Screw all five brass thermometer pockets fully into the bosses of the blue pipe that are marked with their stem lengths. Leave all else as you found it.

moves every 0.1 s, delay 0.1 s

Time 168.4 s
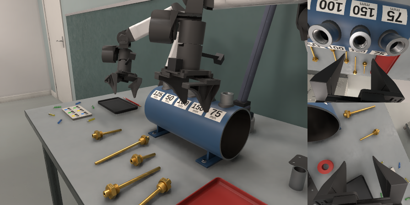C518 R472561446489583446418462458075 L527551378499600502563502423075

hold
R499500498502496502500 L499497494498503504500
R496501495505490504500 L498492484496507510500
R495502492507483506500 L498487476493512515500
R494503489509477508500 L499482469490517520500
R494503487510474509500 L498477466489520523500
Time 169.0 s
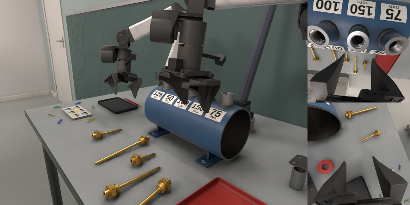C518 R472562445492584446421462453075 L527552377497600501561503421075

R496505485510473509497 L497477466488521524500
R498505484511472508500 L496479468487522523500
R499506484511472506493 L496482470486523522500
R502506485511472505500 L496483473486523522500
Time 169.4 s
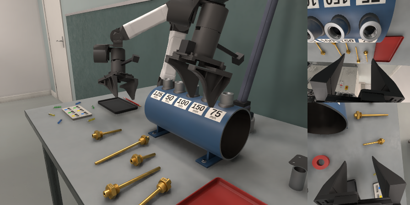C518 R473563439500587451437462432072 L529545369477597496546507411075

R506506486511473502495 L496483475485523522496
R508507486511473501500 L497483478486523522500
R508507485511473501494 L496483482488523522497
R505507483511472503500 L496485485489524522500
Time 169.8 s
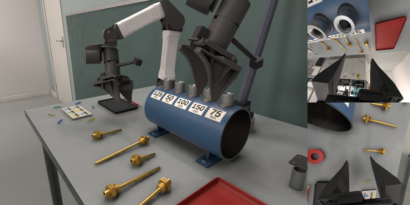C518 R474564432508591459459466416062 L530542364459591493526504403071

R503508480511472504495 L495486487489524522497
R501507477511472504500 L495488489489524522500
R499507475511472504494 L494488492489524522500
R499507474511472504500 L493489494489524523500
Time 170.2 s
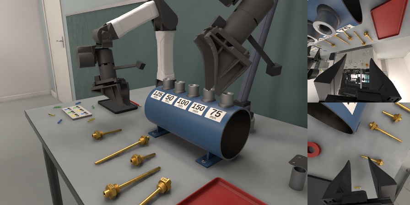C518 R475566425514594470484472405051 L532539360443582495506497400066

R501508474511472505494 L492489496488524523495
R503508474511472505500 L491490497488524523500
R506509474511473504500 L490490497488523524500
R507509472512473504500 L490490498488523524500
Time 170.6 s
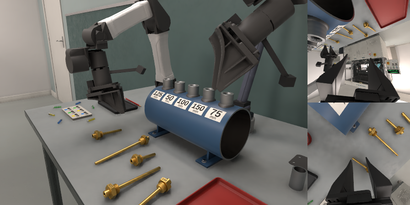C518 R475568415516596479507478403039 L533538359430571499489489401061

R507510471512473504500 L490490499488523524495
R508509470512472504500 L490489501487523525500
R510508471512472505497 L490489502487523525500
R512506474513472505500 L491489503487523525500
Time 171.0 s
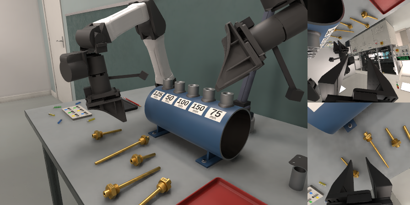C518 R478571402515599491535487407039 L532537357418556508474475407056

R514503479513473504500 L492489504486523525500
R513504485513476504500 L492488504486523526500
R510507492511479503500 L494487505485523526500
R506509499510484502500 L496487504485522526500
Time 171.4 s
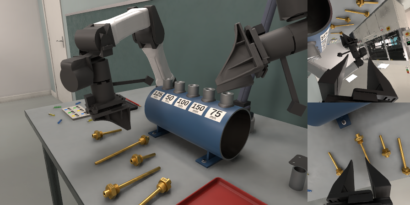C518 R481572391510599501558495419036 L532537357411541518464459416056

L498485505484522526500
L500485506484522526500
L503485508483522526500
L504486509484521524500
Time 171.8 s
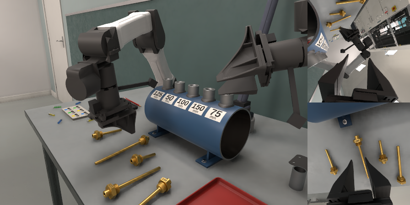C518 R484573390508599507567500425036 L531536356408526528462443428056

L505486510485519522500
L504488510487516518500
hold
hold
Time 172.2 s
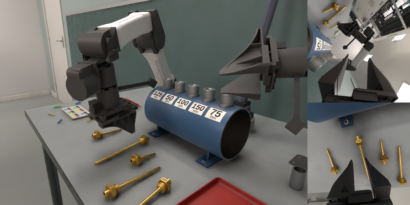C518 R483573390508599508567500426036 L533534357409514539464428441056

R498503502 L501495505
hold
R501506499500497500500
R507510495494495500500
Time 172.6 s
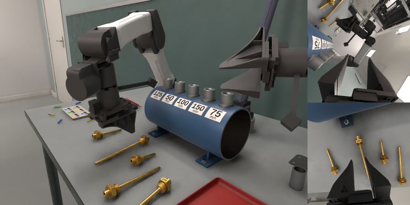C518 R483573390508599508567500426036 L533532358411510544465424446056

R510517492491494500500
R511524491489493500500
R509522486488493500500
R504520483488494501500
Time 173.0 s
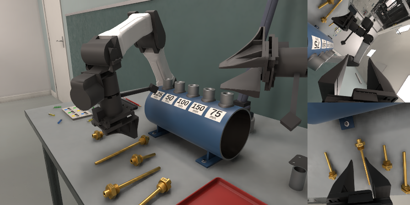C518 R486579392509599509569500428036 L533531359411510545465423446056

R500519484490496501500
R499520489494497500500
R498519492
R498518494497499500500
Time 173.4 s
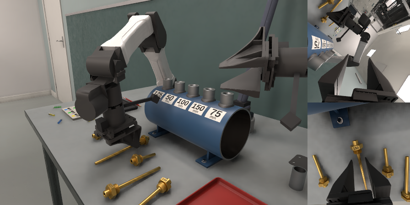C518 R486585390509600504571497430036 L533531359411510545465423446056

R499518497
hold
hold
R501513500500499498465
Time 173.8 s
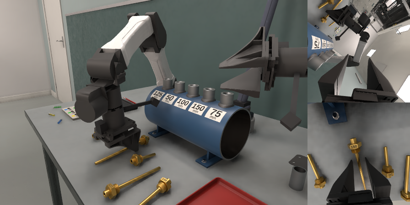C518 R485587388508600501571495430036 L533531359411510545465423446056

hold
hold
hold
R502512499
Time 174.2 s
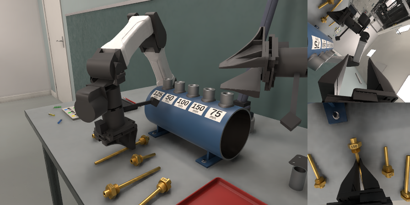C518 R485587389508600501571495430007 L533531359411510545465423446056

R503498497499500498500 L502499500499501501500
R504475493496503497500 L504497500499502500500
R508466488496506493500 L506498497500501500500
R513466484496510487500 L508502493500498500500
R521467480496514481500 L504503494
R528473481497517476500 L496504501500499500500
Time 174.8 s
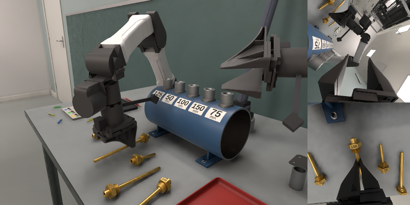C518 R486584387509600499570493429007 L533532358411510544465423446056

R535475482498518471500 L492508504501500499500
R540473478498518469500 L492507504
R542462474495518470500
R542447471492517472500
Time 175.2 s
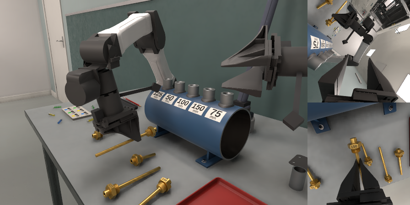C518 R492575379527596489557475422007 L533531358411510544465423446056

R544438469491516473500
R546432466490515473500
R548427464489515473500
R549423463488514473500
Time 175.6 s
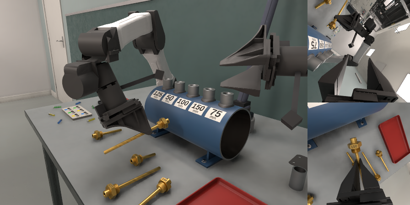C518 R501564371544587477539459418007 L532531358410509544466423446056

R546425466488514472500
R539427469489513473500
R531434472489512475500
R524445477491510477500
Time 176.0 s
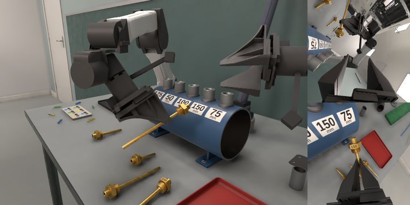C518 R512554364557576468521450416007 L532531358410509544466423446056

R517455483492508482500
hold
R510472495
hold
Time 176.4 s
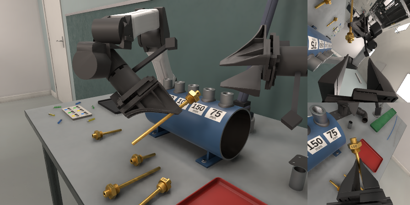C518 R517544357566563459502444417007 L532531358410509544466423446056

hold
hold
L498506500501499499500
R507478502495499497500 L495511503503502497500
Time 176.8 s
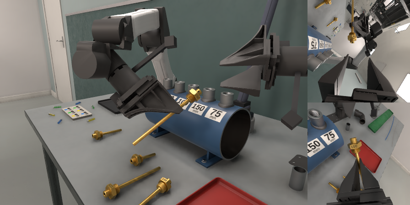C518 R517543356567562458499444417007 L532531358410509544466423446056

L490515507505504496500
L485513507506505496500
L482509508506506496500
L481508507506506497500
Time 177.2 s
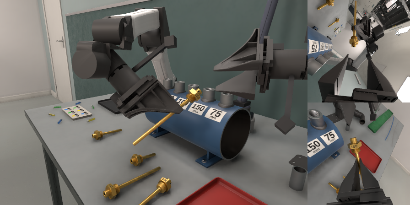C518 R517543356567561458499444417007 L529534358411511545462426445056

L480509506506505497500
L478506504505503498500
L477502503503500500500
L477498505
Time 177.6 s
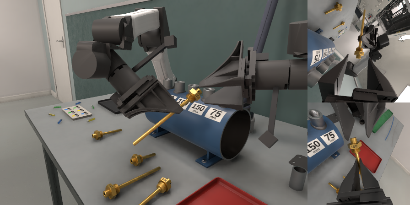C518 R517543356567561458499444417007 L524541358414516548455433441056

L477492505
L481487503
L485484500
hold
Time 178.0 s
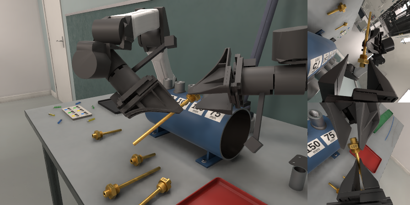C518 R517543356567561458499444417007 L520544361415517549453435441056

R507479502 L491483497500498505488
L492485498500498504500
hold
hold
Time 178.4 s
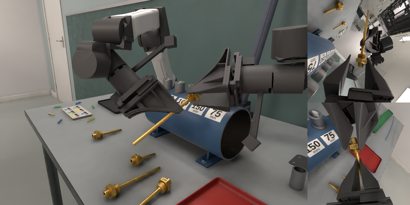C518 R517543356567561458499444417007 L519543360414516548454434441044

L493487499
hold
L493487499500499503460
L493488499500499503460
L493488499500499503460
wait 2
L494490500500500503469
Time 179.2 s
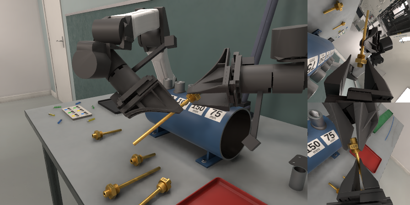C518 R517543356567561458500444417007 L519542360413516547455433441031

hold
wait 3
R506479502495499497529
hold
hold
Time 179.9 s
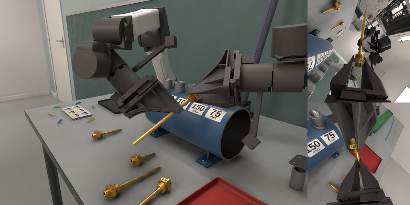C518 R517543356567561458499444417018 L518542360413515547456433440027

hold
L496489501500500503500
R505482501
R499484503497500499500
R488489507500500500500
R482490507500500504500 L499488509501501501500
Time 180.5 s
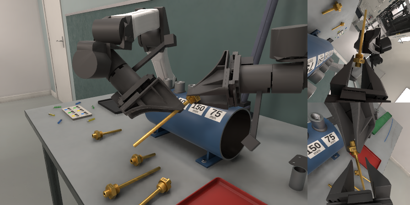C518 R517542356568560458499443418036 L518543360413516547455434440027

R484489504497499511500 L504488523504502497500
R485501497496498519500 L510486539507504492500
R488522491499497525500 L516480552509505488500
R488536486500497529500 L517470551509503484500
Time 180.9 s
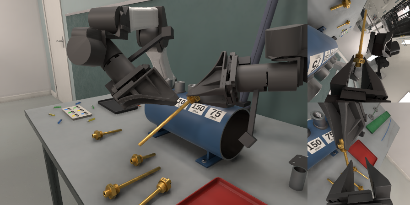C518 R514539357563563455504440420036 L521544368417520552448439440027

R488544482500497531500 L517465543508500480500
R488552480501496532500 L516460530506495475500
R484555476499496534500 L517453516504491471500
R480553473497495535500 L517448506502488469500
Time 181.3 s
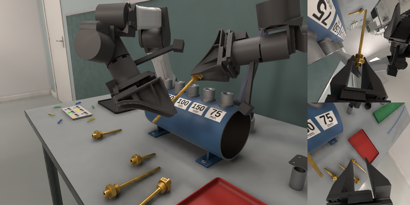C518 R513547354547577457521443420036 L525533383424528559436452440027

R477548471495495536500 L517447497501486467500
R476546470495494536500 L520451493500485466500
R475545469495493535500 L522459492500485466500
R476547472497492535500 L524470495501486466500
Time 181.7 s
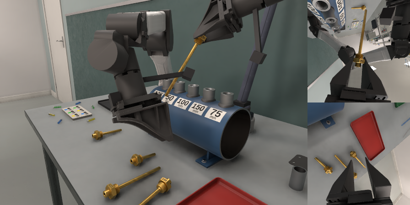C518 R509559349526587458540451423036 L526511384426543553433467433027

R477549476498492535500 L525480499503487467500
R479547479499491535500 L526489505504488468500
R481542480499491535500 L527495512505489469500
R482537482499492534500 L526501518505490472500
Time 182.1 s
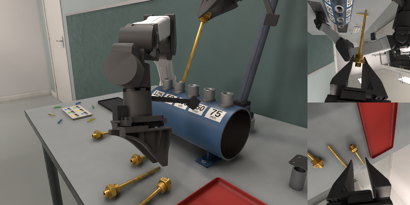C518 R506568344506590457556462426036 L528500384432556548434483427027

R482529483498492534500 L524506520506491477500
R482515485496493533500 L520509516505493483500
R483498484493494532500 L514507509
R484490486492495531500 L507502504
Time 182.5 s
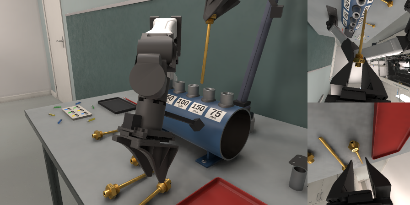C518 R503575339481587455571480433036 L534501391444568548436502423027

R487488487492496529500
R490486489492497524500
hold
L499498501500498500500
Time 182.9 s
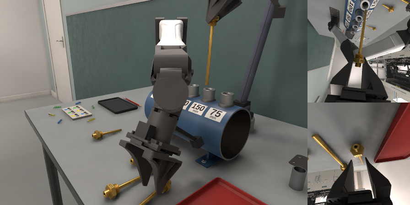C518 R502579338465581453577497436036 L535502391446569547438505421027

hold
hold
hold
hold
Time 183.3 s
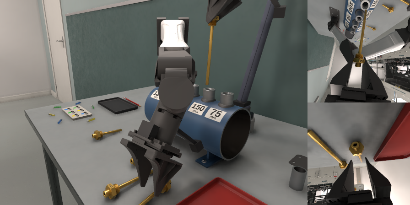C518 R501578337460578451577499436036 L535502391445569547439506421027

L501498505504500501500
L503498509507501501500
hold
L503495509507501503500
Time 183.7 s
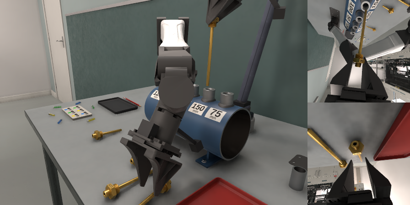C518 R500578337460578451577499436036 L536503392447570548439508421027

hold
hold
hold
hold
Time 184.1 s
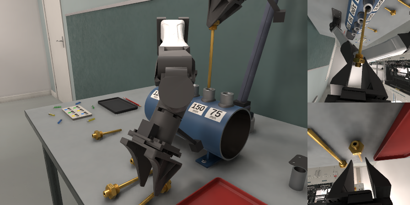C518 R500578337460578451577499436036 L536504392447569549439510421027

L499489506505501503500
L499487506506501502500
L500486509510501501500
L502485511514501501500
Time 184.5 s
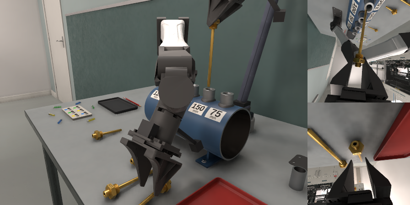C518 R500578337460578451577499436036 L537503393447569550439511422027

L501485510
L500486508511500503500
hold
L500489505
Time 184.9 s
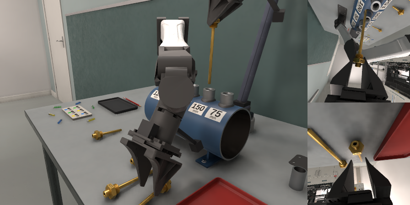C518 R500578337460578451577499436036 L537502394449566556439518423027

hold
hold
L497494496499500504500
L496497490493499504500
L496498485490500504500
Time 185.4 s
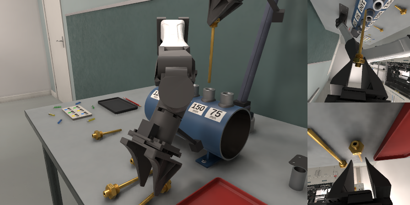C518 R500578337460578451577499436036 L537502395449565557439519423027

L496498482488500504500
L496498485489500504500
hold
hold
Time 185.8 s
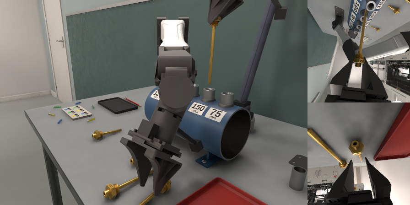C518 R500578337460578451577499436036 L537502392448568551438511422027

hold
hold
hold
L496495498502501504500
L495495499504502506500
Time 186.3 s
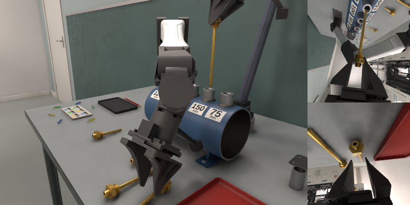C518 R500578337460578451577499436036 L537503391448570549439509422027

L495498499505502506500
L496501501
L497503502504501507500
L496505503503499507500
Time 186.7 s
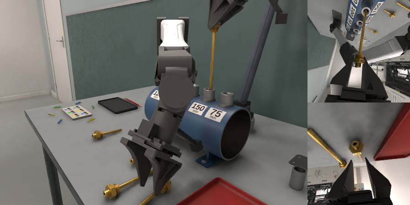C518 R500578337460578451577499436036 L537506390449570550439512422027

L495512501502496507500
L494519501502492507500
L492529500501488506500
L492536500501485506500
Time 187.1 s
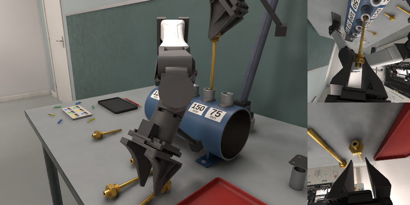C518 R500578337460578451577499436036 L537513390447569549441512420027

L492541500502485506500
L492542499502485507500
L492540499503486507500
R497484497 L491535500503488507500
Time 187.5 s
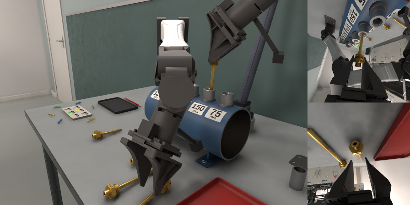C518 R500578337460578451577499436036 L538528389442570542450511414027

R495501499498501503500 L491527501503490507500
R494518500500503502500 L491520501503491507500
R493524499500504502500 L491512502
R494525495498504502500 L491507502
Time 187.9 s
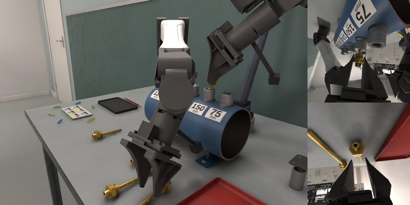C518 R500579337460578451577500436036 L538539389439569538456511411027

R496526495 L491504502502496506500
R498527495499502501500 L492503502
R499526497 L496507500500498503500
R500525497500501500500 L501510499499498500500
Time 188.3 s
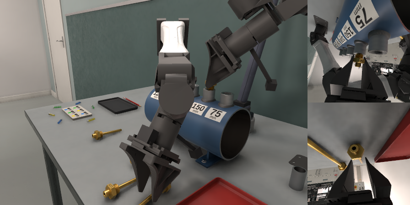C518 R499582336458576450576499435036 L537543389436568537459511409026

L502509498
hold
R500519500
hold
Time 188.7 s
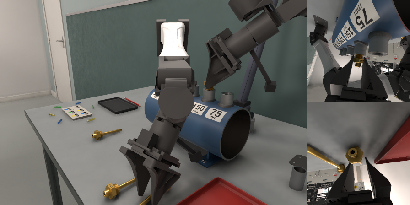C518 R499583335458575449576498435036 L537543389436567537459510409026

hold
hold
R500519502502501500464 L502509498499498498518
hold
hold
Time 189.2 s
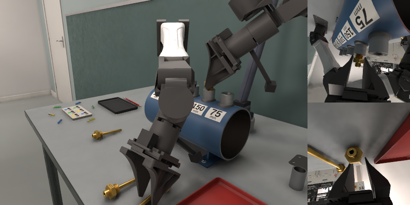C518 R500583335458575449576498435023 L537543389436567537459510409041

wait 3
R499507501501501499500
R499487497498501498500
R499468495496502495500 L503497498500499500500
R499453493493504490500 L505479498500500501500
R498444492491506485500 L508469495499499505500
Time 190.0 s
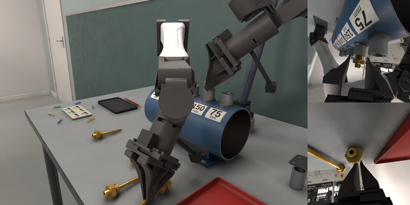C518 R499582335458575449576498435007 L537544389436568537459510409044

R495444495489509480500 L509465491498498512500
R495448502491511476500 L507465485496495519500
R497450509492512474500 L506470476494492523500
R502444512491512472500 L499476469492489524500
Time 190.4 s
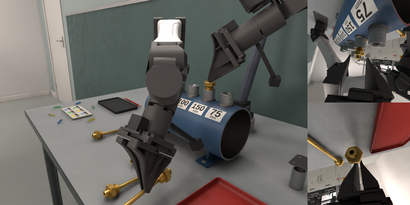C518 R497573333465577447571484431007 L538536388431562536459508409044

R506436513489512472500 L490482466491487523500
R508427515488512471500 L481480465490486524503
R508418517487513471500 L475476463489486526500
R508413521487513471500 L471472461489485527500
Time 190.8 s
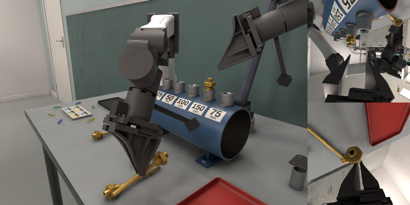C518 R496566337477582448557468424007 L539530380416548527468496405047

R508408525487513472500 L468470458488483528500
R509406529487512472500 L465469458487482528503
R511407531487512473500 L463470460487482527500
R512414530487511473500 L461472460487481527500
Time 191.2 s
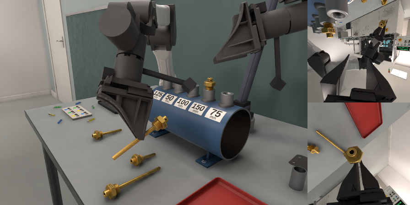C518 R495548342489581443538450422007 L532524371405530512482483403050

R512425527489510474500 L460475461487480526500
R511440522491509475500 L460481467488480525504
R510454517493508477500 L462488475489481525500
R509465512495506481500 L466493481491483524500
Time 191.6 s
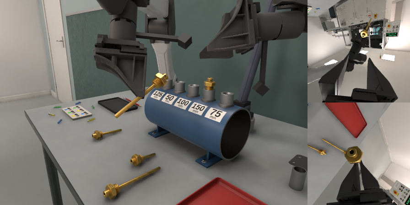C518 R496530349499577436518437424007 L522520362401511494502471404054

L473498486494485523500
R508474508 L481500491497487521500
L488500495499489519500
R506475506495501496500 L491497499501492518500
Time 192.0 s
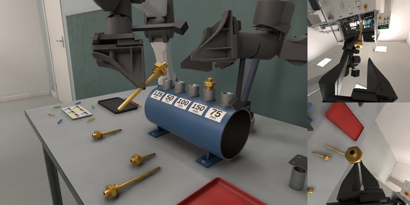C518 R496528350506576436507435424007 L513524359402498483517465408054

L490492499503494516500
L491488498504496514500
L494488498
hold
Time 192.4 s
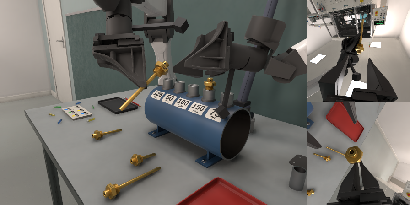C518 R497528351507576436505436424007 L508526359404485476527469409054

hold
L500497498501498503500
hold
hold
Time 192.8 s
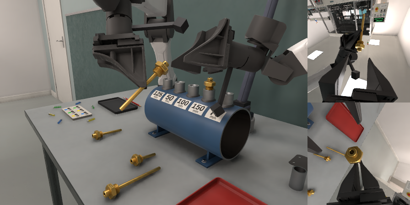C518 R497528351507576436504436424007 L508523359405480476529472408054

L492502497503499501500
L484503496506501500500
L478507495507501498500
L474507493508501498500
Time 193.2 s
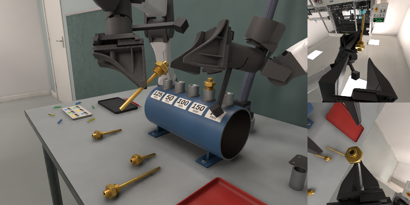C518 R497527351507576436504436424007 L507524359405481475530473409054

L474503495506502498500
L476502497
L482502499
L487500501
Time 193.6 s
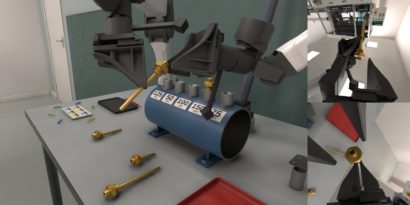C518 R497527351507576436504436424007 L501526356405483473530477408054

hold
L493499502501502500490
hold
L494499500
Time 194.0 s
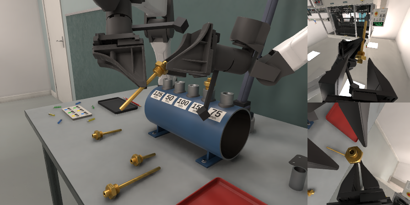C518 R497527351507576436504436424007 L499526356405484474529477407048

L494498500501501500500
L494498500501501500460
L494498500501501500460
L494499504501502500473
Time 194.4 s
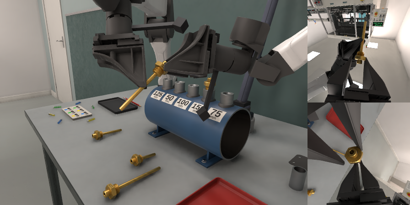C518 R497528351507577436504436424007 L499526356405484474530477407034

hold
hold
hold
L494499503501502500522
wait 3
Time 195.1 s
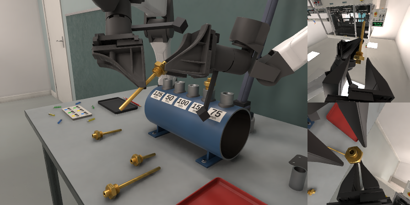C518 R497528351507577436504436423007 L499526355405484473530477407045

L494499503
L493499503502503499500
L492499503502503499496
L492499503
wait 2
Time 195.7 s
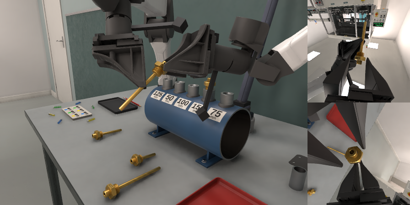C518 R497528351507577436504436423007 L498526356405485474529478407044

hold
L494500501501501499460
L494500501501501499460
L494500504501502499474
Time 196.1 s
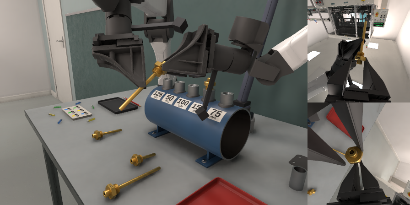C518 R497528351507577437504437423007 L498526355405485474529478407026

hold
hold
L494500503
hold
hold
R506474503493500499529
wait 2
R504477502494500499500 L495497503501502501500
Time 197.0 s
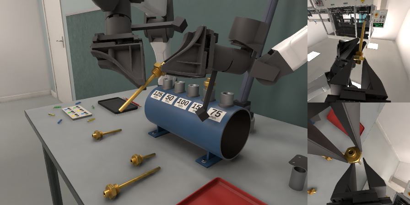C518 R497527351507577436504436423035 L498527355404486474529478407026

R502478507496499500500 L495494503
R499475517498498501500
R490476529499497505500
R477485542500494512500 L495493503
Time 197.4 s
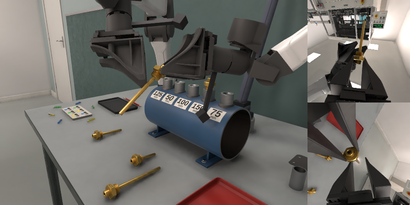C518 R497526352507576436504435424036 L498528355404487474528477407026

R463497554502492518500 L494484506503501501500
R456511564504489523500 L494469512506500498500
R454524566506487526500 L495454518510499494500
R456531564506484528500 L499442523513498492500
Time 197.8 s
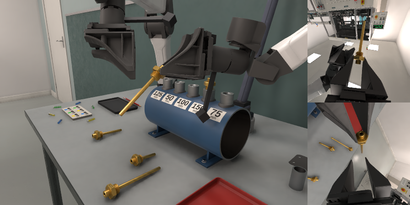C518 R488524364502578437513437423036 L497528356404489474527477407026

R457534560505483529500 L507444527514498488500
R458533557504482531500 L515460526514497483500
R457532553504482532500 L521481526512497477500
R455533550504482532500 L527498528512497472500
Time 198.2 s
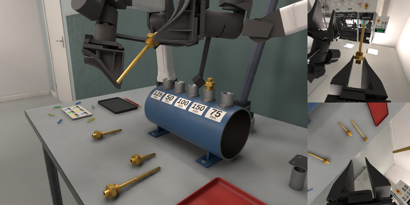C518 R477537383493583445532450420036 L495510365403497475525486404026

R454537548505483533500 L533506532512498469500
R455543548506484534500 L537508538512498469500
R462547544507485534500 L543513542512498468500
R470547536508486535500 L548517545512499468500
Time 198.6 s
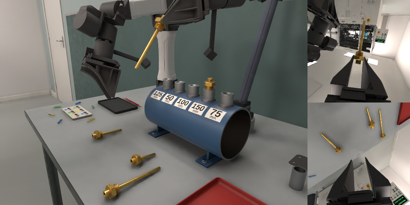C518 R467550399482584450553465422036 L501503375404520478521492402026

R477542524506488535500 L551520542511499469500
R481536513503491534500 L553523537511499471500
R485529505501494530500 L551522531509498473500
R487524498499496525500 L548519527508497475500
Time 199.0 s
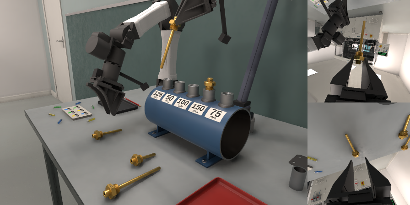C518 R465568412468584456567487427036 L512504390411544486515499401026

R487514494 L543515523507497479500
R486504493496500515500 L537514517507497483500
L531513509
hold
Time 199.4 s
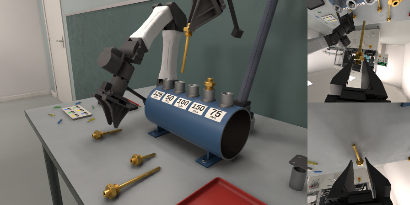C518 R464577413458580457571499429036 L523508398421561489516502401026

L512504503503498495500
hold
hold
hold
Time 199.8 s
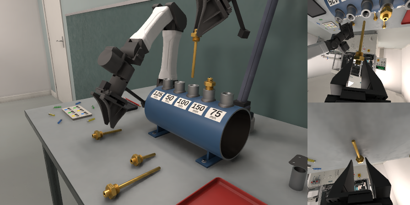C518 R462576412454577455570500428036 L527511398426566488518502402026

hold
L499500504505500500500
L497504502507499500500
L497509502
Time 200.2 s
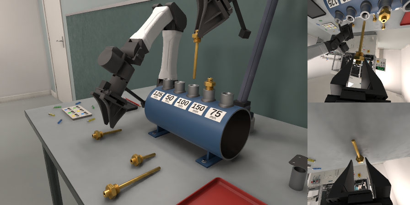C518 R462576412454576455570500428036 L528512398427567488519502402026

L497512502
L497511500506498502500
L498508500505496503500
L499513498502491502500
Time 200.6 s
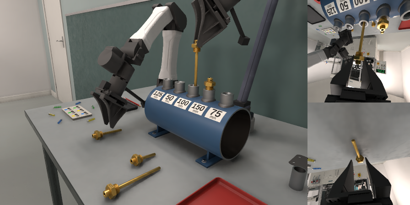C518 R462576412454576455570500428036 L528518398431571487519501402026

L502522496498485501500
L503530495497478501500
L504538494496473501500
L506546495496472500500
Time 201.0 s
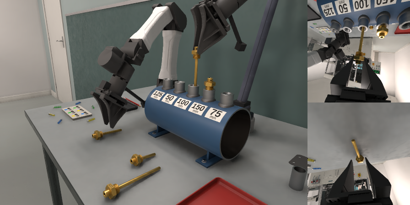C518 R462576412454576455570500428036 L528523398431570480529502404026

R498499500 L507550495496472500500
R498509500500499504500 L508545494497475500500
R497520501501498505500 L506536495498480501500
R498524502501498505500 L502522498502485504500
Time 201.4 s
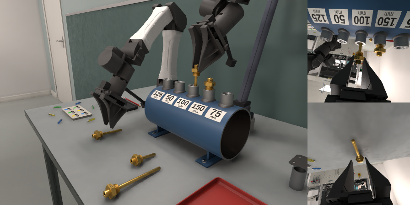C518 R462577411453576455570500428036 L529535397438569463550499414026

R498524501501498505500 L499510501505490507500
R497519499 L498507502
R496512496499499505500 L498508502
R494509495498499504500 L499507502502498504500
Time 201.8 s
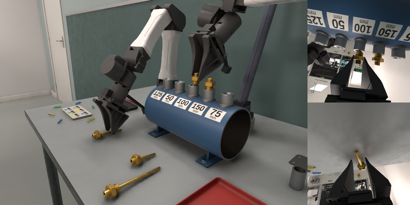C518 R463583413453576455570502429036 L529540397440569459558502419026

R495509496498500503500 L501506502502499502500
R496509498
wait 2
L498507502501499500500
L495507502
L492508502500498499500
L489508502499498499500
L489508503
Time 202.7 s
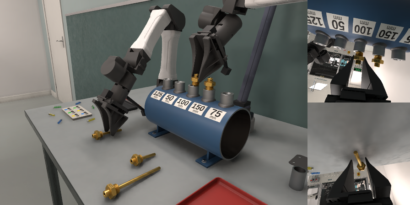C518 R462583412451574454570502429036 L529541396440568459559503419026

hold
hold
hold
hold
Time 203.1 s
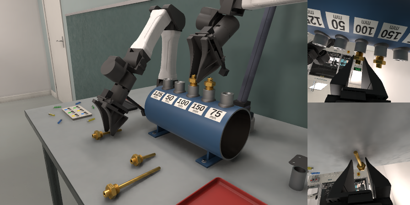C518 R462583412451574454570502429036 L528542396440568457560502420026

R497508499500500502464 L495505503501499499518
hold
L495505503
R499509502501500501500
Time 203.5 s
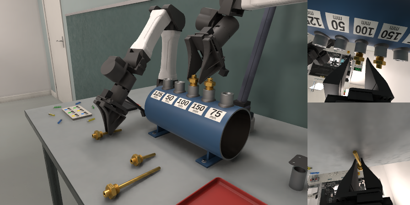C518 R461583411451573453570502429008 L528542396440568457560501420044

R499509502
hold
R498497501500499501500 L497497504
R496476498499496501500 L501486506501500499500
R500458501497492502500 L498473509504502501500
R508443509494485503500 L493463511510504504500
R516431510489480506500 L484461510515507506500
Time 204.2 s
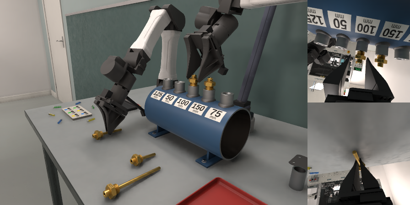C518 R461582412452574453571502430007 L527539397440568458559502420044

R526430506485476507500 L476463509519512506500
R535433499484474508500 L465462506523516507503
R541435492483475507500 L457462503525519509500
R545434488481477506500 L455464502526523511503
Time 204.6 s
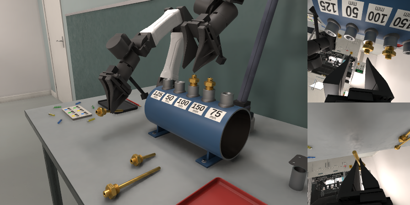C518 R464564414454564439579500439007 L524534399438571466557511418044

R549430487479478505500 L458468502525526512500
R552425485477478505500 L463472502524527512500
R553422484476479506500 L469475503524527513500
R550424485476480505500 L472476504524527513504
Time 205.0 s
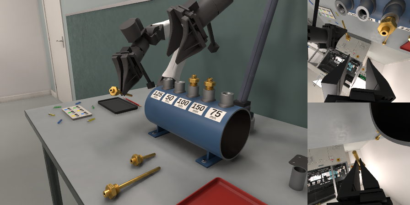C518 R477545412465548419591496458007 L510526394429570493544535417049

R545429485476482505500 L476478505525527513500
R537439488479485505500 L479481506525526512500
R529449490483488506500 L482486507526526510500
R521456492485490506500 L486489509526525509500
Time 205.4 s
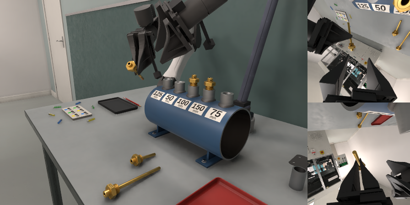C518 R489528408478530407597495475007 L501523391426564520526555421053

L489489511526523508500
L490487515523521508500
L488485519519519508500
L488486519514516507500
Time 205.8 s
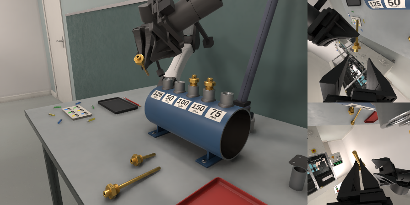C518 R494525407484525405598496482007 L498519390427551545509573432053

L490490515510511505500
hold
hold
hold
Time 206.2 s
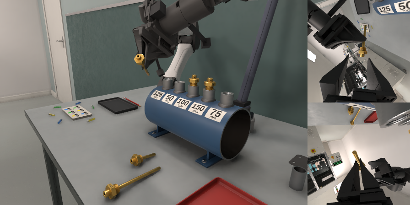C518 R494525407484525405598496482007 L496518395432544558499579439053

hold
hold
L491508499504500498500
L488522499505498495500
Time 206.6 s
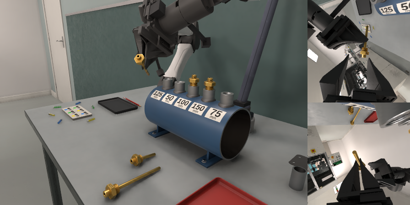C518 R494525407484525405598496482007 L496518395432543560497580440053

L481524501505497496500
L475524503504495496500
L474522506503496497500
L476517508502496499500
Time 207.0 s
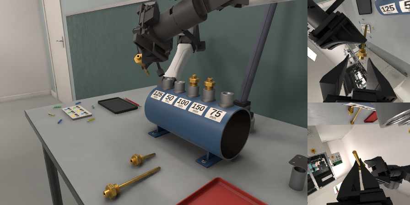C518 R494525407484525405598496482007 L492521396432542560500582442053

L480510506
hold
L489500505
L491499503501498502491
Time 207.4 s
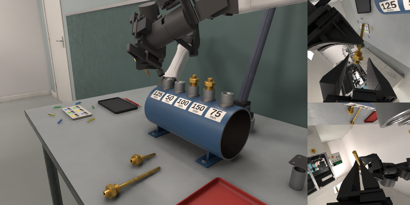C518 R494525407484525405598496482007 L489525397432543559502582443053

L491500503
hold
hold
L492502503500499500500
L492502503500499500460
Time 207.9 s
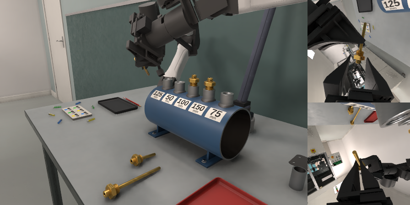C518 R494525407484525405598496482007 L488524397431542559502583444044

L492503503500499500460
L492503503500499500474
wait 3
R503471497490498504529
hold
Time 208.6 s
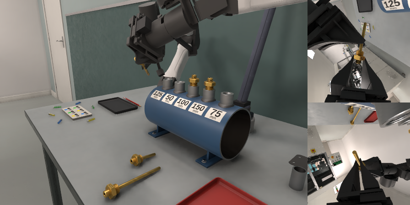C518 R494525407484525405598496482007 L488524397431542559502583444026

hold
hold
R505483505495498502500
R508493518500499500500
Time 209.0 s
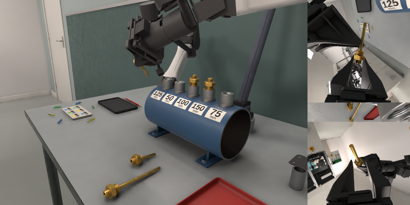C518 R494523407484522404598497483036 L488526397431543559503582443026

R506499517505500497500 L494487497499498504500
R499504502511504492500 L494470486497496509500
R491508478517506488500 L495451473495494515500
R484510457520509487500 L497432461493492520500
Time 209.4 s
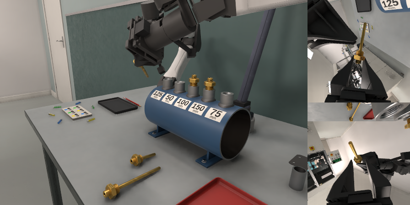C518 R494521410483522404598496482036 L487526397431543558503582443026

R478515447521513487500 L502416453491491524500
R474523445522516488500 L509405451489490527500
R472531447522518489500 L516401454488490528500
R472537449521519490500 L522406459486491527500
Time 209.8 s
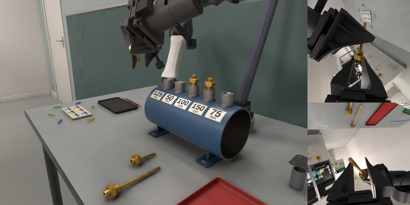C518 R490524394483542411596488476036 L486513386422537550498579439026

R476541451519519492500 L527414460485490525500
R476555455522522492500 L536412468485493525500
R478571460525524493500 L549402477484496527500
R478583465528527494500 L563388490483500530500
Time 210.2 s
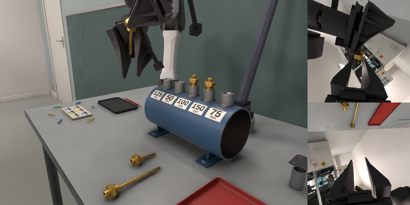C518 R487528374480552417593484468037 L486502368411534530500568426026

R477595472530530495500 L578384508481506531500
R475609479532533496500 L591389530480513529500
R470623486534536498500 L601400553481522525500
R464636492535539500500 L606414577484530521500
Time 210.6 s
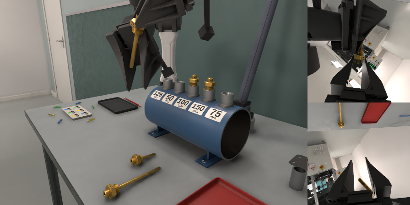C518 R492530356481554418592481466037 L491503350409540506516550415026

R456645497536542501500 L607434597489538515500
R500500500500500500500 L500500500500500500500
hold
hold
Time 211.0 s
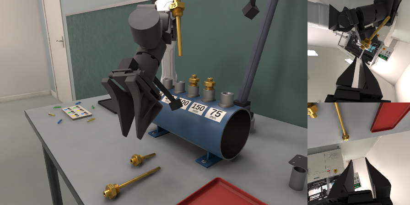C518 R489560345466570437582489443036 L517483364405527513496532405001

R527386494 L443577440
hold
L502497497
hold
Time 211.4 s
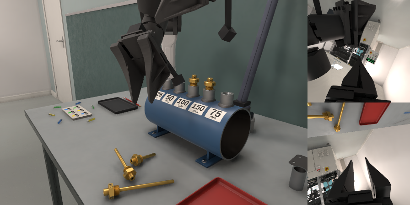C518 R497531348478554419589478461036 L500505342412546492525530408000

hold
hold
R504507497
hold
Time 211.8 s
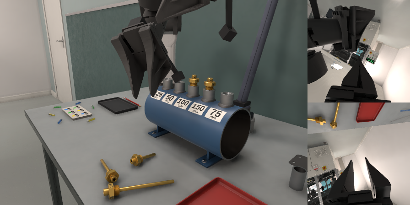C518 R497530347479553418590478463036 L500504343411546492525531408000

R503509497502496501500
R500515497505490502500
R497522498508484504500
R492527498510478506500
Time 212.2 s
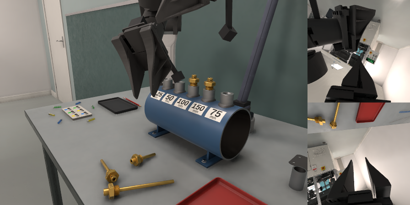C518 R498531347481553418591478465036 L500504343411546492525531408000

R487529499510474508500
R484528502509472509500
R484526503508470509500
R485526503507468509500
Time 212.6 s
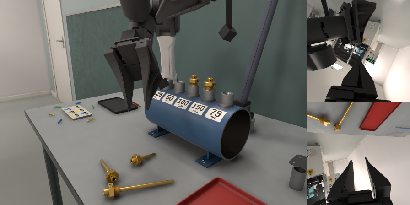C518 R494537347491558419597485478036 L500504343411546492525531408000

R484529502507468509500
R482534504507467509500
R480539507507467509500
R478544509507467509500
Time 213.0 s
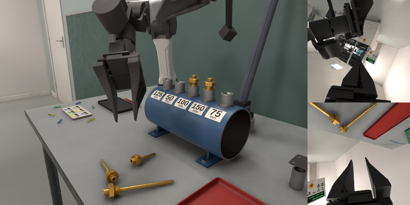C518 R486545348507563422600496505036 L500504343411546492525531408000

R477546511507467509500
R477545513506468508500
R479544516505468508500
R485544523506470505500
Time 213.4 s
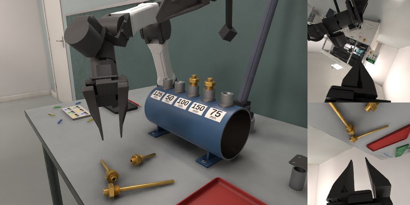C518 R478557350520568430595503530036 L500504343411546492525531408000

R491542527506472504500
R494534520503476504500
R496524511499481504500
R499517504
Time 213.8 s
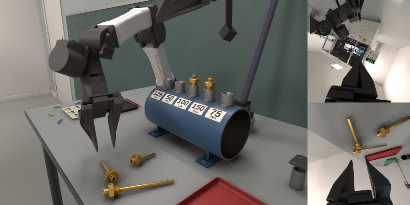C518 R473567356530573438586507550036 L500504343411546492525531408000

hold
hold
hold
hold
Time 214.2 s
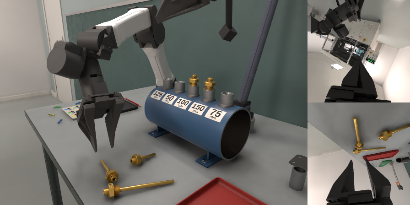C518 R472567356532572438582512556036 L500504343411546492525531408000

R502517506
R500525513506501497500
R498533522509503497500
R497535524510505497500
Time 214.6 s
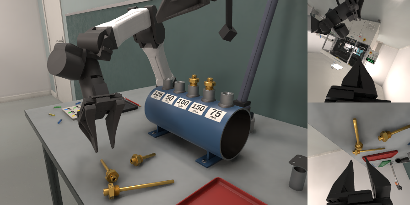C518 R473568357533572439582511557036 L500504343411546492525531408000

R495528519
hold
hold
hold
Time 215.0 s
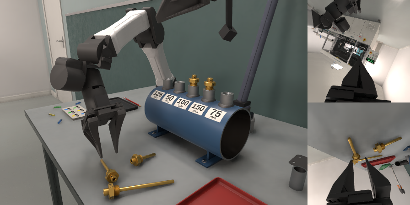C518 R473575362534575444583504556036 L500504343411546492525531408000

R496517500502503501500
R498528500503504502500
R498535499502505502500
R497536498502505502500
R496532497501505502500
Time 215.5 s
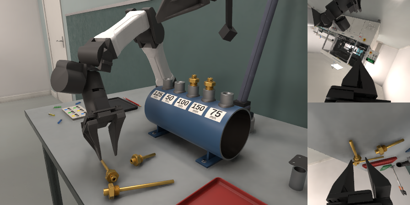C518 R473578362533576444584505555036 L500504343411546492525531408000

R495526495
R495523496500503502500
R496521497
R496521498500502501500
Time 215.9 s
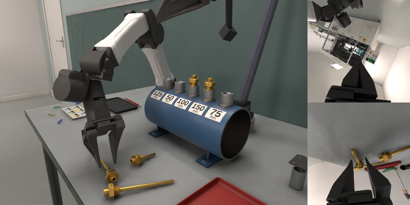C518 R472582362530576443585506552036 L500504343411546492525531408000

R496521500
R497520501
hold
hold
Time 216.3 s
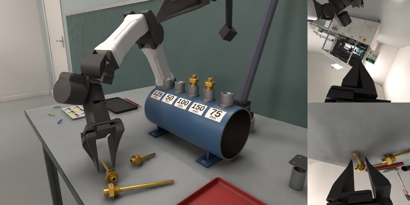C518 R471584361529576441585508552036 L500504343411546492525531408000

hold
R499517502502501500464
hold
R499517502
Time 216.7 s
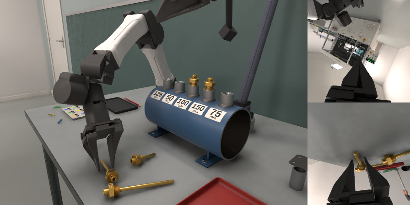C518 R471584361529575441585508552021 L500504343411545492525531408000

hold
R499513502 L503490501501498504500
R500495500500501499500 L505499508507498503500
R501474498496500498500 L508511516514498502516
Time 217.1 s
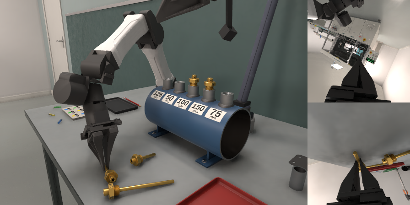C518 R471584361529575441585509552007 L500504343411545492525531408000

R505459496492500497500 L513525522520497501500
R511445494487499496500 L516535526525497500536
R523431493481498493500 L517534528528497501500
R535421494475497490500 L516526529529497503517
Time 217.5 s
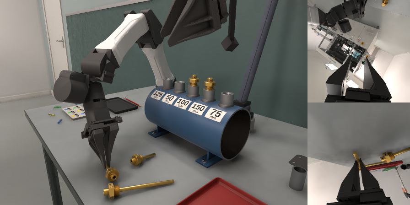C518 R472580360530573439585508552007 L505514347413550495529543415038

R545421498472497487500 L514516532530497505500
R549425501470497485500 L510509534529498506500
R550428502470498485500 L501508530525498505500
R551426502470498485500 L492510523520498503500
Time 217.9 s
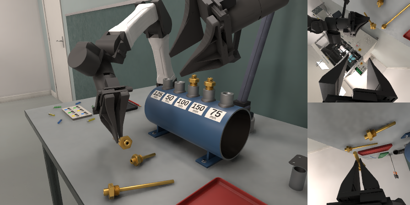C518 R482562363537557426586510550007 L510523354414551504533562429054

R548421501469499486500 L489507517515499503500
R543417501469499487500
R536420501470499488500
R530427501473499490500
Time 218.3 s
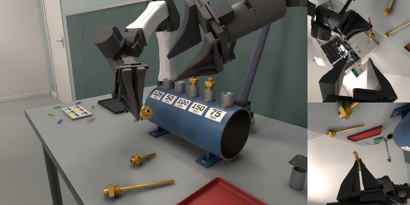C518 R494550366541538417588508547007 L509525357413549508534571438054

R524439501477499492500 L496504506503501500500
R519451501481498494500
R514462501485498496500
hold
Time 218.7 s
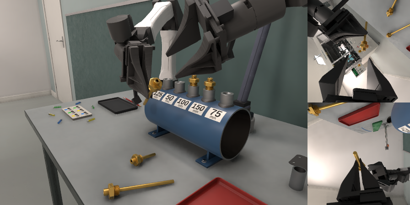C518 R500535367542518411589509544007 L508524357412547509533572439054

hold
hold
R508483503
hold
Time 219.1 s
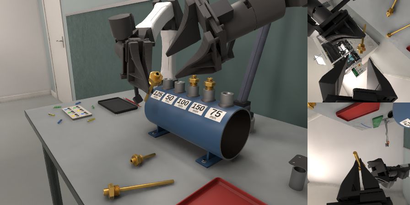C518 R501532366542514410590509544007 L508524358412547509533572439054

hold
L498507506502503499500
R508484503494497501500 L498507506502504499500
hold
L498507506501504499500
hold
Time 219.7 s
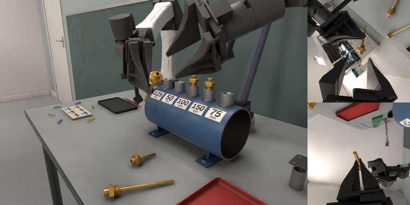C518 R501532366542513410590509544007 L508524358412547510532573439054

hold
L492510501501500496500
L486512498502498494500
L477512496502497495500
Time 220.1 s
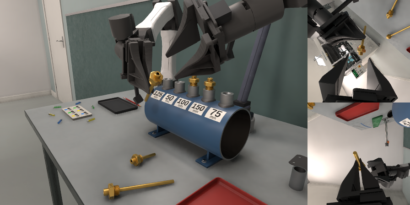C518 R501532366542513410589509544007 L508525358413548511533573439054

R507484503 L471507496501497498500
L471503498
L473501500500498502490
L477498501
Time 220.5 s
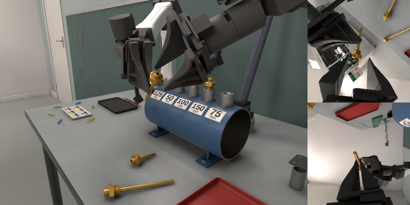C518 R501532366543513411589509544007 L502531357416553510538571441053

L482494500500498504500
hold
L489488499500498505460
L489489499499498505460
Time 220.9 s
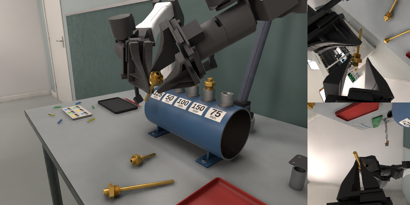C518 R501532366543513411589509544007 L499533358416554510539571441044

L491492496499498503474
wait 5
R506484503494497501529
hold
hold
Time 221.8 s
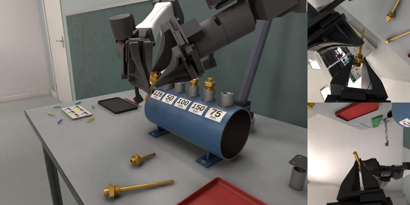C518 R501532366543513411589509544007 L499532358416553511537572441026

R506486503495498501500
hold
hold
R502492510498499500500
R495500523502499499500
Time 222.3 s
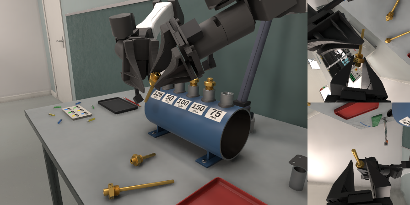C518 R501531366543512411589510545036 L499532358416553511538572441026

R490507525506503497500 L502494500497499501500
R489514515510508495500 L521500503493501497500
R491521499514514493500 L542504507488503493500
R493525487517518491500 L561504511483505490500
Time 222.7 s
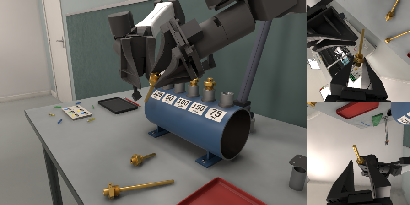C518 R498530370541513410590509542036 L499533358416554510538571441026

R490526480518523490500 L571496511478506490500
R488526475518526490500 L570484507474507492500
R484526473518528491500 L565478503472507494500
R483525475518529492500 L561476500471507494500
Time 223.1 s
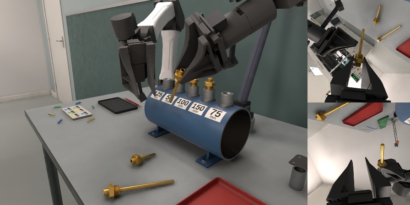C518 R498536366529522407595498530036 L515531362420560506538559429026

R482524477518530492500 L553469501470507496500
R482523479518530492500 L546461504470507498500
R483523480517531493500 L541459509471506498500
R484523481517531493500 L537464515473502496500
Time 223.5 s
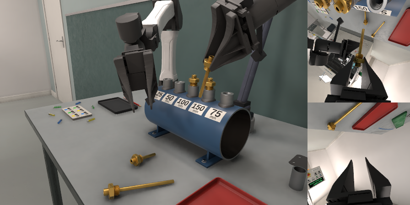C518 R496541359510534406599490507036 L530524366423564499532538413026

R486524483517531493500 L534476516475498493500
R487525484517531493500 L530496512477494489500
R487526486517532494500 L526514504479490487500
R488528488517532494500 L524523496483489488500
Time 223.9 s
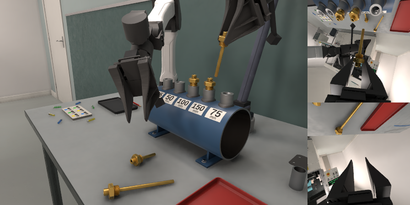C518 R493545352490545411597485482036 L539514376423563493523518404026

R490530490517532495500 L519519491487489493500
R492531492517532495500
R493532494517532496500 L507504490
R494533495516532496500
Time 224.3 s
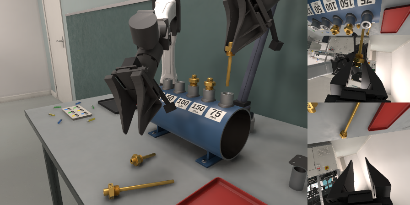C518 R492551346471556422588484456036 L544520377431569481529503404026

R495534498516532497500
R497537501516532497500
R498539504516532497500
R500541508516532497500
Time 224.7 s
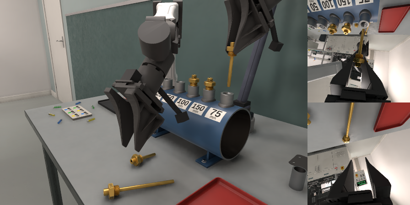C518 R491557341456565438574487434036 L545520376431569478532502405026

R501542512515531497500
R500540516515530497500
R500539519514527497500
R499536520512523497500
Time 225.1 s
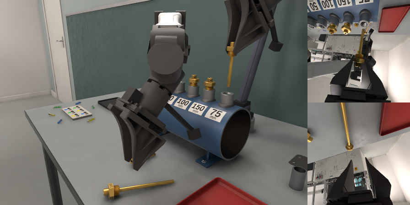C518 R492566339446572457554491416036 L545520376431569477533502406026

R499532520510518498500
hold
hold
hold
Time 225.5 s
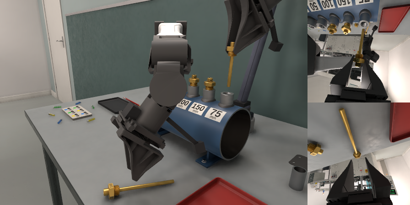C518 R492574342442577473538497408036 L545520376431569477533502406026

hold
hold
hold
L499505500501500500500
L497507502503501501500
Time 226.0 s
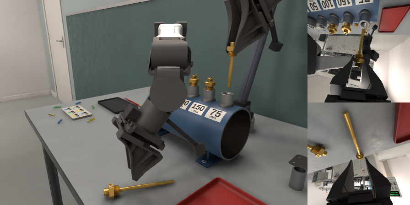C518 R492574344442578476536498407036 L545520376431569477533502406026

L496510503
L495509504504502503500
L495507503
L496508502
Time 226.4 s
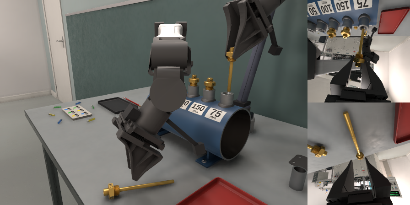C518 R492574344442578476536498407036 L545524376433570478533501405026

L496512502
L495518502503500505500
L494525502502499505500
L493529502502498506500
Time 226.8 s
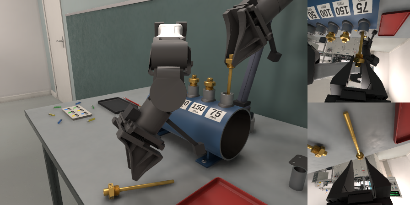C518 R492574344442578476536498407036 L545528376432570478532502405026

R499506498498500500500 L492527503
R498507495496499498500 L491522503
R497516495495498497500 L490514501
R498521495496498497500 L490507501
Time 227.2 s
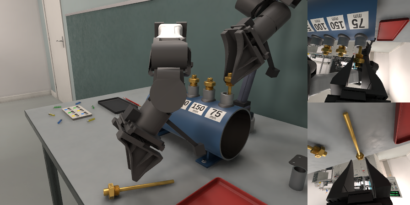C518 R491576344442578476535498407036 L546539376433571478532500405026

R499523494497498497500 L491505501
R499522494497499498500 L492505500502498506500
R500519493497499499500 L495506499501498504500
R501518496 L498506498500498502500
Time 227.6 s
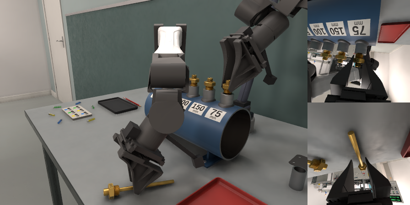C518 R491584344443579477536498407036 L545543377432570478532502405026

L500507498
R501517496
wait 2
L502508495499498499500
L504509493498498498500
L507510491
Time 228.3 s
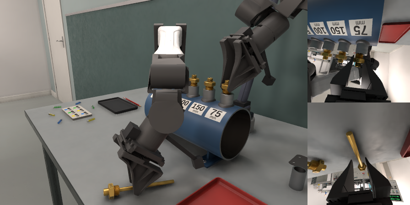C518 R492584344443579476536498407036 L544543377431569479533503405026

L509511490497497497500
L509511490
hold
hold
L509511489
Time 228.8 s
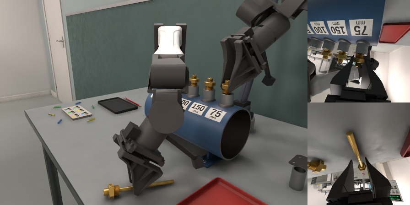C518 R492584344443579476536498407036 L544543377430568479533504406026

L509511488497497496500
L509511487
L509512486497497497500
hold
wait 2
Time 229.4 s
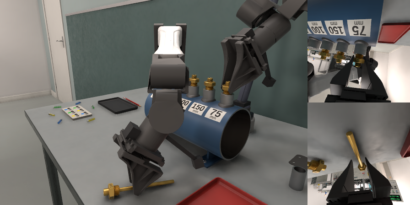C518 R492584344443579476536498407036 L544543376430568478534504406027

R500517496499499499464 L509510490497498497518
hold
hold
hold
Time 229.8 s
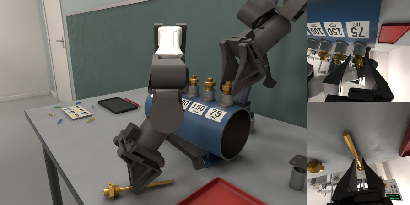C518 R492584343443578475537496407010 L545545375431568478534503406045

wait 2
R499505501500501499500
R495483501497502500500
R490470506496503503500
R482465514495504507500
R474457526494504512500 L505494495499498499500
R465447537491503518500 L504479501500500500500
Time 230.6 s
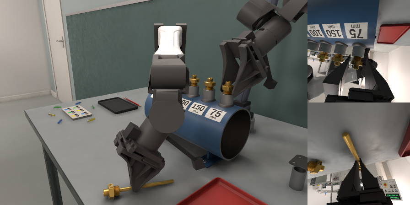C518 R491584343443578474536496407007 L545545375431569477534503406045

R461435536486501522500 L500463506504502499500
R461423530483498524500 L492449511510504499500
R465415522481497524500 L484442512516507498500
R471411517481495523500 L479444511519510496500
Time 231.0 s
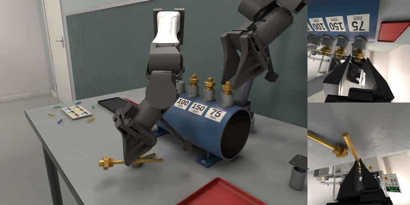C518 R484575360433570476536501407007 L544538376430569480533506406045

R477412518482494521500 L474448509521513495500
R482415523484492518500 L468448510522517495500
R487418526486490516500 L463451508524519497504
R490419527487488514500 L460455505525521499500
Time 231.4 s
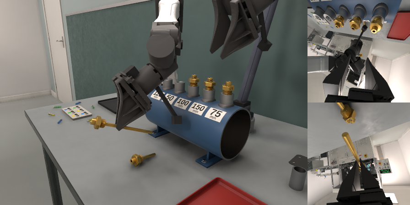C518 R479554367425555462542495409007 L535519377429570495531525408045

R493420526487484513500 L457463502525522501500
R496424523487480512500 L454470499524523503500
R500432519488476511500 L449475496524523506503
R504443512489473510500 L447480493524523508500
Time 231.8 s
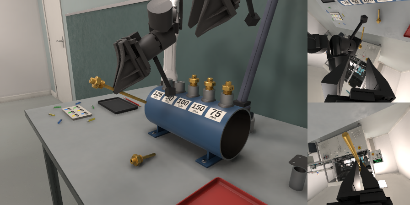C518 R477533376425542448553491416007 L519506373428567518520545413049

R509454504490471510500 L446485490525522510500
R514464498491469509500 L446490487525521511500
R517472493491469508500 L448495486526520511500
R519476490491469507500 L450500486527519510500
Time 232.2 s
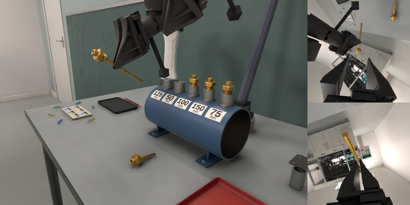C518 R478520381435532431570489430007 L503505368430558541507563423052

R520478489491472506500 L455504488526517509503
R519479489491475505500 L461508491524516508500
R516480491491480504500 L468509498521515507500
L475508506516513505500
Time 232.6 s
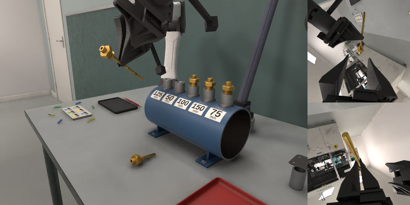C518 R481518379453529417585490448007 L490509362435544562496579439055

L482504510512510505500
L488499509
hold
R501483499
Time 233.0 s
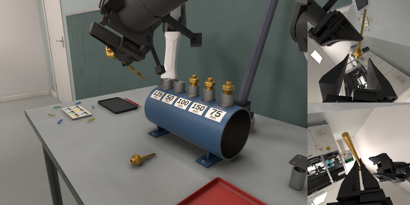C518 R484518378462528412590489457007 L484512363440535572489586450055

L496502504503502500500
L497504503
hold
L494508503501500497500
L490515503500497493500
L484520505498494491500
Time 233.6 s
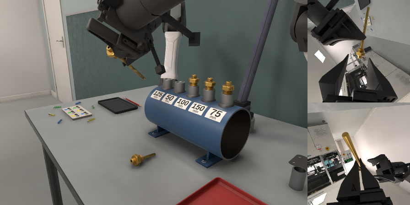C518 R484518378462527412590489458007 L483511363440532573486586451055

L477524508497493491500
L475521510497493493500
L477513511498494496500
L481506509498495499490
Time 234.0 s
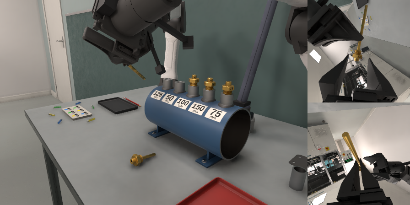C518 R484518378462527411590489458007 L480515365439536571492586449055

hold
hold
hold
L491501500499498502460
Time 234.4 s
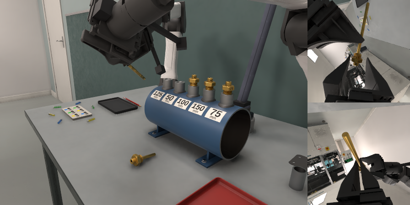C518 R484518378462527412590489458007 L478516368439538569495586449045

L491502500499499501460
L491504498499498501473
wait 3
R500482500493499503529
hold
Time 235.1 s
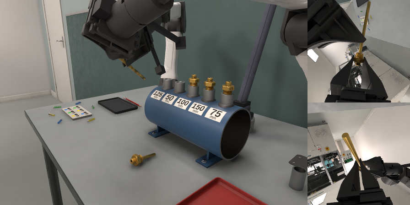C518 R484518378462528412590489458007 L477516368438538569495586449026

R500483500
hold
R503494508498499501500
R507505522502501499500
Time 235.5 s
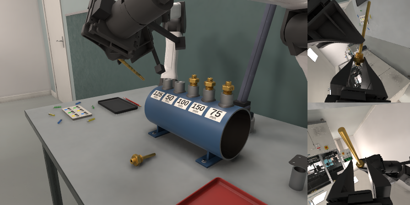C518 R484516377462525411590488459036 L477516368438538568496585448026

R505503528505502497500
R497495525507502494500
R482494517510504491504
R466498511513507488500
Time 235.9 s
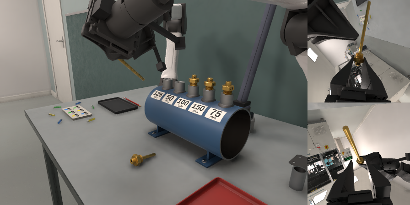C518 R485515382462526411590488458036 L477516368438538568496585448026

R458510506516508485503 L500496501498499502500
R459537507521508483500 L514483503495499503500
R466560511525508480504 L531472507491499504500
R473573515527507478500 L549459513487500505500
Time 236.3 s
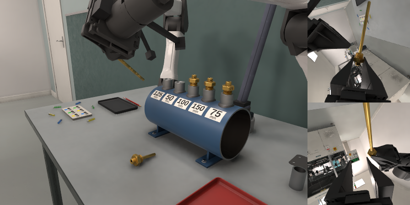C518 R472512383456536418584485448043 L477516367437539568496585448026

R479572516525507478503 L567449520485501506500
R482565516523507478500 L577445525483502508500
R485558514520508479500 L581453528482502507500
R489551512519508480500 L578469527481502504500
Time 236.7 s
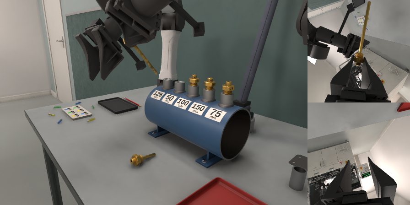C518 R462533387458562434577485438050 L490507371435543563493579438026

R494543509517508480500 L573487527479502502500
R498534506515508481500 L570500527477502500500
R501524504512507484500 L563509530476503501500
L552511533475504505500
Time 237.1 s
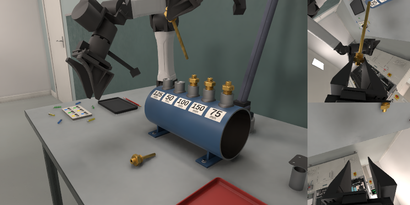C518 R458547389465578449570485430050 L511496381434548558485567427026

L536513537474505508500
L515517541475505510500
L495520545476504512500
R501502500 L477521549478502515500
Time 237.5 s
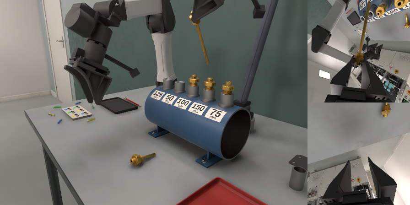C518 R458550390470584455566484427050 L526499395438557554474550417026

L462517552480501520500
L450513554483500524500
R500501499 L444508549485499527500
L443500540487497529500
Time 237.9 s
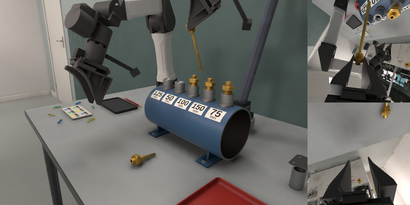C518 R458550390470584455566484427050 L525505410436560548465533413026

L447487524490495530500
L455474506493493530500
L465470494496493526500
L475473491
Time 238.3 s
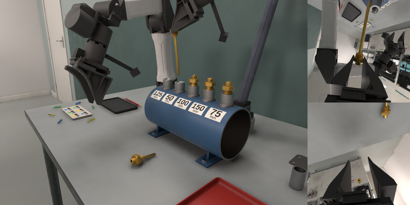C518 R458550390470584455566484427050 L512507422424550542459513410026

L484477493
hold
hold
hold
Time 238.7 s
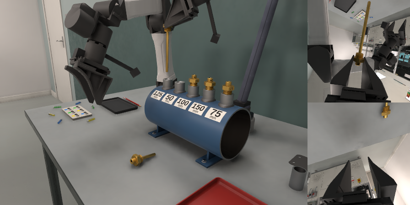C518 R458550390470584455566484427050 L507505421418543537461506408026

hold
L500489499504500506500
L503493500507501505500
L505498500507501504500
L505498500
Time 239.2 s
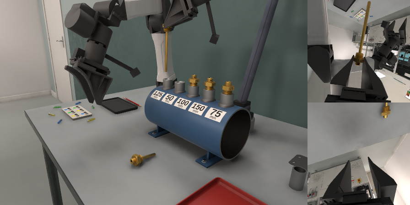C518 R458550390470584455566484427050 L507505421417542537461505408026

L502493502
L500490502
L499492503
L499496503
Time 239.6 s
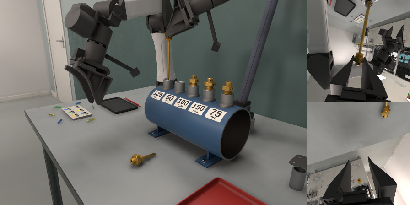C518 R458550390470584455566484427050 L508511420419544538461506408026

L499504503
L499512503506499506500
L498520503506499507500
L498526504506498507500
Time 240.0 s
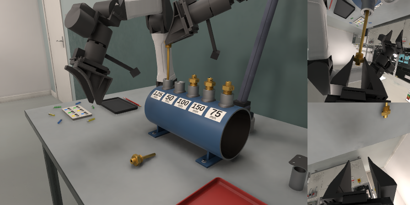C518 R458550390470584455566484427050 L508518420419544538461506408026

L497529504506498507500
L496527505506497507500
L494521505506497508500
L492515506505498508500
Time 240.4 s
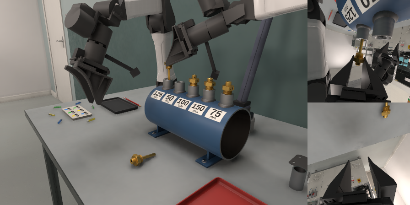C518 R458550390470584455566484427050 L510535420420548537461506408026

L491507505505498508500
L490501505
L490499504
L493505500503499505500
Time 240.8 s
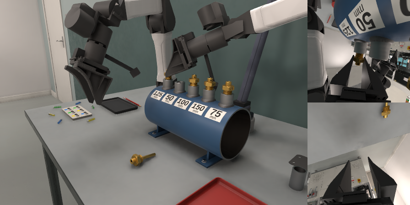C518 R458550390470584455566484427050 L509541421418545537462506408027

L496512498500499502500
L499517496498499499500
L501519496
hold
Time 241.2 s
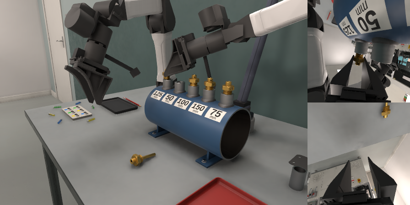C518 R458550390470584455566484427050 L508542421417542537462507408026

hold
L505517496
L508516495497500497500
L511514495
L513513494
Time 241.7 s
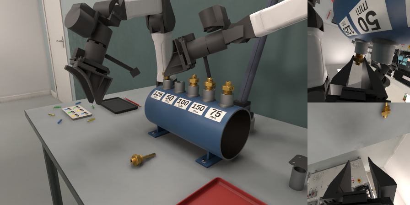C518 R458550390470584455566484427050 L508542421417541538462507408026

L513513494497500496500
hold
hold
hold
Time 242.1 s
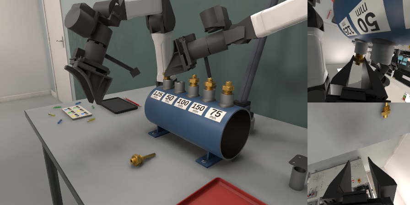C518 R458550390470584455566484427050 L508542421417541538461507408026

L512513494497500496500
L513512494
L513512493497500497500
L512511494
hold
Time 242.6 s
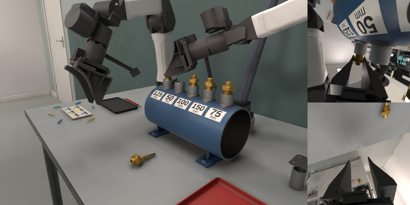C518 R458550390470584455566484427050 L509542421417541538462507408027

hold
hold
L512511494497500497518
hold
hold
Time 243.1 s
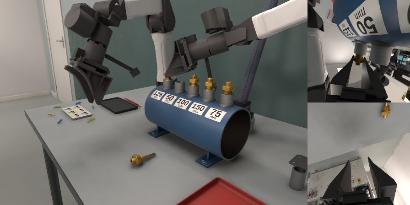C518 R458550390470584455566484427050 L509542421417540538462507408026

hold
R505507496503501496500 L507491497500499500500
R513516490508500494500 L506471496502498502500
R524527482513498491500 L506457489505494501500
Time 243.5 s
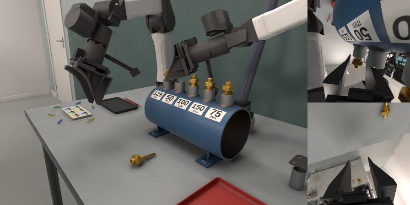C518 R458550390470584455566484427050 L510545420417542537462507408044

R536538476518497488500 L507449479509488498500
R546545474522496486500 L508448470513483495500
R551548476524497486500 L513459461515479490500
R553546478525498485500 L517475455515477485500
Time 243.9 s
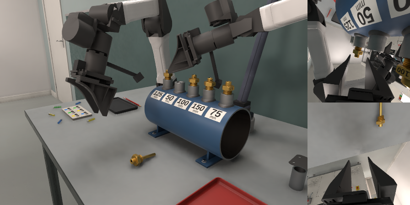C518 R466558382479590463569487429050 L511536417416541535466511407044

R554541479524498485500 L521488454516477482500
R553534483523499485500 L524494457516477480500
R549527491522500486500 L526495459517478481500
R541523498519501488500 L527492459518478482500
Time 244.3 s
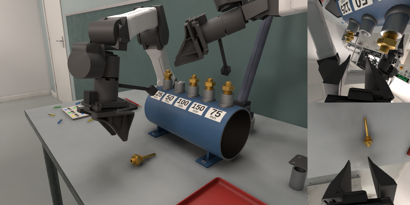C518 R481570371492598480572491431050 L515530405416547525487527405044

R532522504516502490500 L527491459518477484500
R523520506 L526490460519477485500
L525490462519477485500
R509511504 L524490464519477485500
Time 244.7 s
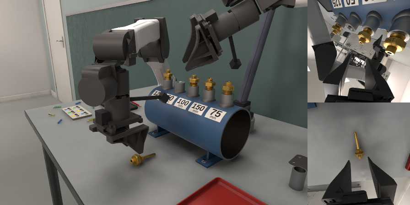C518 R489576369500600492572494431050 L520530394419556515509539408044

L524491466519477485500
R506506501503501497500 L524492468519478486503
L526494469519478486500
L526495470519478486500
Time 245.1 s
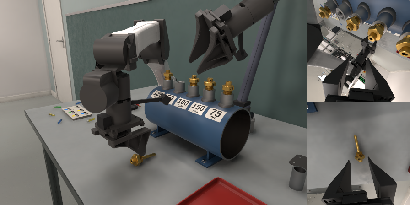C518 R491578370501600495571496430050 L525529381425565505537549421047

L526495473519478487500
L525496476519478487500
L524497478519479487500
L522498479520479486500
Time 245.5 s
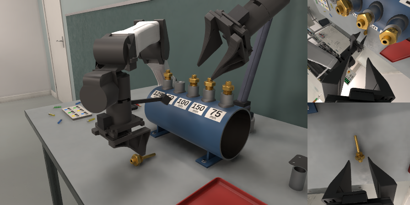C518 R491578370502600495571496430050 L530530370433574499559553440047

L521498480520479486500
L520498481520479487500
L519498483520479487500
L517498484521479487500
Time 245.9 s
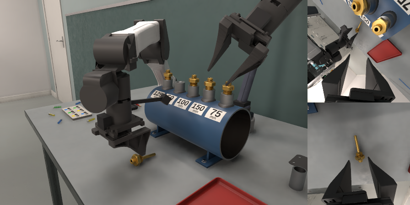C518 R491578370502600495571496430050 L534531363441581497575553459047

L516498485521479487500
L515497487521479487500
L515496489521479487500
L514494491522479487500
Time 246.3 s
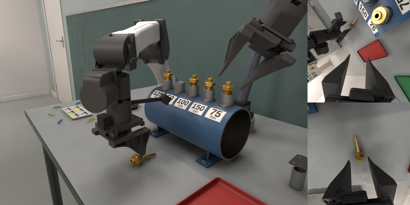C518 R491578370502600495571496430050 L538531355452588499587548488047

L514493491522479486500
L514493491521480486500
L514494493520480487500
L512494496518483489500
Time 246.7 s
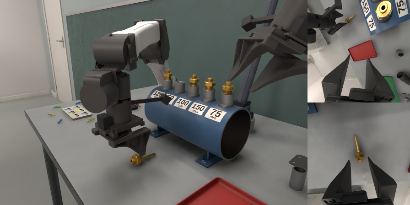C518 R491578370502600495571496430050 L541531350460592505592539510047

hold
hold
hold
L501495503
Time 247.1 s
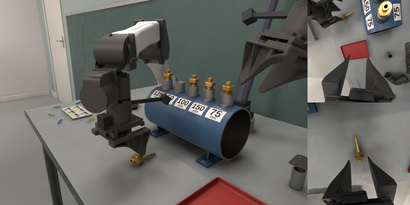C518 R491578370502600495571496430050 L544531348468594512592528528047

R504512500502501498500
R503524498502501499500
R503532498
R503536499
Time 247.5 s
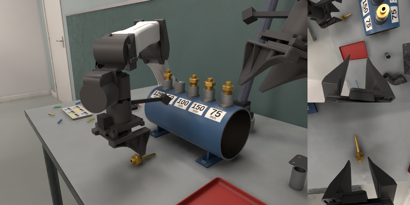C518 R491578370502600495571496430050 L545530349469594514592526529047

R502533498
R501528495500501500500
R500524495
R500522496
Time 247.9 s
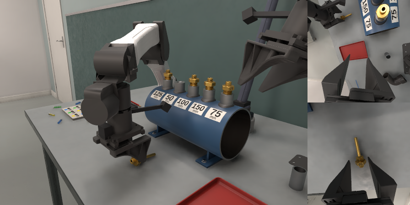C518 R491584370502600497571496430050 L545530349469594514592526529047

R500521497
hold
hold
hold
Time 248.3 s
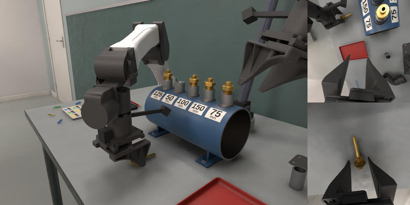C518 R491586369501600495571496430050 L545530349469594514592526529047

hold
R502515501502501499460
R502515501502501499460
R502515501502501499465
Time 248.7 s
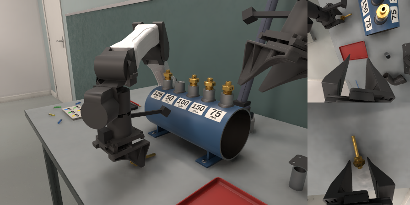C518 R491586369501600494571495430035 L545530349469594514592526529047

hold
R501504501501500501500
R499483499498498503500
R498463496494496506500
R498443493489494509500
R500424490483493513500
R503408488477491516500
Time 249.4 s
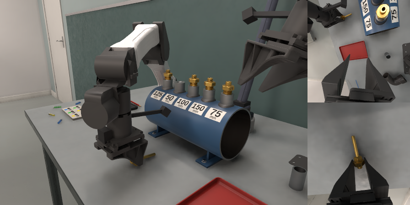C518 R491585369500600494572496430030 L545530349469594514592526529047

R508401491474490518500
R512406499474490519500
R514418508475491519500
R515428515476492519500
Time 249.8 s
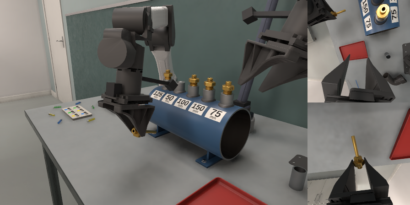C518 R492563366489596476577492436030 L545530349469594514592526529047

R516433520475493519500
R517433522473493520500
R518435525471493520500
R519438530470494520500
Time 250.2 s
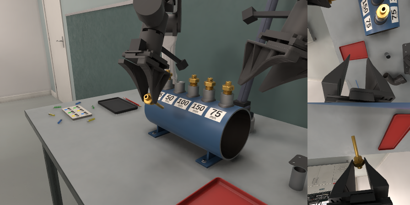C518 R500541374478586454584493446030 L545530349469594514592526529047

R520444534470495519500
R519452537470496518500
R518460538470496518500
R515468539469497517500
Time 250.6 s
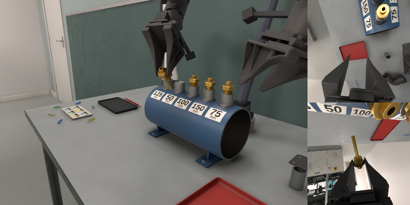C518 R509527386471568433589494455030 L545530349469594514592526529047

R513473538469498517500
R510476535468499516500
R508478530469501514500
R505480525470503512500
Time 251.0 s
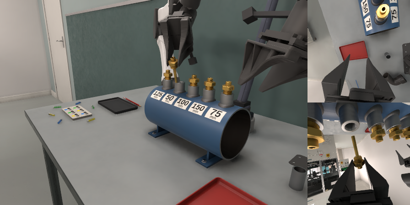C518 R517523401469545416593497464030 L545530349469594514592526529047

R502482519473505509500
R499486514477506507500
R495487508482508504500
R493488504
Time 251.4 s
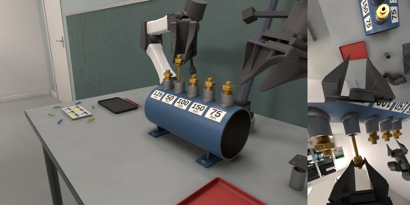C518 R521522409469523408595499468030 L545530349469594514592526529047

hold
R494489500492505499500
hold
hold
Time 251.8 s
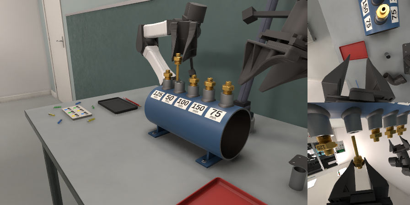C518 R520520410464515408593499464030 L545530349469594514592526529047

hold
R504497503498502499500
R508499506
R509502506497502498500
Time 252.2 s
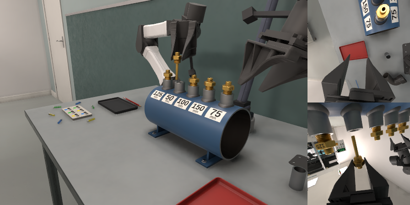C518 R520520410464514408593498463030 L545530349469594514592526529047

R504505505495503497500
R497509503
R496513501
R497513500
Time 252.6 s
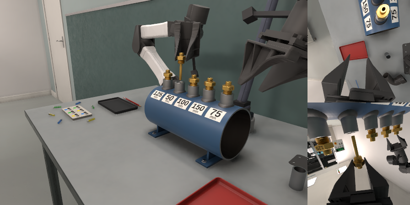C518 R523522412465513407593498464030 L545530349469594514592526529047

R499515499
R500518498
R500519498495502495500
R500516498
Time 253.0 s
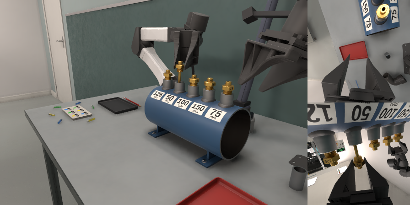C518 R522528412464513408593499463030 L545530349469594514592526529047

R499510498495502495500
R500506497
R500505497495501495500
R500505498497501496500
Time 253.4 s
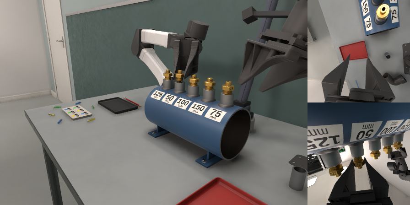C518 R522534412463513408593500463030 L545530349469594514592526529047

R500506498498500498500
R499504499
hold
hold
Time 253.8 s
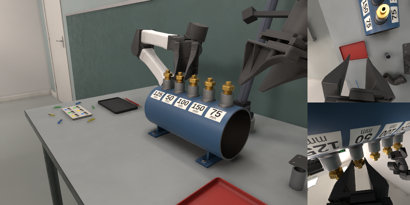C518 R522535412464513408593498463030 L545530349469594514592526529047

R499504499500501499510
R499504499500501499508
hold
hold
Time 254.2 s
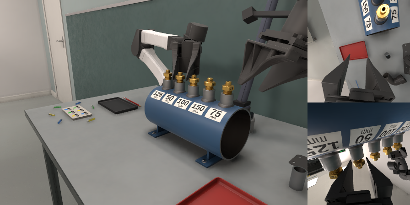C518 R522535412464513408593498463040 L545530349469594514592526529047

R500495501500500499500
R503481502501499500500
R506471500506497500500
R508465495512494498500
R510471492520492497500
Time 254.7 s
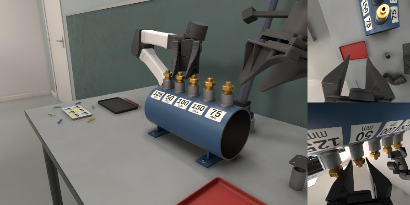C518 R523533412464514408593499464038 L545530349469594514592526529047

R509488492527491498500
R509505496533489500503
R509515501536487501500
R509518504537487501500
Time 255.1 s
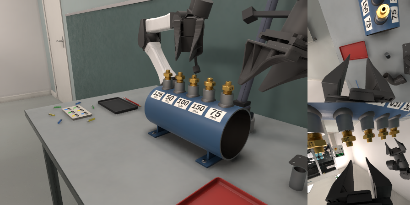C518 R525521407469527409595500468041 L545530349469594514592526529047

R509518506537487500500
R509517507537487498504
R509516509536488497500
R509516509536487497500
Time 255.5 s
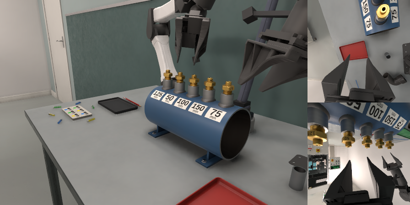C518 R526523404477552418597509478045 L545530349469594514592526529047

R509517510536486497500
R509517510535485497503
R509517509535485496500
R509517509534484495500
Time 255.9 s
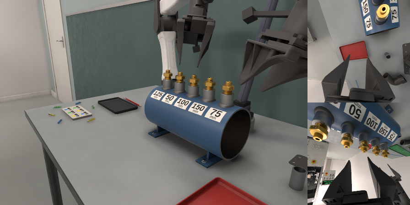C518 R528525402485574435599510489048 L545530349469594514592526529047

R508517507533483494500
R507518508532484493500
R507520509530485493500
R506518511525487494500
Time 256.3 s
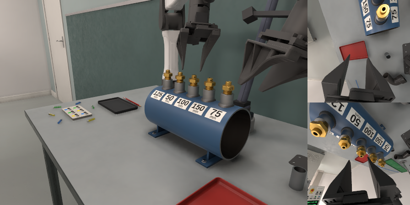C518 R530530400495590456600507503048 L545530349469594514592526530047

R505513512
hold
R502500509
hold
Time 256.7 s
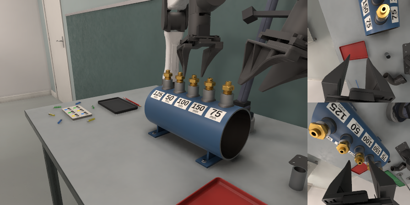C518 R531535401502596474599501513048 L545530349469594514592526530047

hold
hold
R501503500504499499500
R503507497506500498500
R503511495508500498500
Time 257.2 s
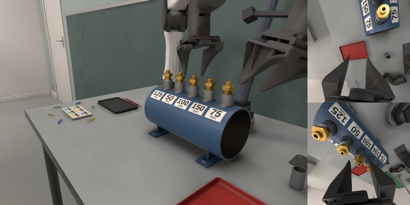C518 R532535403503597475599501514048 L545530349469594514592526530047

R503513493508501498500
R502511495507501498500
R501505498504504498460
R501501499502522495460
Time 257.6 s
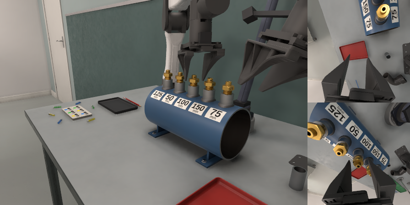C518 R532538401503598481599499514048 L545530349469594514592526530047

R501498499501543493460
R503498498501562489490
R503498498502575487490
R503498497502582485490
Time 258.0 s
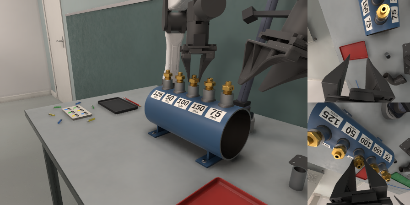C518 R532539401502598482600497497027 L545530349469594514592526530047

R503498496502585485500
R502498495502587484500
R502498494502588484500
R501498494502588484500
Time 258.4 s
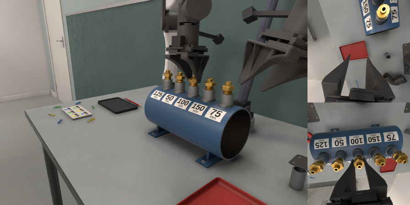C518 R532539401501599484568488427027 L545530349469594514592526530047

R501499495502584485500
R500498494502567488500
R499497494501542492521
R498497495500505498500
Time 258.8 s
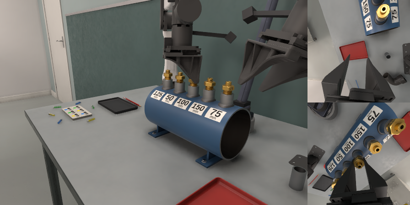C518 R533538400501599485508485401027 L545530349469594514592526530047

R498497497498471504500
R498497498497444508500
R498498498496426512500
R497501500497417514500
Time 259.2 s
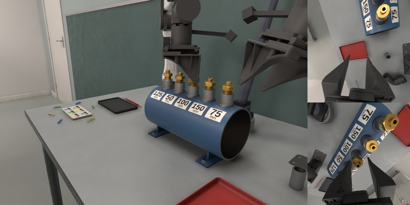C518 R532538399502599485497485401048 L545530349469594514592526530047

R496503502497411516500
R495502501496408516500
R495502501496407517500
R494501500497407517500
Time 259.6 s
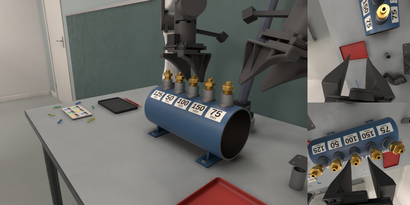C518 R533537398502598481570485430048 L545530349469594514592526530047

R493500498497407517500
R493500497497407517500
R492501499498407518500
R492500499499407518500
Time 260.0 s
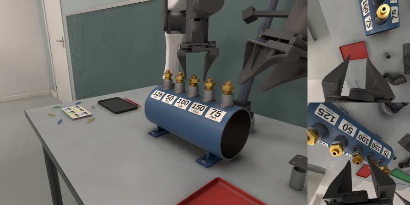C518 R532537399504598480600497504048 L545530349469594514592526530047

R493500499499407519500
R493500501500408520500
R494499503500408521500
R494495502499408521500
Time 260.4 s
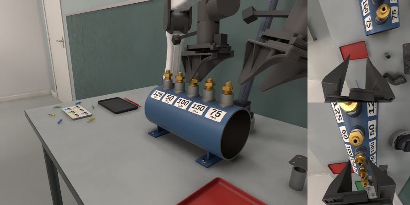C518 R532538398505598482572509569048 L545530349469594514592526530047

R495492501499407521500
R496493500499407521500
R497496499500410520500
R498497499500429516500
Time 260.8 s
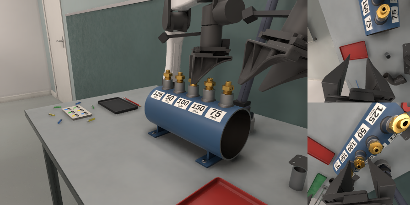C518 R532539399501599486488514598048 L545530349469594514592526530047

R499497497499451511500
hold
hold
R500497499497513498460
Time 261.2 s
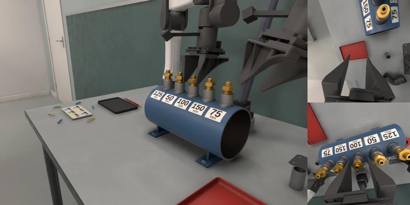C518 R531539399498599486438509578048 L545530349469594514592526530047

R501497499496539492460
R501497499496563487465
R501498501498579483500
R503497500498588480500
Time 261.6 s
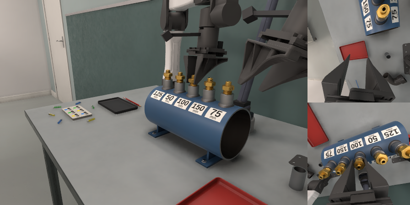C518 R532539399498599485451512586030 L545530349469594514592526530047

R506497499497592478500
R508496498496594478500
R509496496496593479500
R510495494496593480500
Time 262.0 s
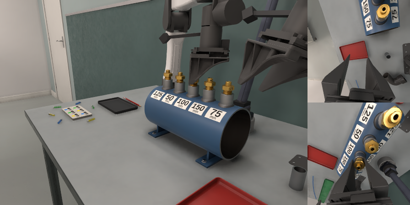C518 R531540400501599486526513596030 L545530349469594514592526530047

R511495492497593480500
R511494490497593481500
R511494489497593482500
R511493487497593483500
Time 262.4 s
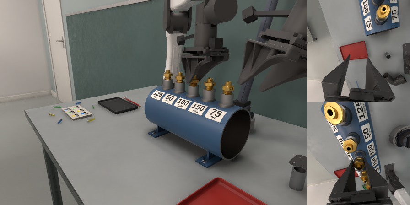C518 R531540401503599485589505546030 L545530349469594514592526530047

R510492486498594483500
R508492485498594483500
R507491486499595483500
R505491487499595483500
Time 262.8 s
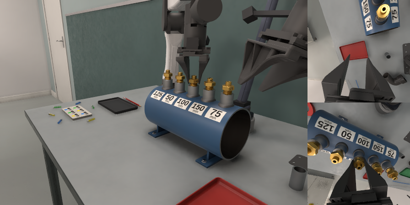C518 R532540401501599485594494468027 L545530349469594514592526530047

R504491487500596482500
R503491487500597482500
R502492487500594483500
R501492489499575486500
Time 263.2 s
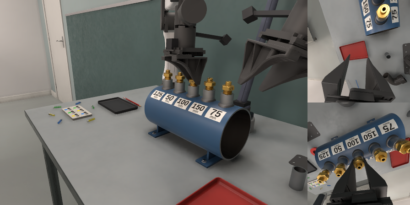C518 R533539400501599487541488410027 L545530349469594514592526530047

R499492492498548490522
R498492493496509496500
R498492494494474502500
R499493496493445507500
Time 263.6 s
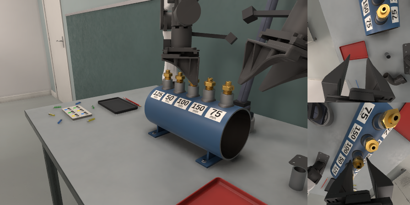C518 R532539399502599488488488401049 L545530349469594514592526530047

R500493495492426510500
R499497494493416513500
R497502497494412515500
R498502497495409516500
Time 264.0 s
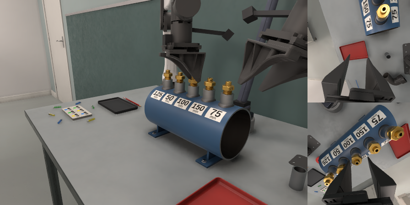C518 R532537399502599483529483406049 L545530349469594514592526530047

R498502497494407516500
R497500495494407516500
R495500495495407516500
R494500494495407517500
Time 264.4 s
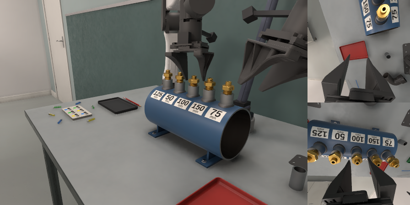C518 R533537399503598481589488455049 L545530349469594514592526530047

R494501493496407517500
R494502494496407518500
R494502494497407519500
R495502495498408520500
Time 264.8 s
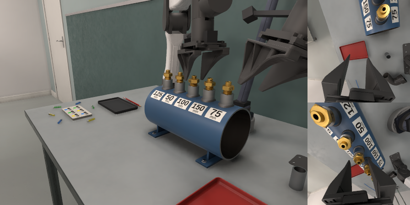C518 R532537399505598480594502534049 L545530349469594514592526530047

R495499495497408520500
R496493495496408520500
R496490494496408520500
R497491494496407520500
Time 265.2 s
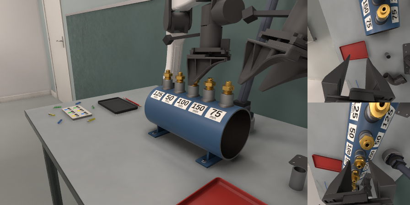C518 R532539399503599487528512595049 L545530349469594514592526530047

R498494494498411519500
R499496494498429515500
hold
hold
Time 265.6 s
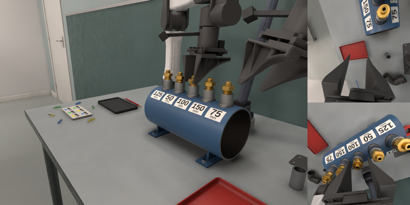C518 R531539400498599487452510587049 L545530349469594514592526530047

hold
R503498498496491502500
R505500501495495502500
R505500502
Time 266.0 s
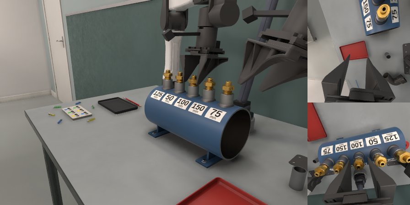C518 R532538399497599487434508574049 L545530349469594514592526530047

R504498501494498501500
hold
hold
R500496498496522495460
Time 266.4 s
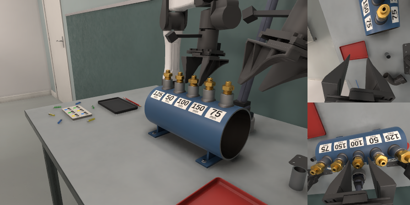C518 R533540400497599486432508572049 L545530349469594514592526530047

R501497499497545491460
R503497499497566486464
R502497501499581483500
R503497502498588481500
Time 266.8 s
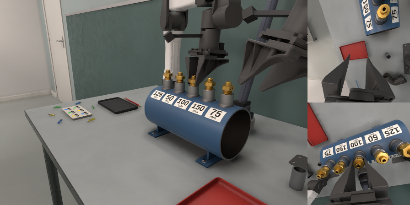C518 R533540399498599485450512586029 L545530349469594514592526530047

R506497502497591479500
R507496502496593479500
R508496502497594479500
R510495502498595480500
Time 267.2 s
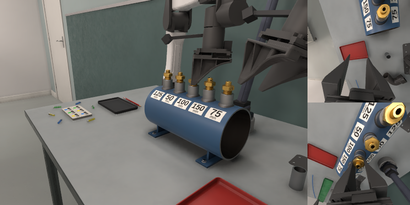C518 R532540399500599485525515596027 L545530349469594514592526530047

R511495501498595481500
R513494501499594481500
R513494501500594482500
R513494500501593482500
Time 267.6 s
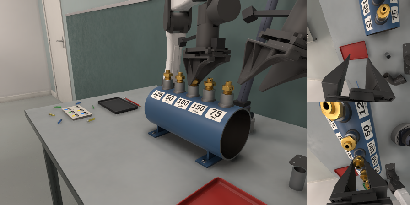C518 R532540400501598482589507545027 L545530349469594514592526530047

R512494500501593481500
R512493499501593481500
R512493499501593480500
R512493499500594479500
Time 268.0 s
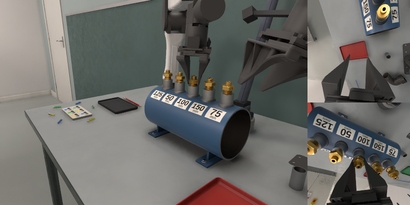C518 R532540400498598482597498476027 L545530349469594514592526530047

R511493498500594479500
R511494497500594479500
R510495497500590479500
R508494498500571482500
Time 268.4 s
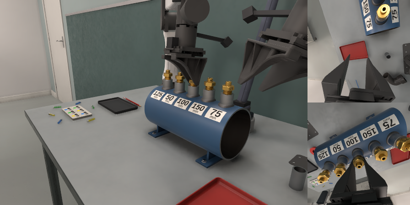C518 R532540400496599484548488413027 L545530348469594514592526530047

R507492499499544486521
R506492500499505493500
R504493502498471500500
R501494503497444506500
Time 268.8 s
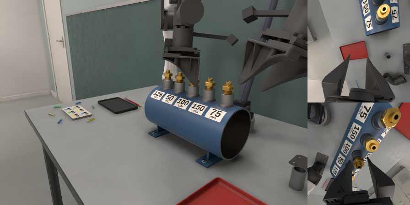C518 R533539400499599486487486402048 L545530348469594514592526530047

R500495501496426510500
R498498500497416513500
R498502502498411515500
R497502502498408516500
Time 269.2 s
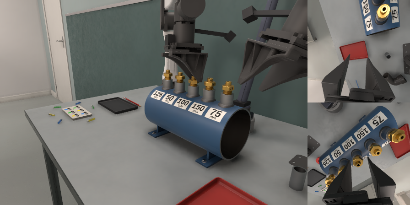C518 R533537400500598482537483409048 L545530348469594514592526530047

R497501502498407516500
R496500500498407516500
R494500499498407516500
R494501499499407517500
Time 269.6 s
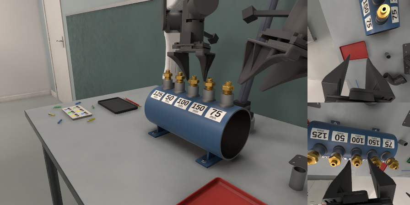C518 R534537400502598480593491464048 L545530348469594514592526530047

R494501499499407517500
R494501498500407518500
R494501497500407518500
R495501498501407519500
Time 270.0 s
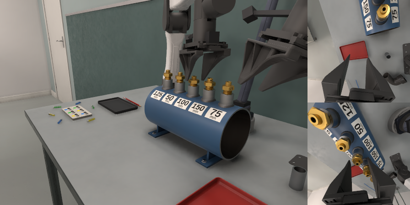C518 R533537400504598480590506544048 L545530348469594514592526530047

R495501499501407520500
R496496500500407520500
R497492500499407520500
R497492499499407519500
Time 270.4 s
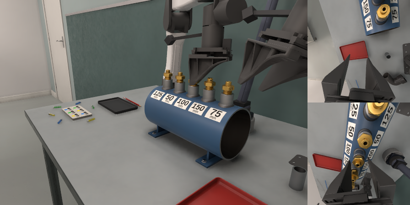C518 R533540399503599485528513595048 L545530348469594514592526530047

R498494499499411519500
R498496499500429515500
hold
hold
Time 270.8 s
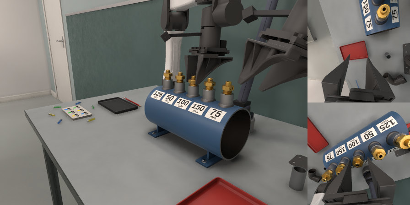C518 R533539400499599486452512587048 L545530348469594514592526530047

hold
R499499502499513499460
R499500503498539494460
R500500503498563489460
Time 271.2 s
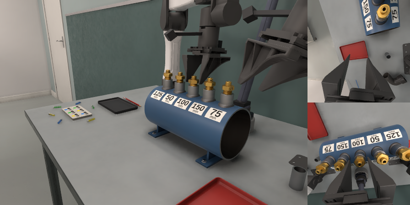C518 R533538399499599486435510575044 L545530348469594514592526530047

R502500501498578485490
R503500501498587482490
R504500501498591480490
R505500501498593480490
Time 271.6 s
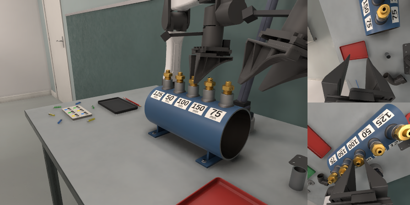C518 R533539399500599485476514596028 L545530348469594514592526530047

R507499501498594480490
R508499501499595480490
R509498501500595481500
R511498501501594481500
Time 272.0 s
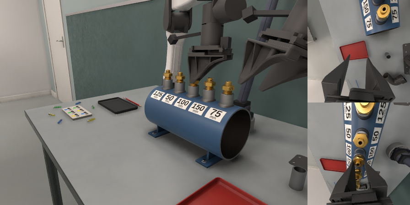C518 R532539399502598482562513577027 L545530348469594514592526530047

R512497501502594481500
R513497500502593481500
R513497500503593481500
R513497499503593480500
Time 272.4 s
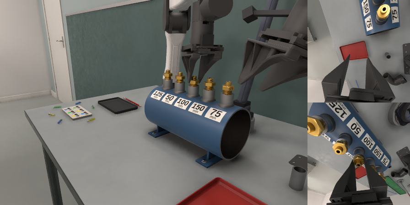C518 R532539400500598480600501506027 L545530348469594514592526530047

R513497499502593479500
R513497498501594479500
R512497496501593478500
R511496496501593478500
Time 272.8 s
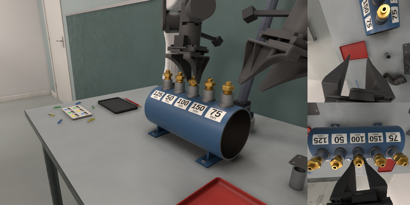C518 R532539400497598483572490431027 L545530348469594514592526530047

R510496495501589479500
R506497497501570482500
R501497498500544486521
R501497498499506493500
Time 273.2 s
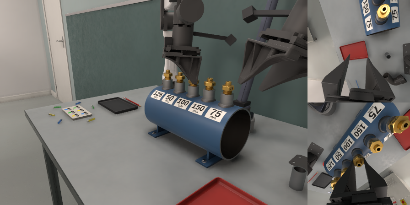C518 R532539400497599485502485401027 L545530348469594514592526530047

R502497499498471500500
R501497499496444506500
R501497498495425510500
R499499496495415512500
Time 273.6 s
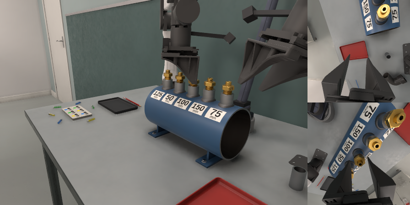C518 R532538401500599485503485401048 L545530348469594514592526530047

R498501497496410514500
R498501497496408515500
R498500497496407515500
R497499497496407515500
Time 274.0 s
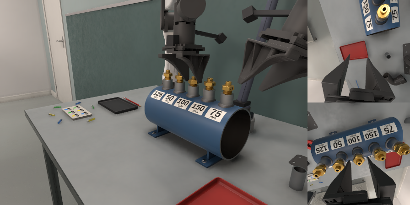C518 R532538400501598483570487430048 L545530348469594514592526530047

R495498497496407515500
R495499497497407516500
R496500497498406516500
R497501497498406517500
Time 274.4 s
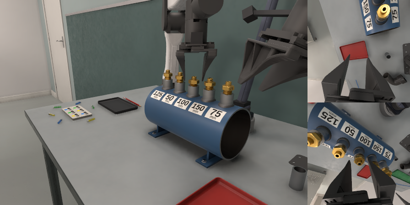C518 R532538400503598480600498503048 L545530348469594514592526530047

R498501497499407518500
R498502499499408519500
R498500500499408519500
R497495498498408519500
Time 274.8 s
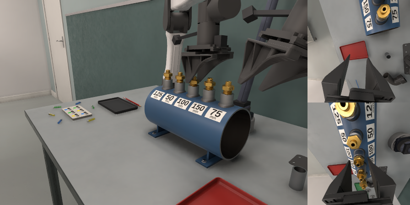C518 R533539400504599484564510576048 L545530348469594514592526530047

R497491495497408518500
R497492495497408518500
R498495496498411518500
R499496496498429514500
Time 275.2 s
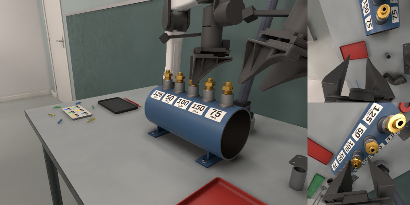C518 R532539401501599486487514598048 L545530348469594514592526530047

hold
hold
hold
R501498499498513498460
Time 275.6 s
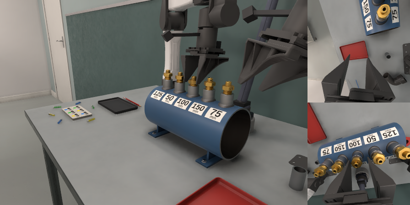C518 R532539400499599486440511579048 L545530348469594514592526530047

R501499500498539493460
R502499501498563489463
R501499503500579485500
R503499504499588482500
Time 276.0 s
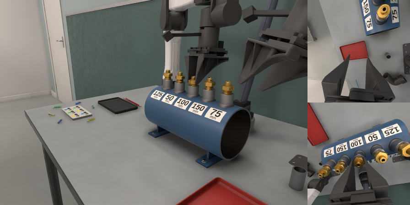C518 R533539399500599484451513586030 L545530348469594514592526530047

R504499503498592481500
R506499503498593480500
R507499502499594480500
R508498501499595480500
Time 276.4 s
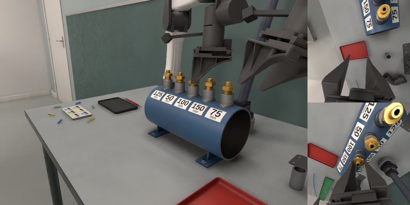C518 R532539399501599484525516596027 L545530348469594514592526530047

R510498501500595480500
R511497500500594481500
R512497500501594481500
R513497499502593481500
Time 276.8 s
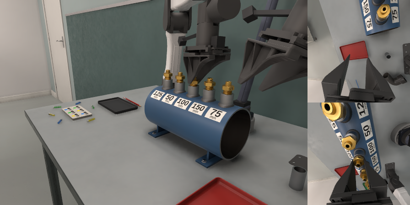C518 R532539400501598481589507545027 L545530348469594514592526530047

R513497498502593481500
R513496497502593481500
R513496497502593480500
R512496496501594480500
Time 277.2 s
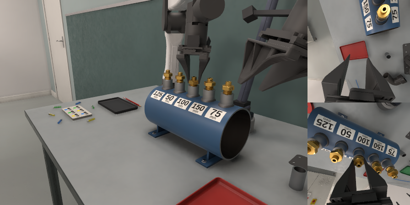C518 R532539400498598482594496467027 L545530348469594514592526530047

R511496495501594479500
R510496495500594479500
R508497495500590480500
R504496496500571483500
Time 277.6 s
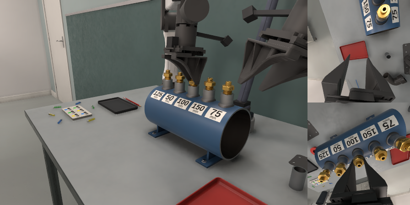C518 R532539400497599485548488413027 L545530348469594514592526530047

R501496498500545487521
R501496498499506494500
R501496499498471500500
R501496500496444506500
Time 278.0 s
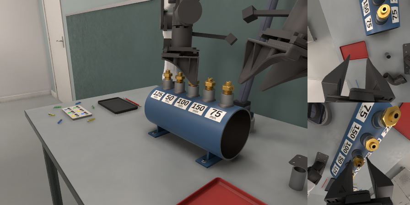C518 R532539400500599486487486402048 L545530348469594514592526530047

R501496498495426510500
R499498497496416513500
R498501499496411514500
R498501499496408515500
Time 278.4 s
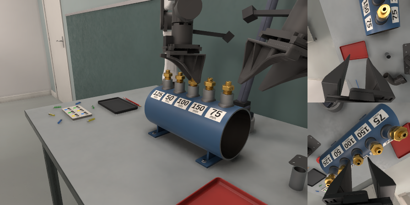C518 R532538400501599483537484408048 L545530348469594514592526530047

R497501500497407516500
R497499498496407516500
R496499497497407516500
R495500497498407517500
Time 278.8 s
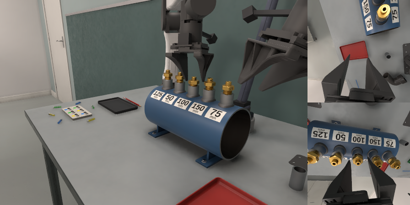C518 R533538400502598481593491464048 L545530348469594514592526530047

R495501497498407517500
R496502497499407518500
R496502497499407518500
R496502499500408519500
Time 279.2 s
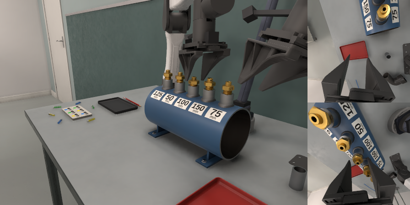C518 R533537400504598480590505544048 L545530348469594514592526530047

R496500500500408520500
R496495499498408519500
R496492498497407519500
R496493497498407518500
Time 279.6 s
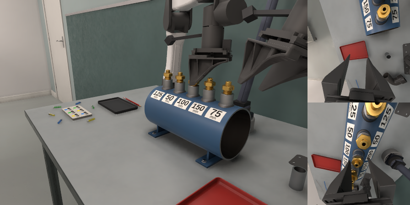C518 R534540400503599486528512595048 L545530348469594514592526530047

R497495496498411517500
R498496495499430514500
R500496495498451510500
hold
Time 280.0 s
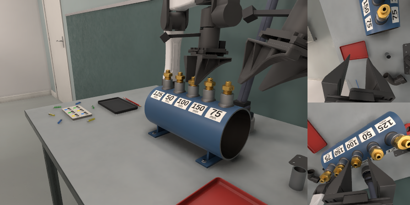C518 R532539401500599487452511587048 L545530348469594514592526530047

hold
R500497498497513498460
R501497499497540493460
R502498499496563489461
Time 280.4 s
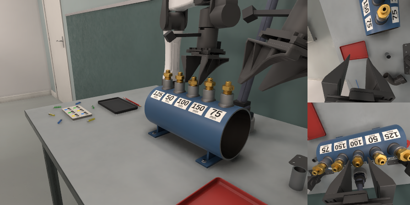C518 R533539400498599487435509575039 L545530348469594514592526530047

R501498502498579485500
R502498501498588484500
R504498501498592482500
R506498501498594480500
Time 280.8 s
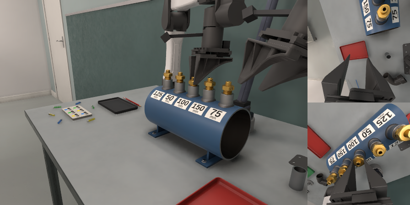C518 R533539399500599485484514598027 L545530348469594514592526530047

R507498501498595480500
R508497500498595480500
R510497500499595481500
R511497499499594481500
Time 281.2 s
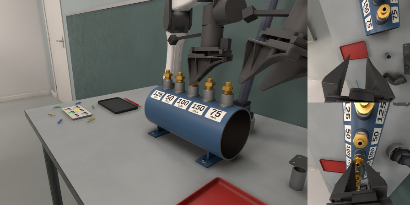C518 R532540399502599484554513583027 L545530348469594514592526530047

R512497499500594482500
R513496498501593482500
R513496498502593482500
R514495497502593481500
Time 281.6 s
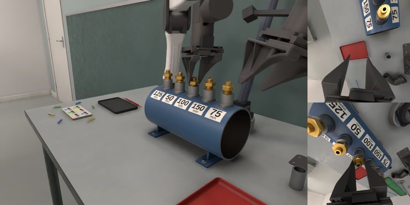C518 R532540400500598481599503517027 L545530348469594514592526530047

R514495496501593480500
R513494495500594480500
R513494494499594479500
R512495494499594479500
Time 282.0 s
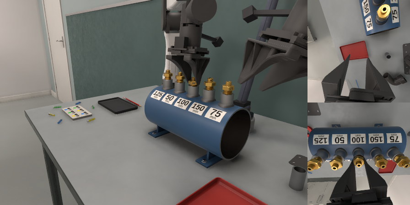C518 R532540400496599485573492432027 L545530348469594514592526530047

R511495494499590480500
R510494495499571483500
R509493497499545487521
R508493498498506493500
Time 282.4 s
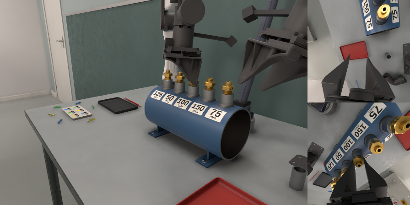C518 R532539400496599487502487401027 L545530348469594514592526530047

R506493499497471499500
R504494500496444505500
R503494498495425509500
R501497497496415512500
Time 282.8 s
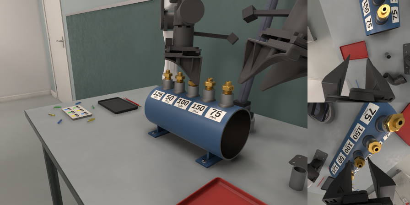C518 R534538400500599486503486401048 L545530348469594514592526530047

R499501500497410514500
R499502501497407515500
R497501502497407515500
R496500500497407516500
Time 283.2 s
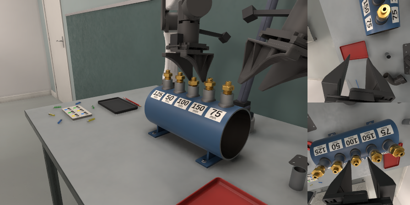C518 R534537399501598482562486423048 L545530348469594514592526530047

R495500499497407516500
R494501498498407516500
R494502497498407517500
R494502495499408517500
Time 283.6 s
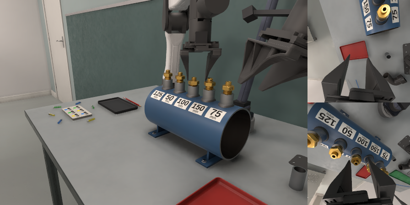C518 R534537400503598480600498505048 L545530348469594514592526530047

R495502495499408518500
R495503496500407519500
R495501497500407519500
R495496496499407518500
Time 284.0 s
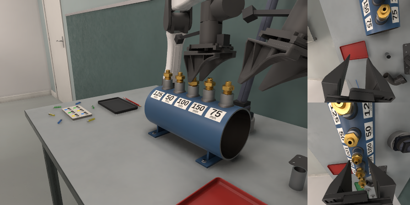C518 R534539400504599484565510576048 L545530348469594514592526530047

R496491495497407518500
R496492496497407518500
R498494496498411517500
R499495494498429513500
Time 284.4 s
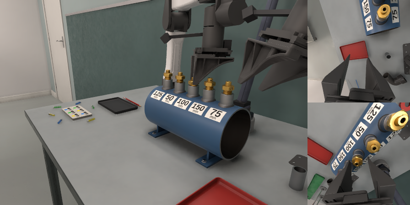C518 R533539401501599487487513598048 L545530348469594514592526530047

hold
hold
hold
R500498498497514499460
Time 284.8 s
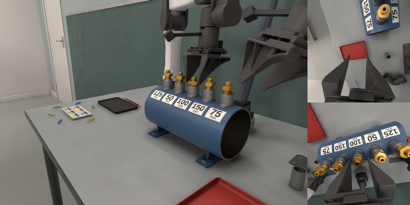C518 R533539400499599487437509577048 L545530348469594514592526530047

R500499498497540494460
R500499499496564489465
R501500498497579486500
R502500499497587483500
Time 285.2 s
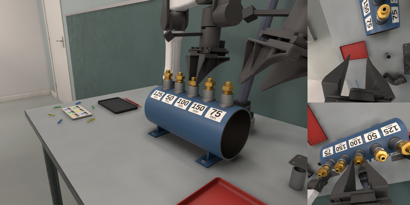C518 R533539400499599486452512587029 L545530348469594514592526530047

R502500498497591483500
R504500499498594482500
R506499499498595481500
R508499499499595481500
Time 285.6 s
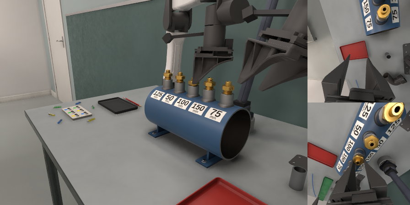C518 R533539399502599485525515596027 L545530348469594514592526530047

R509499499499595482500
R511498499500594482500
R512498500501594482500
R513498499502593482500
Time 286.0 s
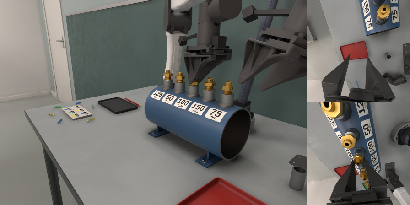C518 R532539399501598481589507546027 L545530348469594514592526530047

R513497498502593481500
R513497498502593480500
R513497497502593480500
R513497496501593479500
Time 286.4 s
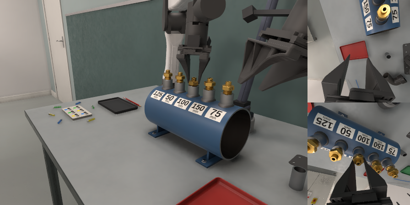C518 R532539399498598482597498476027 L545530348469594514592526530047

R513497495501593479500
R513498494500594479500
R513498493500590480500
R511498494500571482500
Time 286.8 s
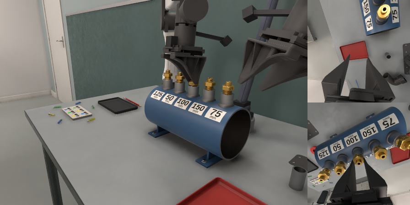C518 R532539400496599485539488409027 L545530348469594514592526530047

R510497496499544486522
R509497496498506492500
R507496497497471499500
R504496498496444505500
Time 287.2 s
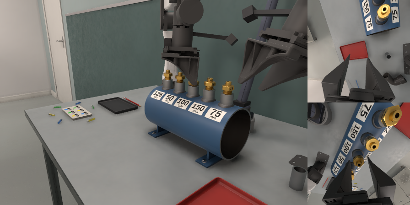C518 R533539400499599487487487402049 L545530348469594514592526530047

R503496496495425509500
R501498495495415512500
R499501497496410514500
R499501499496408515500
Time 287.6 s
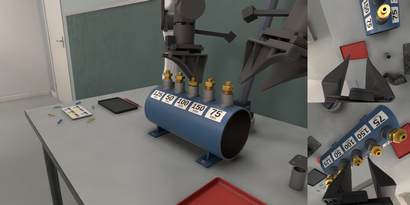C518 R534538400500599484528485405049 L545530348469594514592526530047

R498500498496407515500
R496500496496407515500
R495500495496406515500
R494501495497406516500
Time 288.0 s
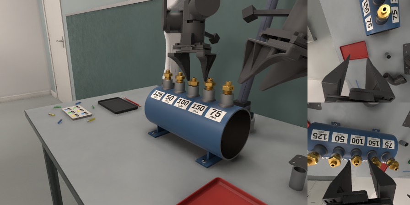C518 R534538400502598482593492464049 L545530348469594514592526530047

R494501495498406516500
R495500494498407517500
R496501494499407517500
R496501495499407518500
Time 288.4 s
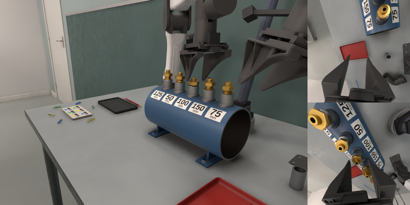C518 R534538400504598481590505544049 L545530348469594514592526530047

R496501497500407519500
R496497497499408518500
R497492496497407518500
R497492496497407517500
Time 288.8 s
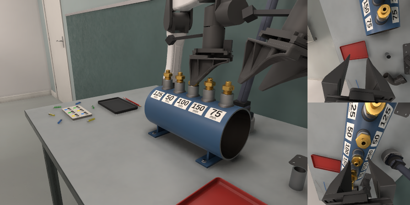C518 R534540400502599487528512595049 L545530348469594514592526530047

R498494496498410517500
R499495494498429513500
hold
R502496493497470506500
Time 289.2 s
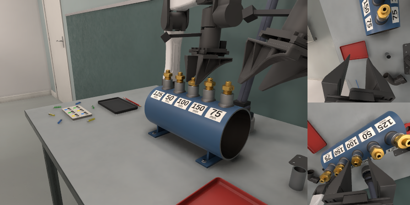C518 R533539401499599488453510587049 L545530348469594514592526530047

hold
hold
R501497498496517497460
R501497498496542493460
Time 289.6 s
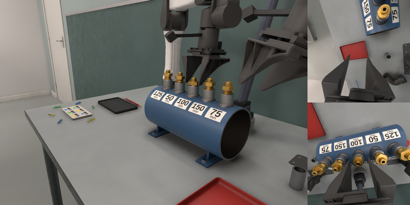C518 R533539400498599488434507574049 L545530348469594514592526530047

R502498498495564488467
R502498499497580485500
R503499498497587483500
R505499499496591481500
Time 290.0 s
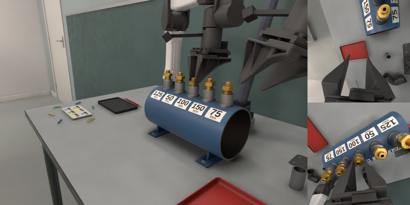C518 R533539399499599487467512594027 L545530348469594514592526530047

R507498498496594480500
R508498498496595480500
R509498497497595481500
R511498497498595481500
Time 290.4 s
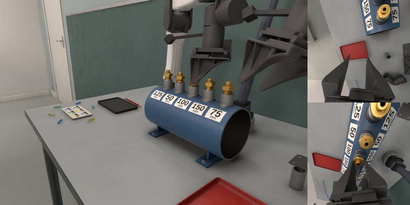C518 R532540399501599485535514593027 L545530348469594514592526530047

R512498497499594482500
R513498496499594482500
R514497496500593482500
R514497495501594482500
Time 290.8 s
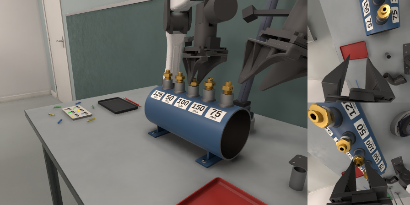C518 R532540400501598482596504527027 L545530348469594514592526530047

R514496494501594481500
R514495494500594481500
R513495493499594481500
R513495492499594480500
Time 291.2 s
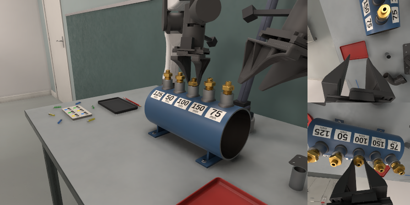C518 R532540400497599485585495448027 L545530348469594514592526530047

R512495492499594480500
R511496492499591481500
R510495493498572483500
R509494495498545487522
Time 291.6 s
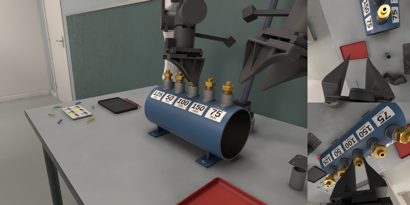C518 R532540400496599487519488403027 L545530348469594514592526530047

R508493495497506493500
R506493495497470499500
R503494497496443505500
R502495495495425509500
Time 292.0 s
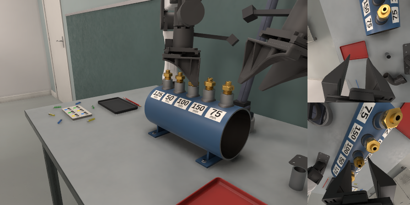C518 R533539400499599488491488401049 L545530348469594514592526530047

R500499497496416512500
R499502499497411513500
R499502499497408514500
R498501499496406514500
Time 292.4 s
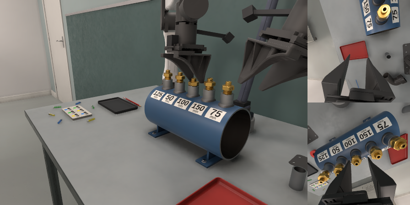C518 R534538399500599484554486417049 L545530348469594514592526530047

R497500498497406515500
R496500497497407515500
R495500496497407515500
R495501497498407516500
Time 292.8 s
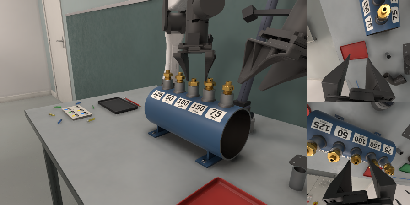C518 R534538399502598482596493474049 L545530348469594514592526530047

R495501496499407516500
R495501496499407517500
R496501497500407518500
R496499498500407518500
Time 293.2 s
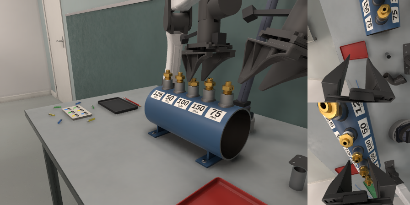C518 R534538399504598482579508561049 L545530348469594514592526530047

R497494497499407517500
R496491496498407517500
R496493497498407517500
R497496498498411517500
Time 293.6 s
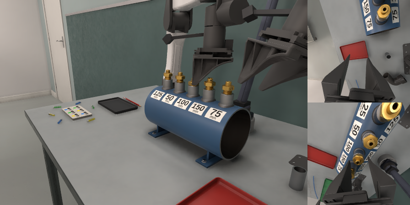C518 R534539399502599487508513599049 L545530348469594514592526530047

R498497497498429514500
R501496495498451509500
R503495493497470505500
hold
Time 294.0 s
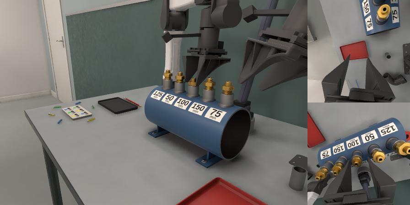C518 R532539400499599488443509582049 L545530348469594514592526530047

R501497496
R500497497497498501460
R500498498497517498460
R501499498496539494460
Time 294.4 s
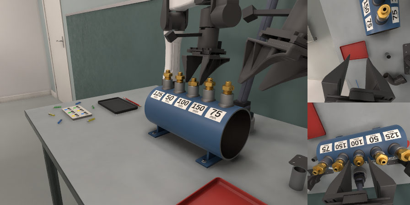C518 R533539399499599488433508574047 L545530348469594514592526530047

R502500498496559490471
R502500498497574487500
R503500498497582485500
R505501498497586483500
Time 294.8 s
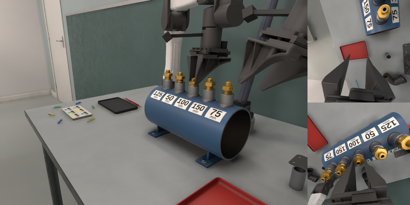C518 R533539399499599487456511589027 L545530348469594514592526530047

R507500498497588482500
R508500498497589481500
R509500497497590481500
R510500497497590482500
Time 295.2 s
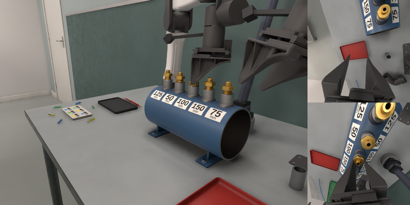C518 R532540399501599485537513592027 L545530348469594514592526530047

R512500497498590482500
R513500496499589483500
R514499496500588483500
R514499496501588483500
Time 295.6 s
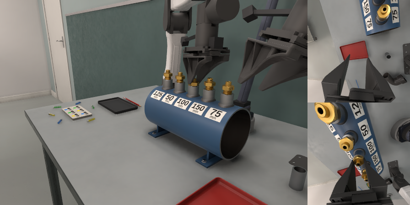C518 R532540400501598482592506538027 L545530348469594514592526530047

R513498496501588482500
R513498496501588482500
R512498496501588481500
R512498496500585481500
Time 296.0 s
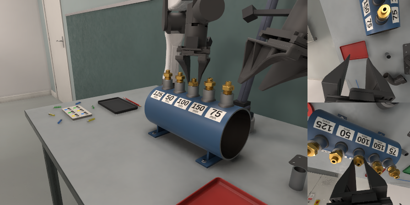C518 R532540400497599483593496463027 L545530348469594514592526530047

R512498496500567484500
hold
hold
hold
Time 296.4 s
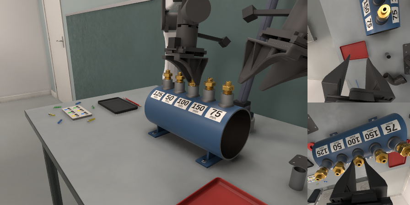C518 R532540400497599485555489417027 L545530348469594514592526530047

R511498496499519491521 L503502514501504497500
R510496495498517491500 L505507527499509496500
R506487493494508494500 L501512539498515495500
R501475492488498498500 L497517544497518495500
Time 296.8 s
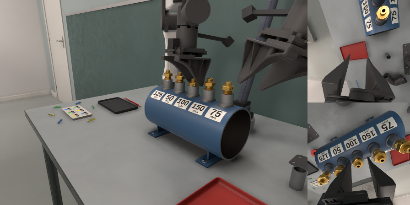C518 R534540400499599486545488411048 L545530350469594515593526527047

R497467496485490501500 L495515544496518496500
R494460502483484502500 L491510541495518499500
R492458514483480502500 L491507541496518500500
R489462525485479502500 L493506539496516500500
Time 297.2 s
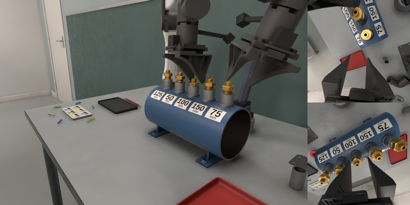C518 R534536400499598481547483413048 L545532366476595519597523505047

R484471529487478502500 L497509532497513498500
R479483527489479503500 L500513524497510496500
R477504523497480503500 L499512513
R478523515504482503500
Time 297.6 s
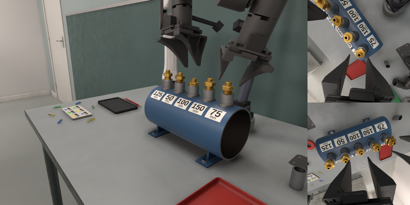C518 R529526406501594467561473426048 L546535377483596522597520487047

R483529507507485502500
R489526501507488501500
R494518498
R498512495502494499500
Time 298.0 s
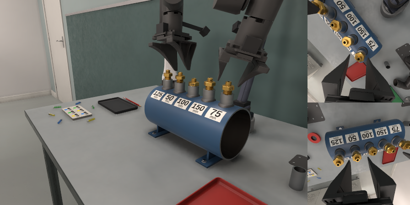C518 R523531411502596472569479431048 L546535379484596521597519485047

hold
hold
hold
L501510501501498494500
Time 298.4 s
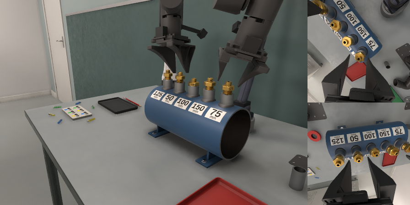C518 R522534411502597474573480434048 L546536379484596521597519485047

L504514502502497490500
L504517502503496487500
R500507496501500498500 L504518502503496486500
R500510495503502495500 L505514502
R501515495506505492500 L505510502502501492460
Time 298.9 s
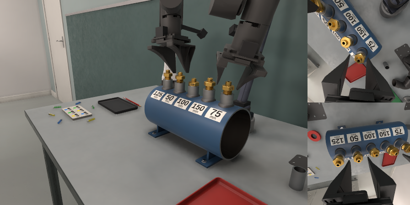C518 R522534411503597474573480435048 L545538379489597521598514486047

R501518494508507489500 L505507500497519501460
R502520495509508488500 L503505499491540509466
R504516496 L500505498488560515500
R504511497505507492460 L499505497485575517500
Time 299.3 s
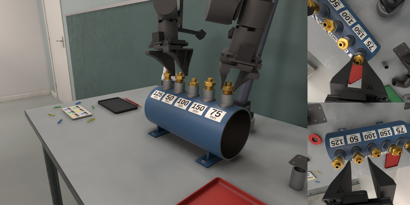C518 R522537411507597479569480430048 L546539379492597522597513479027

R504506497504519492460 L498504496485582518500
R502503497505535491460 L496504496487585517500
R502503497507550489500 L494503496490586517500
R501503497508561487500 L493502496492586517500
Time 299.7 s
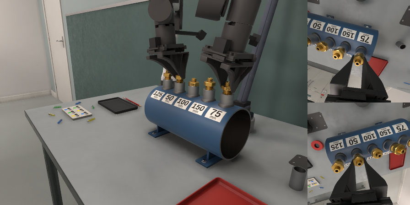C518 R522538411511598482560479423027 L547540379490598516561519423027

R501503497509566486500 L492501497495586517500
R500503496509569485500 L491500498498587518500
R499504497509570486500 L489500500500587519500
R498504497509569486500 L488500501502587521500
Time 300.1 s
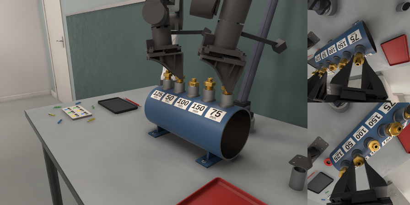C518 R522538411512598482510481402027 L548540378490598518490517402027

R498503496507555489500 L488500503502587522500
R499501495505535493521 L487499504502584523500
R500500494502503499500 L485498504502566521500
R501500494497473505500 L483496504503543517521
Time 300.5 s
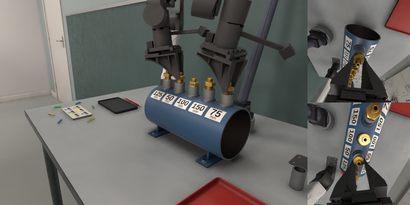C518 R522537411513598482460489409027 L548541378495597526425514435027

R500500495494448509500 L482495504502508509500
R500500496491431513500 L482495503501476502500
R499499499489421515500 L487494501500450495500
R498500501488417517500 L489495500499433489500
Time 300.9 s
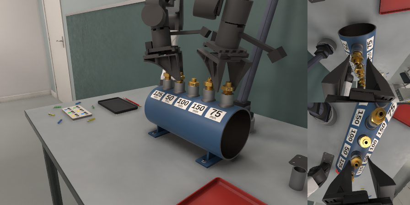C518 R522538409513598483486485402048 L546541378495596528410509456048

R496499501488415518500 L490498498498423487500
R493500500488414519500 L492500498497417486500
R492500499488414519500 L493500500498415486500
R492501499489414519500 L493500501500413487500
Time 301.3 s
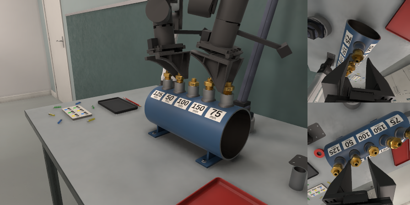C518 R523538409513598482557478421048 L545540378491597523452516414048

R492501500489414519500 L493500502502413487500
R493501499489414519500 L494501502504412486500
R493502499490415518500 L497501502507413485500
R493502497490415517500 L498500503509413484500
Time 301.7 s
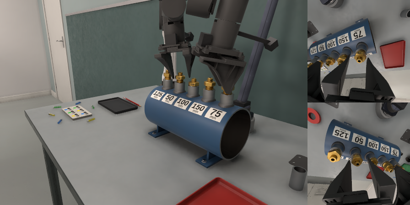C518 R524538410512598482598485485048 L545540378490598517526519405048

R501499500501509498500 L499499499500509502500
R503499499
hold
L498499498
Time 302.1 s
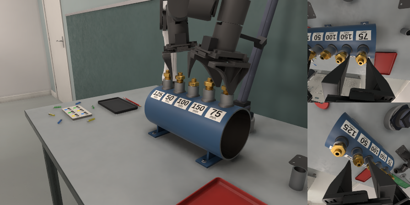C518 R523538410512598482599488503048 L545540379491598516543518412048

L497499499500507502500
hold
hold
R499496500499503499500 L497494501501502503500
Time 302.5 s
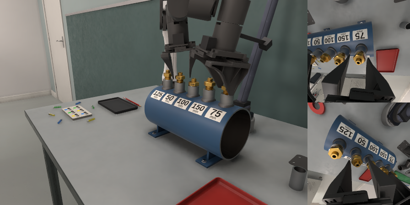C518 R524538410512598482599487494048 L546540378491598516535518408048

R500483502494503500500 L496482502502501509500
R499475503491501501500 L495472502504498513500
R498478503490497503500 L494472502506492513500
R496483501490492506500 L494475501508484511500
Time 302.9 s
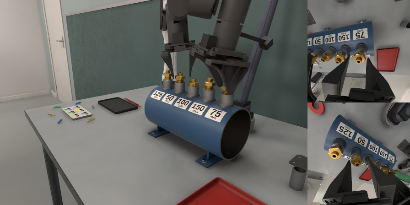C518 R524537410512597480599487494048 L545539378488598516535520408048

R494486499490487509500 L495482500510477506500
R493490496491483511500 L495488499511472502500
R493498496494482511500 L497493499512470499500
R493503496497483509500 L500495501512470497500
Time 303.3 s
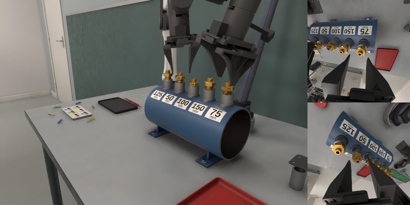C518 R523534411509597475600492504048 L544534377479596519549527417048

R493504496498487507500 L502496502512470496500
L502497503512469495500
L505498504511469493500
L507499505511470491500
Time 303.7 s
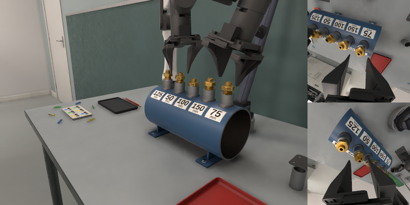C518 R522534411507597475599497515048 L546534376479595522570530435048

L509499505510471489500
L509500505510471487500
L508500505509470487500
L507501506509471486500
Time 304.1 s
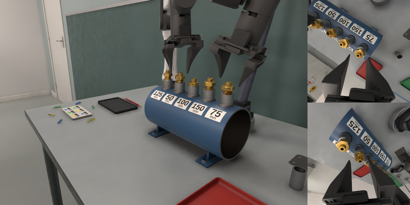C518 R522534410507597475599497516048 L546534377481595524586528457048

L504504507507473486500
L501507506506477486500
hold
hold
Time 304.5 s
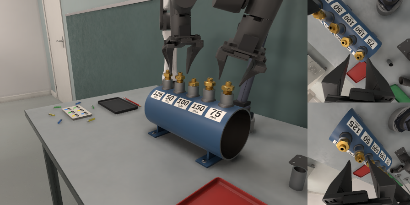C518 R522534410507597475599497516048 L546535378484596524595521478048

hold
hold
hold
L502508501499505496500
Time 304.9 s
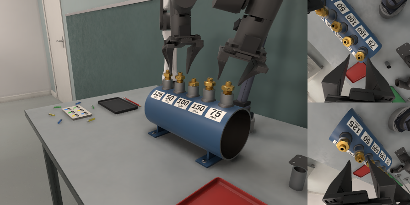C518 R522534411507597475599497516048 L546534378485596525597520483048

L500509499495512497500
L498509498493520500500
R499504497499499502500 L497507496491525503500
R503506498499501500500 L493503496490528507500
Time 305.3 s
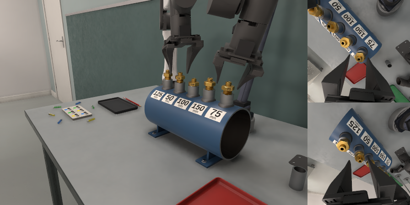C518 R522534411507597475599497516048 L545537379489597524595517475048

R506508498499504497500 L491502497490529510500
R508511498500505496500 L491505497490529509500
R508511498499506496500 L493507496490527508500
R507507498499505497500 L493505496492521507500
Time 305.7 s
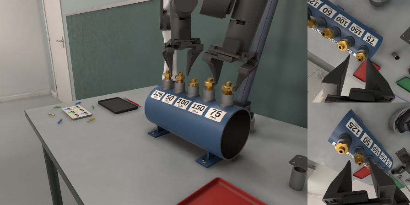C518 R522537411507597477599496514048 L545538378489597520586520452048

R506504497498507497460 L492503496493518506460
R506501498500523494460 L492501497493529507460
R505501499502541491461 L492501498492544509463
R505501499504559486500 L491501498491560512500
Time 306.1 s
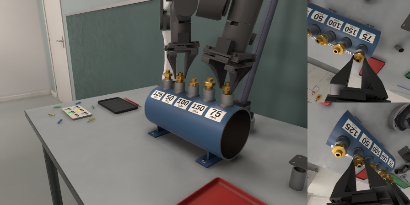C518 R523538411506597478600495505027 L545539378490598517574519436027

R507500499505571482500 L492502498491570515500
R506500499506578479500 L492502498492576517500
R506500499506581477500 L492501498494580518500
R505500499507583476500 L492501499496582518500
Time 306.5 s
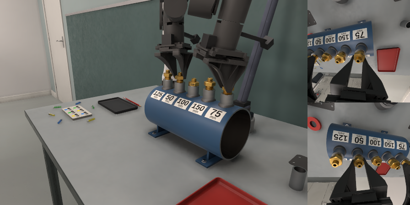C518 R523538411505598479585484449027 L546540378490598517525519405027

R504500499508583477500 L492500499498583518500
R503501499509583478500 L492500499499583519500
R502502499510582478500 L492500500500583521500
R501503500510583479500 L492500500500583523500
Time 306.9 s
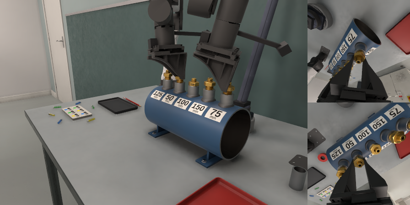C518 R523538411509597479525477406027 L546540379492597524454517413026

R501503500510580480500 L491500500501580524500
R501503500509563485500 L488498500501563522500
R500502500507540490521 L485497500500540516522
R500501500504506497500 L483496499499506508500
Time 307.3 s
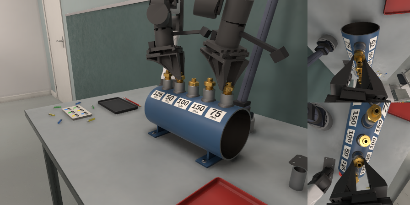C518 R524537411511597478460484410027 L547540379497595531410510458026

R500501500500474505500 L483496497498475500500
R500501501497449511500 L487496497497450493500
R500500500494431515500 L488496497497432488500
R498499502492422517500 L489498497497422486500
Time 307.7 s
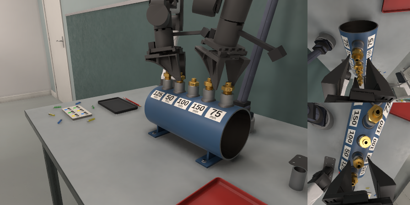C518 R523538410511597480473484405048 L545539379493595529416510447048

R496499504491418520500 L491499497497417485500
R495499504490415521500 L493498499499414486500
R495499503490414523500 L493499500500413486500
R493500501491413523500 L494499501502412486500
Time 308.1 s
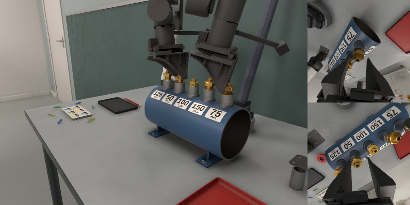C518 R524538410510597479534477409048 L545540378490597522463517409048

R491501500491414524500 L494500502505412486500
R491502499492414523500 L496500502507412484500
R491502499492415522500 L498500503510413483500
R492502497492414521500 L499496503512413483500
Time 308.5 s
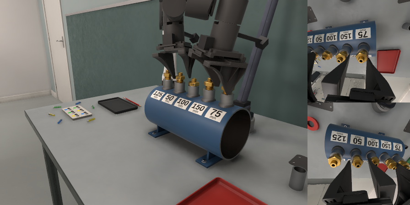C518 R524538411509597478594485470048 L544540379491598517548519414048

R492501496493415519500 L500495504514414482500
R493501494493415517500 L500495505516415481500
R494501495493418516500 L500496506518418481500
R495501496495435512500 L498497505515435484500
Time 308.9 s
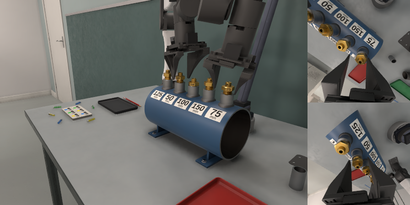C518 R524539411510597479590500544048 L545540378493598520596513473048

L497496505
hold
R497498502498485503500
hold
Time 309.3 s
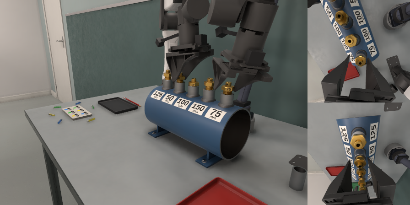C518 R523539409511598481564508576048 L544540379493596525599503515048

hold
L501499501
L503500499503494500500
L505501498503491500500
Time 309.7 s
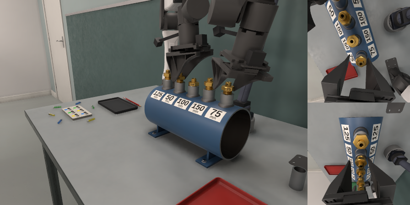C518 R522539409511597480561509579048 L544539379493596526598502519048

L505500497503491501500
hold
hold
hold
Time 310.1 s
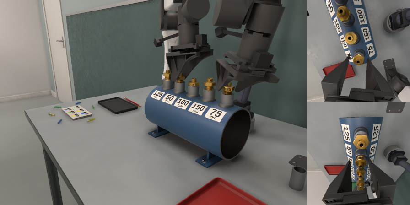C518 R522539409511597480561509579048 L546540378493596526597501524048

hold
R500499506499496500500
R500498506499493501500
R500498506499492501500
hold
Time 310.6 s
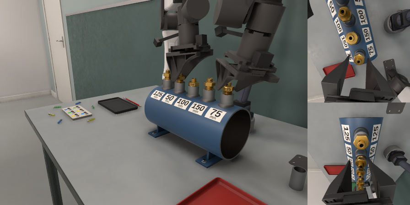C518 R522539409511597480560509580048 L545540378492596526597501525048

hold
hold
R502499506502518496460 L499501499497519506460
R503499506504540491460 L500502498492540510460
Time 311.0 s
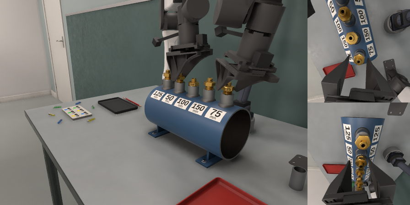C518 R522539409511597480557510582048 L545540378492596526597501525048

R502498503505560488465 L500503497487560515467
R503497500506573486500 L500503497484573518500
R504497500507581485500 L500504495482581521500
R505497500508585483500 L500504494482585522500
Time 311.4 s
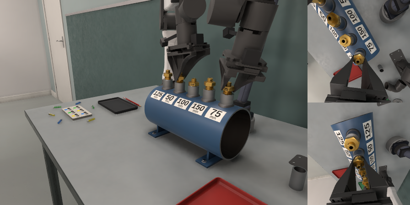C518 R522539411511597480583502556027 L546540379493597524599510490027

R506498500509586482500 L500504493484587521500
R506499500510586481500 L499503493486588519500
R506499501511586479500 L499502494488588517500
R506499501512586478500 L499502495491588516500
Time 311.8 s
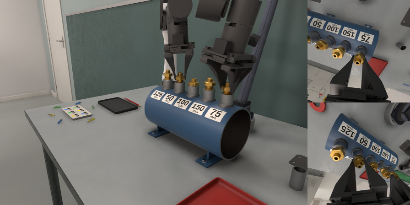C518 R522539411509597478598488486027 L546540379489598517563520425027

R505499501512586478500 L498501496493588517500
R504499501512586478500 L498501497496588517500
R503499501513586479500 L498501498498588518500
R501500501513586479500 L498501499500588519500
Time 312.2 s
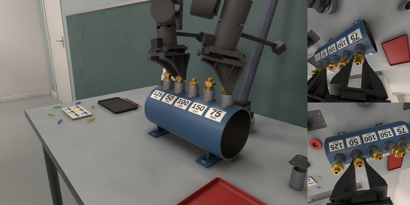C518 R523539411510597480566478428027 L547541378488598518500518402027

R500501502514586481500 L498502500500587520500
R498501502513582482500 L497501501501584521500
R495501502511565486500 L496500501501567519500
R492500503508542491521 L495497502500543514521
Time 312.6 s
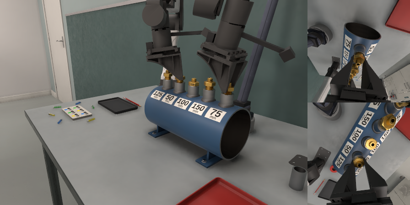C518 R523538411513597480495481402027 L548541378492596526431513429027

R492500503504507498500 L495496501500508505500
R495500503499474504500 L495496500499476497500
R498500503495448510500 L495495498499450491500
R500499501492432513500 L494495497498432487500
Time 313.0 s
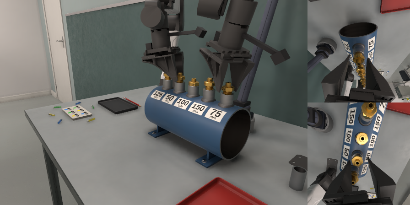C518 R521538411514597481461487409048 L548541378494595530410507457048

R499499501489423516500 L493495497497422485500
R496500500487418519500 L494497497497417484500
R496500500487415521500 L496498499499415484500
R495500498486414522500 L497499500500414485500
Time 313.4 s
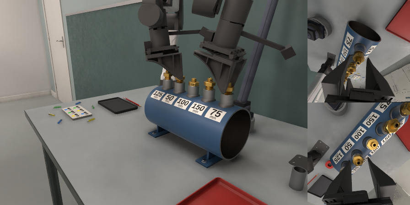C518 R522538411515597482521479405048 L547540378490597523452516414048

R494500497486414522500 L497499501502413485500
R493501496487415522500 L497499501505413484500
R493501494487415521500 L499500501508413483500
R493501493488415520500 L501500501510413482500
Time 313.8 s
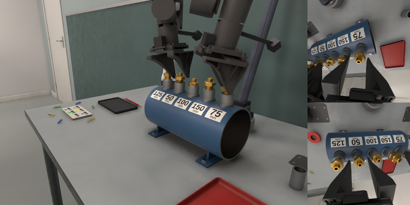C518 R523538412512597481584480449048 L545540378487598517525520405048

R493501492488415518500 L502497502512414481500
R493501491489415517500 L501495505514414480500
R494501490489415516500 L502495505517414479500
R495501491489418514500 L503497505518417479500
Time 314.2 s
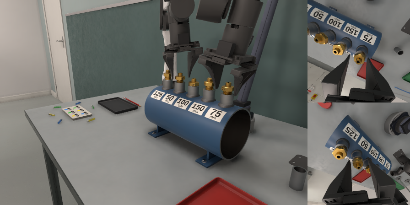C518 R523539412512597481597492523048 L545540378490598517586517451048

R495501492491435511500 L504497505515435482500
hold
R496499497495474504500 L501497504508474492500
L501499502
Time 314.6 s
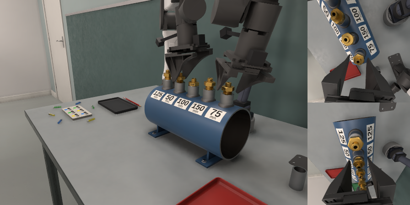C518 R523539411514598484565504576048 L546540378492597524599505513048

hold
R500498500498498500460 L504499501502498499460
R501498500500518498460 L504500500498517503460
R501497500502540496463 L504501500493538509460
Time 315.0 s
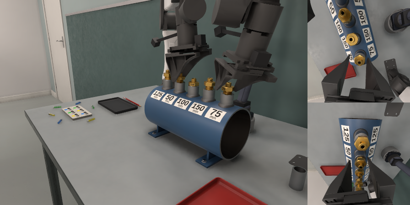C518 R522539410514598484557506582038 L545540379492596525597502523041

R500497496502560494500 L501501498489558515500
R501496495504574491500 L501502496485573519500
R502496494505581488500 L501502495483581521500
R503496493506585486500 L500503493483586522500
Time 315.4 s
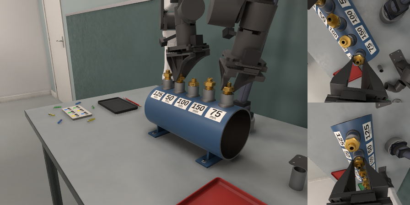C518 R522540411512598482583500556029 L546540379493597524599509490027

R503496493506586484500 L500503492484587521500
R504496492507587483500 L500503492487588519500
R503496494508587482500 L499502493489588518500
R503496495509587481500 L499502494491588518500
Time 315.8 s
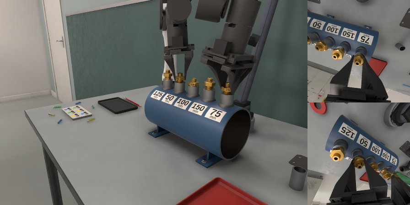C518 R522540411510598482598488486027 L547540379490598517563519425027

R502496495509587481500 L498502495494588518500
R501496496509586482500 L498502497497588518500
R499496496510586482500 L497502498499588518500
R498497496510586483500 L497502500500588519500
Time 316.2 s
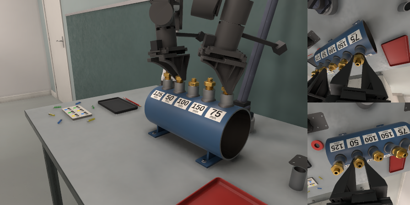C518 R523539411512598484558480421027 L548541378489598519491518402027

R498498497511587484500 L497502501501588521500
R497499498510583486500 L496502503501584522500
R494498500509566489500 L495499503502567519500
R491497502506543493521 L494497504501543514521
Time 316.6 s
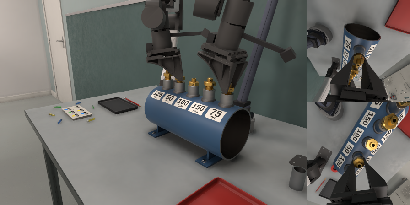C518 R523539411514597483487485402027 L548541378492596527425512435027

R491497503502507499500 L494495503501508505500
R493498503497475505500 L496495502501476497500
R497498503494449510500 L497495500500450491500
R499497501491432513500 L496495498499433487500
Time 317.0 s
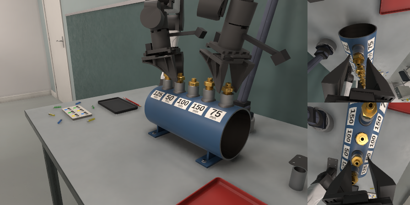C518 R521539411514597482462489408048 L548542378494596529410507456048

R498499500489423516500 L494495497498422485500
R498500502488418518500 L494497496498417484500
R498501503488415520500 L496498498498415484500
R496500501487414521500 L496498499500414485500
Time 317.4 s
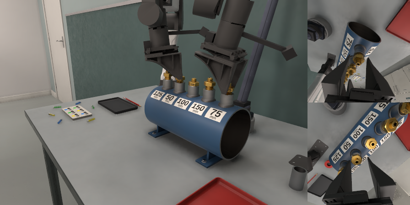C518 R522538410514597482521479405048 L547541378490597524452516414048

R495500499488414521500 L496498501502413485500
R493500497488415521500 L497498501504413484500
R493501496489415521500 L498499502507413483500
R493502496489416520500 L501499503510414481500
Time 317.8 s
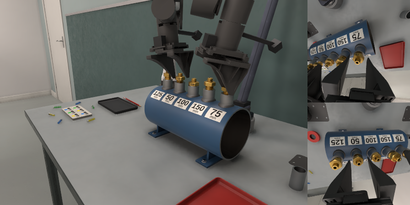C518 R523538411512597481578479442048 L546540378488598518516519403048

R493502495490415519500 L503497503512414480500
R494502494490415517500 L503495505514414480500
R494501493490415516500 L503495506517414479500
R495501494490418514500 L503496507518418479500
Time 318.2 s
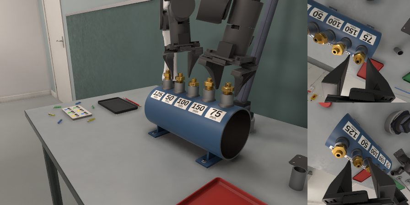C518 R523538412512598481597493523048 L545541377490598517586517452048

R495501496492435510500 L503497505515435482500
hold
hold
R499498500497485502500
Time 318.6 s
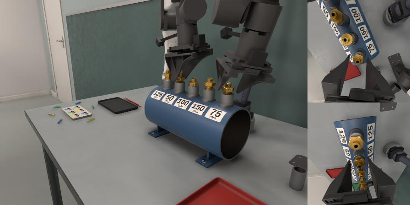C518 R523539410513598483565504576048 L546540378492597524599505513048

hold
R501499502499498500460 L505500501502498498460
R502499502500517497460 L506500500498516503460
R500498499501540495465 L506501499493538508460
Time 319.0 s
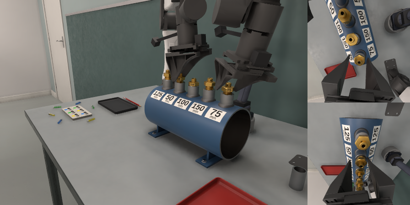C518 R522539410514598484557505582035 L545540379492596525597502523043

R500498496502560493500 L503501497489558515490
R502497495504574490500 L503503495485573518490
R503497494505581487500 L502503493483581520490
R503497493506585485500 L502504492482585521490
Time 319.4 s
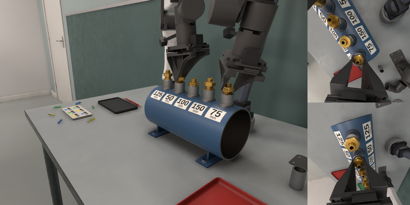C518 R522539411512598482578501563027 L546540379493597524600508497027

R504497493507586484500 L501504491483587520500
R504498493508587483500 L500503491485588519500
R504497494509586482500 L499502492488587518500
R503497494510587481500 L498502493491588517500
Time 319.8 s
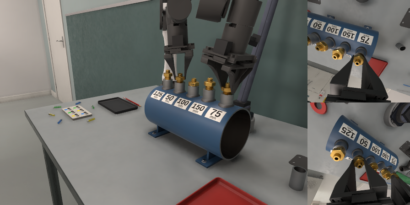C518 R522539411510598481598488486027 L547540379490598517563520425027

R502498495510587480500 L498502495494588517500
R501498495510587481500 L497502497496588518500
R500498496510586482500 L497502498499587518500
R498499496511586483500 L496502500500587519500
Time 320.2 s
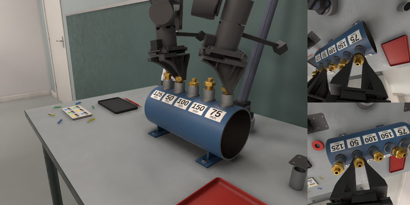C518 R523539412513598484558480421027 L548541378489598519490518402027

R497500497511586484500 L496502501501587521500
R496501498511582486500 L496502503502583522500
R496500500510566489500 L496500503502566519500
R496498502507542493521 L496498503502543513521
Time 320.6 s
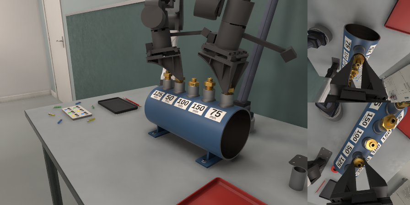C518 R523538411515597482486484402027 L548541377492596526425512435027

R495498502503507499500 L495497503501508504500
R495498502498474506500 L496497503501476496500
R496498503494449511500 L498496502501450490500
R496499501491432514500 L497496501499433486500
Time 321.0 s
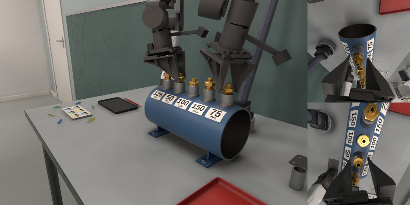C518 R523538411515597482462489408048 L548542378493596529410507456048

R495500502489423517500 L495496499498423485500
R495501503488419519500 L495496498498418484500
R494500502487416520500 L496497498498414485500
R494500501487415521500 L496497499500413485500
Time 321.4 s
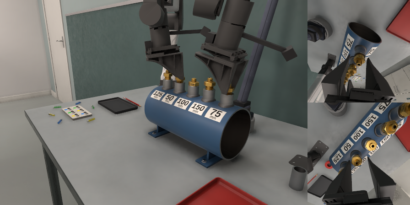C518 R522538410515597482522479405048 L548541378490597524451516414048

R493500499487414521500 L496497500502413485500
R492501498488415521500 L497498501504413484500
R493501497488415521500 L499498501507413483500
R493501497489415520500 L503498502510413481500
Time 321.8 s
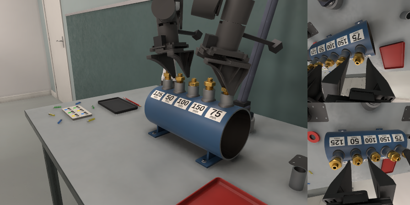C518 R523538411513597481584479449048 L546540378488598517526520405048

R494501496489415519500 L504497503512413480500
R493501494489415517500 L504495505514414479500
R494501494489415515500 L503496506517415479500
R494501494490418514500 L503497506518418479500
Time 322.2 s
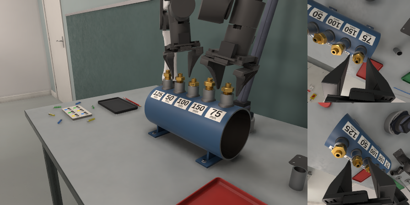C518 R524538412512597481599490514048 L546541377490598516581518444048

R495500496492435511500 L503498505515435482500
R496500498494455507500 L502497504
hold
R498498501
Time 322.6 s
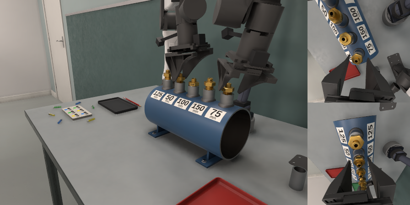C518 R523539410514598483565504576048 L547540378492597524599505514048

R499499502499495501460 L503500501503495497460
R500499503500516498460 L504500500498515503460
R501499503502539495460 L504500499494537508460
R500499498502560494490 L504501497489557513500
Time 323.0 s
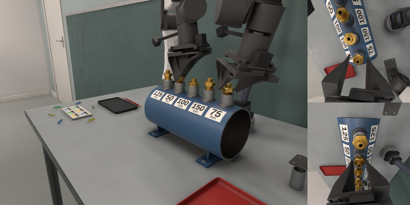C518 R523539410515598485558504581030 L546540379492596525598503521048

R500500498504574491490 L501502495485571517500
R501500497506581488490 L501502493483579519463
R502500497507585485490 L503503493483584519500
R503500497509586483500 L502503492484587519500
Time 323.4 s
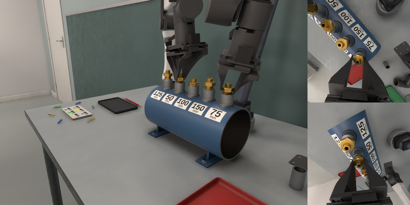C518 R522539411511597480591498541027 L546540379491597521595514472031

R503500497510587482500 L500502492486588518500
R503500496511586481500 L499502493488588517500
R503500496511586480500 L498501494491588517500
R502499495512586479500 L498501495494587517500
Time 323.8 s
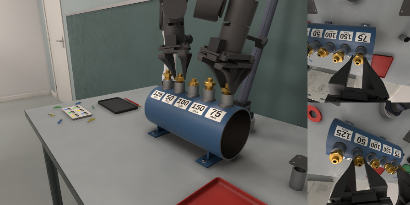C518 R522539411509598480593484467027 L547540379490598517546520414031

R501499495511586480500 L498501497496587518500
R500499494512586480500 L497501498499587519500
R500499493511586482500 L497501500500587520500
R499500493511587483500 L497500501501588522500
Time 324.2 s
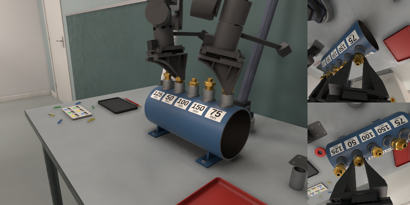C518 R522539411513598483542479412027 L548541378490597521472517406030

R499500492511584484500 L497500502501585523500
R498498492508567487500 L498500502502567520500
R498496493505543491521 L498498501501543514518
R497496494500508498500 L499497500500509505500
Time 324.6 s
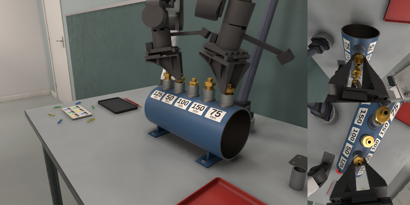C518 R523538411514598483471488405027 L548542378493596529416510447030

R497496495495475504500 L499497499500476496500
R497497497491449509500 L499497499499450489500
R497498496489432512500 L498497498498432485500
R497500498488422515500 L496496497498422484500
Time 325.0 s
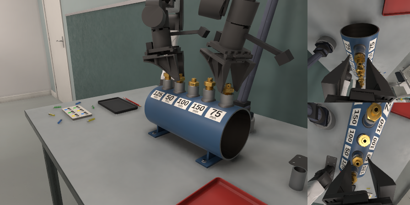C518 R522538410514598483472487405048 L549541378492595529415509448048

R496500499487418517500 L496496497497417483500
R495500499486416519500 L497496498498415484500
R495500498486414520500 L497496500500414484500
R494501497486414521500 L498497501502413484500
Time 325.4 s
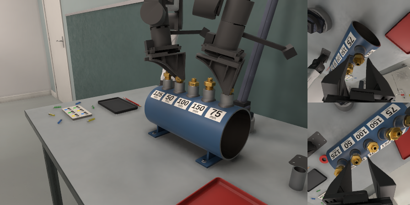C518 R522538410514598483540479411048 L548541378489597522469517407048

R493501495486414521500 L499498501504413484500
R492502494487415520500 L500499502507413482500
R493501493487415520500 L503499502510413481500
R493501492488415519500 L504498502512413480500
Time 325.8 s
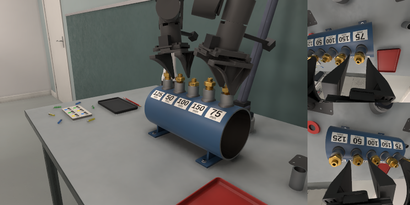C518 R523538411512598481592482466048 L546540378488598517543520412048

R495501491488415517500 L503496503515414479500
R495501491489414515500 L503495505517414479500
R495500492489418513500 L502496505518418478500
R496500493491435510500 L502497505515436482500
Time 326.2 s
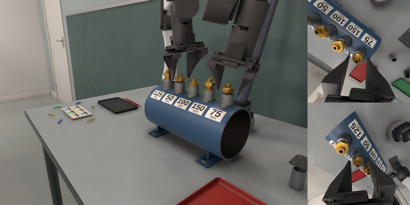C518 R523539411513598482591496541048 L546541377491598519594515470048

L502497505511456487500
R498498498495473504500
R499498499
hold
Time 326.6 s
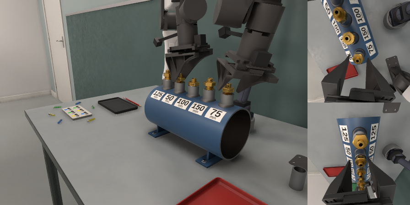C518 R522539409514598484561505579048 L546540378492597525598503519048

R501499501498498500460 L505500502502498498500
R502499501500518497460 L505500501498517503500
R501498498500540496461 L505500500494538509460
R499498494501560494500 L505501499489558514460
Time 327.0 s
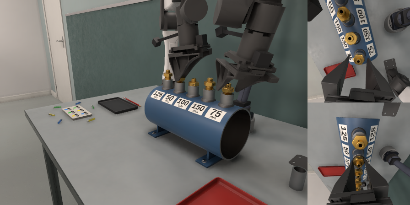C518 R523539410515598486558503581027 L546540378492596525597502522048

R500497493503574491500 L502501496485571517460
R501497493505581488500 L503502495483580518471
R502496492506585486500 L502502494483585519500
R503496493507587484500 L501502493485587518500
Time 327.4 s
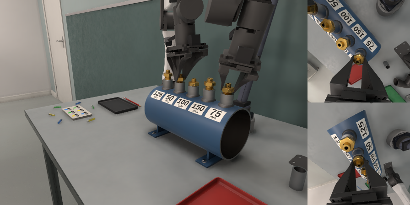C518 R522540410511598482591497541027 L546540379491597521595515472027

R504497493508587483500 L500502492487587518500
R504497494508587481500 L499501493489588518500
R503497494509587480500 L498501495492588518500
R503497494509587480500 L498501496494588518500
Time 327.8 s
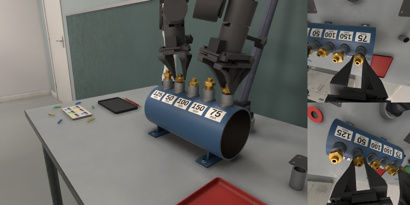C518 R522540411509598482593485467027 L547541379490598517547520414027

R503497494509586480500 L498500498497588518500
R502497494510586481500 L497501499499587519500
R501497493510586482500 L497501501500587520500
R500498492510586482500 L497501502501587521500
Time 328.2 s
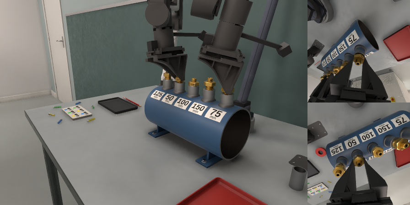C518 R522539411512598484550480416027 L548541378489597520481518403027

R500497492510583484500 L497501503502584522500
R499496492507566487500 L497500502502567519500
R498494493504543491521 L497499501502543513521
R498494494499508497500 L497498501501508504500
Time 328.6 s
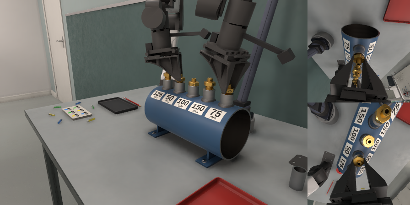C518 R522539411513598484472489405027 L548542378493596528415509448027

R498495496495475503500 L497497501501475496500
R499496497491450508500 L498497501501450489500
R499497497489432511500 L497496500499433486500
R499499499488423514500 L495496499498423484500
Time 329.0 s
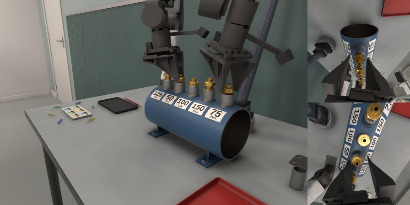C518 R522538410513598483472488405048 L548541378492596529415509447048

R499500500487417516500 L495496498497417484500
R497499500486415518500 L497496499498414484500
R496500499485413520500 L498497499500413484500
R494501498486414521500 L499497500502412484500
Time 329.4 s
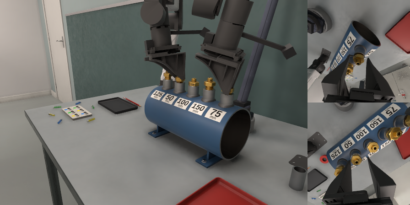C518 R522538410514598483539479411048 L548541378489597522468517407048

R493502496486414521500 L499498501504412484500
R493502494487414520500 L501498502507413482500
R493502492487415519500 L504499502510413481500
R493502492488415518500 L505497502512413480500
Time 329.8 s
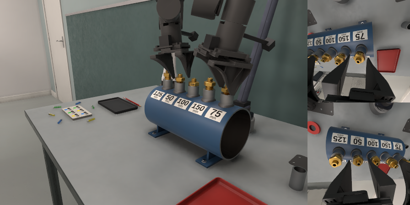C518 R523538411512598482593482466048 L546540378488598517544520412048

R494501491488415517500 L505496503514414479500
R494500491488415515500 L504496506517415479500
R495500492489418513500 L504497506518419479500
R495500494491435510500 L503498505515436482500
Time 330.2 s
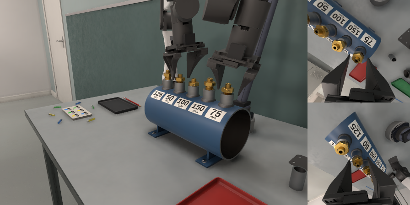C518 R524539411513598482591495541048 L547541377491598518594515469048

L502497504511456487500
hold
R499497499496485502500
R500498500497495501460 L504500502503494497460
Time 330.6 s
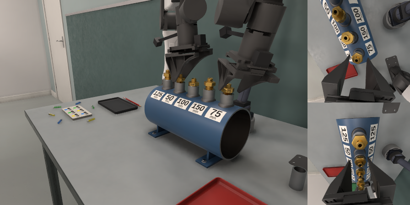C518 R522539409514598484561505579048 L547540378492597525598503519048

R501499501499516498460 L505500500498515503460
R500499497500539497465 L505501499494537508460
R499499494502560494500 L506501498489558513500
R501499493503574491500 L506502496485573516500
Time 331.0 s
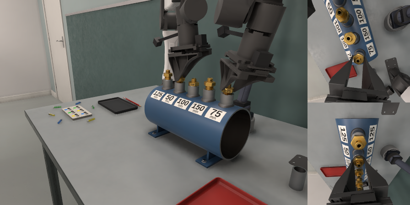C518 R523539410514598485561503579029 L546540378491596525598504520030

R502498493505581488500 L505502494483580518500
R503498492506585486500 L504503494483585518500
R503498493507586484500 L502503494484587518500
R504498493508586483500 L501502494486588517500
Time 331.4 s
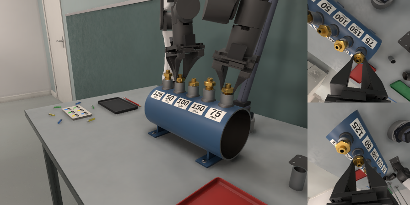C518 R522540411510598481597494523027 L546540379490598519587518455027

R503498493509586482500 L501502495489588516500
R503499493509586481500 L500502496491588516500
R502499493509587480500 L500502497494588517500
R502498493509587481500 L499502498496588517500
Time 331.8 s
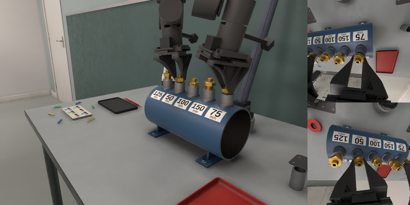C518 R522539411509598483585483450027 L547540378488598517529520406027

R501498493510586481500 L499502499499587518500
R500498493510586482500 L498501500500587519500
R500498492510587483500 L498501501501587520500
R499498492510584484500 L498501502501584522500
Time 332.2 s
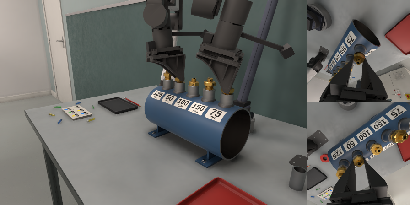C518 R522539411513598484524482405027 L548541378490597523454516412027

R498495492508567488500 L498500501501567519500
R497493493504543492521 L498499500501544514521
R497493494500508498500 L498497499500508505500
R497494495494476504500 L498497499500476496500
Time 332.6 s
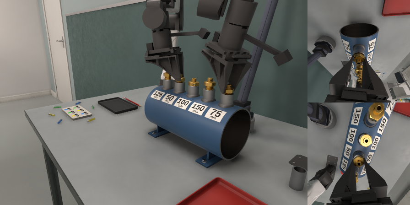C518 R523539411514598485466490406027 L548542378493595530412508453029

R497494495490451508500 L499497499500450489500
R497495495487433512500 L499496499499433485500
R497495494484422514500 L496496498498422483500
R496495494483417516500 L495497498497417483500
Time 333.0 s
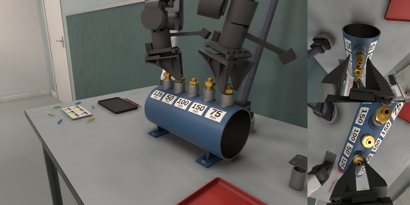C518 R522539411514598487487489401031 L548541378491596528424512436048

R495499495484415518500 L497497499498415483500
R494502495485414520500 L499498500499413484500
R492502494485414520500 L499498501502413484500
R492502493485415520500 L499498502504413483500
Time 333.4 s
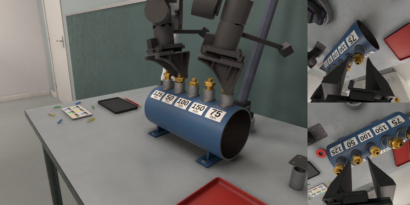C518 R523538411513598484557479420048 L547541378488597520487519403048

R492501493486415520500 L501499501507413482500
R493501493487414519500 L503500502510413481500
R493501492488414518500 L505498502512413480500
R493501491488414517500 L504496503514414479500
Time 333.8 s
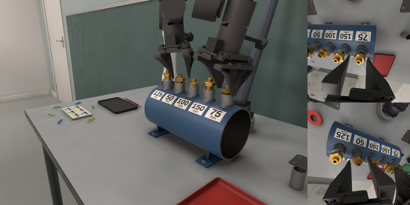C518 R523538411511598482598486485048 L546541378489598517560520423048

R494501491489415515500 L503495505517414479500
R495501493489418513500 L503496505518418479500
R496501495491436510500 L503497505515436482500
R496500497493456507500 L502497505511456487500
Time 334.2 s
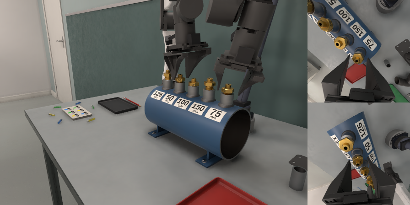C518 R523539411513598483582499557048 L547541378491597521599511488048

hold
hold
R500499498498513499500 L504500501499512502460
R501499498501537496460 L505501499494536508460
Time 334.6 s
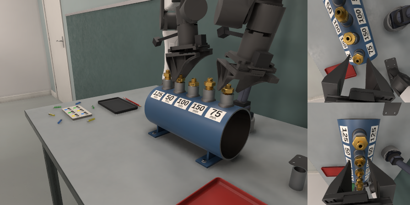C518 R522539410513598484559505581048 L546540378492596525598503522048

R501500497502559492460 L505502498489558513460
R501500495503573490460 L505502496485572516490
R502500495505580488470 L505503494483580518490
R503500494507584486500 L504503493482585519490
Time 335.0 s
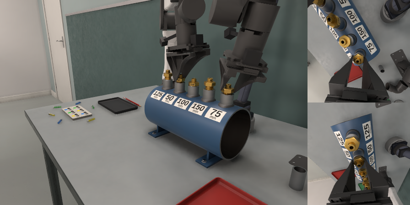C518 R522539411512598482583501556030 L546540379491597523599512489030

R504499495508586484500 L503504492484586518500
R504499495509587483500 L503503493486588517490
R504499495510587482500 L502502494489588516490
R503499495510587481500 L502502496491588515490
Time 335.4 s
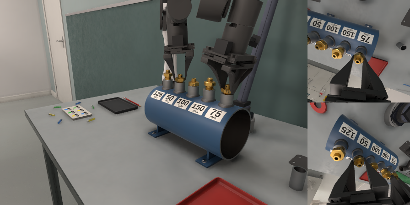C518 R522539411509598481598488486030 L547540379488598517563520425027

R502500496511586480500 L501501497494588516500
R503500498512586480500 L501501499496588516500
R503500498512585481500 L500501500499587517500
R502500498512586481500 L500501501500587518500
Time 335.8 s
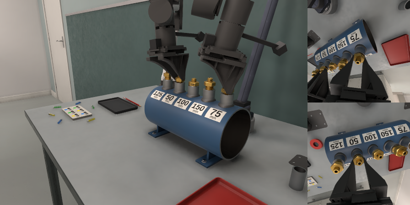C518 R522539411511598482558479421027 L547541378488597519490518402027

R501501498512586482500 L500502502501587520500
R500501498511583483500 L500502503501584521500
R501500500509566486500 L499500503501567518500
R501498502507542490522 L498498503501543512521
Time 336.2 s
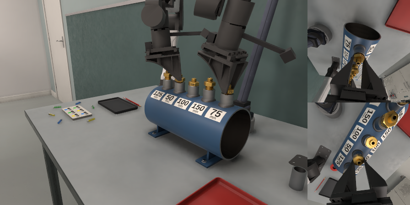C518 R522539411512598482495483402027 L548541378491596526431513429027

R500498502503507497500 L498497502501508503500
R499498502498475503500 L500496502501475495500
R499498502494450508500 L501495501501450489500
R498498501492432512500 L500495499500433485500
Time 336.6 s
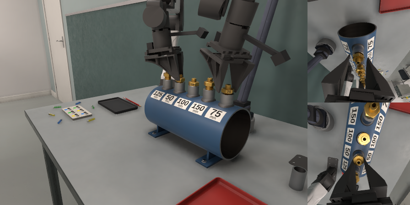C518 R522538411513598482462488408028 L548542378492595529410506457048

R498498502490422514500 L497495498498422483500
R498499503489418516500 L497497497498417482500
R497499503488415518500 L499498498498415482500
R497499502488414520500 L501498499500414483500
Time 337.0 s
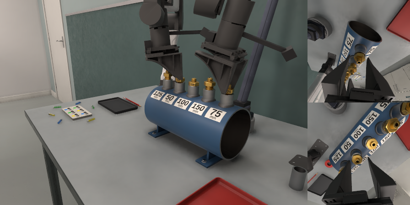C518 R522538410513598482522480405049 L547541378489596524451516414048

R495500500488414521500 L500497500502413483500
R494500498489415521500 L500498501504413483500
R493501497489415520500 L501498502507413482500
R493501496490415520500 L503499502510413481500
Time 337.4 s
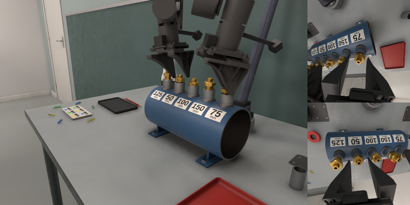C518 R523538411512597481584480449049 L546540378487598518525520405048

R493501496490415518500 L504498502512413479500
R494501495490415517500 L504496503514414479500
R494501495490415515500 L503496505517414478500
R495501495491418514500 L504497506517418478500
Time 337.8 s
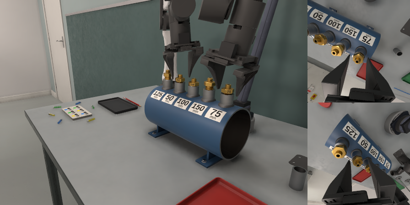C518 R524538412512597481597492523049 L546541378490598517586517452048

R495501497493435511500 L503497505515436482500
L502497504511456487500
R496498500496474504500 L501498503
R497498502
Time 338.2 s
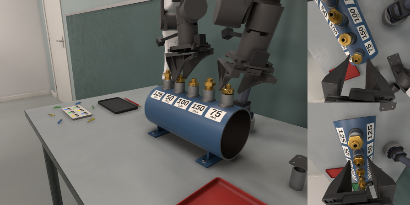C518 R523539410513598483565504576049 L547540379492597524599505514048

hold
R499499504499498500460 L504500501502498498460
R500499504501518498460 L505500500498517503460
R500499503502540495460 L505500499493538509460
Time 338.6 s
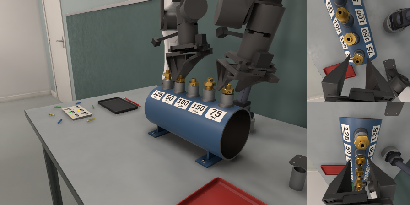C518 R522539410513598483557506582045 L546540379492596525597502523048

R500499499503560493490 L505501498489559513470
R500500498505574491490 L505502496485573516500
R500500497507581488490 L504503494483581519500
R501500497508585486490 L503503493483585520500
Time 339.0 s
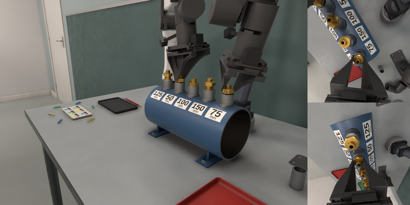C518 R522539411512597481583501556027 L546540379492597524599511489027

R502501497509586484500 L501503492484587519500
R503502497510586483500 L499503491486588518500
R503501497511586482500 L498502492489588518500
R503501497512586481500 L497502494492587518500
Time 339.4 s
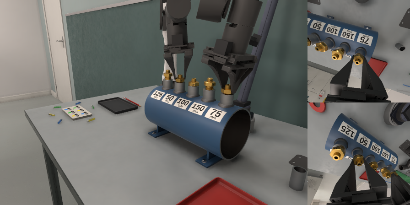C518 R522539411510597480598487486027 L548540379491598517562519424027

R502501497512586480500 L496502496495587518500
R502501497512586480500 L495502498497587519500
R501501497512586481500 L495502500499587520500
R500501497512586482500 L494502501501587520500
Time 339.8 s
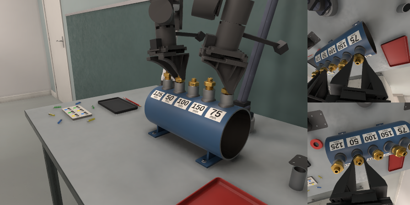C518 R522539411511598482558479421027 L549541378490598519491518402027

R499502497512587483500 L494502503502587522500
R498502498512584484500 L494502504503584522500
R498501500510567487500 L494500505503567520500
R498499501507542491522 L494497506503543514522
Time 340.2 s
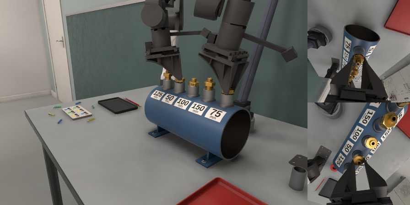C518 R522538411513597482487483402027 L549542377493596526425512435027

R498499502503507498500 L495496505503508505500
R498499502498475504500 L495495504502477497500
R498499503495449509500 L497495503501451491500
R498499501492432512500 L496494501500433487500
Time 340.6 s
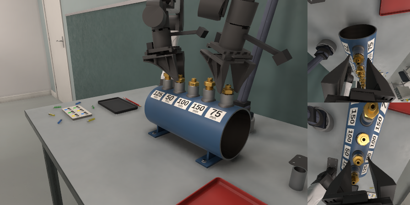C518 R522538411513597482459488409049 L548542377494596528409506458049

R497499501490423515500 L494494500499423485500
R497500503489418517500 L495496498498417484500
R496500503488415519500 L496497499498414484500
R496500502488414520500 L497498501499413484500
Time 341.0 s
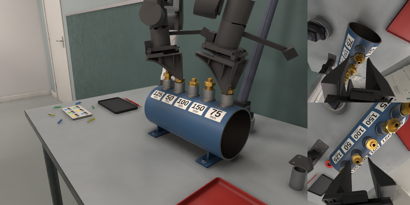C518 R522538410513598482521480404049 L548541378490597524451517414049

R494500500488414521500 L497499502501413484500
R493501498488414521500 L497499502504412484500
R493501496489414520500 L499500502507412483500
R494502495489415520500 L501500501509413481500
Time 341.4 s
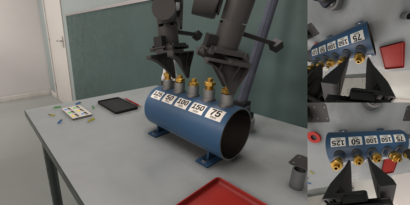C518 R523538412512598481584480449049 L547540378488598517525520405049

R494502493490415518500 L501497502511414481500
R494502493490415517500 L500495504514414480500
R494501493490415515500 L502495505516415479500
R494501494490418513500 L504496505517418479500
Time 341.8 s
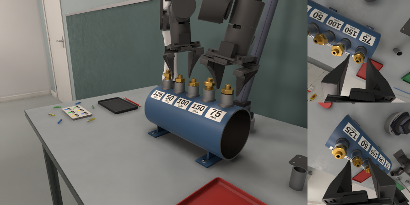C518 R524539412512598482597493523049 L546541378490598517586517452049

R495501496492436510500 L504497505515436482500
R495500498495456507500 L503497504511456487500
hold
hold
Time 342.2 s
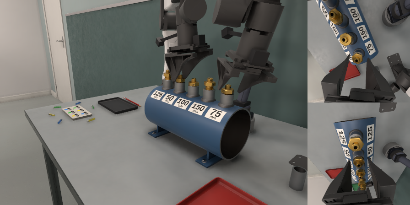C518 R523539411513598484565504576049 L547540378492597524599505514049

R501498501499513498460 L503501500499512502460
R502499502501538495460 L504502499494536508460
R502500502502560492462 L504503498489558513460
R502500499503574490500 L505504496485572516470
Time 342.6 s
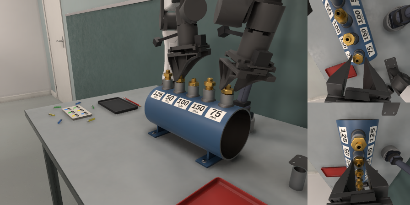C518 R522539411513598484564504577027 L546540379491596525599505516030

R503501498505581487500 L504505494483580518500
R503501497506585485500 L502506493482584519500
R504501496508586483500 L500506492483587519500
R504501495509587482500 L498506491485588518500
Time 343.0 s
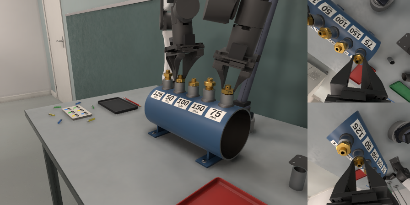C518 R522540412510597480597495524027 L547539380491598520588518455027

R504500495510587481500 L497506492488588517500
R503500495511587480500 L495505494491588517500
R502500495511587480500 L494505496494588517500
R501500496511586480500 L493506497497588518500
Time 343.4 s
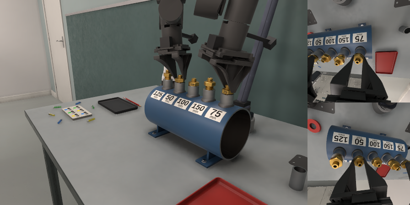C518 R523539412510598481585482450027 L548540379489598517529520406026

R499500496512586481500 L493506499499588519500
R498501497512586482500 L492506501501588520500
R497502497512586483500 L492506503501588521500
R496502498512583485500 L492506506502584522500
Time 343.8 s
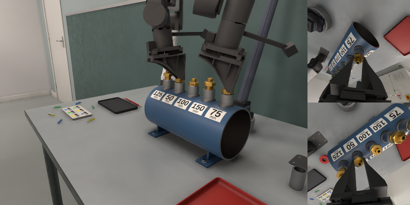C518 R523539412514597482523479405027 L549540377491597522454516412026

R493502501511566488500 L493504506503567519500
R491501503508542493522 L493502507503543513522
R491501503504507499500 L493500507503508504500
R493501503499475506500 L495499506503475496500
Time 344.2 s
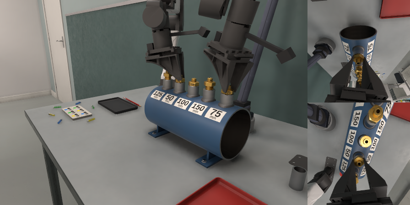C518 R523538411515597481462487408035 L549541377493596527410506457037

R497501504495449511500 L497498503501450490500
R499500501492432514500 L496497502500432486500
R498500501489423517500 L494497501499422484500
R495501499487418520500 L493496499498417484500
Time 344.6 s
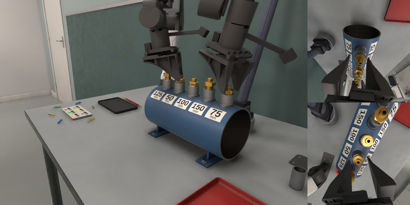C518 R522538411515597482479485403049 L549541378493596528419510442048

R494501499487416521500 L495497499498414485500
R494499497486415522500 L496497499499413485500
R493499496486415522500 L497497500501413485500
R492500496487415521500 L497497501504413485500
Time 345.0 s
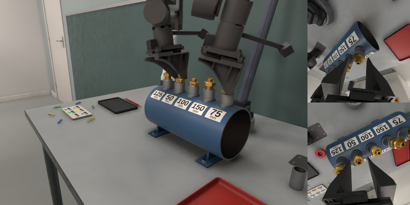C518 R523538411513597482557478421049 L548541378489597520487518402048

R492501495488415520500 L499498502507413483500
R493501494488415520500 L502499503510413482500
R494501493489414519500 L503498503512413480500
R494501493489414517500 L502496504514414480500
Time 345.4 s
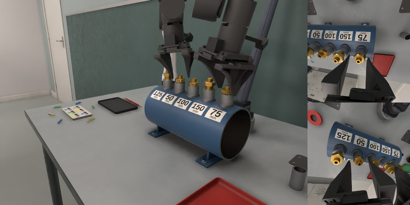C518 R523538412512598481595484475049 L546541378489598516552520417048

R494501492489415515500 L501496505516414479500
R494501493490418513500 L502497506517418479500
R495501495492436510500 L502497505515436482500
R496500497494456507500 L502497504511456487500
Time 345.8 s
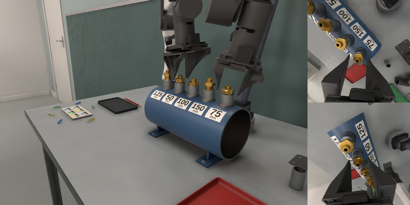C518 R523539412513598482587498549049 L546541378491598519597513479048

hold
R499498499496485502500
R500498501
R501498502498498500460 L505500501502498498460
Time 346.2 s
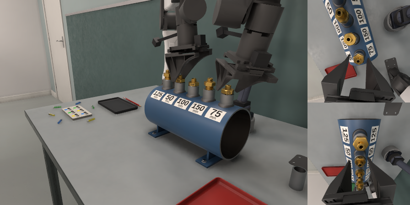C518 R522539410513598484559505581049 L546540379492597525598502522048

R501499502499517497460 L505501500498517503460
R502499501501539494460 L505501499494539508460
R502500498501560492472 L504502498489559514490
R504500497503573489500 L504504495485574517490
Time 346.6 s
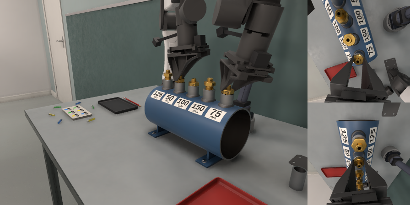C518 R522540411513598484564504577027 L546540379492596526599504516027

R504501496504581487500 L503505493483581520490
R505501495506585485500 L501505491482586520490
R505501495508586483500 L500505491484588520500
R505501494509587482500 L498505491486589519500
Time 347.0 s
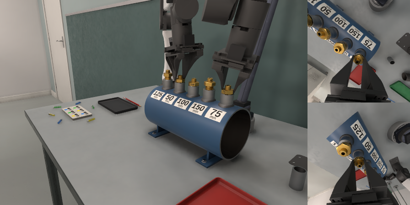C518 R522540412511597480597494523027 L547540380492598520587517454027

R504500494510587481500 L497505492489588518500
R503500493511587480500 L495505494492588518500
R502500494511586481500 L495505496495588518500
R501500494511586481500 L494505498498588519500
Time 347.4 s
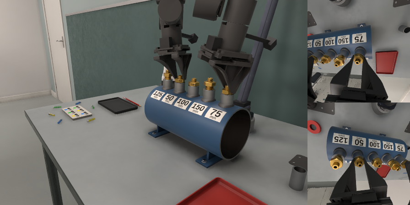C518 R523539412511598482584481449027 L549540379490598517527519406026

R499500495512586482500 L493505500500588520500
R498501495512582483500 L493505502502585520500
R497502496510565487500 L493504504503568517500
R497502496507545492500
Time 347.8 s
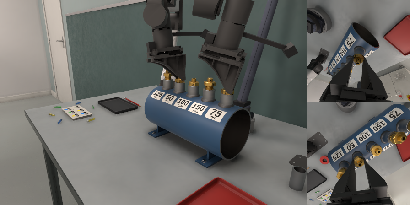C518 R523539412515597482523479405027 L549541377492597522454516413026

L492503506503531510500
R496503498
R496503498502514499500 L493503506502518507521
R495504499504528496500
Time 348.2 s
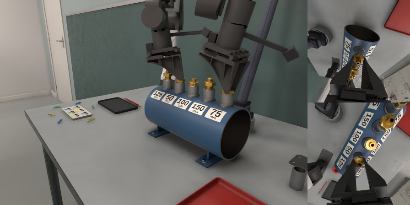C518 R523539411516597483490484402027 L549541377493596526430513429027

R494504500506544494500 L494500507
R492502501506544494500 L495487506504502507500
R490500502505532496522 L496474507505494510500
R490500503502502501500 L502468503504488509500
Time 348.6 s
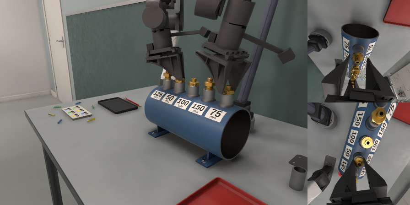C518 R524538411516597481466487407027 L548541378492596527423511437048

R492500503498473507500 L509465497503482507500
R496500503494448512500 L512468491502478505500
R497500501491431515500 L511475485500475502500
R497500501489422518500 L500484484500474501500
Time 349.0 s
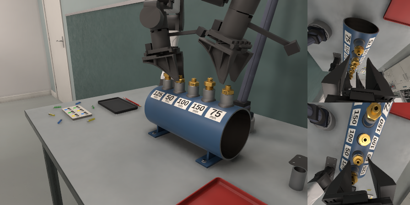C518 R522538411515597481471486405049 L547535378482594529430508429048

R496501503488418519500 L487490484500474501500
R496500503488415521500 L478494484501473500500
R495500501487415522500 L472496485502473500500
R494500500488415522500 L466500486502472499500
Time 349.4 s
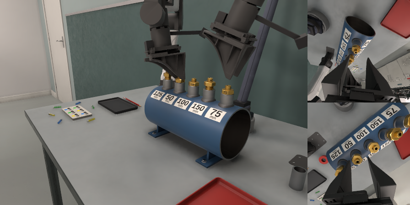C518 R522538410514597481540477411049 L547531374476594525447509416048

R493500499488415522500 L466502488501472498500
R493501498489415521500 L474502493500474496500
R493501497489415520500 L484501497499477495500
R493501496490415519500 L492500499499483496500
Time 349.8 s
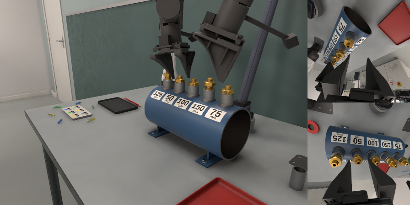C518 R523538411512597480593482467049 L540532371475595521468512406048

R493501495490415517500
R494501494490415516500
R494501495491418514500
R495501496493435511500
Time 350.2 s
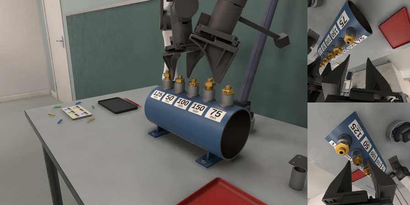C518 R523539412513597481595494532049 L538533371475595518479513403048

hold
hold
R498498503
L498498497499497499500
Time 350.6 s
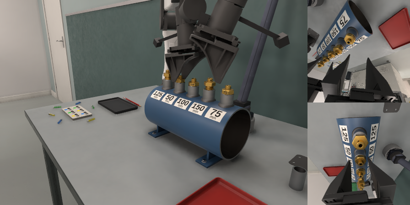C518 R522539409514598483561505579049 L538533371475595518481514403048

L495497497500491501500
L492496497502484502500
L492494499504478502500
L492492500505474503500
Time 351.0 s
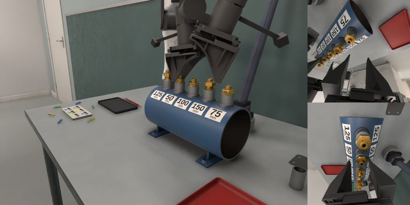C518 R522539409514597482557507582049 L538533372475595518484514402048

L491490502507472503500
L490489503508471502500
L490491504509471500500
R500498506500500500460 L490494505510471497500
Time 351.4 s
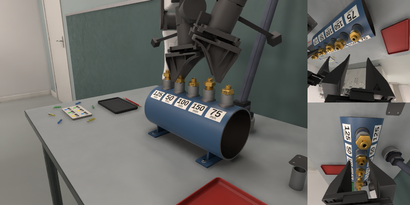C518 R522539409514597482557507582049 L537532373473595518505520402048

R500498505501516498460 L494496506510472494500
R499498502502536496462 L498498507509473492500
R498498497502554495500 L499498508509473491500
R499498496503567492500 L498498509509472491500
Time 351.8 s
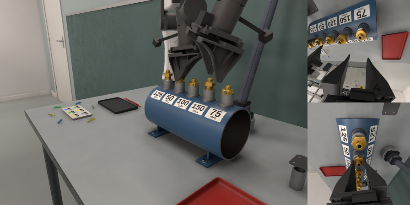C518 R522540410514598484562504578027 L536531373473595517529525408048

R499499495505573490500 L497497508509471491500
R500499494506574489500 L496496507508471492500
R500499494505560491500 L495496506507472493500
R500499493503543494500 L495496504506475494500
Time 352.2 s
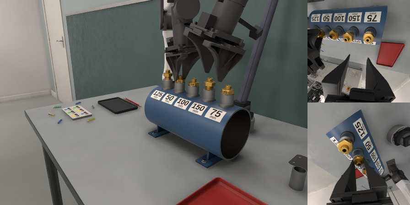C518 R522540411512597481591497541026 L536531375474595517548528417048

L495497503504481496500
R500499493 L496497501
L497498499501491498500
L498498499
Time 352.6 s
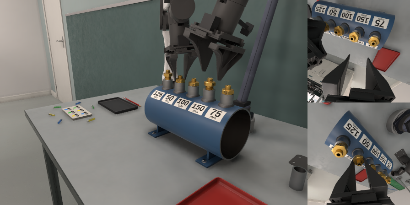C518 R522540411510597480599492513028 L535531377475595517565530430048

hold
R500499493500517497521
hold
hold
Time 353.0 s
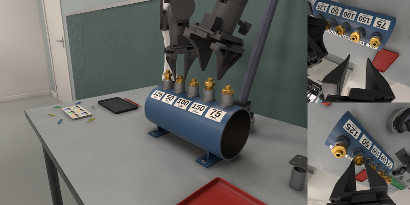C518 R522540411510597480599492511029 L535530377475595517567530432048

hold
R500497494499505499500 L499499499
R499487499496497501500 L501503504498501497500
R496476505493490503500 L502508511497504496500
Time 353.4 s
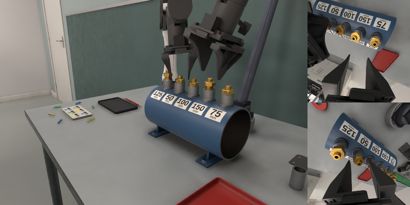C518 R522540411510597480599490499049 L535530377475595517568530433048

R487471514492486506500 L503513520496508495500
R478473524491485509500 L502517529496511495500
R471479527489486511500 L503518528497510495500
R468488525489488511500 L502517522497507496500
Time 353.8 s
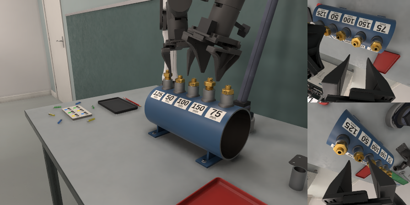C518 R521535411509596475599492508049 L536533382479596517563527428048

R473502525495490510500 L500514512497504497500
R480512521501492508500
R487513513
R491508506501495504500
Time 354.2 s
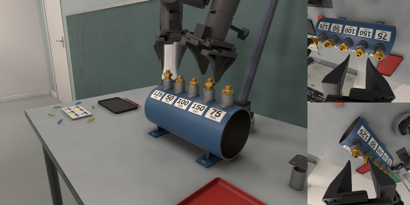C518 R514532419505595469599501516049 L537534387482597518558525423048

R494503502499497503500
hold
hold
R500505504502501499500
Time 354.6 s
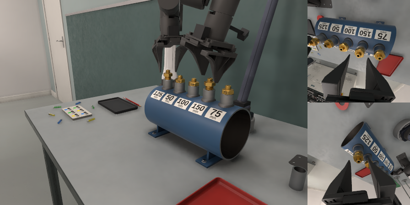C518 R513535421504596472598502520049 L537535387482597517558524422048

R503510507507502497500 L498510501498499498500
R504514508510504496500 L502515500497498494500
R504517508512505495500 L507520500496497490500
L509524501496496488500
R503513507510507495460 L510525502496496487500
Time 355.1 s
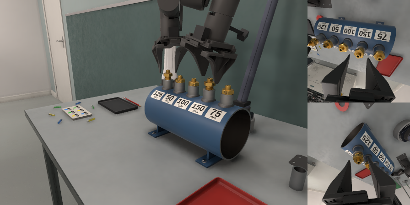C518 R513536421505597475598500519049 L537536387484597517559523423048

R503508506506524493460 L509521502
R502505505504545490460 L507515501497501493460
R503504504504564486473 L504510501496520501460
R504503504505576483500 L502508500494542508465
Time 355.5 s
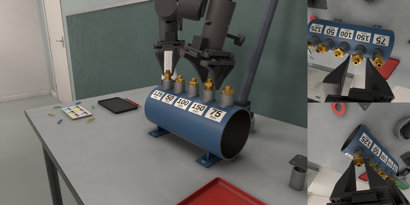C518 R513538422505597478600496505027 L539540388490598515562518424035

R504502503505583481500 L503508498491564512500
R504501502505586479500 L502508498490579514500
R504501501505587478500 L500507498489587514500
R504500500505588476500 L499505499490591513500
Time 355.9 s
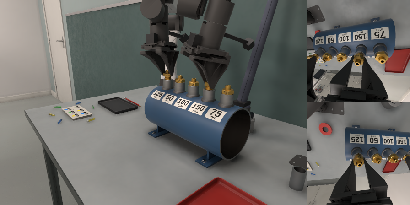C518 R513538422504597477579483441027 L538540389485598516526520406027

R503500499505588475500 L498504500491593513500
R503500498505587474500 L498503501492593513500
R502500498505588473500 L498502502494593513500
R501501498505585474500 L498501503494590514500
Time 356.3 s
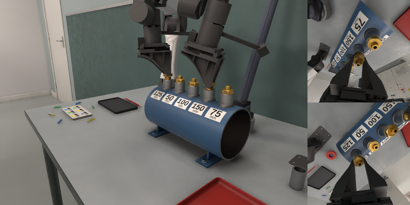C518 R513538422506597476511475404027 L539541388487597519450510414027

R499504501504567478500 L498501506496572512500
R497507505503543485521 L497500508498547509521
R496508505502507495500 L496498508501510503500
R495508505502474506500 L495497508503476498500
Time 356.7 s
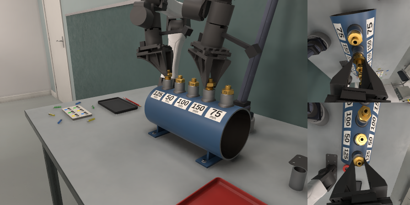C518 R513537422508596472447480417027 L539541388493598520407500464031

R495507504501449515500 L495497504504450493500
R494506504501432521500 L493497503505432491500
R494503503499422525500 L493498502505422489500
R494498503496417525500 L494498501505416488500
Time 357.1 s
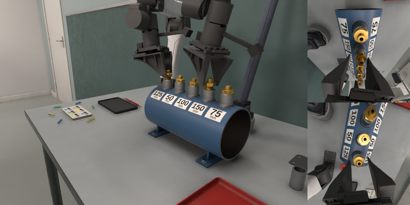C518 R512539422511596476470480407048 L539541389491597520418504443048

R494497503495415525500 L495498502505414487500
R494499503495415523500 L495497502505413487500
R494500503496415523500 L496498502506413486500
R494499502495415522500 L496498503507413485500
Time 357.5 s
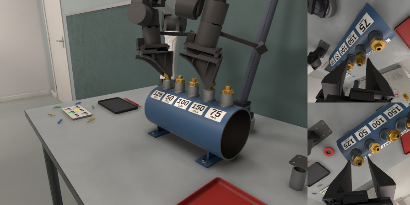C518 R513539422507597478545477414048 L539540389489598518478515404048

R493498502495415521500 L499499503508413482500
R493498500495416520500 L501498502510414481500
R492499500495416520500 L501494502512414480500
R493499499495416519500 L502492502513414479500
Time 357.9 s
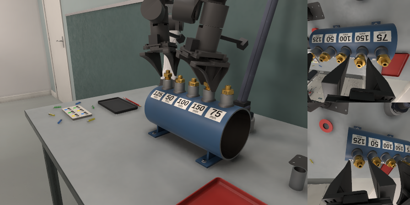C518 R513539422507597478591485462048 L537541389491598516545518412048

R493499499494416518500 L501491504514414478500
R494499499493419516500 L501493504514418477500
R494499501494436513500 L502495504512435481500
hold
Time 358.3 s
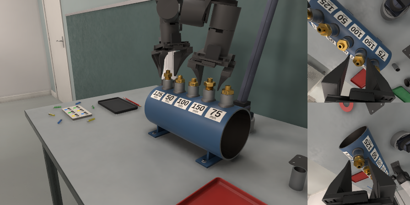C518 R513539422509597479594499535048 L537541389494598519594512469048

hold
hold
R499501504502513498460 L503498500500512503460
R500501504504537494460 L505499499497536510460
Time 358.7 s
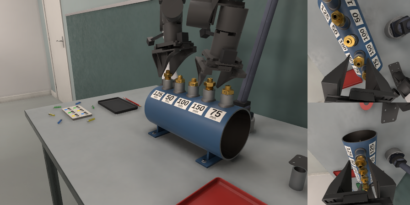C518 R512538421510597478571509570048 L537540389497597525599500512048

R501500504506559490460 L505500497493557517460
R501499499506573488500 L503500495489572521500
R502499497506581486500 L502501493486580523500
R503499496505584484500 L501501492484584524500
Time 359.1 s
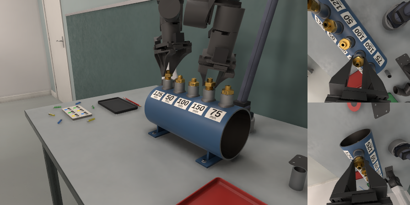C518 R512539423509597479591501542027 L537540390495597524597510479027

R503499494505586484500 L500502491484587524500
R503499494505587483500 L498502491485588523500
R503500493505587482500 L497502491487589521500
R502500493504586482500 L496501491489589520500
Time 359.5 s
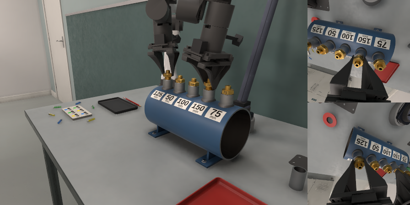C518 R513539423507598479594487470027 L539540390491598518557520420027

R501500493504586481500 L496500493491589519500
R499500493503586481500 L495500494492589518500
R498500493503585479500 L495499496493589517500
R497500494503585478500 L495499497494588516500
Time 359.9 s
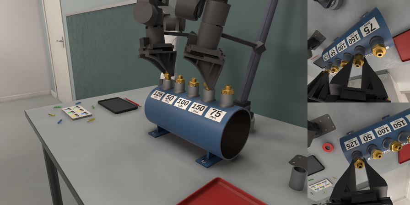C518 R514539423508598479553479418027 L540541388489598518491517402027

R496500495504584478500 L496499499495588516500
R495501497505581479500 L496498501495585516500
R493504503505564483500 L497497505496568514500
R491506508505541489521 L498495508498544511521
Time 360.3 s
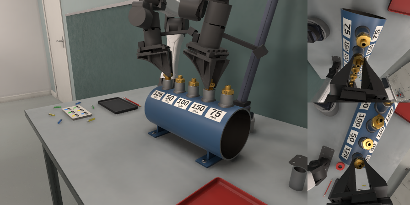C518 R514538422510596474470477407027 L540542387492598521419506441027

R490507510503507498500 L497494509501508505500
R491507509502475508500 L498493507503475499500
R496506507501448516500 L496493502504448495500
R497504505500432521500 L495493502504431493500
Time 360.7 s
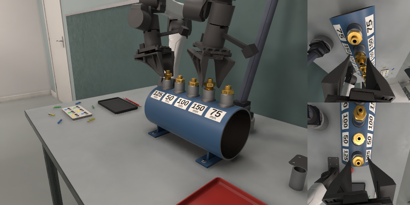C518 R512538422510595471447481418048 L540542389494598521406502465048

R496500504498423524500 L493494501504421491500
R496498504496418525500 L493498500504417488500
R495498505495416524500 L494499500504414487500
R494498505495415524500 L494499500505413487500
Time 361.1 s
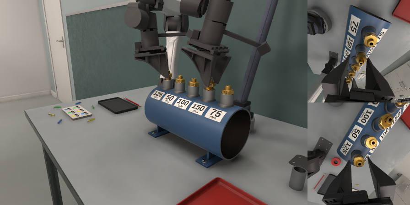C518 R512539422509597477507476403048 L540540389489597520443510418048

R494498505495415523500 L495498502506413486500
R494498504495416522500 L496498503507413485500
R494498502495416522500 L498499504509413482500
R493499501495416521500 L500498503511413480500
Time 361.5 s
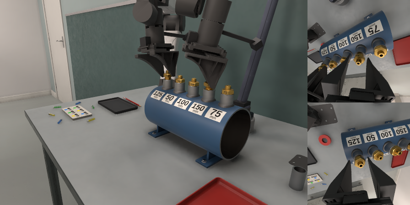C518 R513539423508597477575479438048 L539539389488598517516518403048

R493499500495416520500 L501495503512414479500
R493499499495416520500 L501492504514414479500
R494499499494415519500 L502492504515414477500
R494498499493418517500 L503494504515418477500
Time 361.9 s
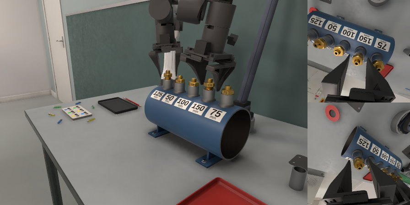C518 R514539423508597478599493507048 L538540388493598517581516444048

R494498501495436514500 L502494503512435481500
L501495503509456487500
R495500505499475506500
hold
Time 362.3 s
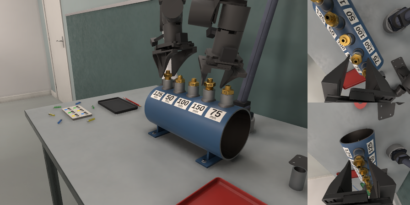C518 R513539421510597477576508565048 L538540389496597524600503504048

R497502507
R498502507502499501460 L503498500502498499460
R499501507503518498460 L503498499499517505460
R500500507506540494463 L503499498496538511460
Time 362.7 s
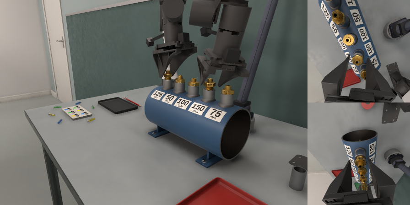C518 R513539421510597477569510572037 L538539389497597526599500514041

R501499503506560491500 L504500497492558516500
R502498502507574487500 L504501496488573520500
R504498501507581485500 L502502494485580522500
R504498500507585483500 L501503493484585524500
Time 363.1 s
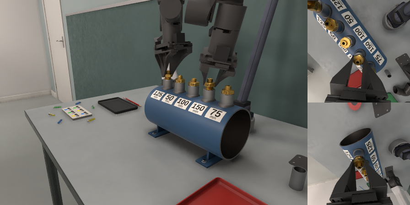C518 R513539422508597478591502542027 L538539390495597524598510480027

R505498499506586483500 L500504493484587523500
R504498498506587482500 L498504492485588522500
R504499498506586481500 L496504492487588520500
R503499497505587480500 L495504493489588519500
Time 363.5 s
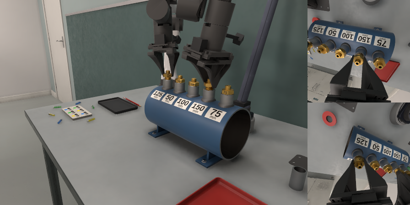C518 R513539423506597478595488470027 L539540389490598518556520419027

R503499497504586479500 L494504494491588518500
R502499497504585479500 L494503495492587517500
R500499498504585478500 L494503497493587517500
R499499498504584477500 L494502499494587516500
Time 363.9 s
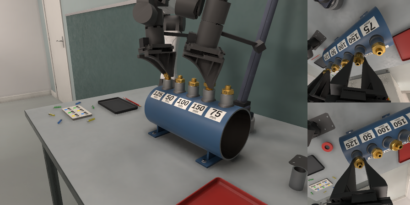C518 R514539423507597479553478418027 L539540388488598518490517402027

R498499499505584476500 L494502500494588516500
R497501500505581477500 L495501502495585516500
R494504504505564482500 L496501505496568514500
R492507507505541488521 L497499507498544511521
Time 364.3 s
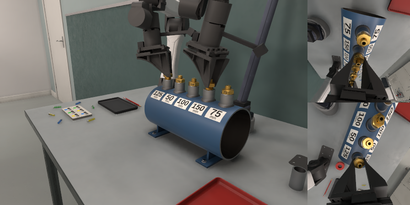C518 R514538422510596473470477407027 L540541387492598521419506441027

R492508508504506498500 L497498508501508505500
R492508508503475508500 L496497507503476499500
R492507508502451517500 L496496502504449494500
R492507508501433524500 L495495500505431491500
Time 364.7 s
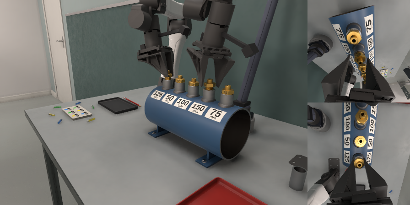C518 R514538422513595470447481417027 L540541389493598521406501465048

R493502507498423526500 L492495500505421490500
R494499507496418526500 L493497500504417488500
R495498506495416525500 L494499502504415487500
R494498505496416524500 L495499503505414486500
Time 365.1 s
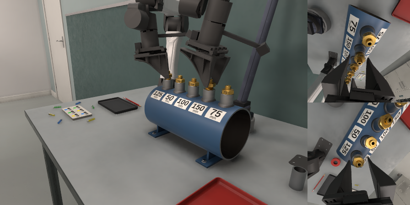C518 R512540422510597476497476403048 L539540388490597521437510423048

R494499505496416523500 L496499503506413485500
R493498504496416522500 L496499503507413484500
R493499504496416521500 L498500503508413482500
R493499504495416521500 L500499503510414480500
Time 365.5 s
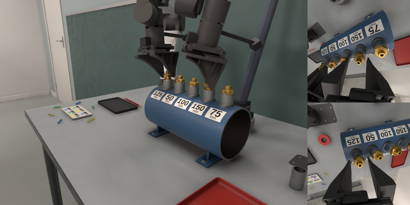C518 R513539422508597477575479438048 L538540389488598517517519403048

R494499504495416520500 L501495503512414479500
R494499503495416519500 L501493502514414479500
R494498502494415518500 L502492503515414477500
R494498502494418517500 L502494503514418477500
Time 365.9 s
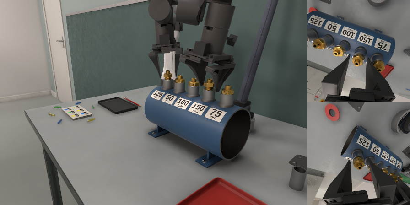C518 R514540422508597478599493507048 L538541388493598518581516444048

R494498504495436514500 L501494504512435481500
R494500506497456510500
R495501507
hold
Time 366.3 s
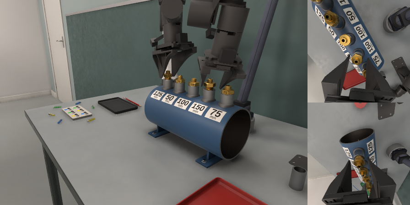C518 R513539421510597477576507565048 L538540388497597524600502504048

R498502507502496502460 L503498500502495498460
R499501507504517498460 L504498499499515504460
R500501507505539494461 L504499498496537511460
R500500502506560491500 L504500497492558517490
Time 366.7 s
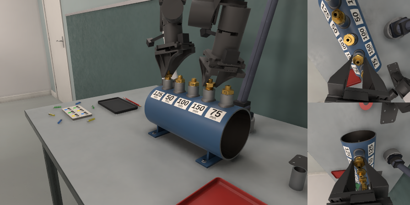C518 R513539422511597478570508571027 L537540389496597526599500512030

R502499501507574487500 L504501497488573520490
R502498500508581485500 L502502494486581523490
R503498499507584484500 L501503493484585524490
R503497498506586483500 L500503493484587523490
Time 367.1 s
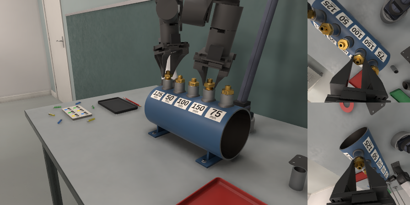C518 R513540423508597478597498526027 L538540389494597522592514464027

R503497497506587482500 L499503492485588522500
R503498497506587481500 L498502493487588520500
R503498497505586481500 L496502493489588519500
R502498497505586481500 L496501494490588518500
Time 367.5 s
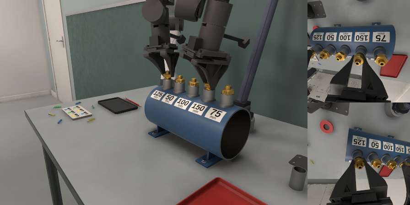C518 R513540423507598479586484453027 L538540389489598517538520410027

R500499496504586480500 L496501496492588517500
R499499497504586479500 L496501497493588517500
R498499497504586478500 L496501498494588516500
R497499498505585477500 L496500499494588516500
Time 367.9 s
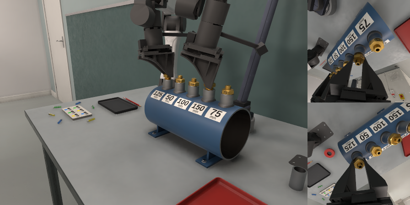C518 R514539423509597478526476407027 L539541388488597519463514408027

R495500500506581478500 L496500501495585516500
R493502504506564483500 L497499503496568514500
R491505508505541489521 L498498505498544511521
R490506509503507499500 L497496506500508505500
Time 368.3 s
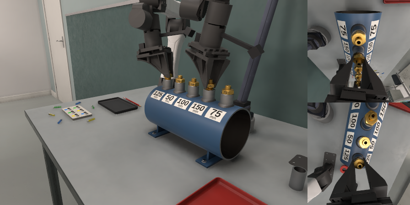C518 R514538422511595472456480413027 L539541388494597522411504455027

R491506509502475509500 L497496505502475499500
R495505508500449516500 L496495502503449495500
R497503506500432521500 L495495500504431492500
R495499504497423524500 L492494500504421491500
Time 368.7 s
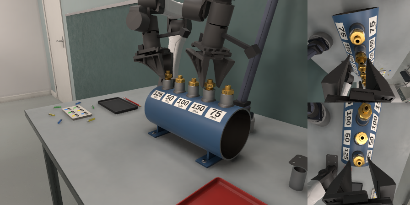C518 R512540423511596474457481412048 L540541389494597522411504455048

R496497505496418525500 L491497500503416489500
R496497506496416524500 L492498501504415488500
R495498506496415523500 L493498503505414487500
R495498505496415523500 L493498503506413486500
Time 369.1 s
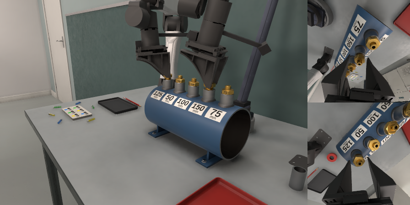C518 R512539422509597477517476404048 L540540388490598520452512413048

R494498505496415522500 L494498503507413484500
R494499505495416521500 L496499503509413482500
R494499504496416521500 L499499503510414480500
R494500503496417520500 L501496503512414478500
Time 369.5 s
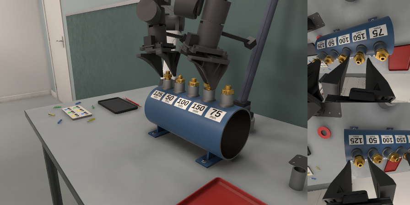C518 R513539422508597477587482454048 L538540388489598517536519409048

R495499501495416519500 L501492504514415478500
R494498500494416518500 L502491504515414477500
R494498501494419517500 L503493504515418477500
R494498502495437514500 L502494504512436481500
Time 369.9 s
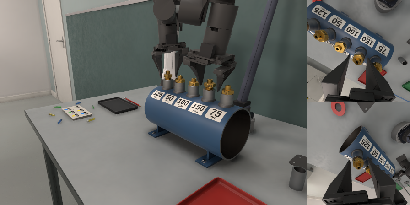C518 R514540423509597478598495517048 L538541388494598519587514452048

R494499505497457510500 L501495504
L499496502506474492500
L501497501
R497502507502495502460 L503498500502494498460
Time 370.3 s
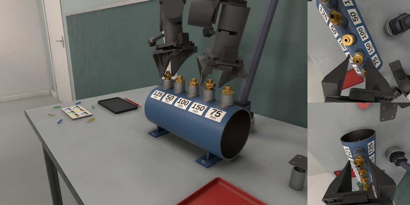C518 R513539421510597477572509568048 L537540389497597526600501509048

R498501507504516498460 L503498499499515504460
R499501508506539494460 L504499499496537511465
R499500504506560491472 L503500497492558518500
R500499503507574487500 L502501497488573522500
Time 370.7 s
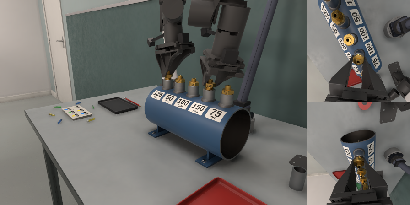C518 R513539422510597478575507566027 L537540389496597526600502507027

R502499501508581485500 L501502495485581524500
R503499500508584484500 L500503494484585525500
R503498499507586483500 L499503493484587524500
R503498498507587482500 L497503493486588522500
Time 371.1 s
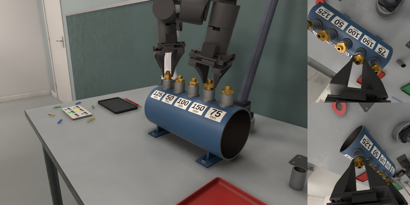C518 R513540423508597477600494508027 L538540389493598521583517447027

R503498497507587481500 L496503493487588521500
R503499497506587481500 L494503494489588519500
R502499497505586480500 L494503495491588518500
R501499497504586480500 L494503497492588518500
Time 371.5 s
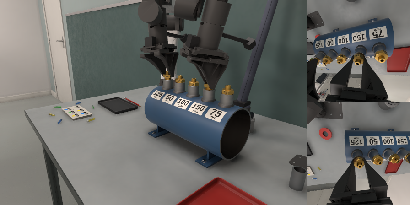C518 R513539423507598480575481437027 L539540389489598517520519404027

R500499497504586478500 L494502498494588517500
R499499498505585477500 L494502500495588517500
R498500498505584476500 L494501501495588517500
R497500499505581477500 L495500503495585517500
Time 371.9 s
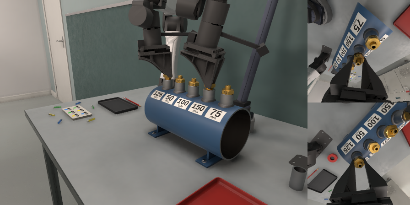C518 R514539422509597476507476403027 L539541388490598520446512416027

R495503503505564482500 L496500505497568515500
R493505508505541489521 L497499506499544512521
R492506509504506498500 L497497507501508505500
R493506508502475508500 L496496507503476499500
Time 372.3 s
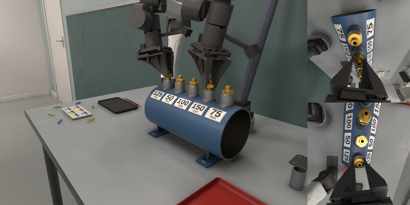C518 R514538422511595472447481417031 L539542387494598521407502464031

R496505507501449515500 L496495504504449495500
R497503505500432520500 L494494502505432492500
R495499504497423523500 L492494502505422490500
R497498505495418524500 L491496501504417488500
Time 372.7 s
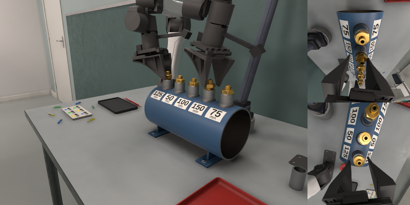C518 R512540422511596476471480406048 L540541389492597521419506442048

R496498506495416524500 L492498501504415487500
R495499505495416524500 L494498502505414486500
R494498504495416523500 L496498503506413485500
R493498503495416522500 L497498503507413483500
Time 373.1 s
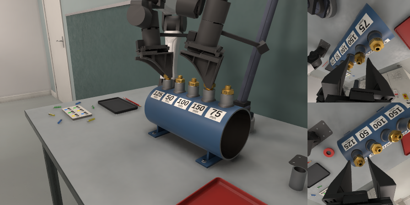C518 R513540422509597478545476414048 L539540388488598519478516404048

R493498501495416521500 L500499503509414481500
R493498501495416521500 L502498502510414479500
R494499501495415520500 L503495502512414478500
R493499500494416519500 L502492503514414478500
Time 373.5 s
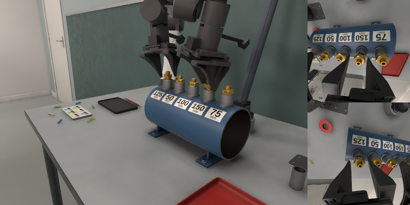C518 R513539423508597478594486471048 L538541389491598516553519417048

R493499500494416518500 L503492504515414476500
R494499500493419517500 L503494504515418476500
R494499501494436514500 L502495504512436480500
R495500504496456510500 L502495503509456486500
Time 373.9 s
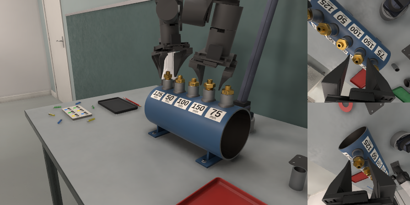C518 R514540422510597478590501543048 L538540388495597522597510478048

R495500503
hold
R497501504501495502460 L504497500502494498460
R499501505503516499460 L504498499499515504460
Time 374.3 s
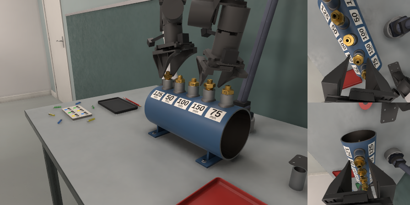C518 R513539421510597477570509570048 L537540389497596526599500512048

R500501505505539494461 L504499498496537511460
R500500502505560491500 L503500497491558517470
R502499501507574487500 L503501495487573522500
R503498500507581485500 L502502493485581524500
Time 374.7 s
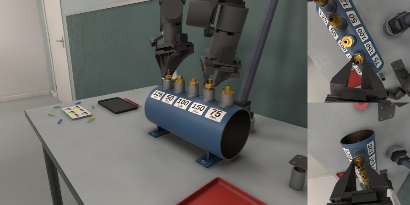C518 R513539422509597478578507562027 L537540390496596526600504502027

R504498499507584483500 L500503492484585525500
R504498498506586483500 L499503492484587524500
R504498497506587482500 L497504491486588523500
R504498496506587481500 L495503492488588521500
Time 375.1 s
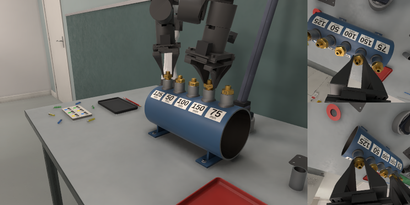C518 R513540423507597478600493498027 L538540390493598520577518439027

R503498496506586480500 L493503492490588520500
R502498496505586480500 L493502494491587519500
R501498496504586480500 L492502496493587519500
R500498496504585479500 L492502497494587518500
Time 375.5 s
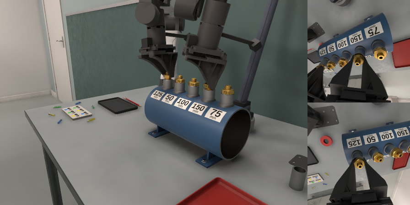C518 R514540423507598480568481430027 L539540389490598518510519402027

R499498497504585478500 L492501499494587518500
R497498498504585477500 L493501500495588518500
R496500500505581478500 L494500503496585518500
R494502504505564483500 L495499505497568515500
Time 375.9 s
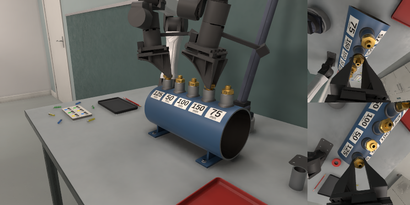C518 R514539422510596476488477403027 L540541387492598520432509428027

R493504508504541489521 L496498508499544512521
R492505509503506499500 L496496508502508505500
R494505508502474508500 L497495507504475499500
R497505507500448515500 L497494502504448494500
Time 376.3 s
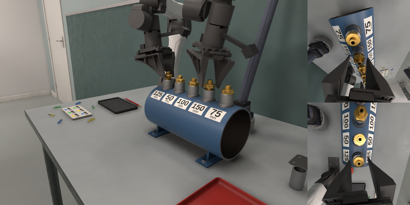C518 R512538422510595472443482420048 L539542388494598521405501469048

R496503505500432520500 L496493502505431491500
R495499504497423523500 L493493501505421490500
R496497504495418524500 L493496501504417488500
R496497505495416524500 L495499501504415486500
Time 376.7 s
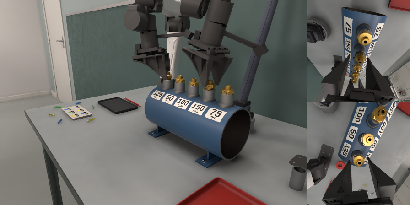C518 R512540422510597477488478403048 L539540388490597521430508429048

R495498505495415523500 L496499502505414486500
R494499504495415523500 L496499502506413485500
R494499504495415522500 L497499503507413483500
R494499503495415522500 L499500503509413481500
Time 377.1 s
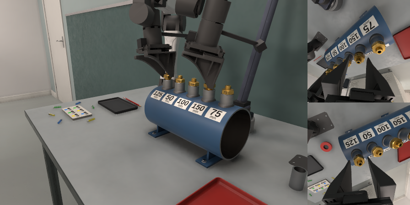C518 R513539422508597477553476418048 L539540388488598518487517402048

R494499502495415521500 L502499503510413479500
R493499501495416520500 L502495503512414478500
R493499500494416519500 L502492504514414478500
R493499499494416518500 L502492504515415477500
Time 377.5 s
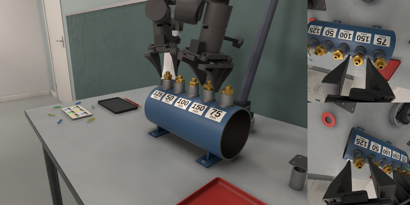C518 R514540423508597478599489490048 L538541388492598516569517429048

R494499500493419517500 L503493504514418476500
R494499502495437514500 L502494504512436481500
R494499504496457510500 L501494504509456486500
hold
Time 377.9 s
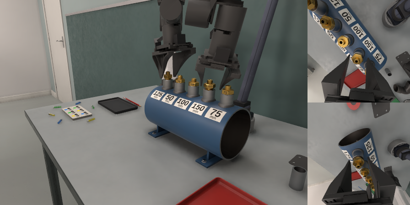C518 R514540422510597478582504557048 L538540388496597523600506494048

hold
R498501505503514499460 L503498500500512503460
R499501506505538495460 L505499499496536510460
R500500506507560490460 L504500497491557517463
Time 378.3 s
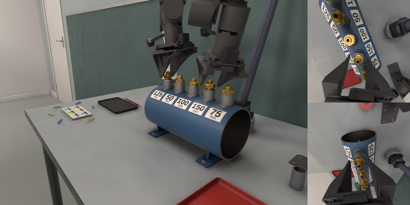C518 R513539421511597477570509571044 L537540389497596526599500512037

R501499504508574487490 L504502496487572521500
R503498501508581484490 L502503494485580523500
R504497500507584483490 L501504493484585524500
R504497499507585483490 L499504492484587523500
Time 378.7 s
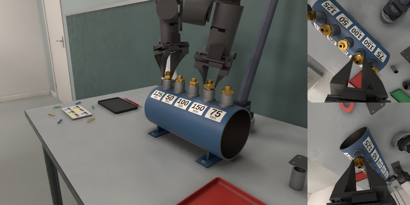C518 R513540423508597478597498525027 L538539390494597523592514463027

R504497498506586482500 L497504491485587521500
R503497497506586481500 L495504491487587520500
R503498496506586481500 L493504492489587519500
R501498496505585480500 L493503494491587518500
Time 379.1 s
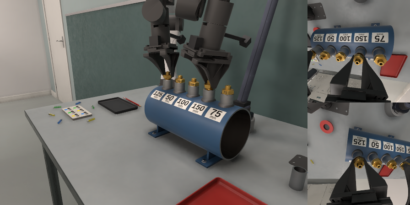C518 R513540423507598479586484452027 L539540389490598518537520409027

R500498496504585480500 L493503495492587518500
R499498496504585479500 L493503497493587518500
R499498496504584478500 L493502499494587517500
R497498497505584478500 L493502500495587517500
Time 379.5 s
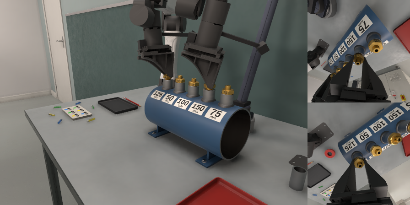C518 R514539423509597478526476406027 L540541388490598519462514409027

R496499498505581479500 L494501502496584517500
R494502503505565483500 L495500505498567515500
R492505507504541489521 L496498507499544511521
R492506508503507498500 L496496508502508505500
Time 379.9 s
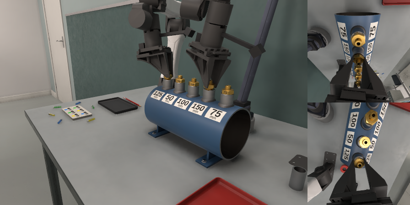C518 R514538422511596474462479410027 L540541387493598521414505449027

R493506508501474508500 L496495507503475499500
R497505507500448515500 L496495504504448494500
R497503505499432520500 L495494503505431492500
R496499504497423524500 L492495502505421490500
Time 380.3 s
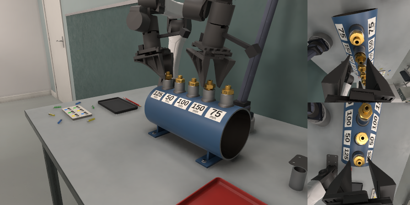C518 R512540423511596474457482412048 L540541388493598521411503455048

R496497505496418525500 L492498501504417488500
R496498506495416524500 L493499501504415487500
R494499506495416523500 L494499502505414487500
R494499505495416522500 L495498503506413486500
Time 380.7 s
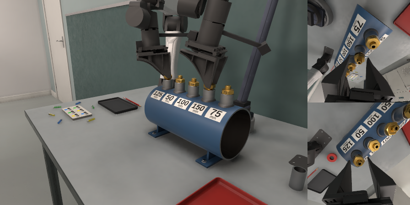C518 R513539422509597477526475407048 L540540388489598519460513409048

R494498504495415522500 L496499504507413484500
R494498502495416521500 L498499504508413482500
R494498502495416521500 L500497504510414480500
R494499502495416520500 L500494503512414480500
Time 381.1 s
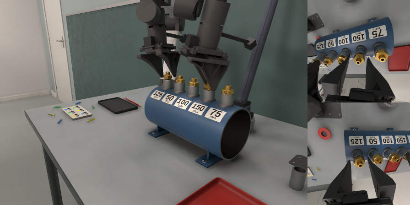C518 R513539423508597477587482453048 L538541389491598516535518408048

R494499502495416520500 L501491503514414478500
R494499501494415519500 L502492504515414477500
R494499502494419517500 L501493504514418477500
R493499503495436514500 L501495504512436481500
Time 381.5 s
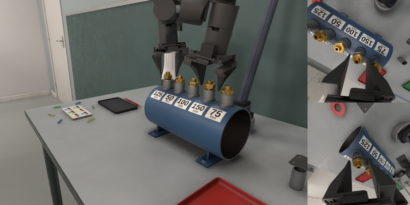C518 R514540422509597478596497526048 L538540388494598520591513461048

R493499505497457510500 L500495504509456487500
L500496502506473492500
hold
R497502507502495502460 L502497501502494498460
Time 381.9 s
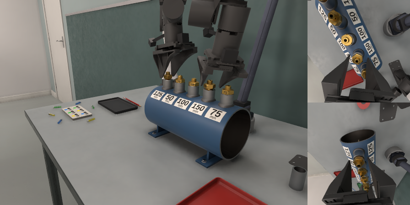C518 R513539421510597477572508568048 L538540389497597526600501509048

R498501507504516499460 L503498500499515505460
R499501507505539495461 L503499499496538511467
R500500503506560491500 L504500498492558517500
R501500502507573487500 L503501496487573521500
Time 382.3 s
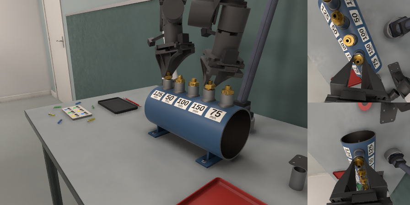C518 R513539422510597478572508569027 L537540389496596526599501511027

R502499500507581484500 L502502493485581523500
R503499499507584483500 L501503493484585525500
R503498498506585483500 L499503492485587523500
R503498498507586482500 L497503492486587522500
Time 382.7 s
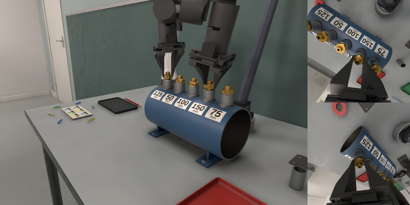C518 R513540423507597478600494507027 L538540390494598520583517446027

R503498497506586482500 L495503492488588521500
R503499497506586481500 L494503493490587519500
R502499497505586481500 L493503494492587519500
R501498497504585480500 L493502495493587518500
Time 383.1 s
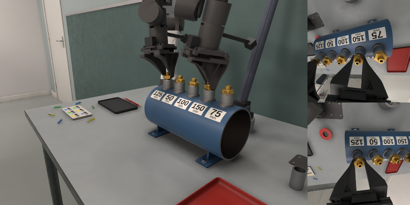C518 R513539423507598480575482436027 L539540389490598517519519404027

R500498497504585479500 L493502497494587518500
R499498498504585477500 L493502499495587517500
R498498498504585477500 L493501501495588517500
R497499500505581478500 L494500502496585517500
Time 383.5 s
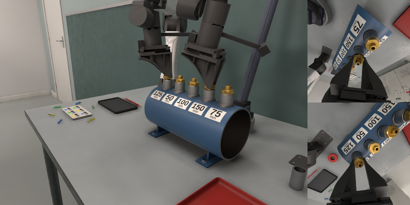C518 R514539423508597478517476404027 L540541388490598519454513412027

R495502504505564483500 L495499505497568515500
R492504508504541489521 L496498507500544511521
R492505509503507498500 L496496508502508505500
R494505507501474507500 L496495508504476500500
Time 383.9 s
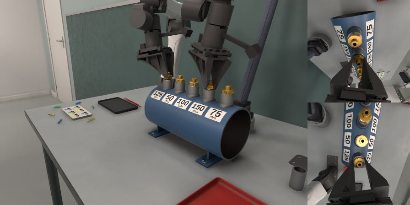C518 R513538422510596472447482417042 L540542387494598520407502464027

R498504506501448514500 L496495505505450495500
R498503504500431519500 L495494504505432492500
R496499503497422523500 L493494503505422491500
R496498504496418524500 L492496502504416489500
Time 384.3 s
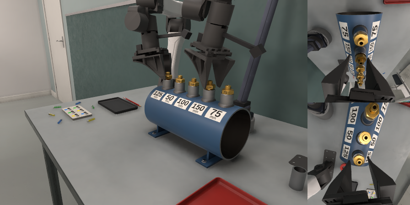C518 R512540423511597476471480407048 L540541388492598521418506443048

R495498505495416524500 L493499502504414487500
R494498504495416523500 L493499503504413487500
R493498503495416522500 L494499503506413486500
R493498501495415522500 L495499504507413485500
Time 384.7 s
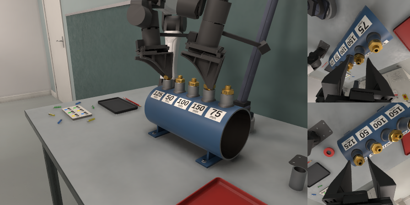C518 R512540422508597478536476410048 L540540388489598518469514406048

R494499501495415521500 L497498504509413482500
R494499502495416521500 L499497504510414480500
R494500502495416520500 L500494504512414480500
R494499500494416519500 L502492504514414478500
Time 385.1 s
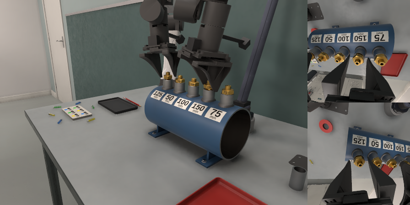C518 R513540423508597478595486471048 L538541388492598516553518417048

R494499500493416518500 L503493504515415477500
R494498500493419517500 L502493504515418477500
R494498502494436513500 L501494504512435481500
R494499503496456510500
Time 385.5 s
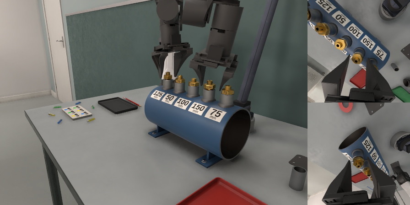C518 R514540422509597479590501543048 L539541388496598522597509478048

hold
L501497502504485495500
R497502505501492503500
hold
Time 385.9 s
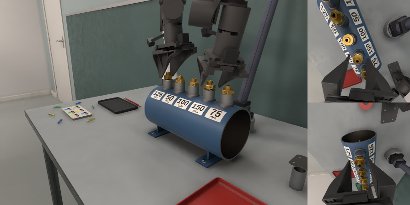C518 R513539421510597478570509570048 L538540389497597526599500512048

R499501506501500501460 L504498500502499499460
R499501506503519498460 L504499500499518505460
R500501506505541494460 L504499499496539511463
R499500503505560491471 L504501498491559517500
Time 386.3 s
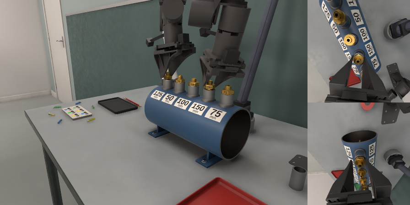C518 R513539422511597479570508571030 L537540389497596526599500513027

R502499501506573487500 L503502496487573521500
R502499500507581484500 L502502494485581523500
R503498499507584483500 L500503493484585524500
R503498498506586483500 L499503492485587523500
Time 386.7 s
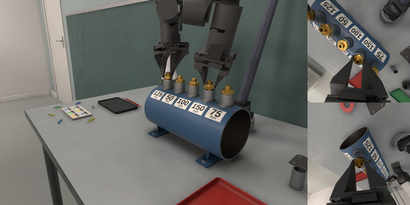C518 R513540423508597478597498525027 L538540390495597522592514463027

R503497497507586482500 L497503492486587522500
R502498496506586482500 L495503492488587521500
R502498495506586481500 L493504493490588519500
R501498495505586481500 L493503494491588518500
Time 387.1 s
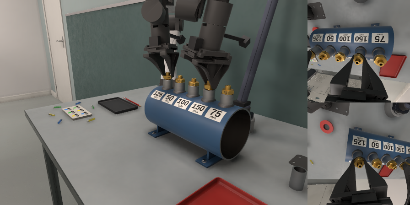C518 R513540423507598479586484453027 L539540389490598517538519410027

R500498494504586481500 L493503496493587518500
R498498495504585479500 L493503498494587518500
R497498495504585478500 L493502500495587517500
R496498496504584478500 L493501501496587517500
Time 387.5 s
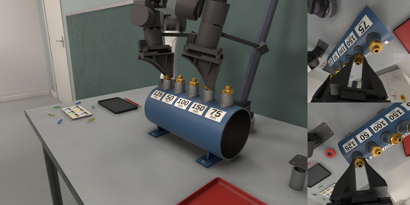C518 R514539423509597479526477406027 L540541388490598518463514408027

R495499498505581479500 L493501503497584517500
R493502503505564484500 L495500505498568515500
R491505507504542490521 L496499507500544511521
R491505509503507499500 L496497507502508505500
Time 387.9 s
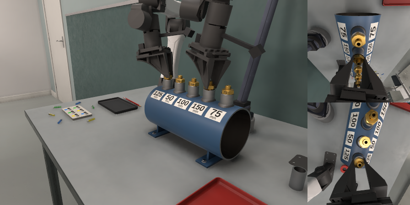C518 R514539422512596473456481412027 L540542387494598520411504455027

R492505508501475508500 L496496506504475499500
R496504506500449516500 L496496503504449495500
R497502504499432521500 L495495502505431492500
R496498503496423524500 L492494502505421491500
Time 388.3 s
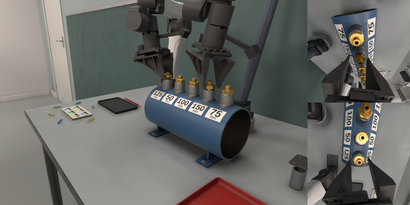C518 R512540423512596475456482412048 L540542388494598521411504455048

R496497505495418524500 L491496502504416489500
R495498505495416524500 L492498503504414488500
R494499505495415523500 L494498504505414487500
R494499504495415523500 L495498504506413486500
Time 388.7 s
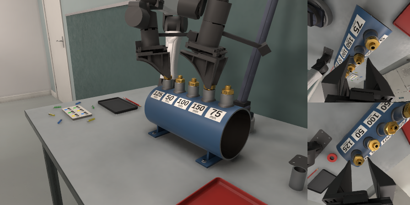C518 R512539422509597477526475407048 L540540388490598519460513409048

R494498504495415522500 L495498504507413484500
R494498503494416522500 L497499504508413482500
R493498502494416521500 L500498503510413480500
R493499501495416520500 L502496503512414479500
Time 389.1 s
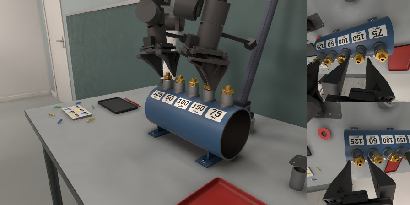C518 R513539423508597478586482453048 L538541388490598516535519408048

R493499500494415520500 L503492503514414478500
R494499499494415519500 L503491503515414477500
R494499500493418517500 L502492504514418477500
R494499501495436514500 L502494504512435481500
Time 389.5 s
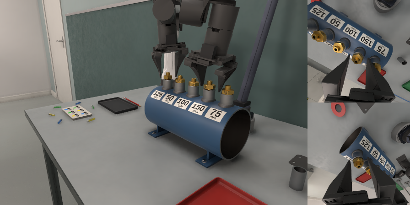C518 R514540423509597479596497526048 L538541388495598520591513460048

hold
hold
R495501505500486504500 L501497501504485495500
hold
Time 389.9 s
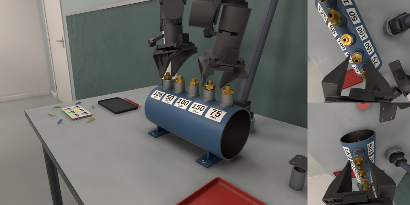C518 R513539421510597478572508569048 L538540389497597525600501509048

hold
R499501506503518498460 L504499499499517504460
R500501506505541494460 L504500498495539511460
R501500505506561490465 L503501497491559517461
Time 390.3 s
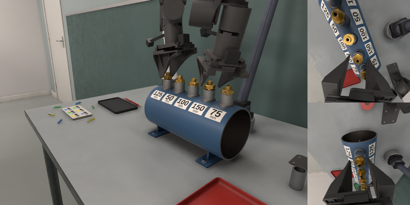C518 R513539421510597478569509572046 L538540389497596526599499514048

R503499501507574487500 L504502495487573520500
R503498500507581485500 L502503493484580522500
R503498499507584484500 L500504492483584523500
R503498498507585483500 L498505491484586523500
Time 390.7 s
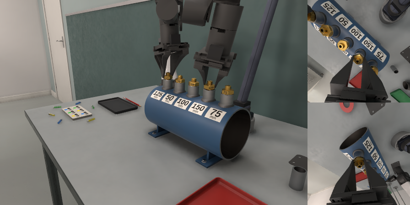C518 R513540423508597478597498525027 L538539390494597523592514462027

R504498497507586482500 L497505491486587521500
R504499496507587481500 L495505492488587520500
R504499495506586481500 L493505493489587519500
R503499495505586480500 L492505495491587518500
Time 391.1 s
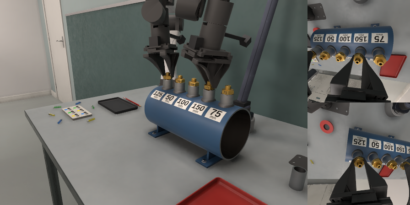C518 R513540423507598479591485461027 L539540389491598518546520414027

R501499495505585480500 L492505497493587517500
R500499495504585478500 L492505499494587517500
R499499495505585477500 L492505501495588517500
R498499496505584478500 L492504503496588517500
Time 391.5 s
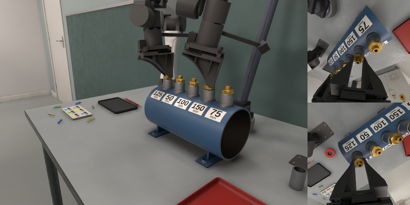C518 R514539423509597479526477406027 L540540388490598518463513408026

R497500498505581479500 L492504504497585516500
R495502502505564483500 L493503506499567514500
R492504507504541489521 L494502508501543510522
R492505508503506498500 L494501509502508504500
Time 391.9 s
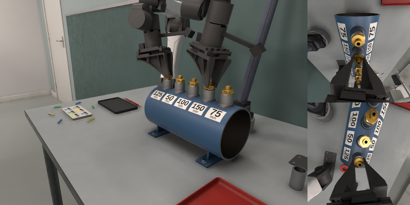C518 R514539422511596474462480410027 L540541387493598520414504449026

R495505507501474507500 L494500508504475498500
R499504505500448514500 L495499505505449494500
R498502504499432519500 L495498504505432491500
R496498503496423522500 L492497504505422490500
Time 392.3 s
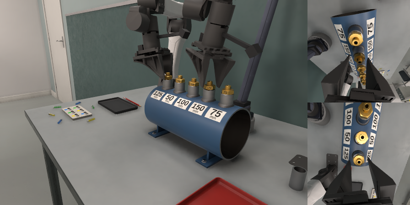C518 R512540423511596475457482411048 L540541388493598520411503455048

R496497504495418523500 L491496504504417489500
R496497505495416523500 L492497503504415488500
R495498504495415523500 L494498502505413487500
R494498504494415522500 L496498502506413486500
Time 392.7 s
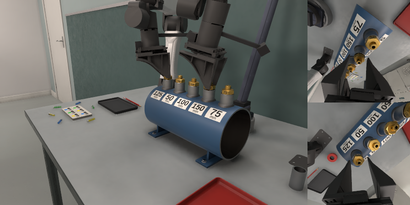C518 R512540422509597478526476406048 L539541388490598519460513409048

R493498503494415522500 L497499503507413484500
R493499502494415521500 L498499503508413482500
R493499501494415521500 L499497503509413481500
R494500501495415520500 L499493503511413480500
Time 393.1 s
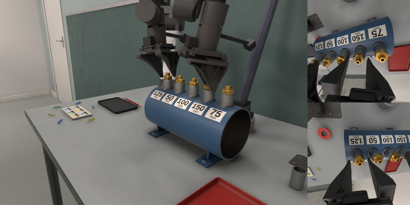C518 R513539422508597478586482453048 L538541388491598516535518408048

R494500500494415519500 L501491503513413479500
R494499500494415518500 L502492504514414477500
R494499500493419517500 L503494504514418477500
R494499502495437514500 L502495504511435481500
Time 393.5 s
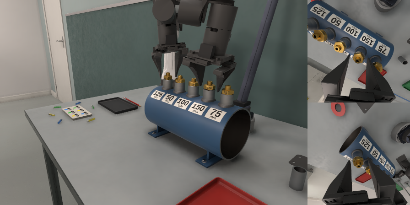C518 R514540422509597479598494517048 L537541388494598518586514452048

R494500504496457510500
R494500504
hold
R496501505501496503460 L503498500502494498460
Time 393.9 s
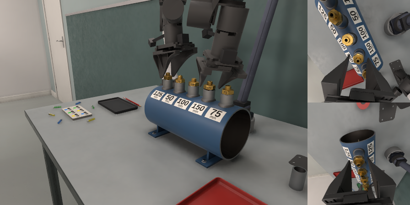C518 R513539421511597478572507569048 L537540389497597524600501509048

R498501505503517499460 L504499499500515504460
R499500505505539495460 L504500499496537510460
R499500502505559491500 L502501497492558517471
R500499501507573487500 L501502495489572521500
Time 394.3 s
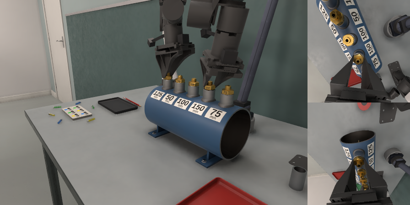C518 R513540422510597479575507566027 L537540389497597525600502506027

R501499500507581485500 L500502493486581523500
R502498499507584484500 L499503492485585525500
R503498498507586483500 L497504491485587524500
R503498497507586482500 L495504491486587523500
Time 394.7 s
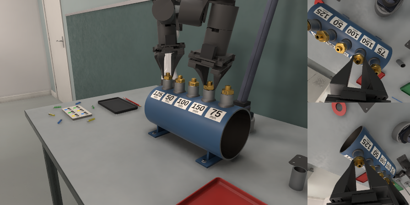C518 R513540423508597478600493507027 L538540389494598521583516447027

R503498496507586481500 L493504492488588521500
R503498496507586481500 L492503493490588520500
R502498495506586481500 L492503494491588519500
R501498495505586480500 L491502495493587518500
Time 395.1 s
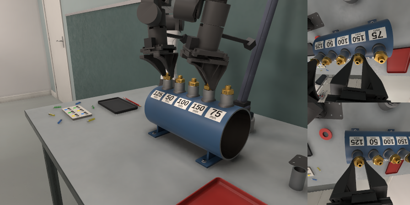C518 R513540423508598480581482444027 L539541389491598517529519406027

R500498495505585479500 L491502497494587518500
R499498496504585478500 L492501498495587518500
R498499496505585478500 L492501500496588518500
R497499498505581479500 L493500502497585518500
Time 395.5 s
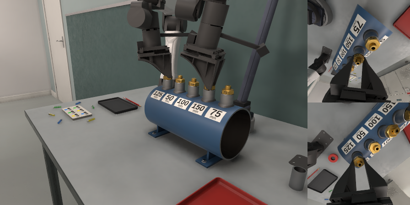C518 R514539422510597478507477403027 L540541388492598519446512417027

R494502502505564483500 L493499505498567516500
R492504505504541489521 L493498507500544512521
R492505506502507498500 L493497508501510505500
R493505506500475508500 L494496507503478500500
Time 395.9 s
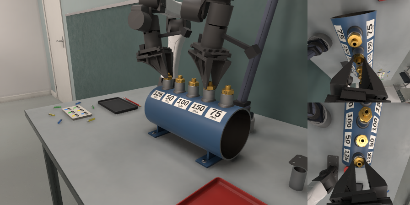C518 R513539422512596473447484417029 L539542387495598521407503465035

R496504506499449515500 L494496503503453495500
R496503504498432520500 L493496502504436492500
R495499503496422523500 L491496501503427491500
R496497504495417524500 L492498500503422489500
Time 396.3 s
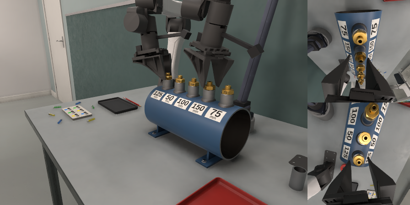C518 R512541422512596476470481406048 L539541388492597521417506445048

R496497504494416524500 L494499501503421488500
R494497504494416523500 L495498502503420488500
R493498504494416522500 L496498502504420488500
R493498503494416522500 L497498502505419487500
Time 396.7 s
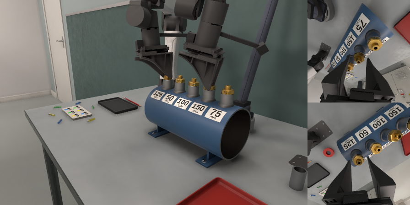C518 R512540422509597478545476414048 L539541388490598519471515406048

R494499502494416521500 L499499501506419485500
R494499502494416521500 L501499500507422484500
R494500501494416520500 L501497500506439488500
R493500500494416519500 L501494501505458493500
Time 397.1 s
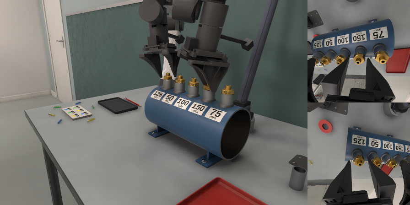C518 R513540423509597478594485471048 L538541388492598516541518411048

R493500499493416518500
R494500500493419517500
R494499502495436514500
hold
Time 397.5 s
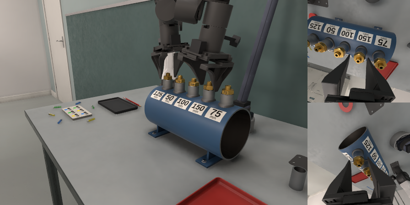C518 R514540422510597479590500544048 L537541388492598516568517429048

R494499503498475507500
hold
R497501506501495503460
R498501506502512500460 L503496501503497501500
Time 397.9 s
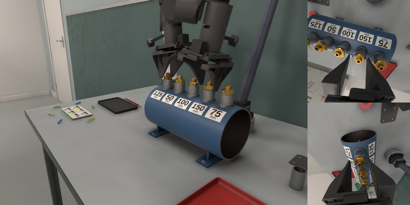C518 R513539421511597479570508571048 L537541388492598516570517430048

R499500506504531496460 L502496502504497502500
R497499502504548494500
R499499501505559492500
R499499499506565489500 L499495502
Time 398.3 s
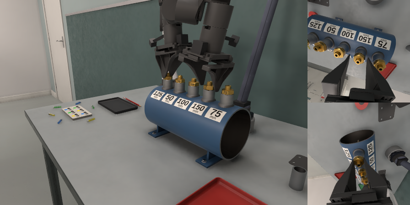C518 R513540422510597478580505560027 L538541389492598516570517431048

R500499498506566489500
R500498497505554491500
R500498496503539494500
hold
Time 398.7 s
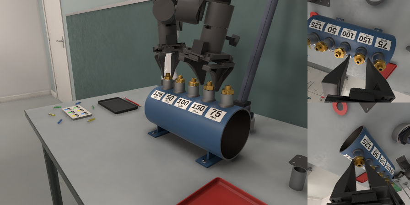C518 R513540422508597479599495515027 L538541389492598517570518431048

R500498496501522497500
R500498495500518497520
L500495501
R499496496499512498500 L500494501503498503500
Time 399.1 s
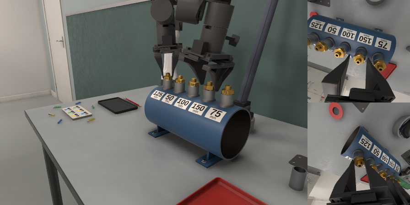C518 R513540423507598479600493502037 L538541389492598517570518431048

R500487499496501501500
R500477503492493503500
R498469503486492503500
R495466505483494503500
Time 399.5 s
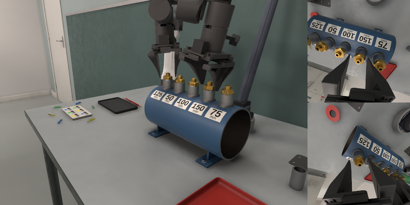C518 R513539422507597478600492496048 L538540389491598517570518431048

R488470507482501503500
R480478506483508504500
R473485501484514505500
R468489494483517507500
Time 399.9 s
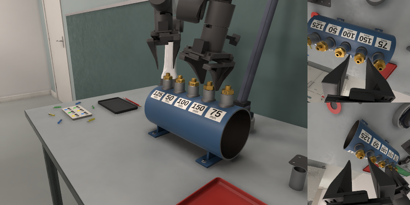C518 R510531424503593464600495496048 L538540389491598517570519431048

R463496486483519508500
R457501479482521509500
R451506473481523509500
R446508469480524510500
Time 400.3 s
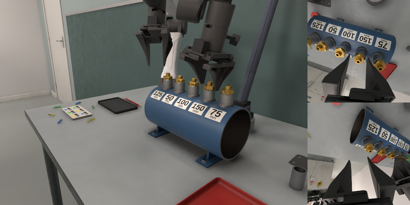C518 R501530424491588453598499481048 L538540389491598518570519431048

R444508467479524511500
R443506468478524512500
R444501473477523512500
R445496480476522512500
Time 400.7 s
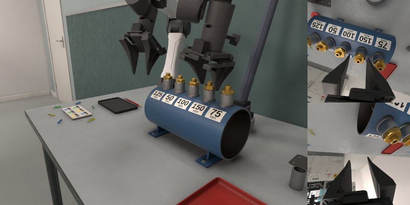C518 R487535418475580446592502461048 L538540389491598518570519431048

R452489485477519511500
R461486489480515509500
R473485491484510507500
hold
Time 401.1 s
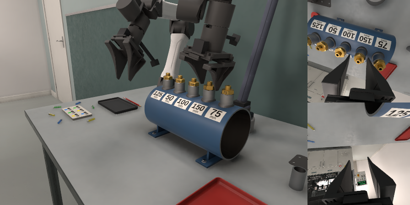C518 R474537415459569440583501444048 L538540389491598518570519431048

hold
hold
L500496500498517505460
L500497499494536508460
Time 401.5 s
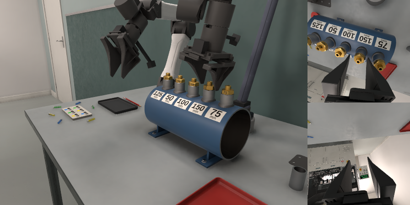C518 R471534413454563437581500441048 L538540389491598518570519431048

L499498499492555512467
L497498499491568515500
L496499499492575516500
L496499499493578516500
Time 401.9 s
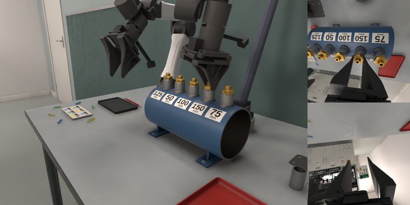C518 R471534413454562437581500441048 L539540389491598516543518411027

L495500500495580516500
L494500501496577515500
L493499502498563512500
hold
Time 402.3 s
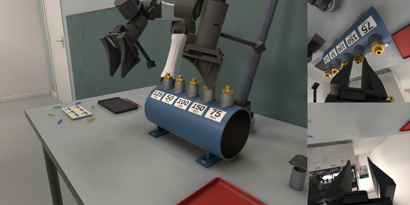C518 R471534413454562437581500441048 L539541388490598516477513404026

hold
L493498503
L493498503500520505521
hold
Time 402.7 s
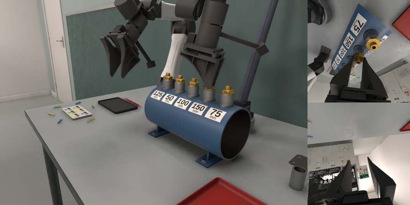C518 R471534413454562437581500441048 L539541388491598518455512411027

hold
hold
L495496505502504503500
L495485507504497506500
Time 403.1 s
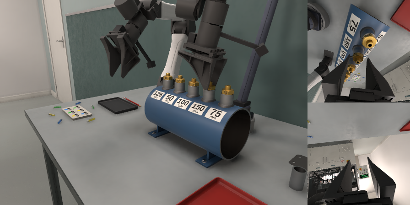C518 R471534413454562437581500441048 L539541388491598518444510418048

L496474508506491509500
L497472504506485511500
L499474496504480512500
L502476486502477514500
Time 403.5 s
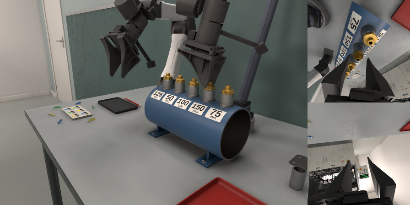C518 R471534413454562437581500441048 L538539388488597519447510416048

L503480475501475517500
L503487465500474518500
L499492457500474520500
L491496451499476522500
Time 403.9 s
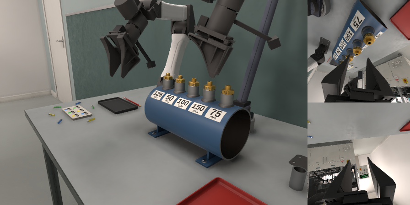C518 R471534413454562437581500441048 L540533385474595519460508409048

L484499447498478525500
L480501445497479525500
L478502446497480526500
L478502446496481526500
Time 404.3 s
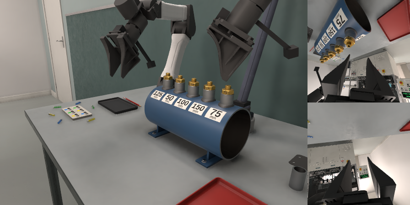C518 R471534413454562437581500441048 L541534369453588510483502401048

L480502447496481526500
L481500450496481526500
L483498454497482525500
L483495461497484523500
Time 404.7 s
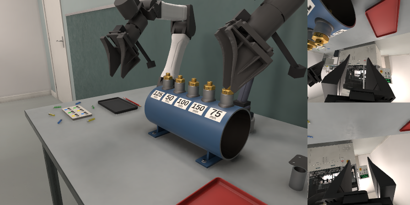C518 R471534413454562437581500441048 L538537355436577497504500400048

L484493467497487520500
L485493477498491515500
L488493485498494511500
hold
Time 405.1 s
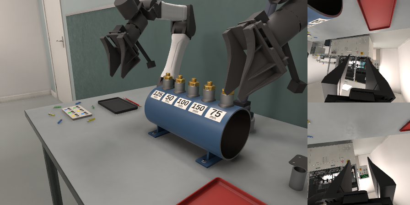C518 R471534413454562437581500441048 L536537345425565487517500401048

L495496495
hold
hold
hold
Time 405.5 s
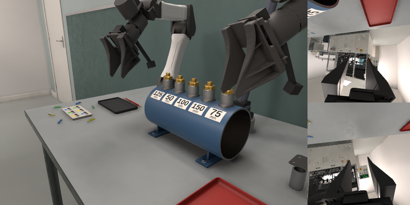C518 R471534413454562437581500441048 L534536344423562485518500402048

hold
hold
hold
hold
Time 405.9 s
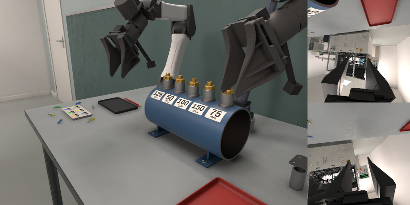C518 R471534413454562437581500441048 L534535344422561485518500402048

hold
hold
hold
hold
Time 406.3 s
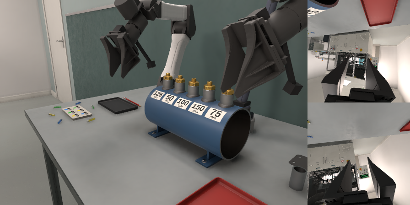C518 R471534413454562437581500441048 L534535344423561485518500402048

done
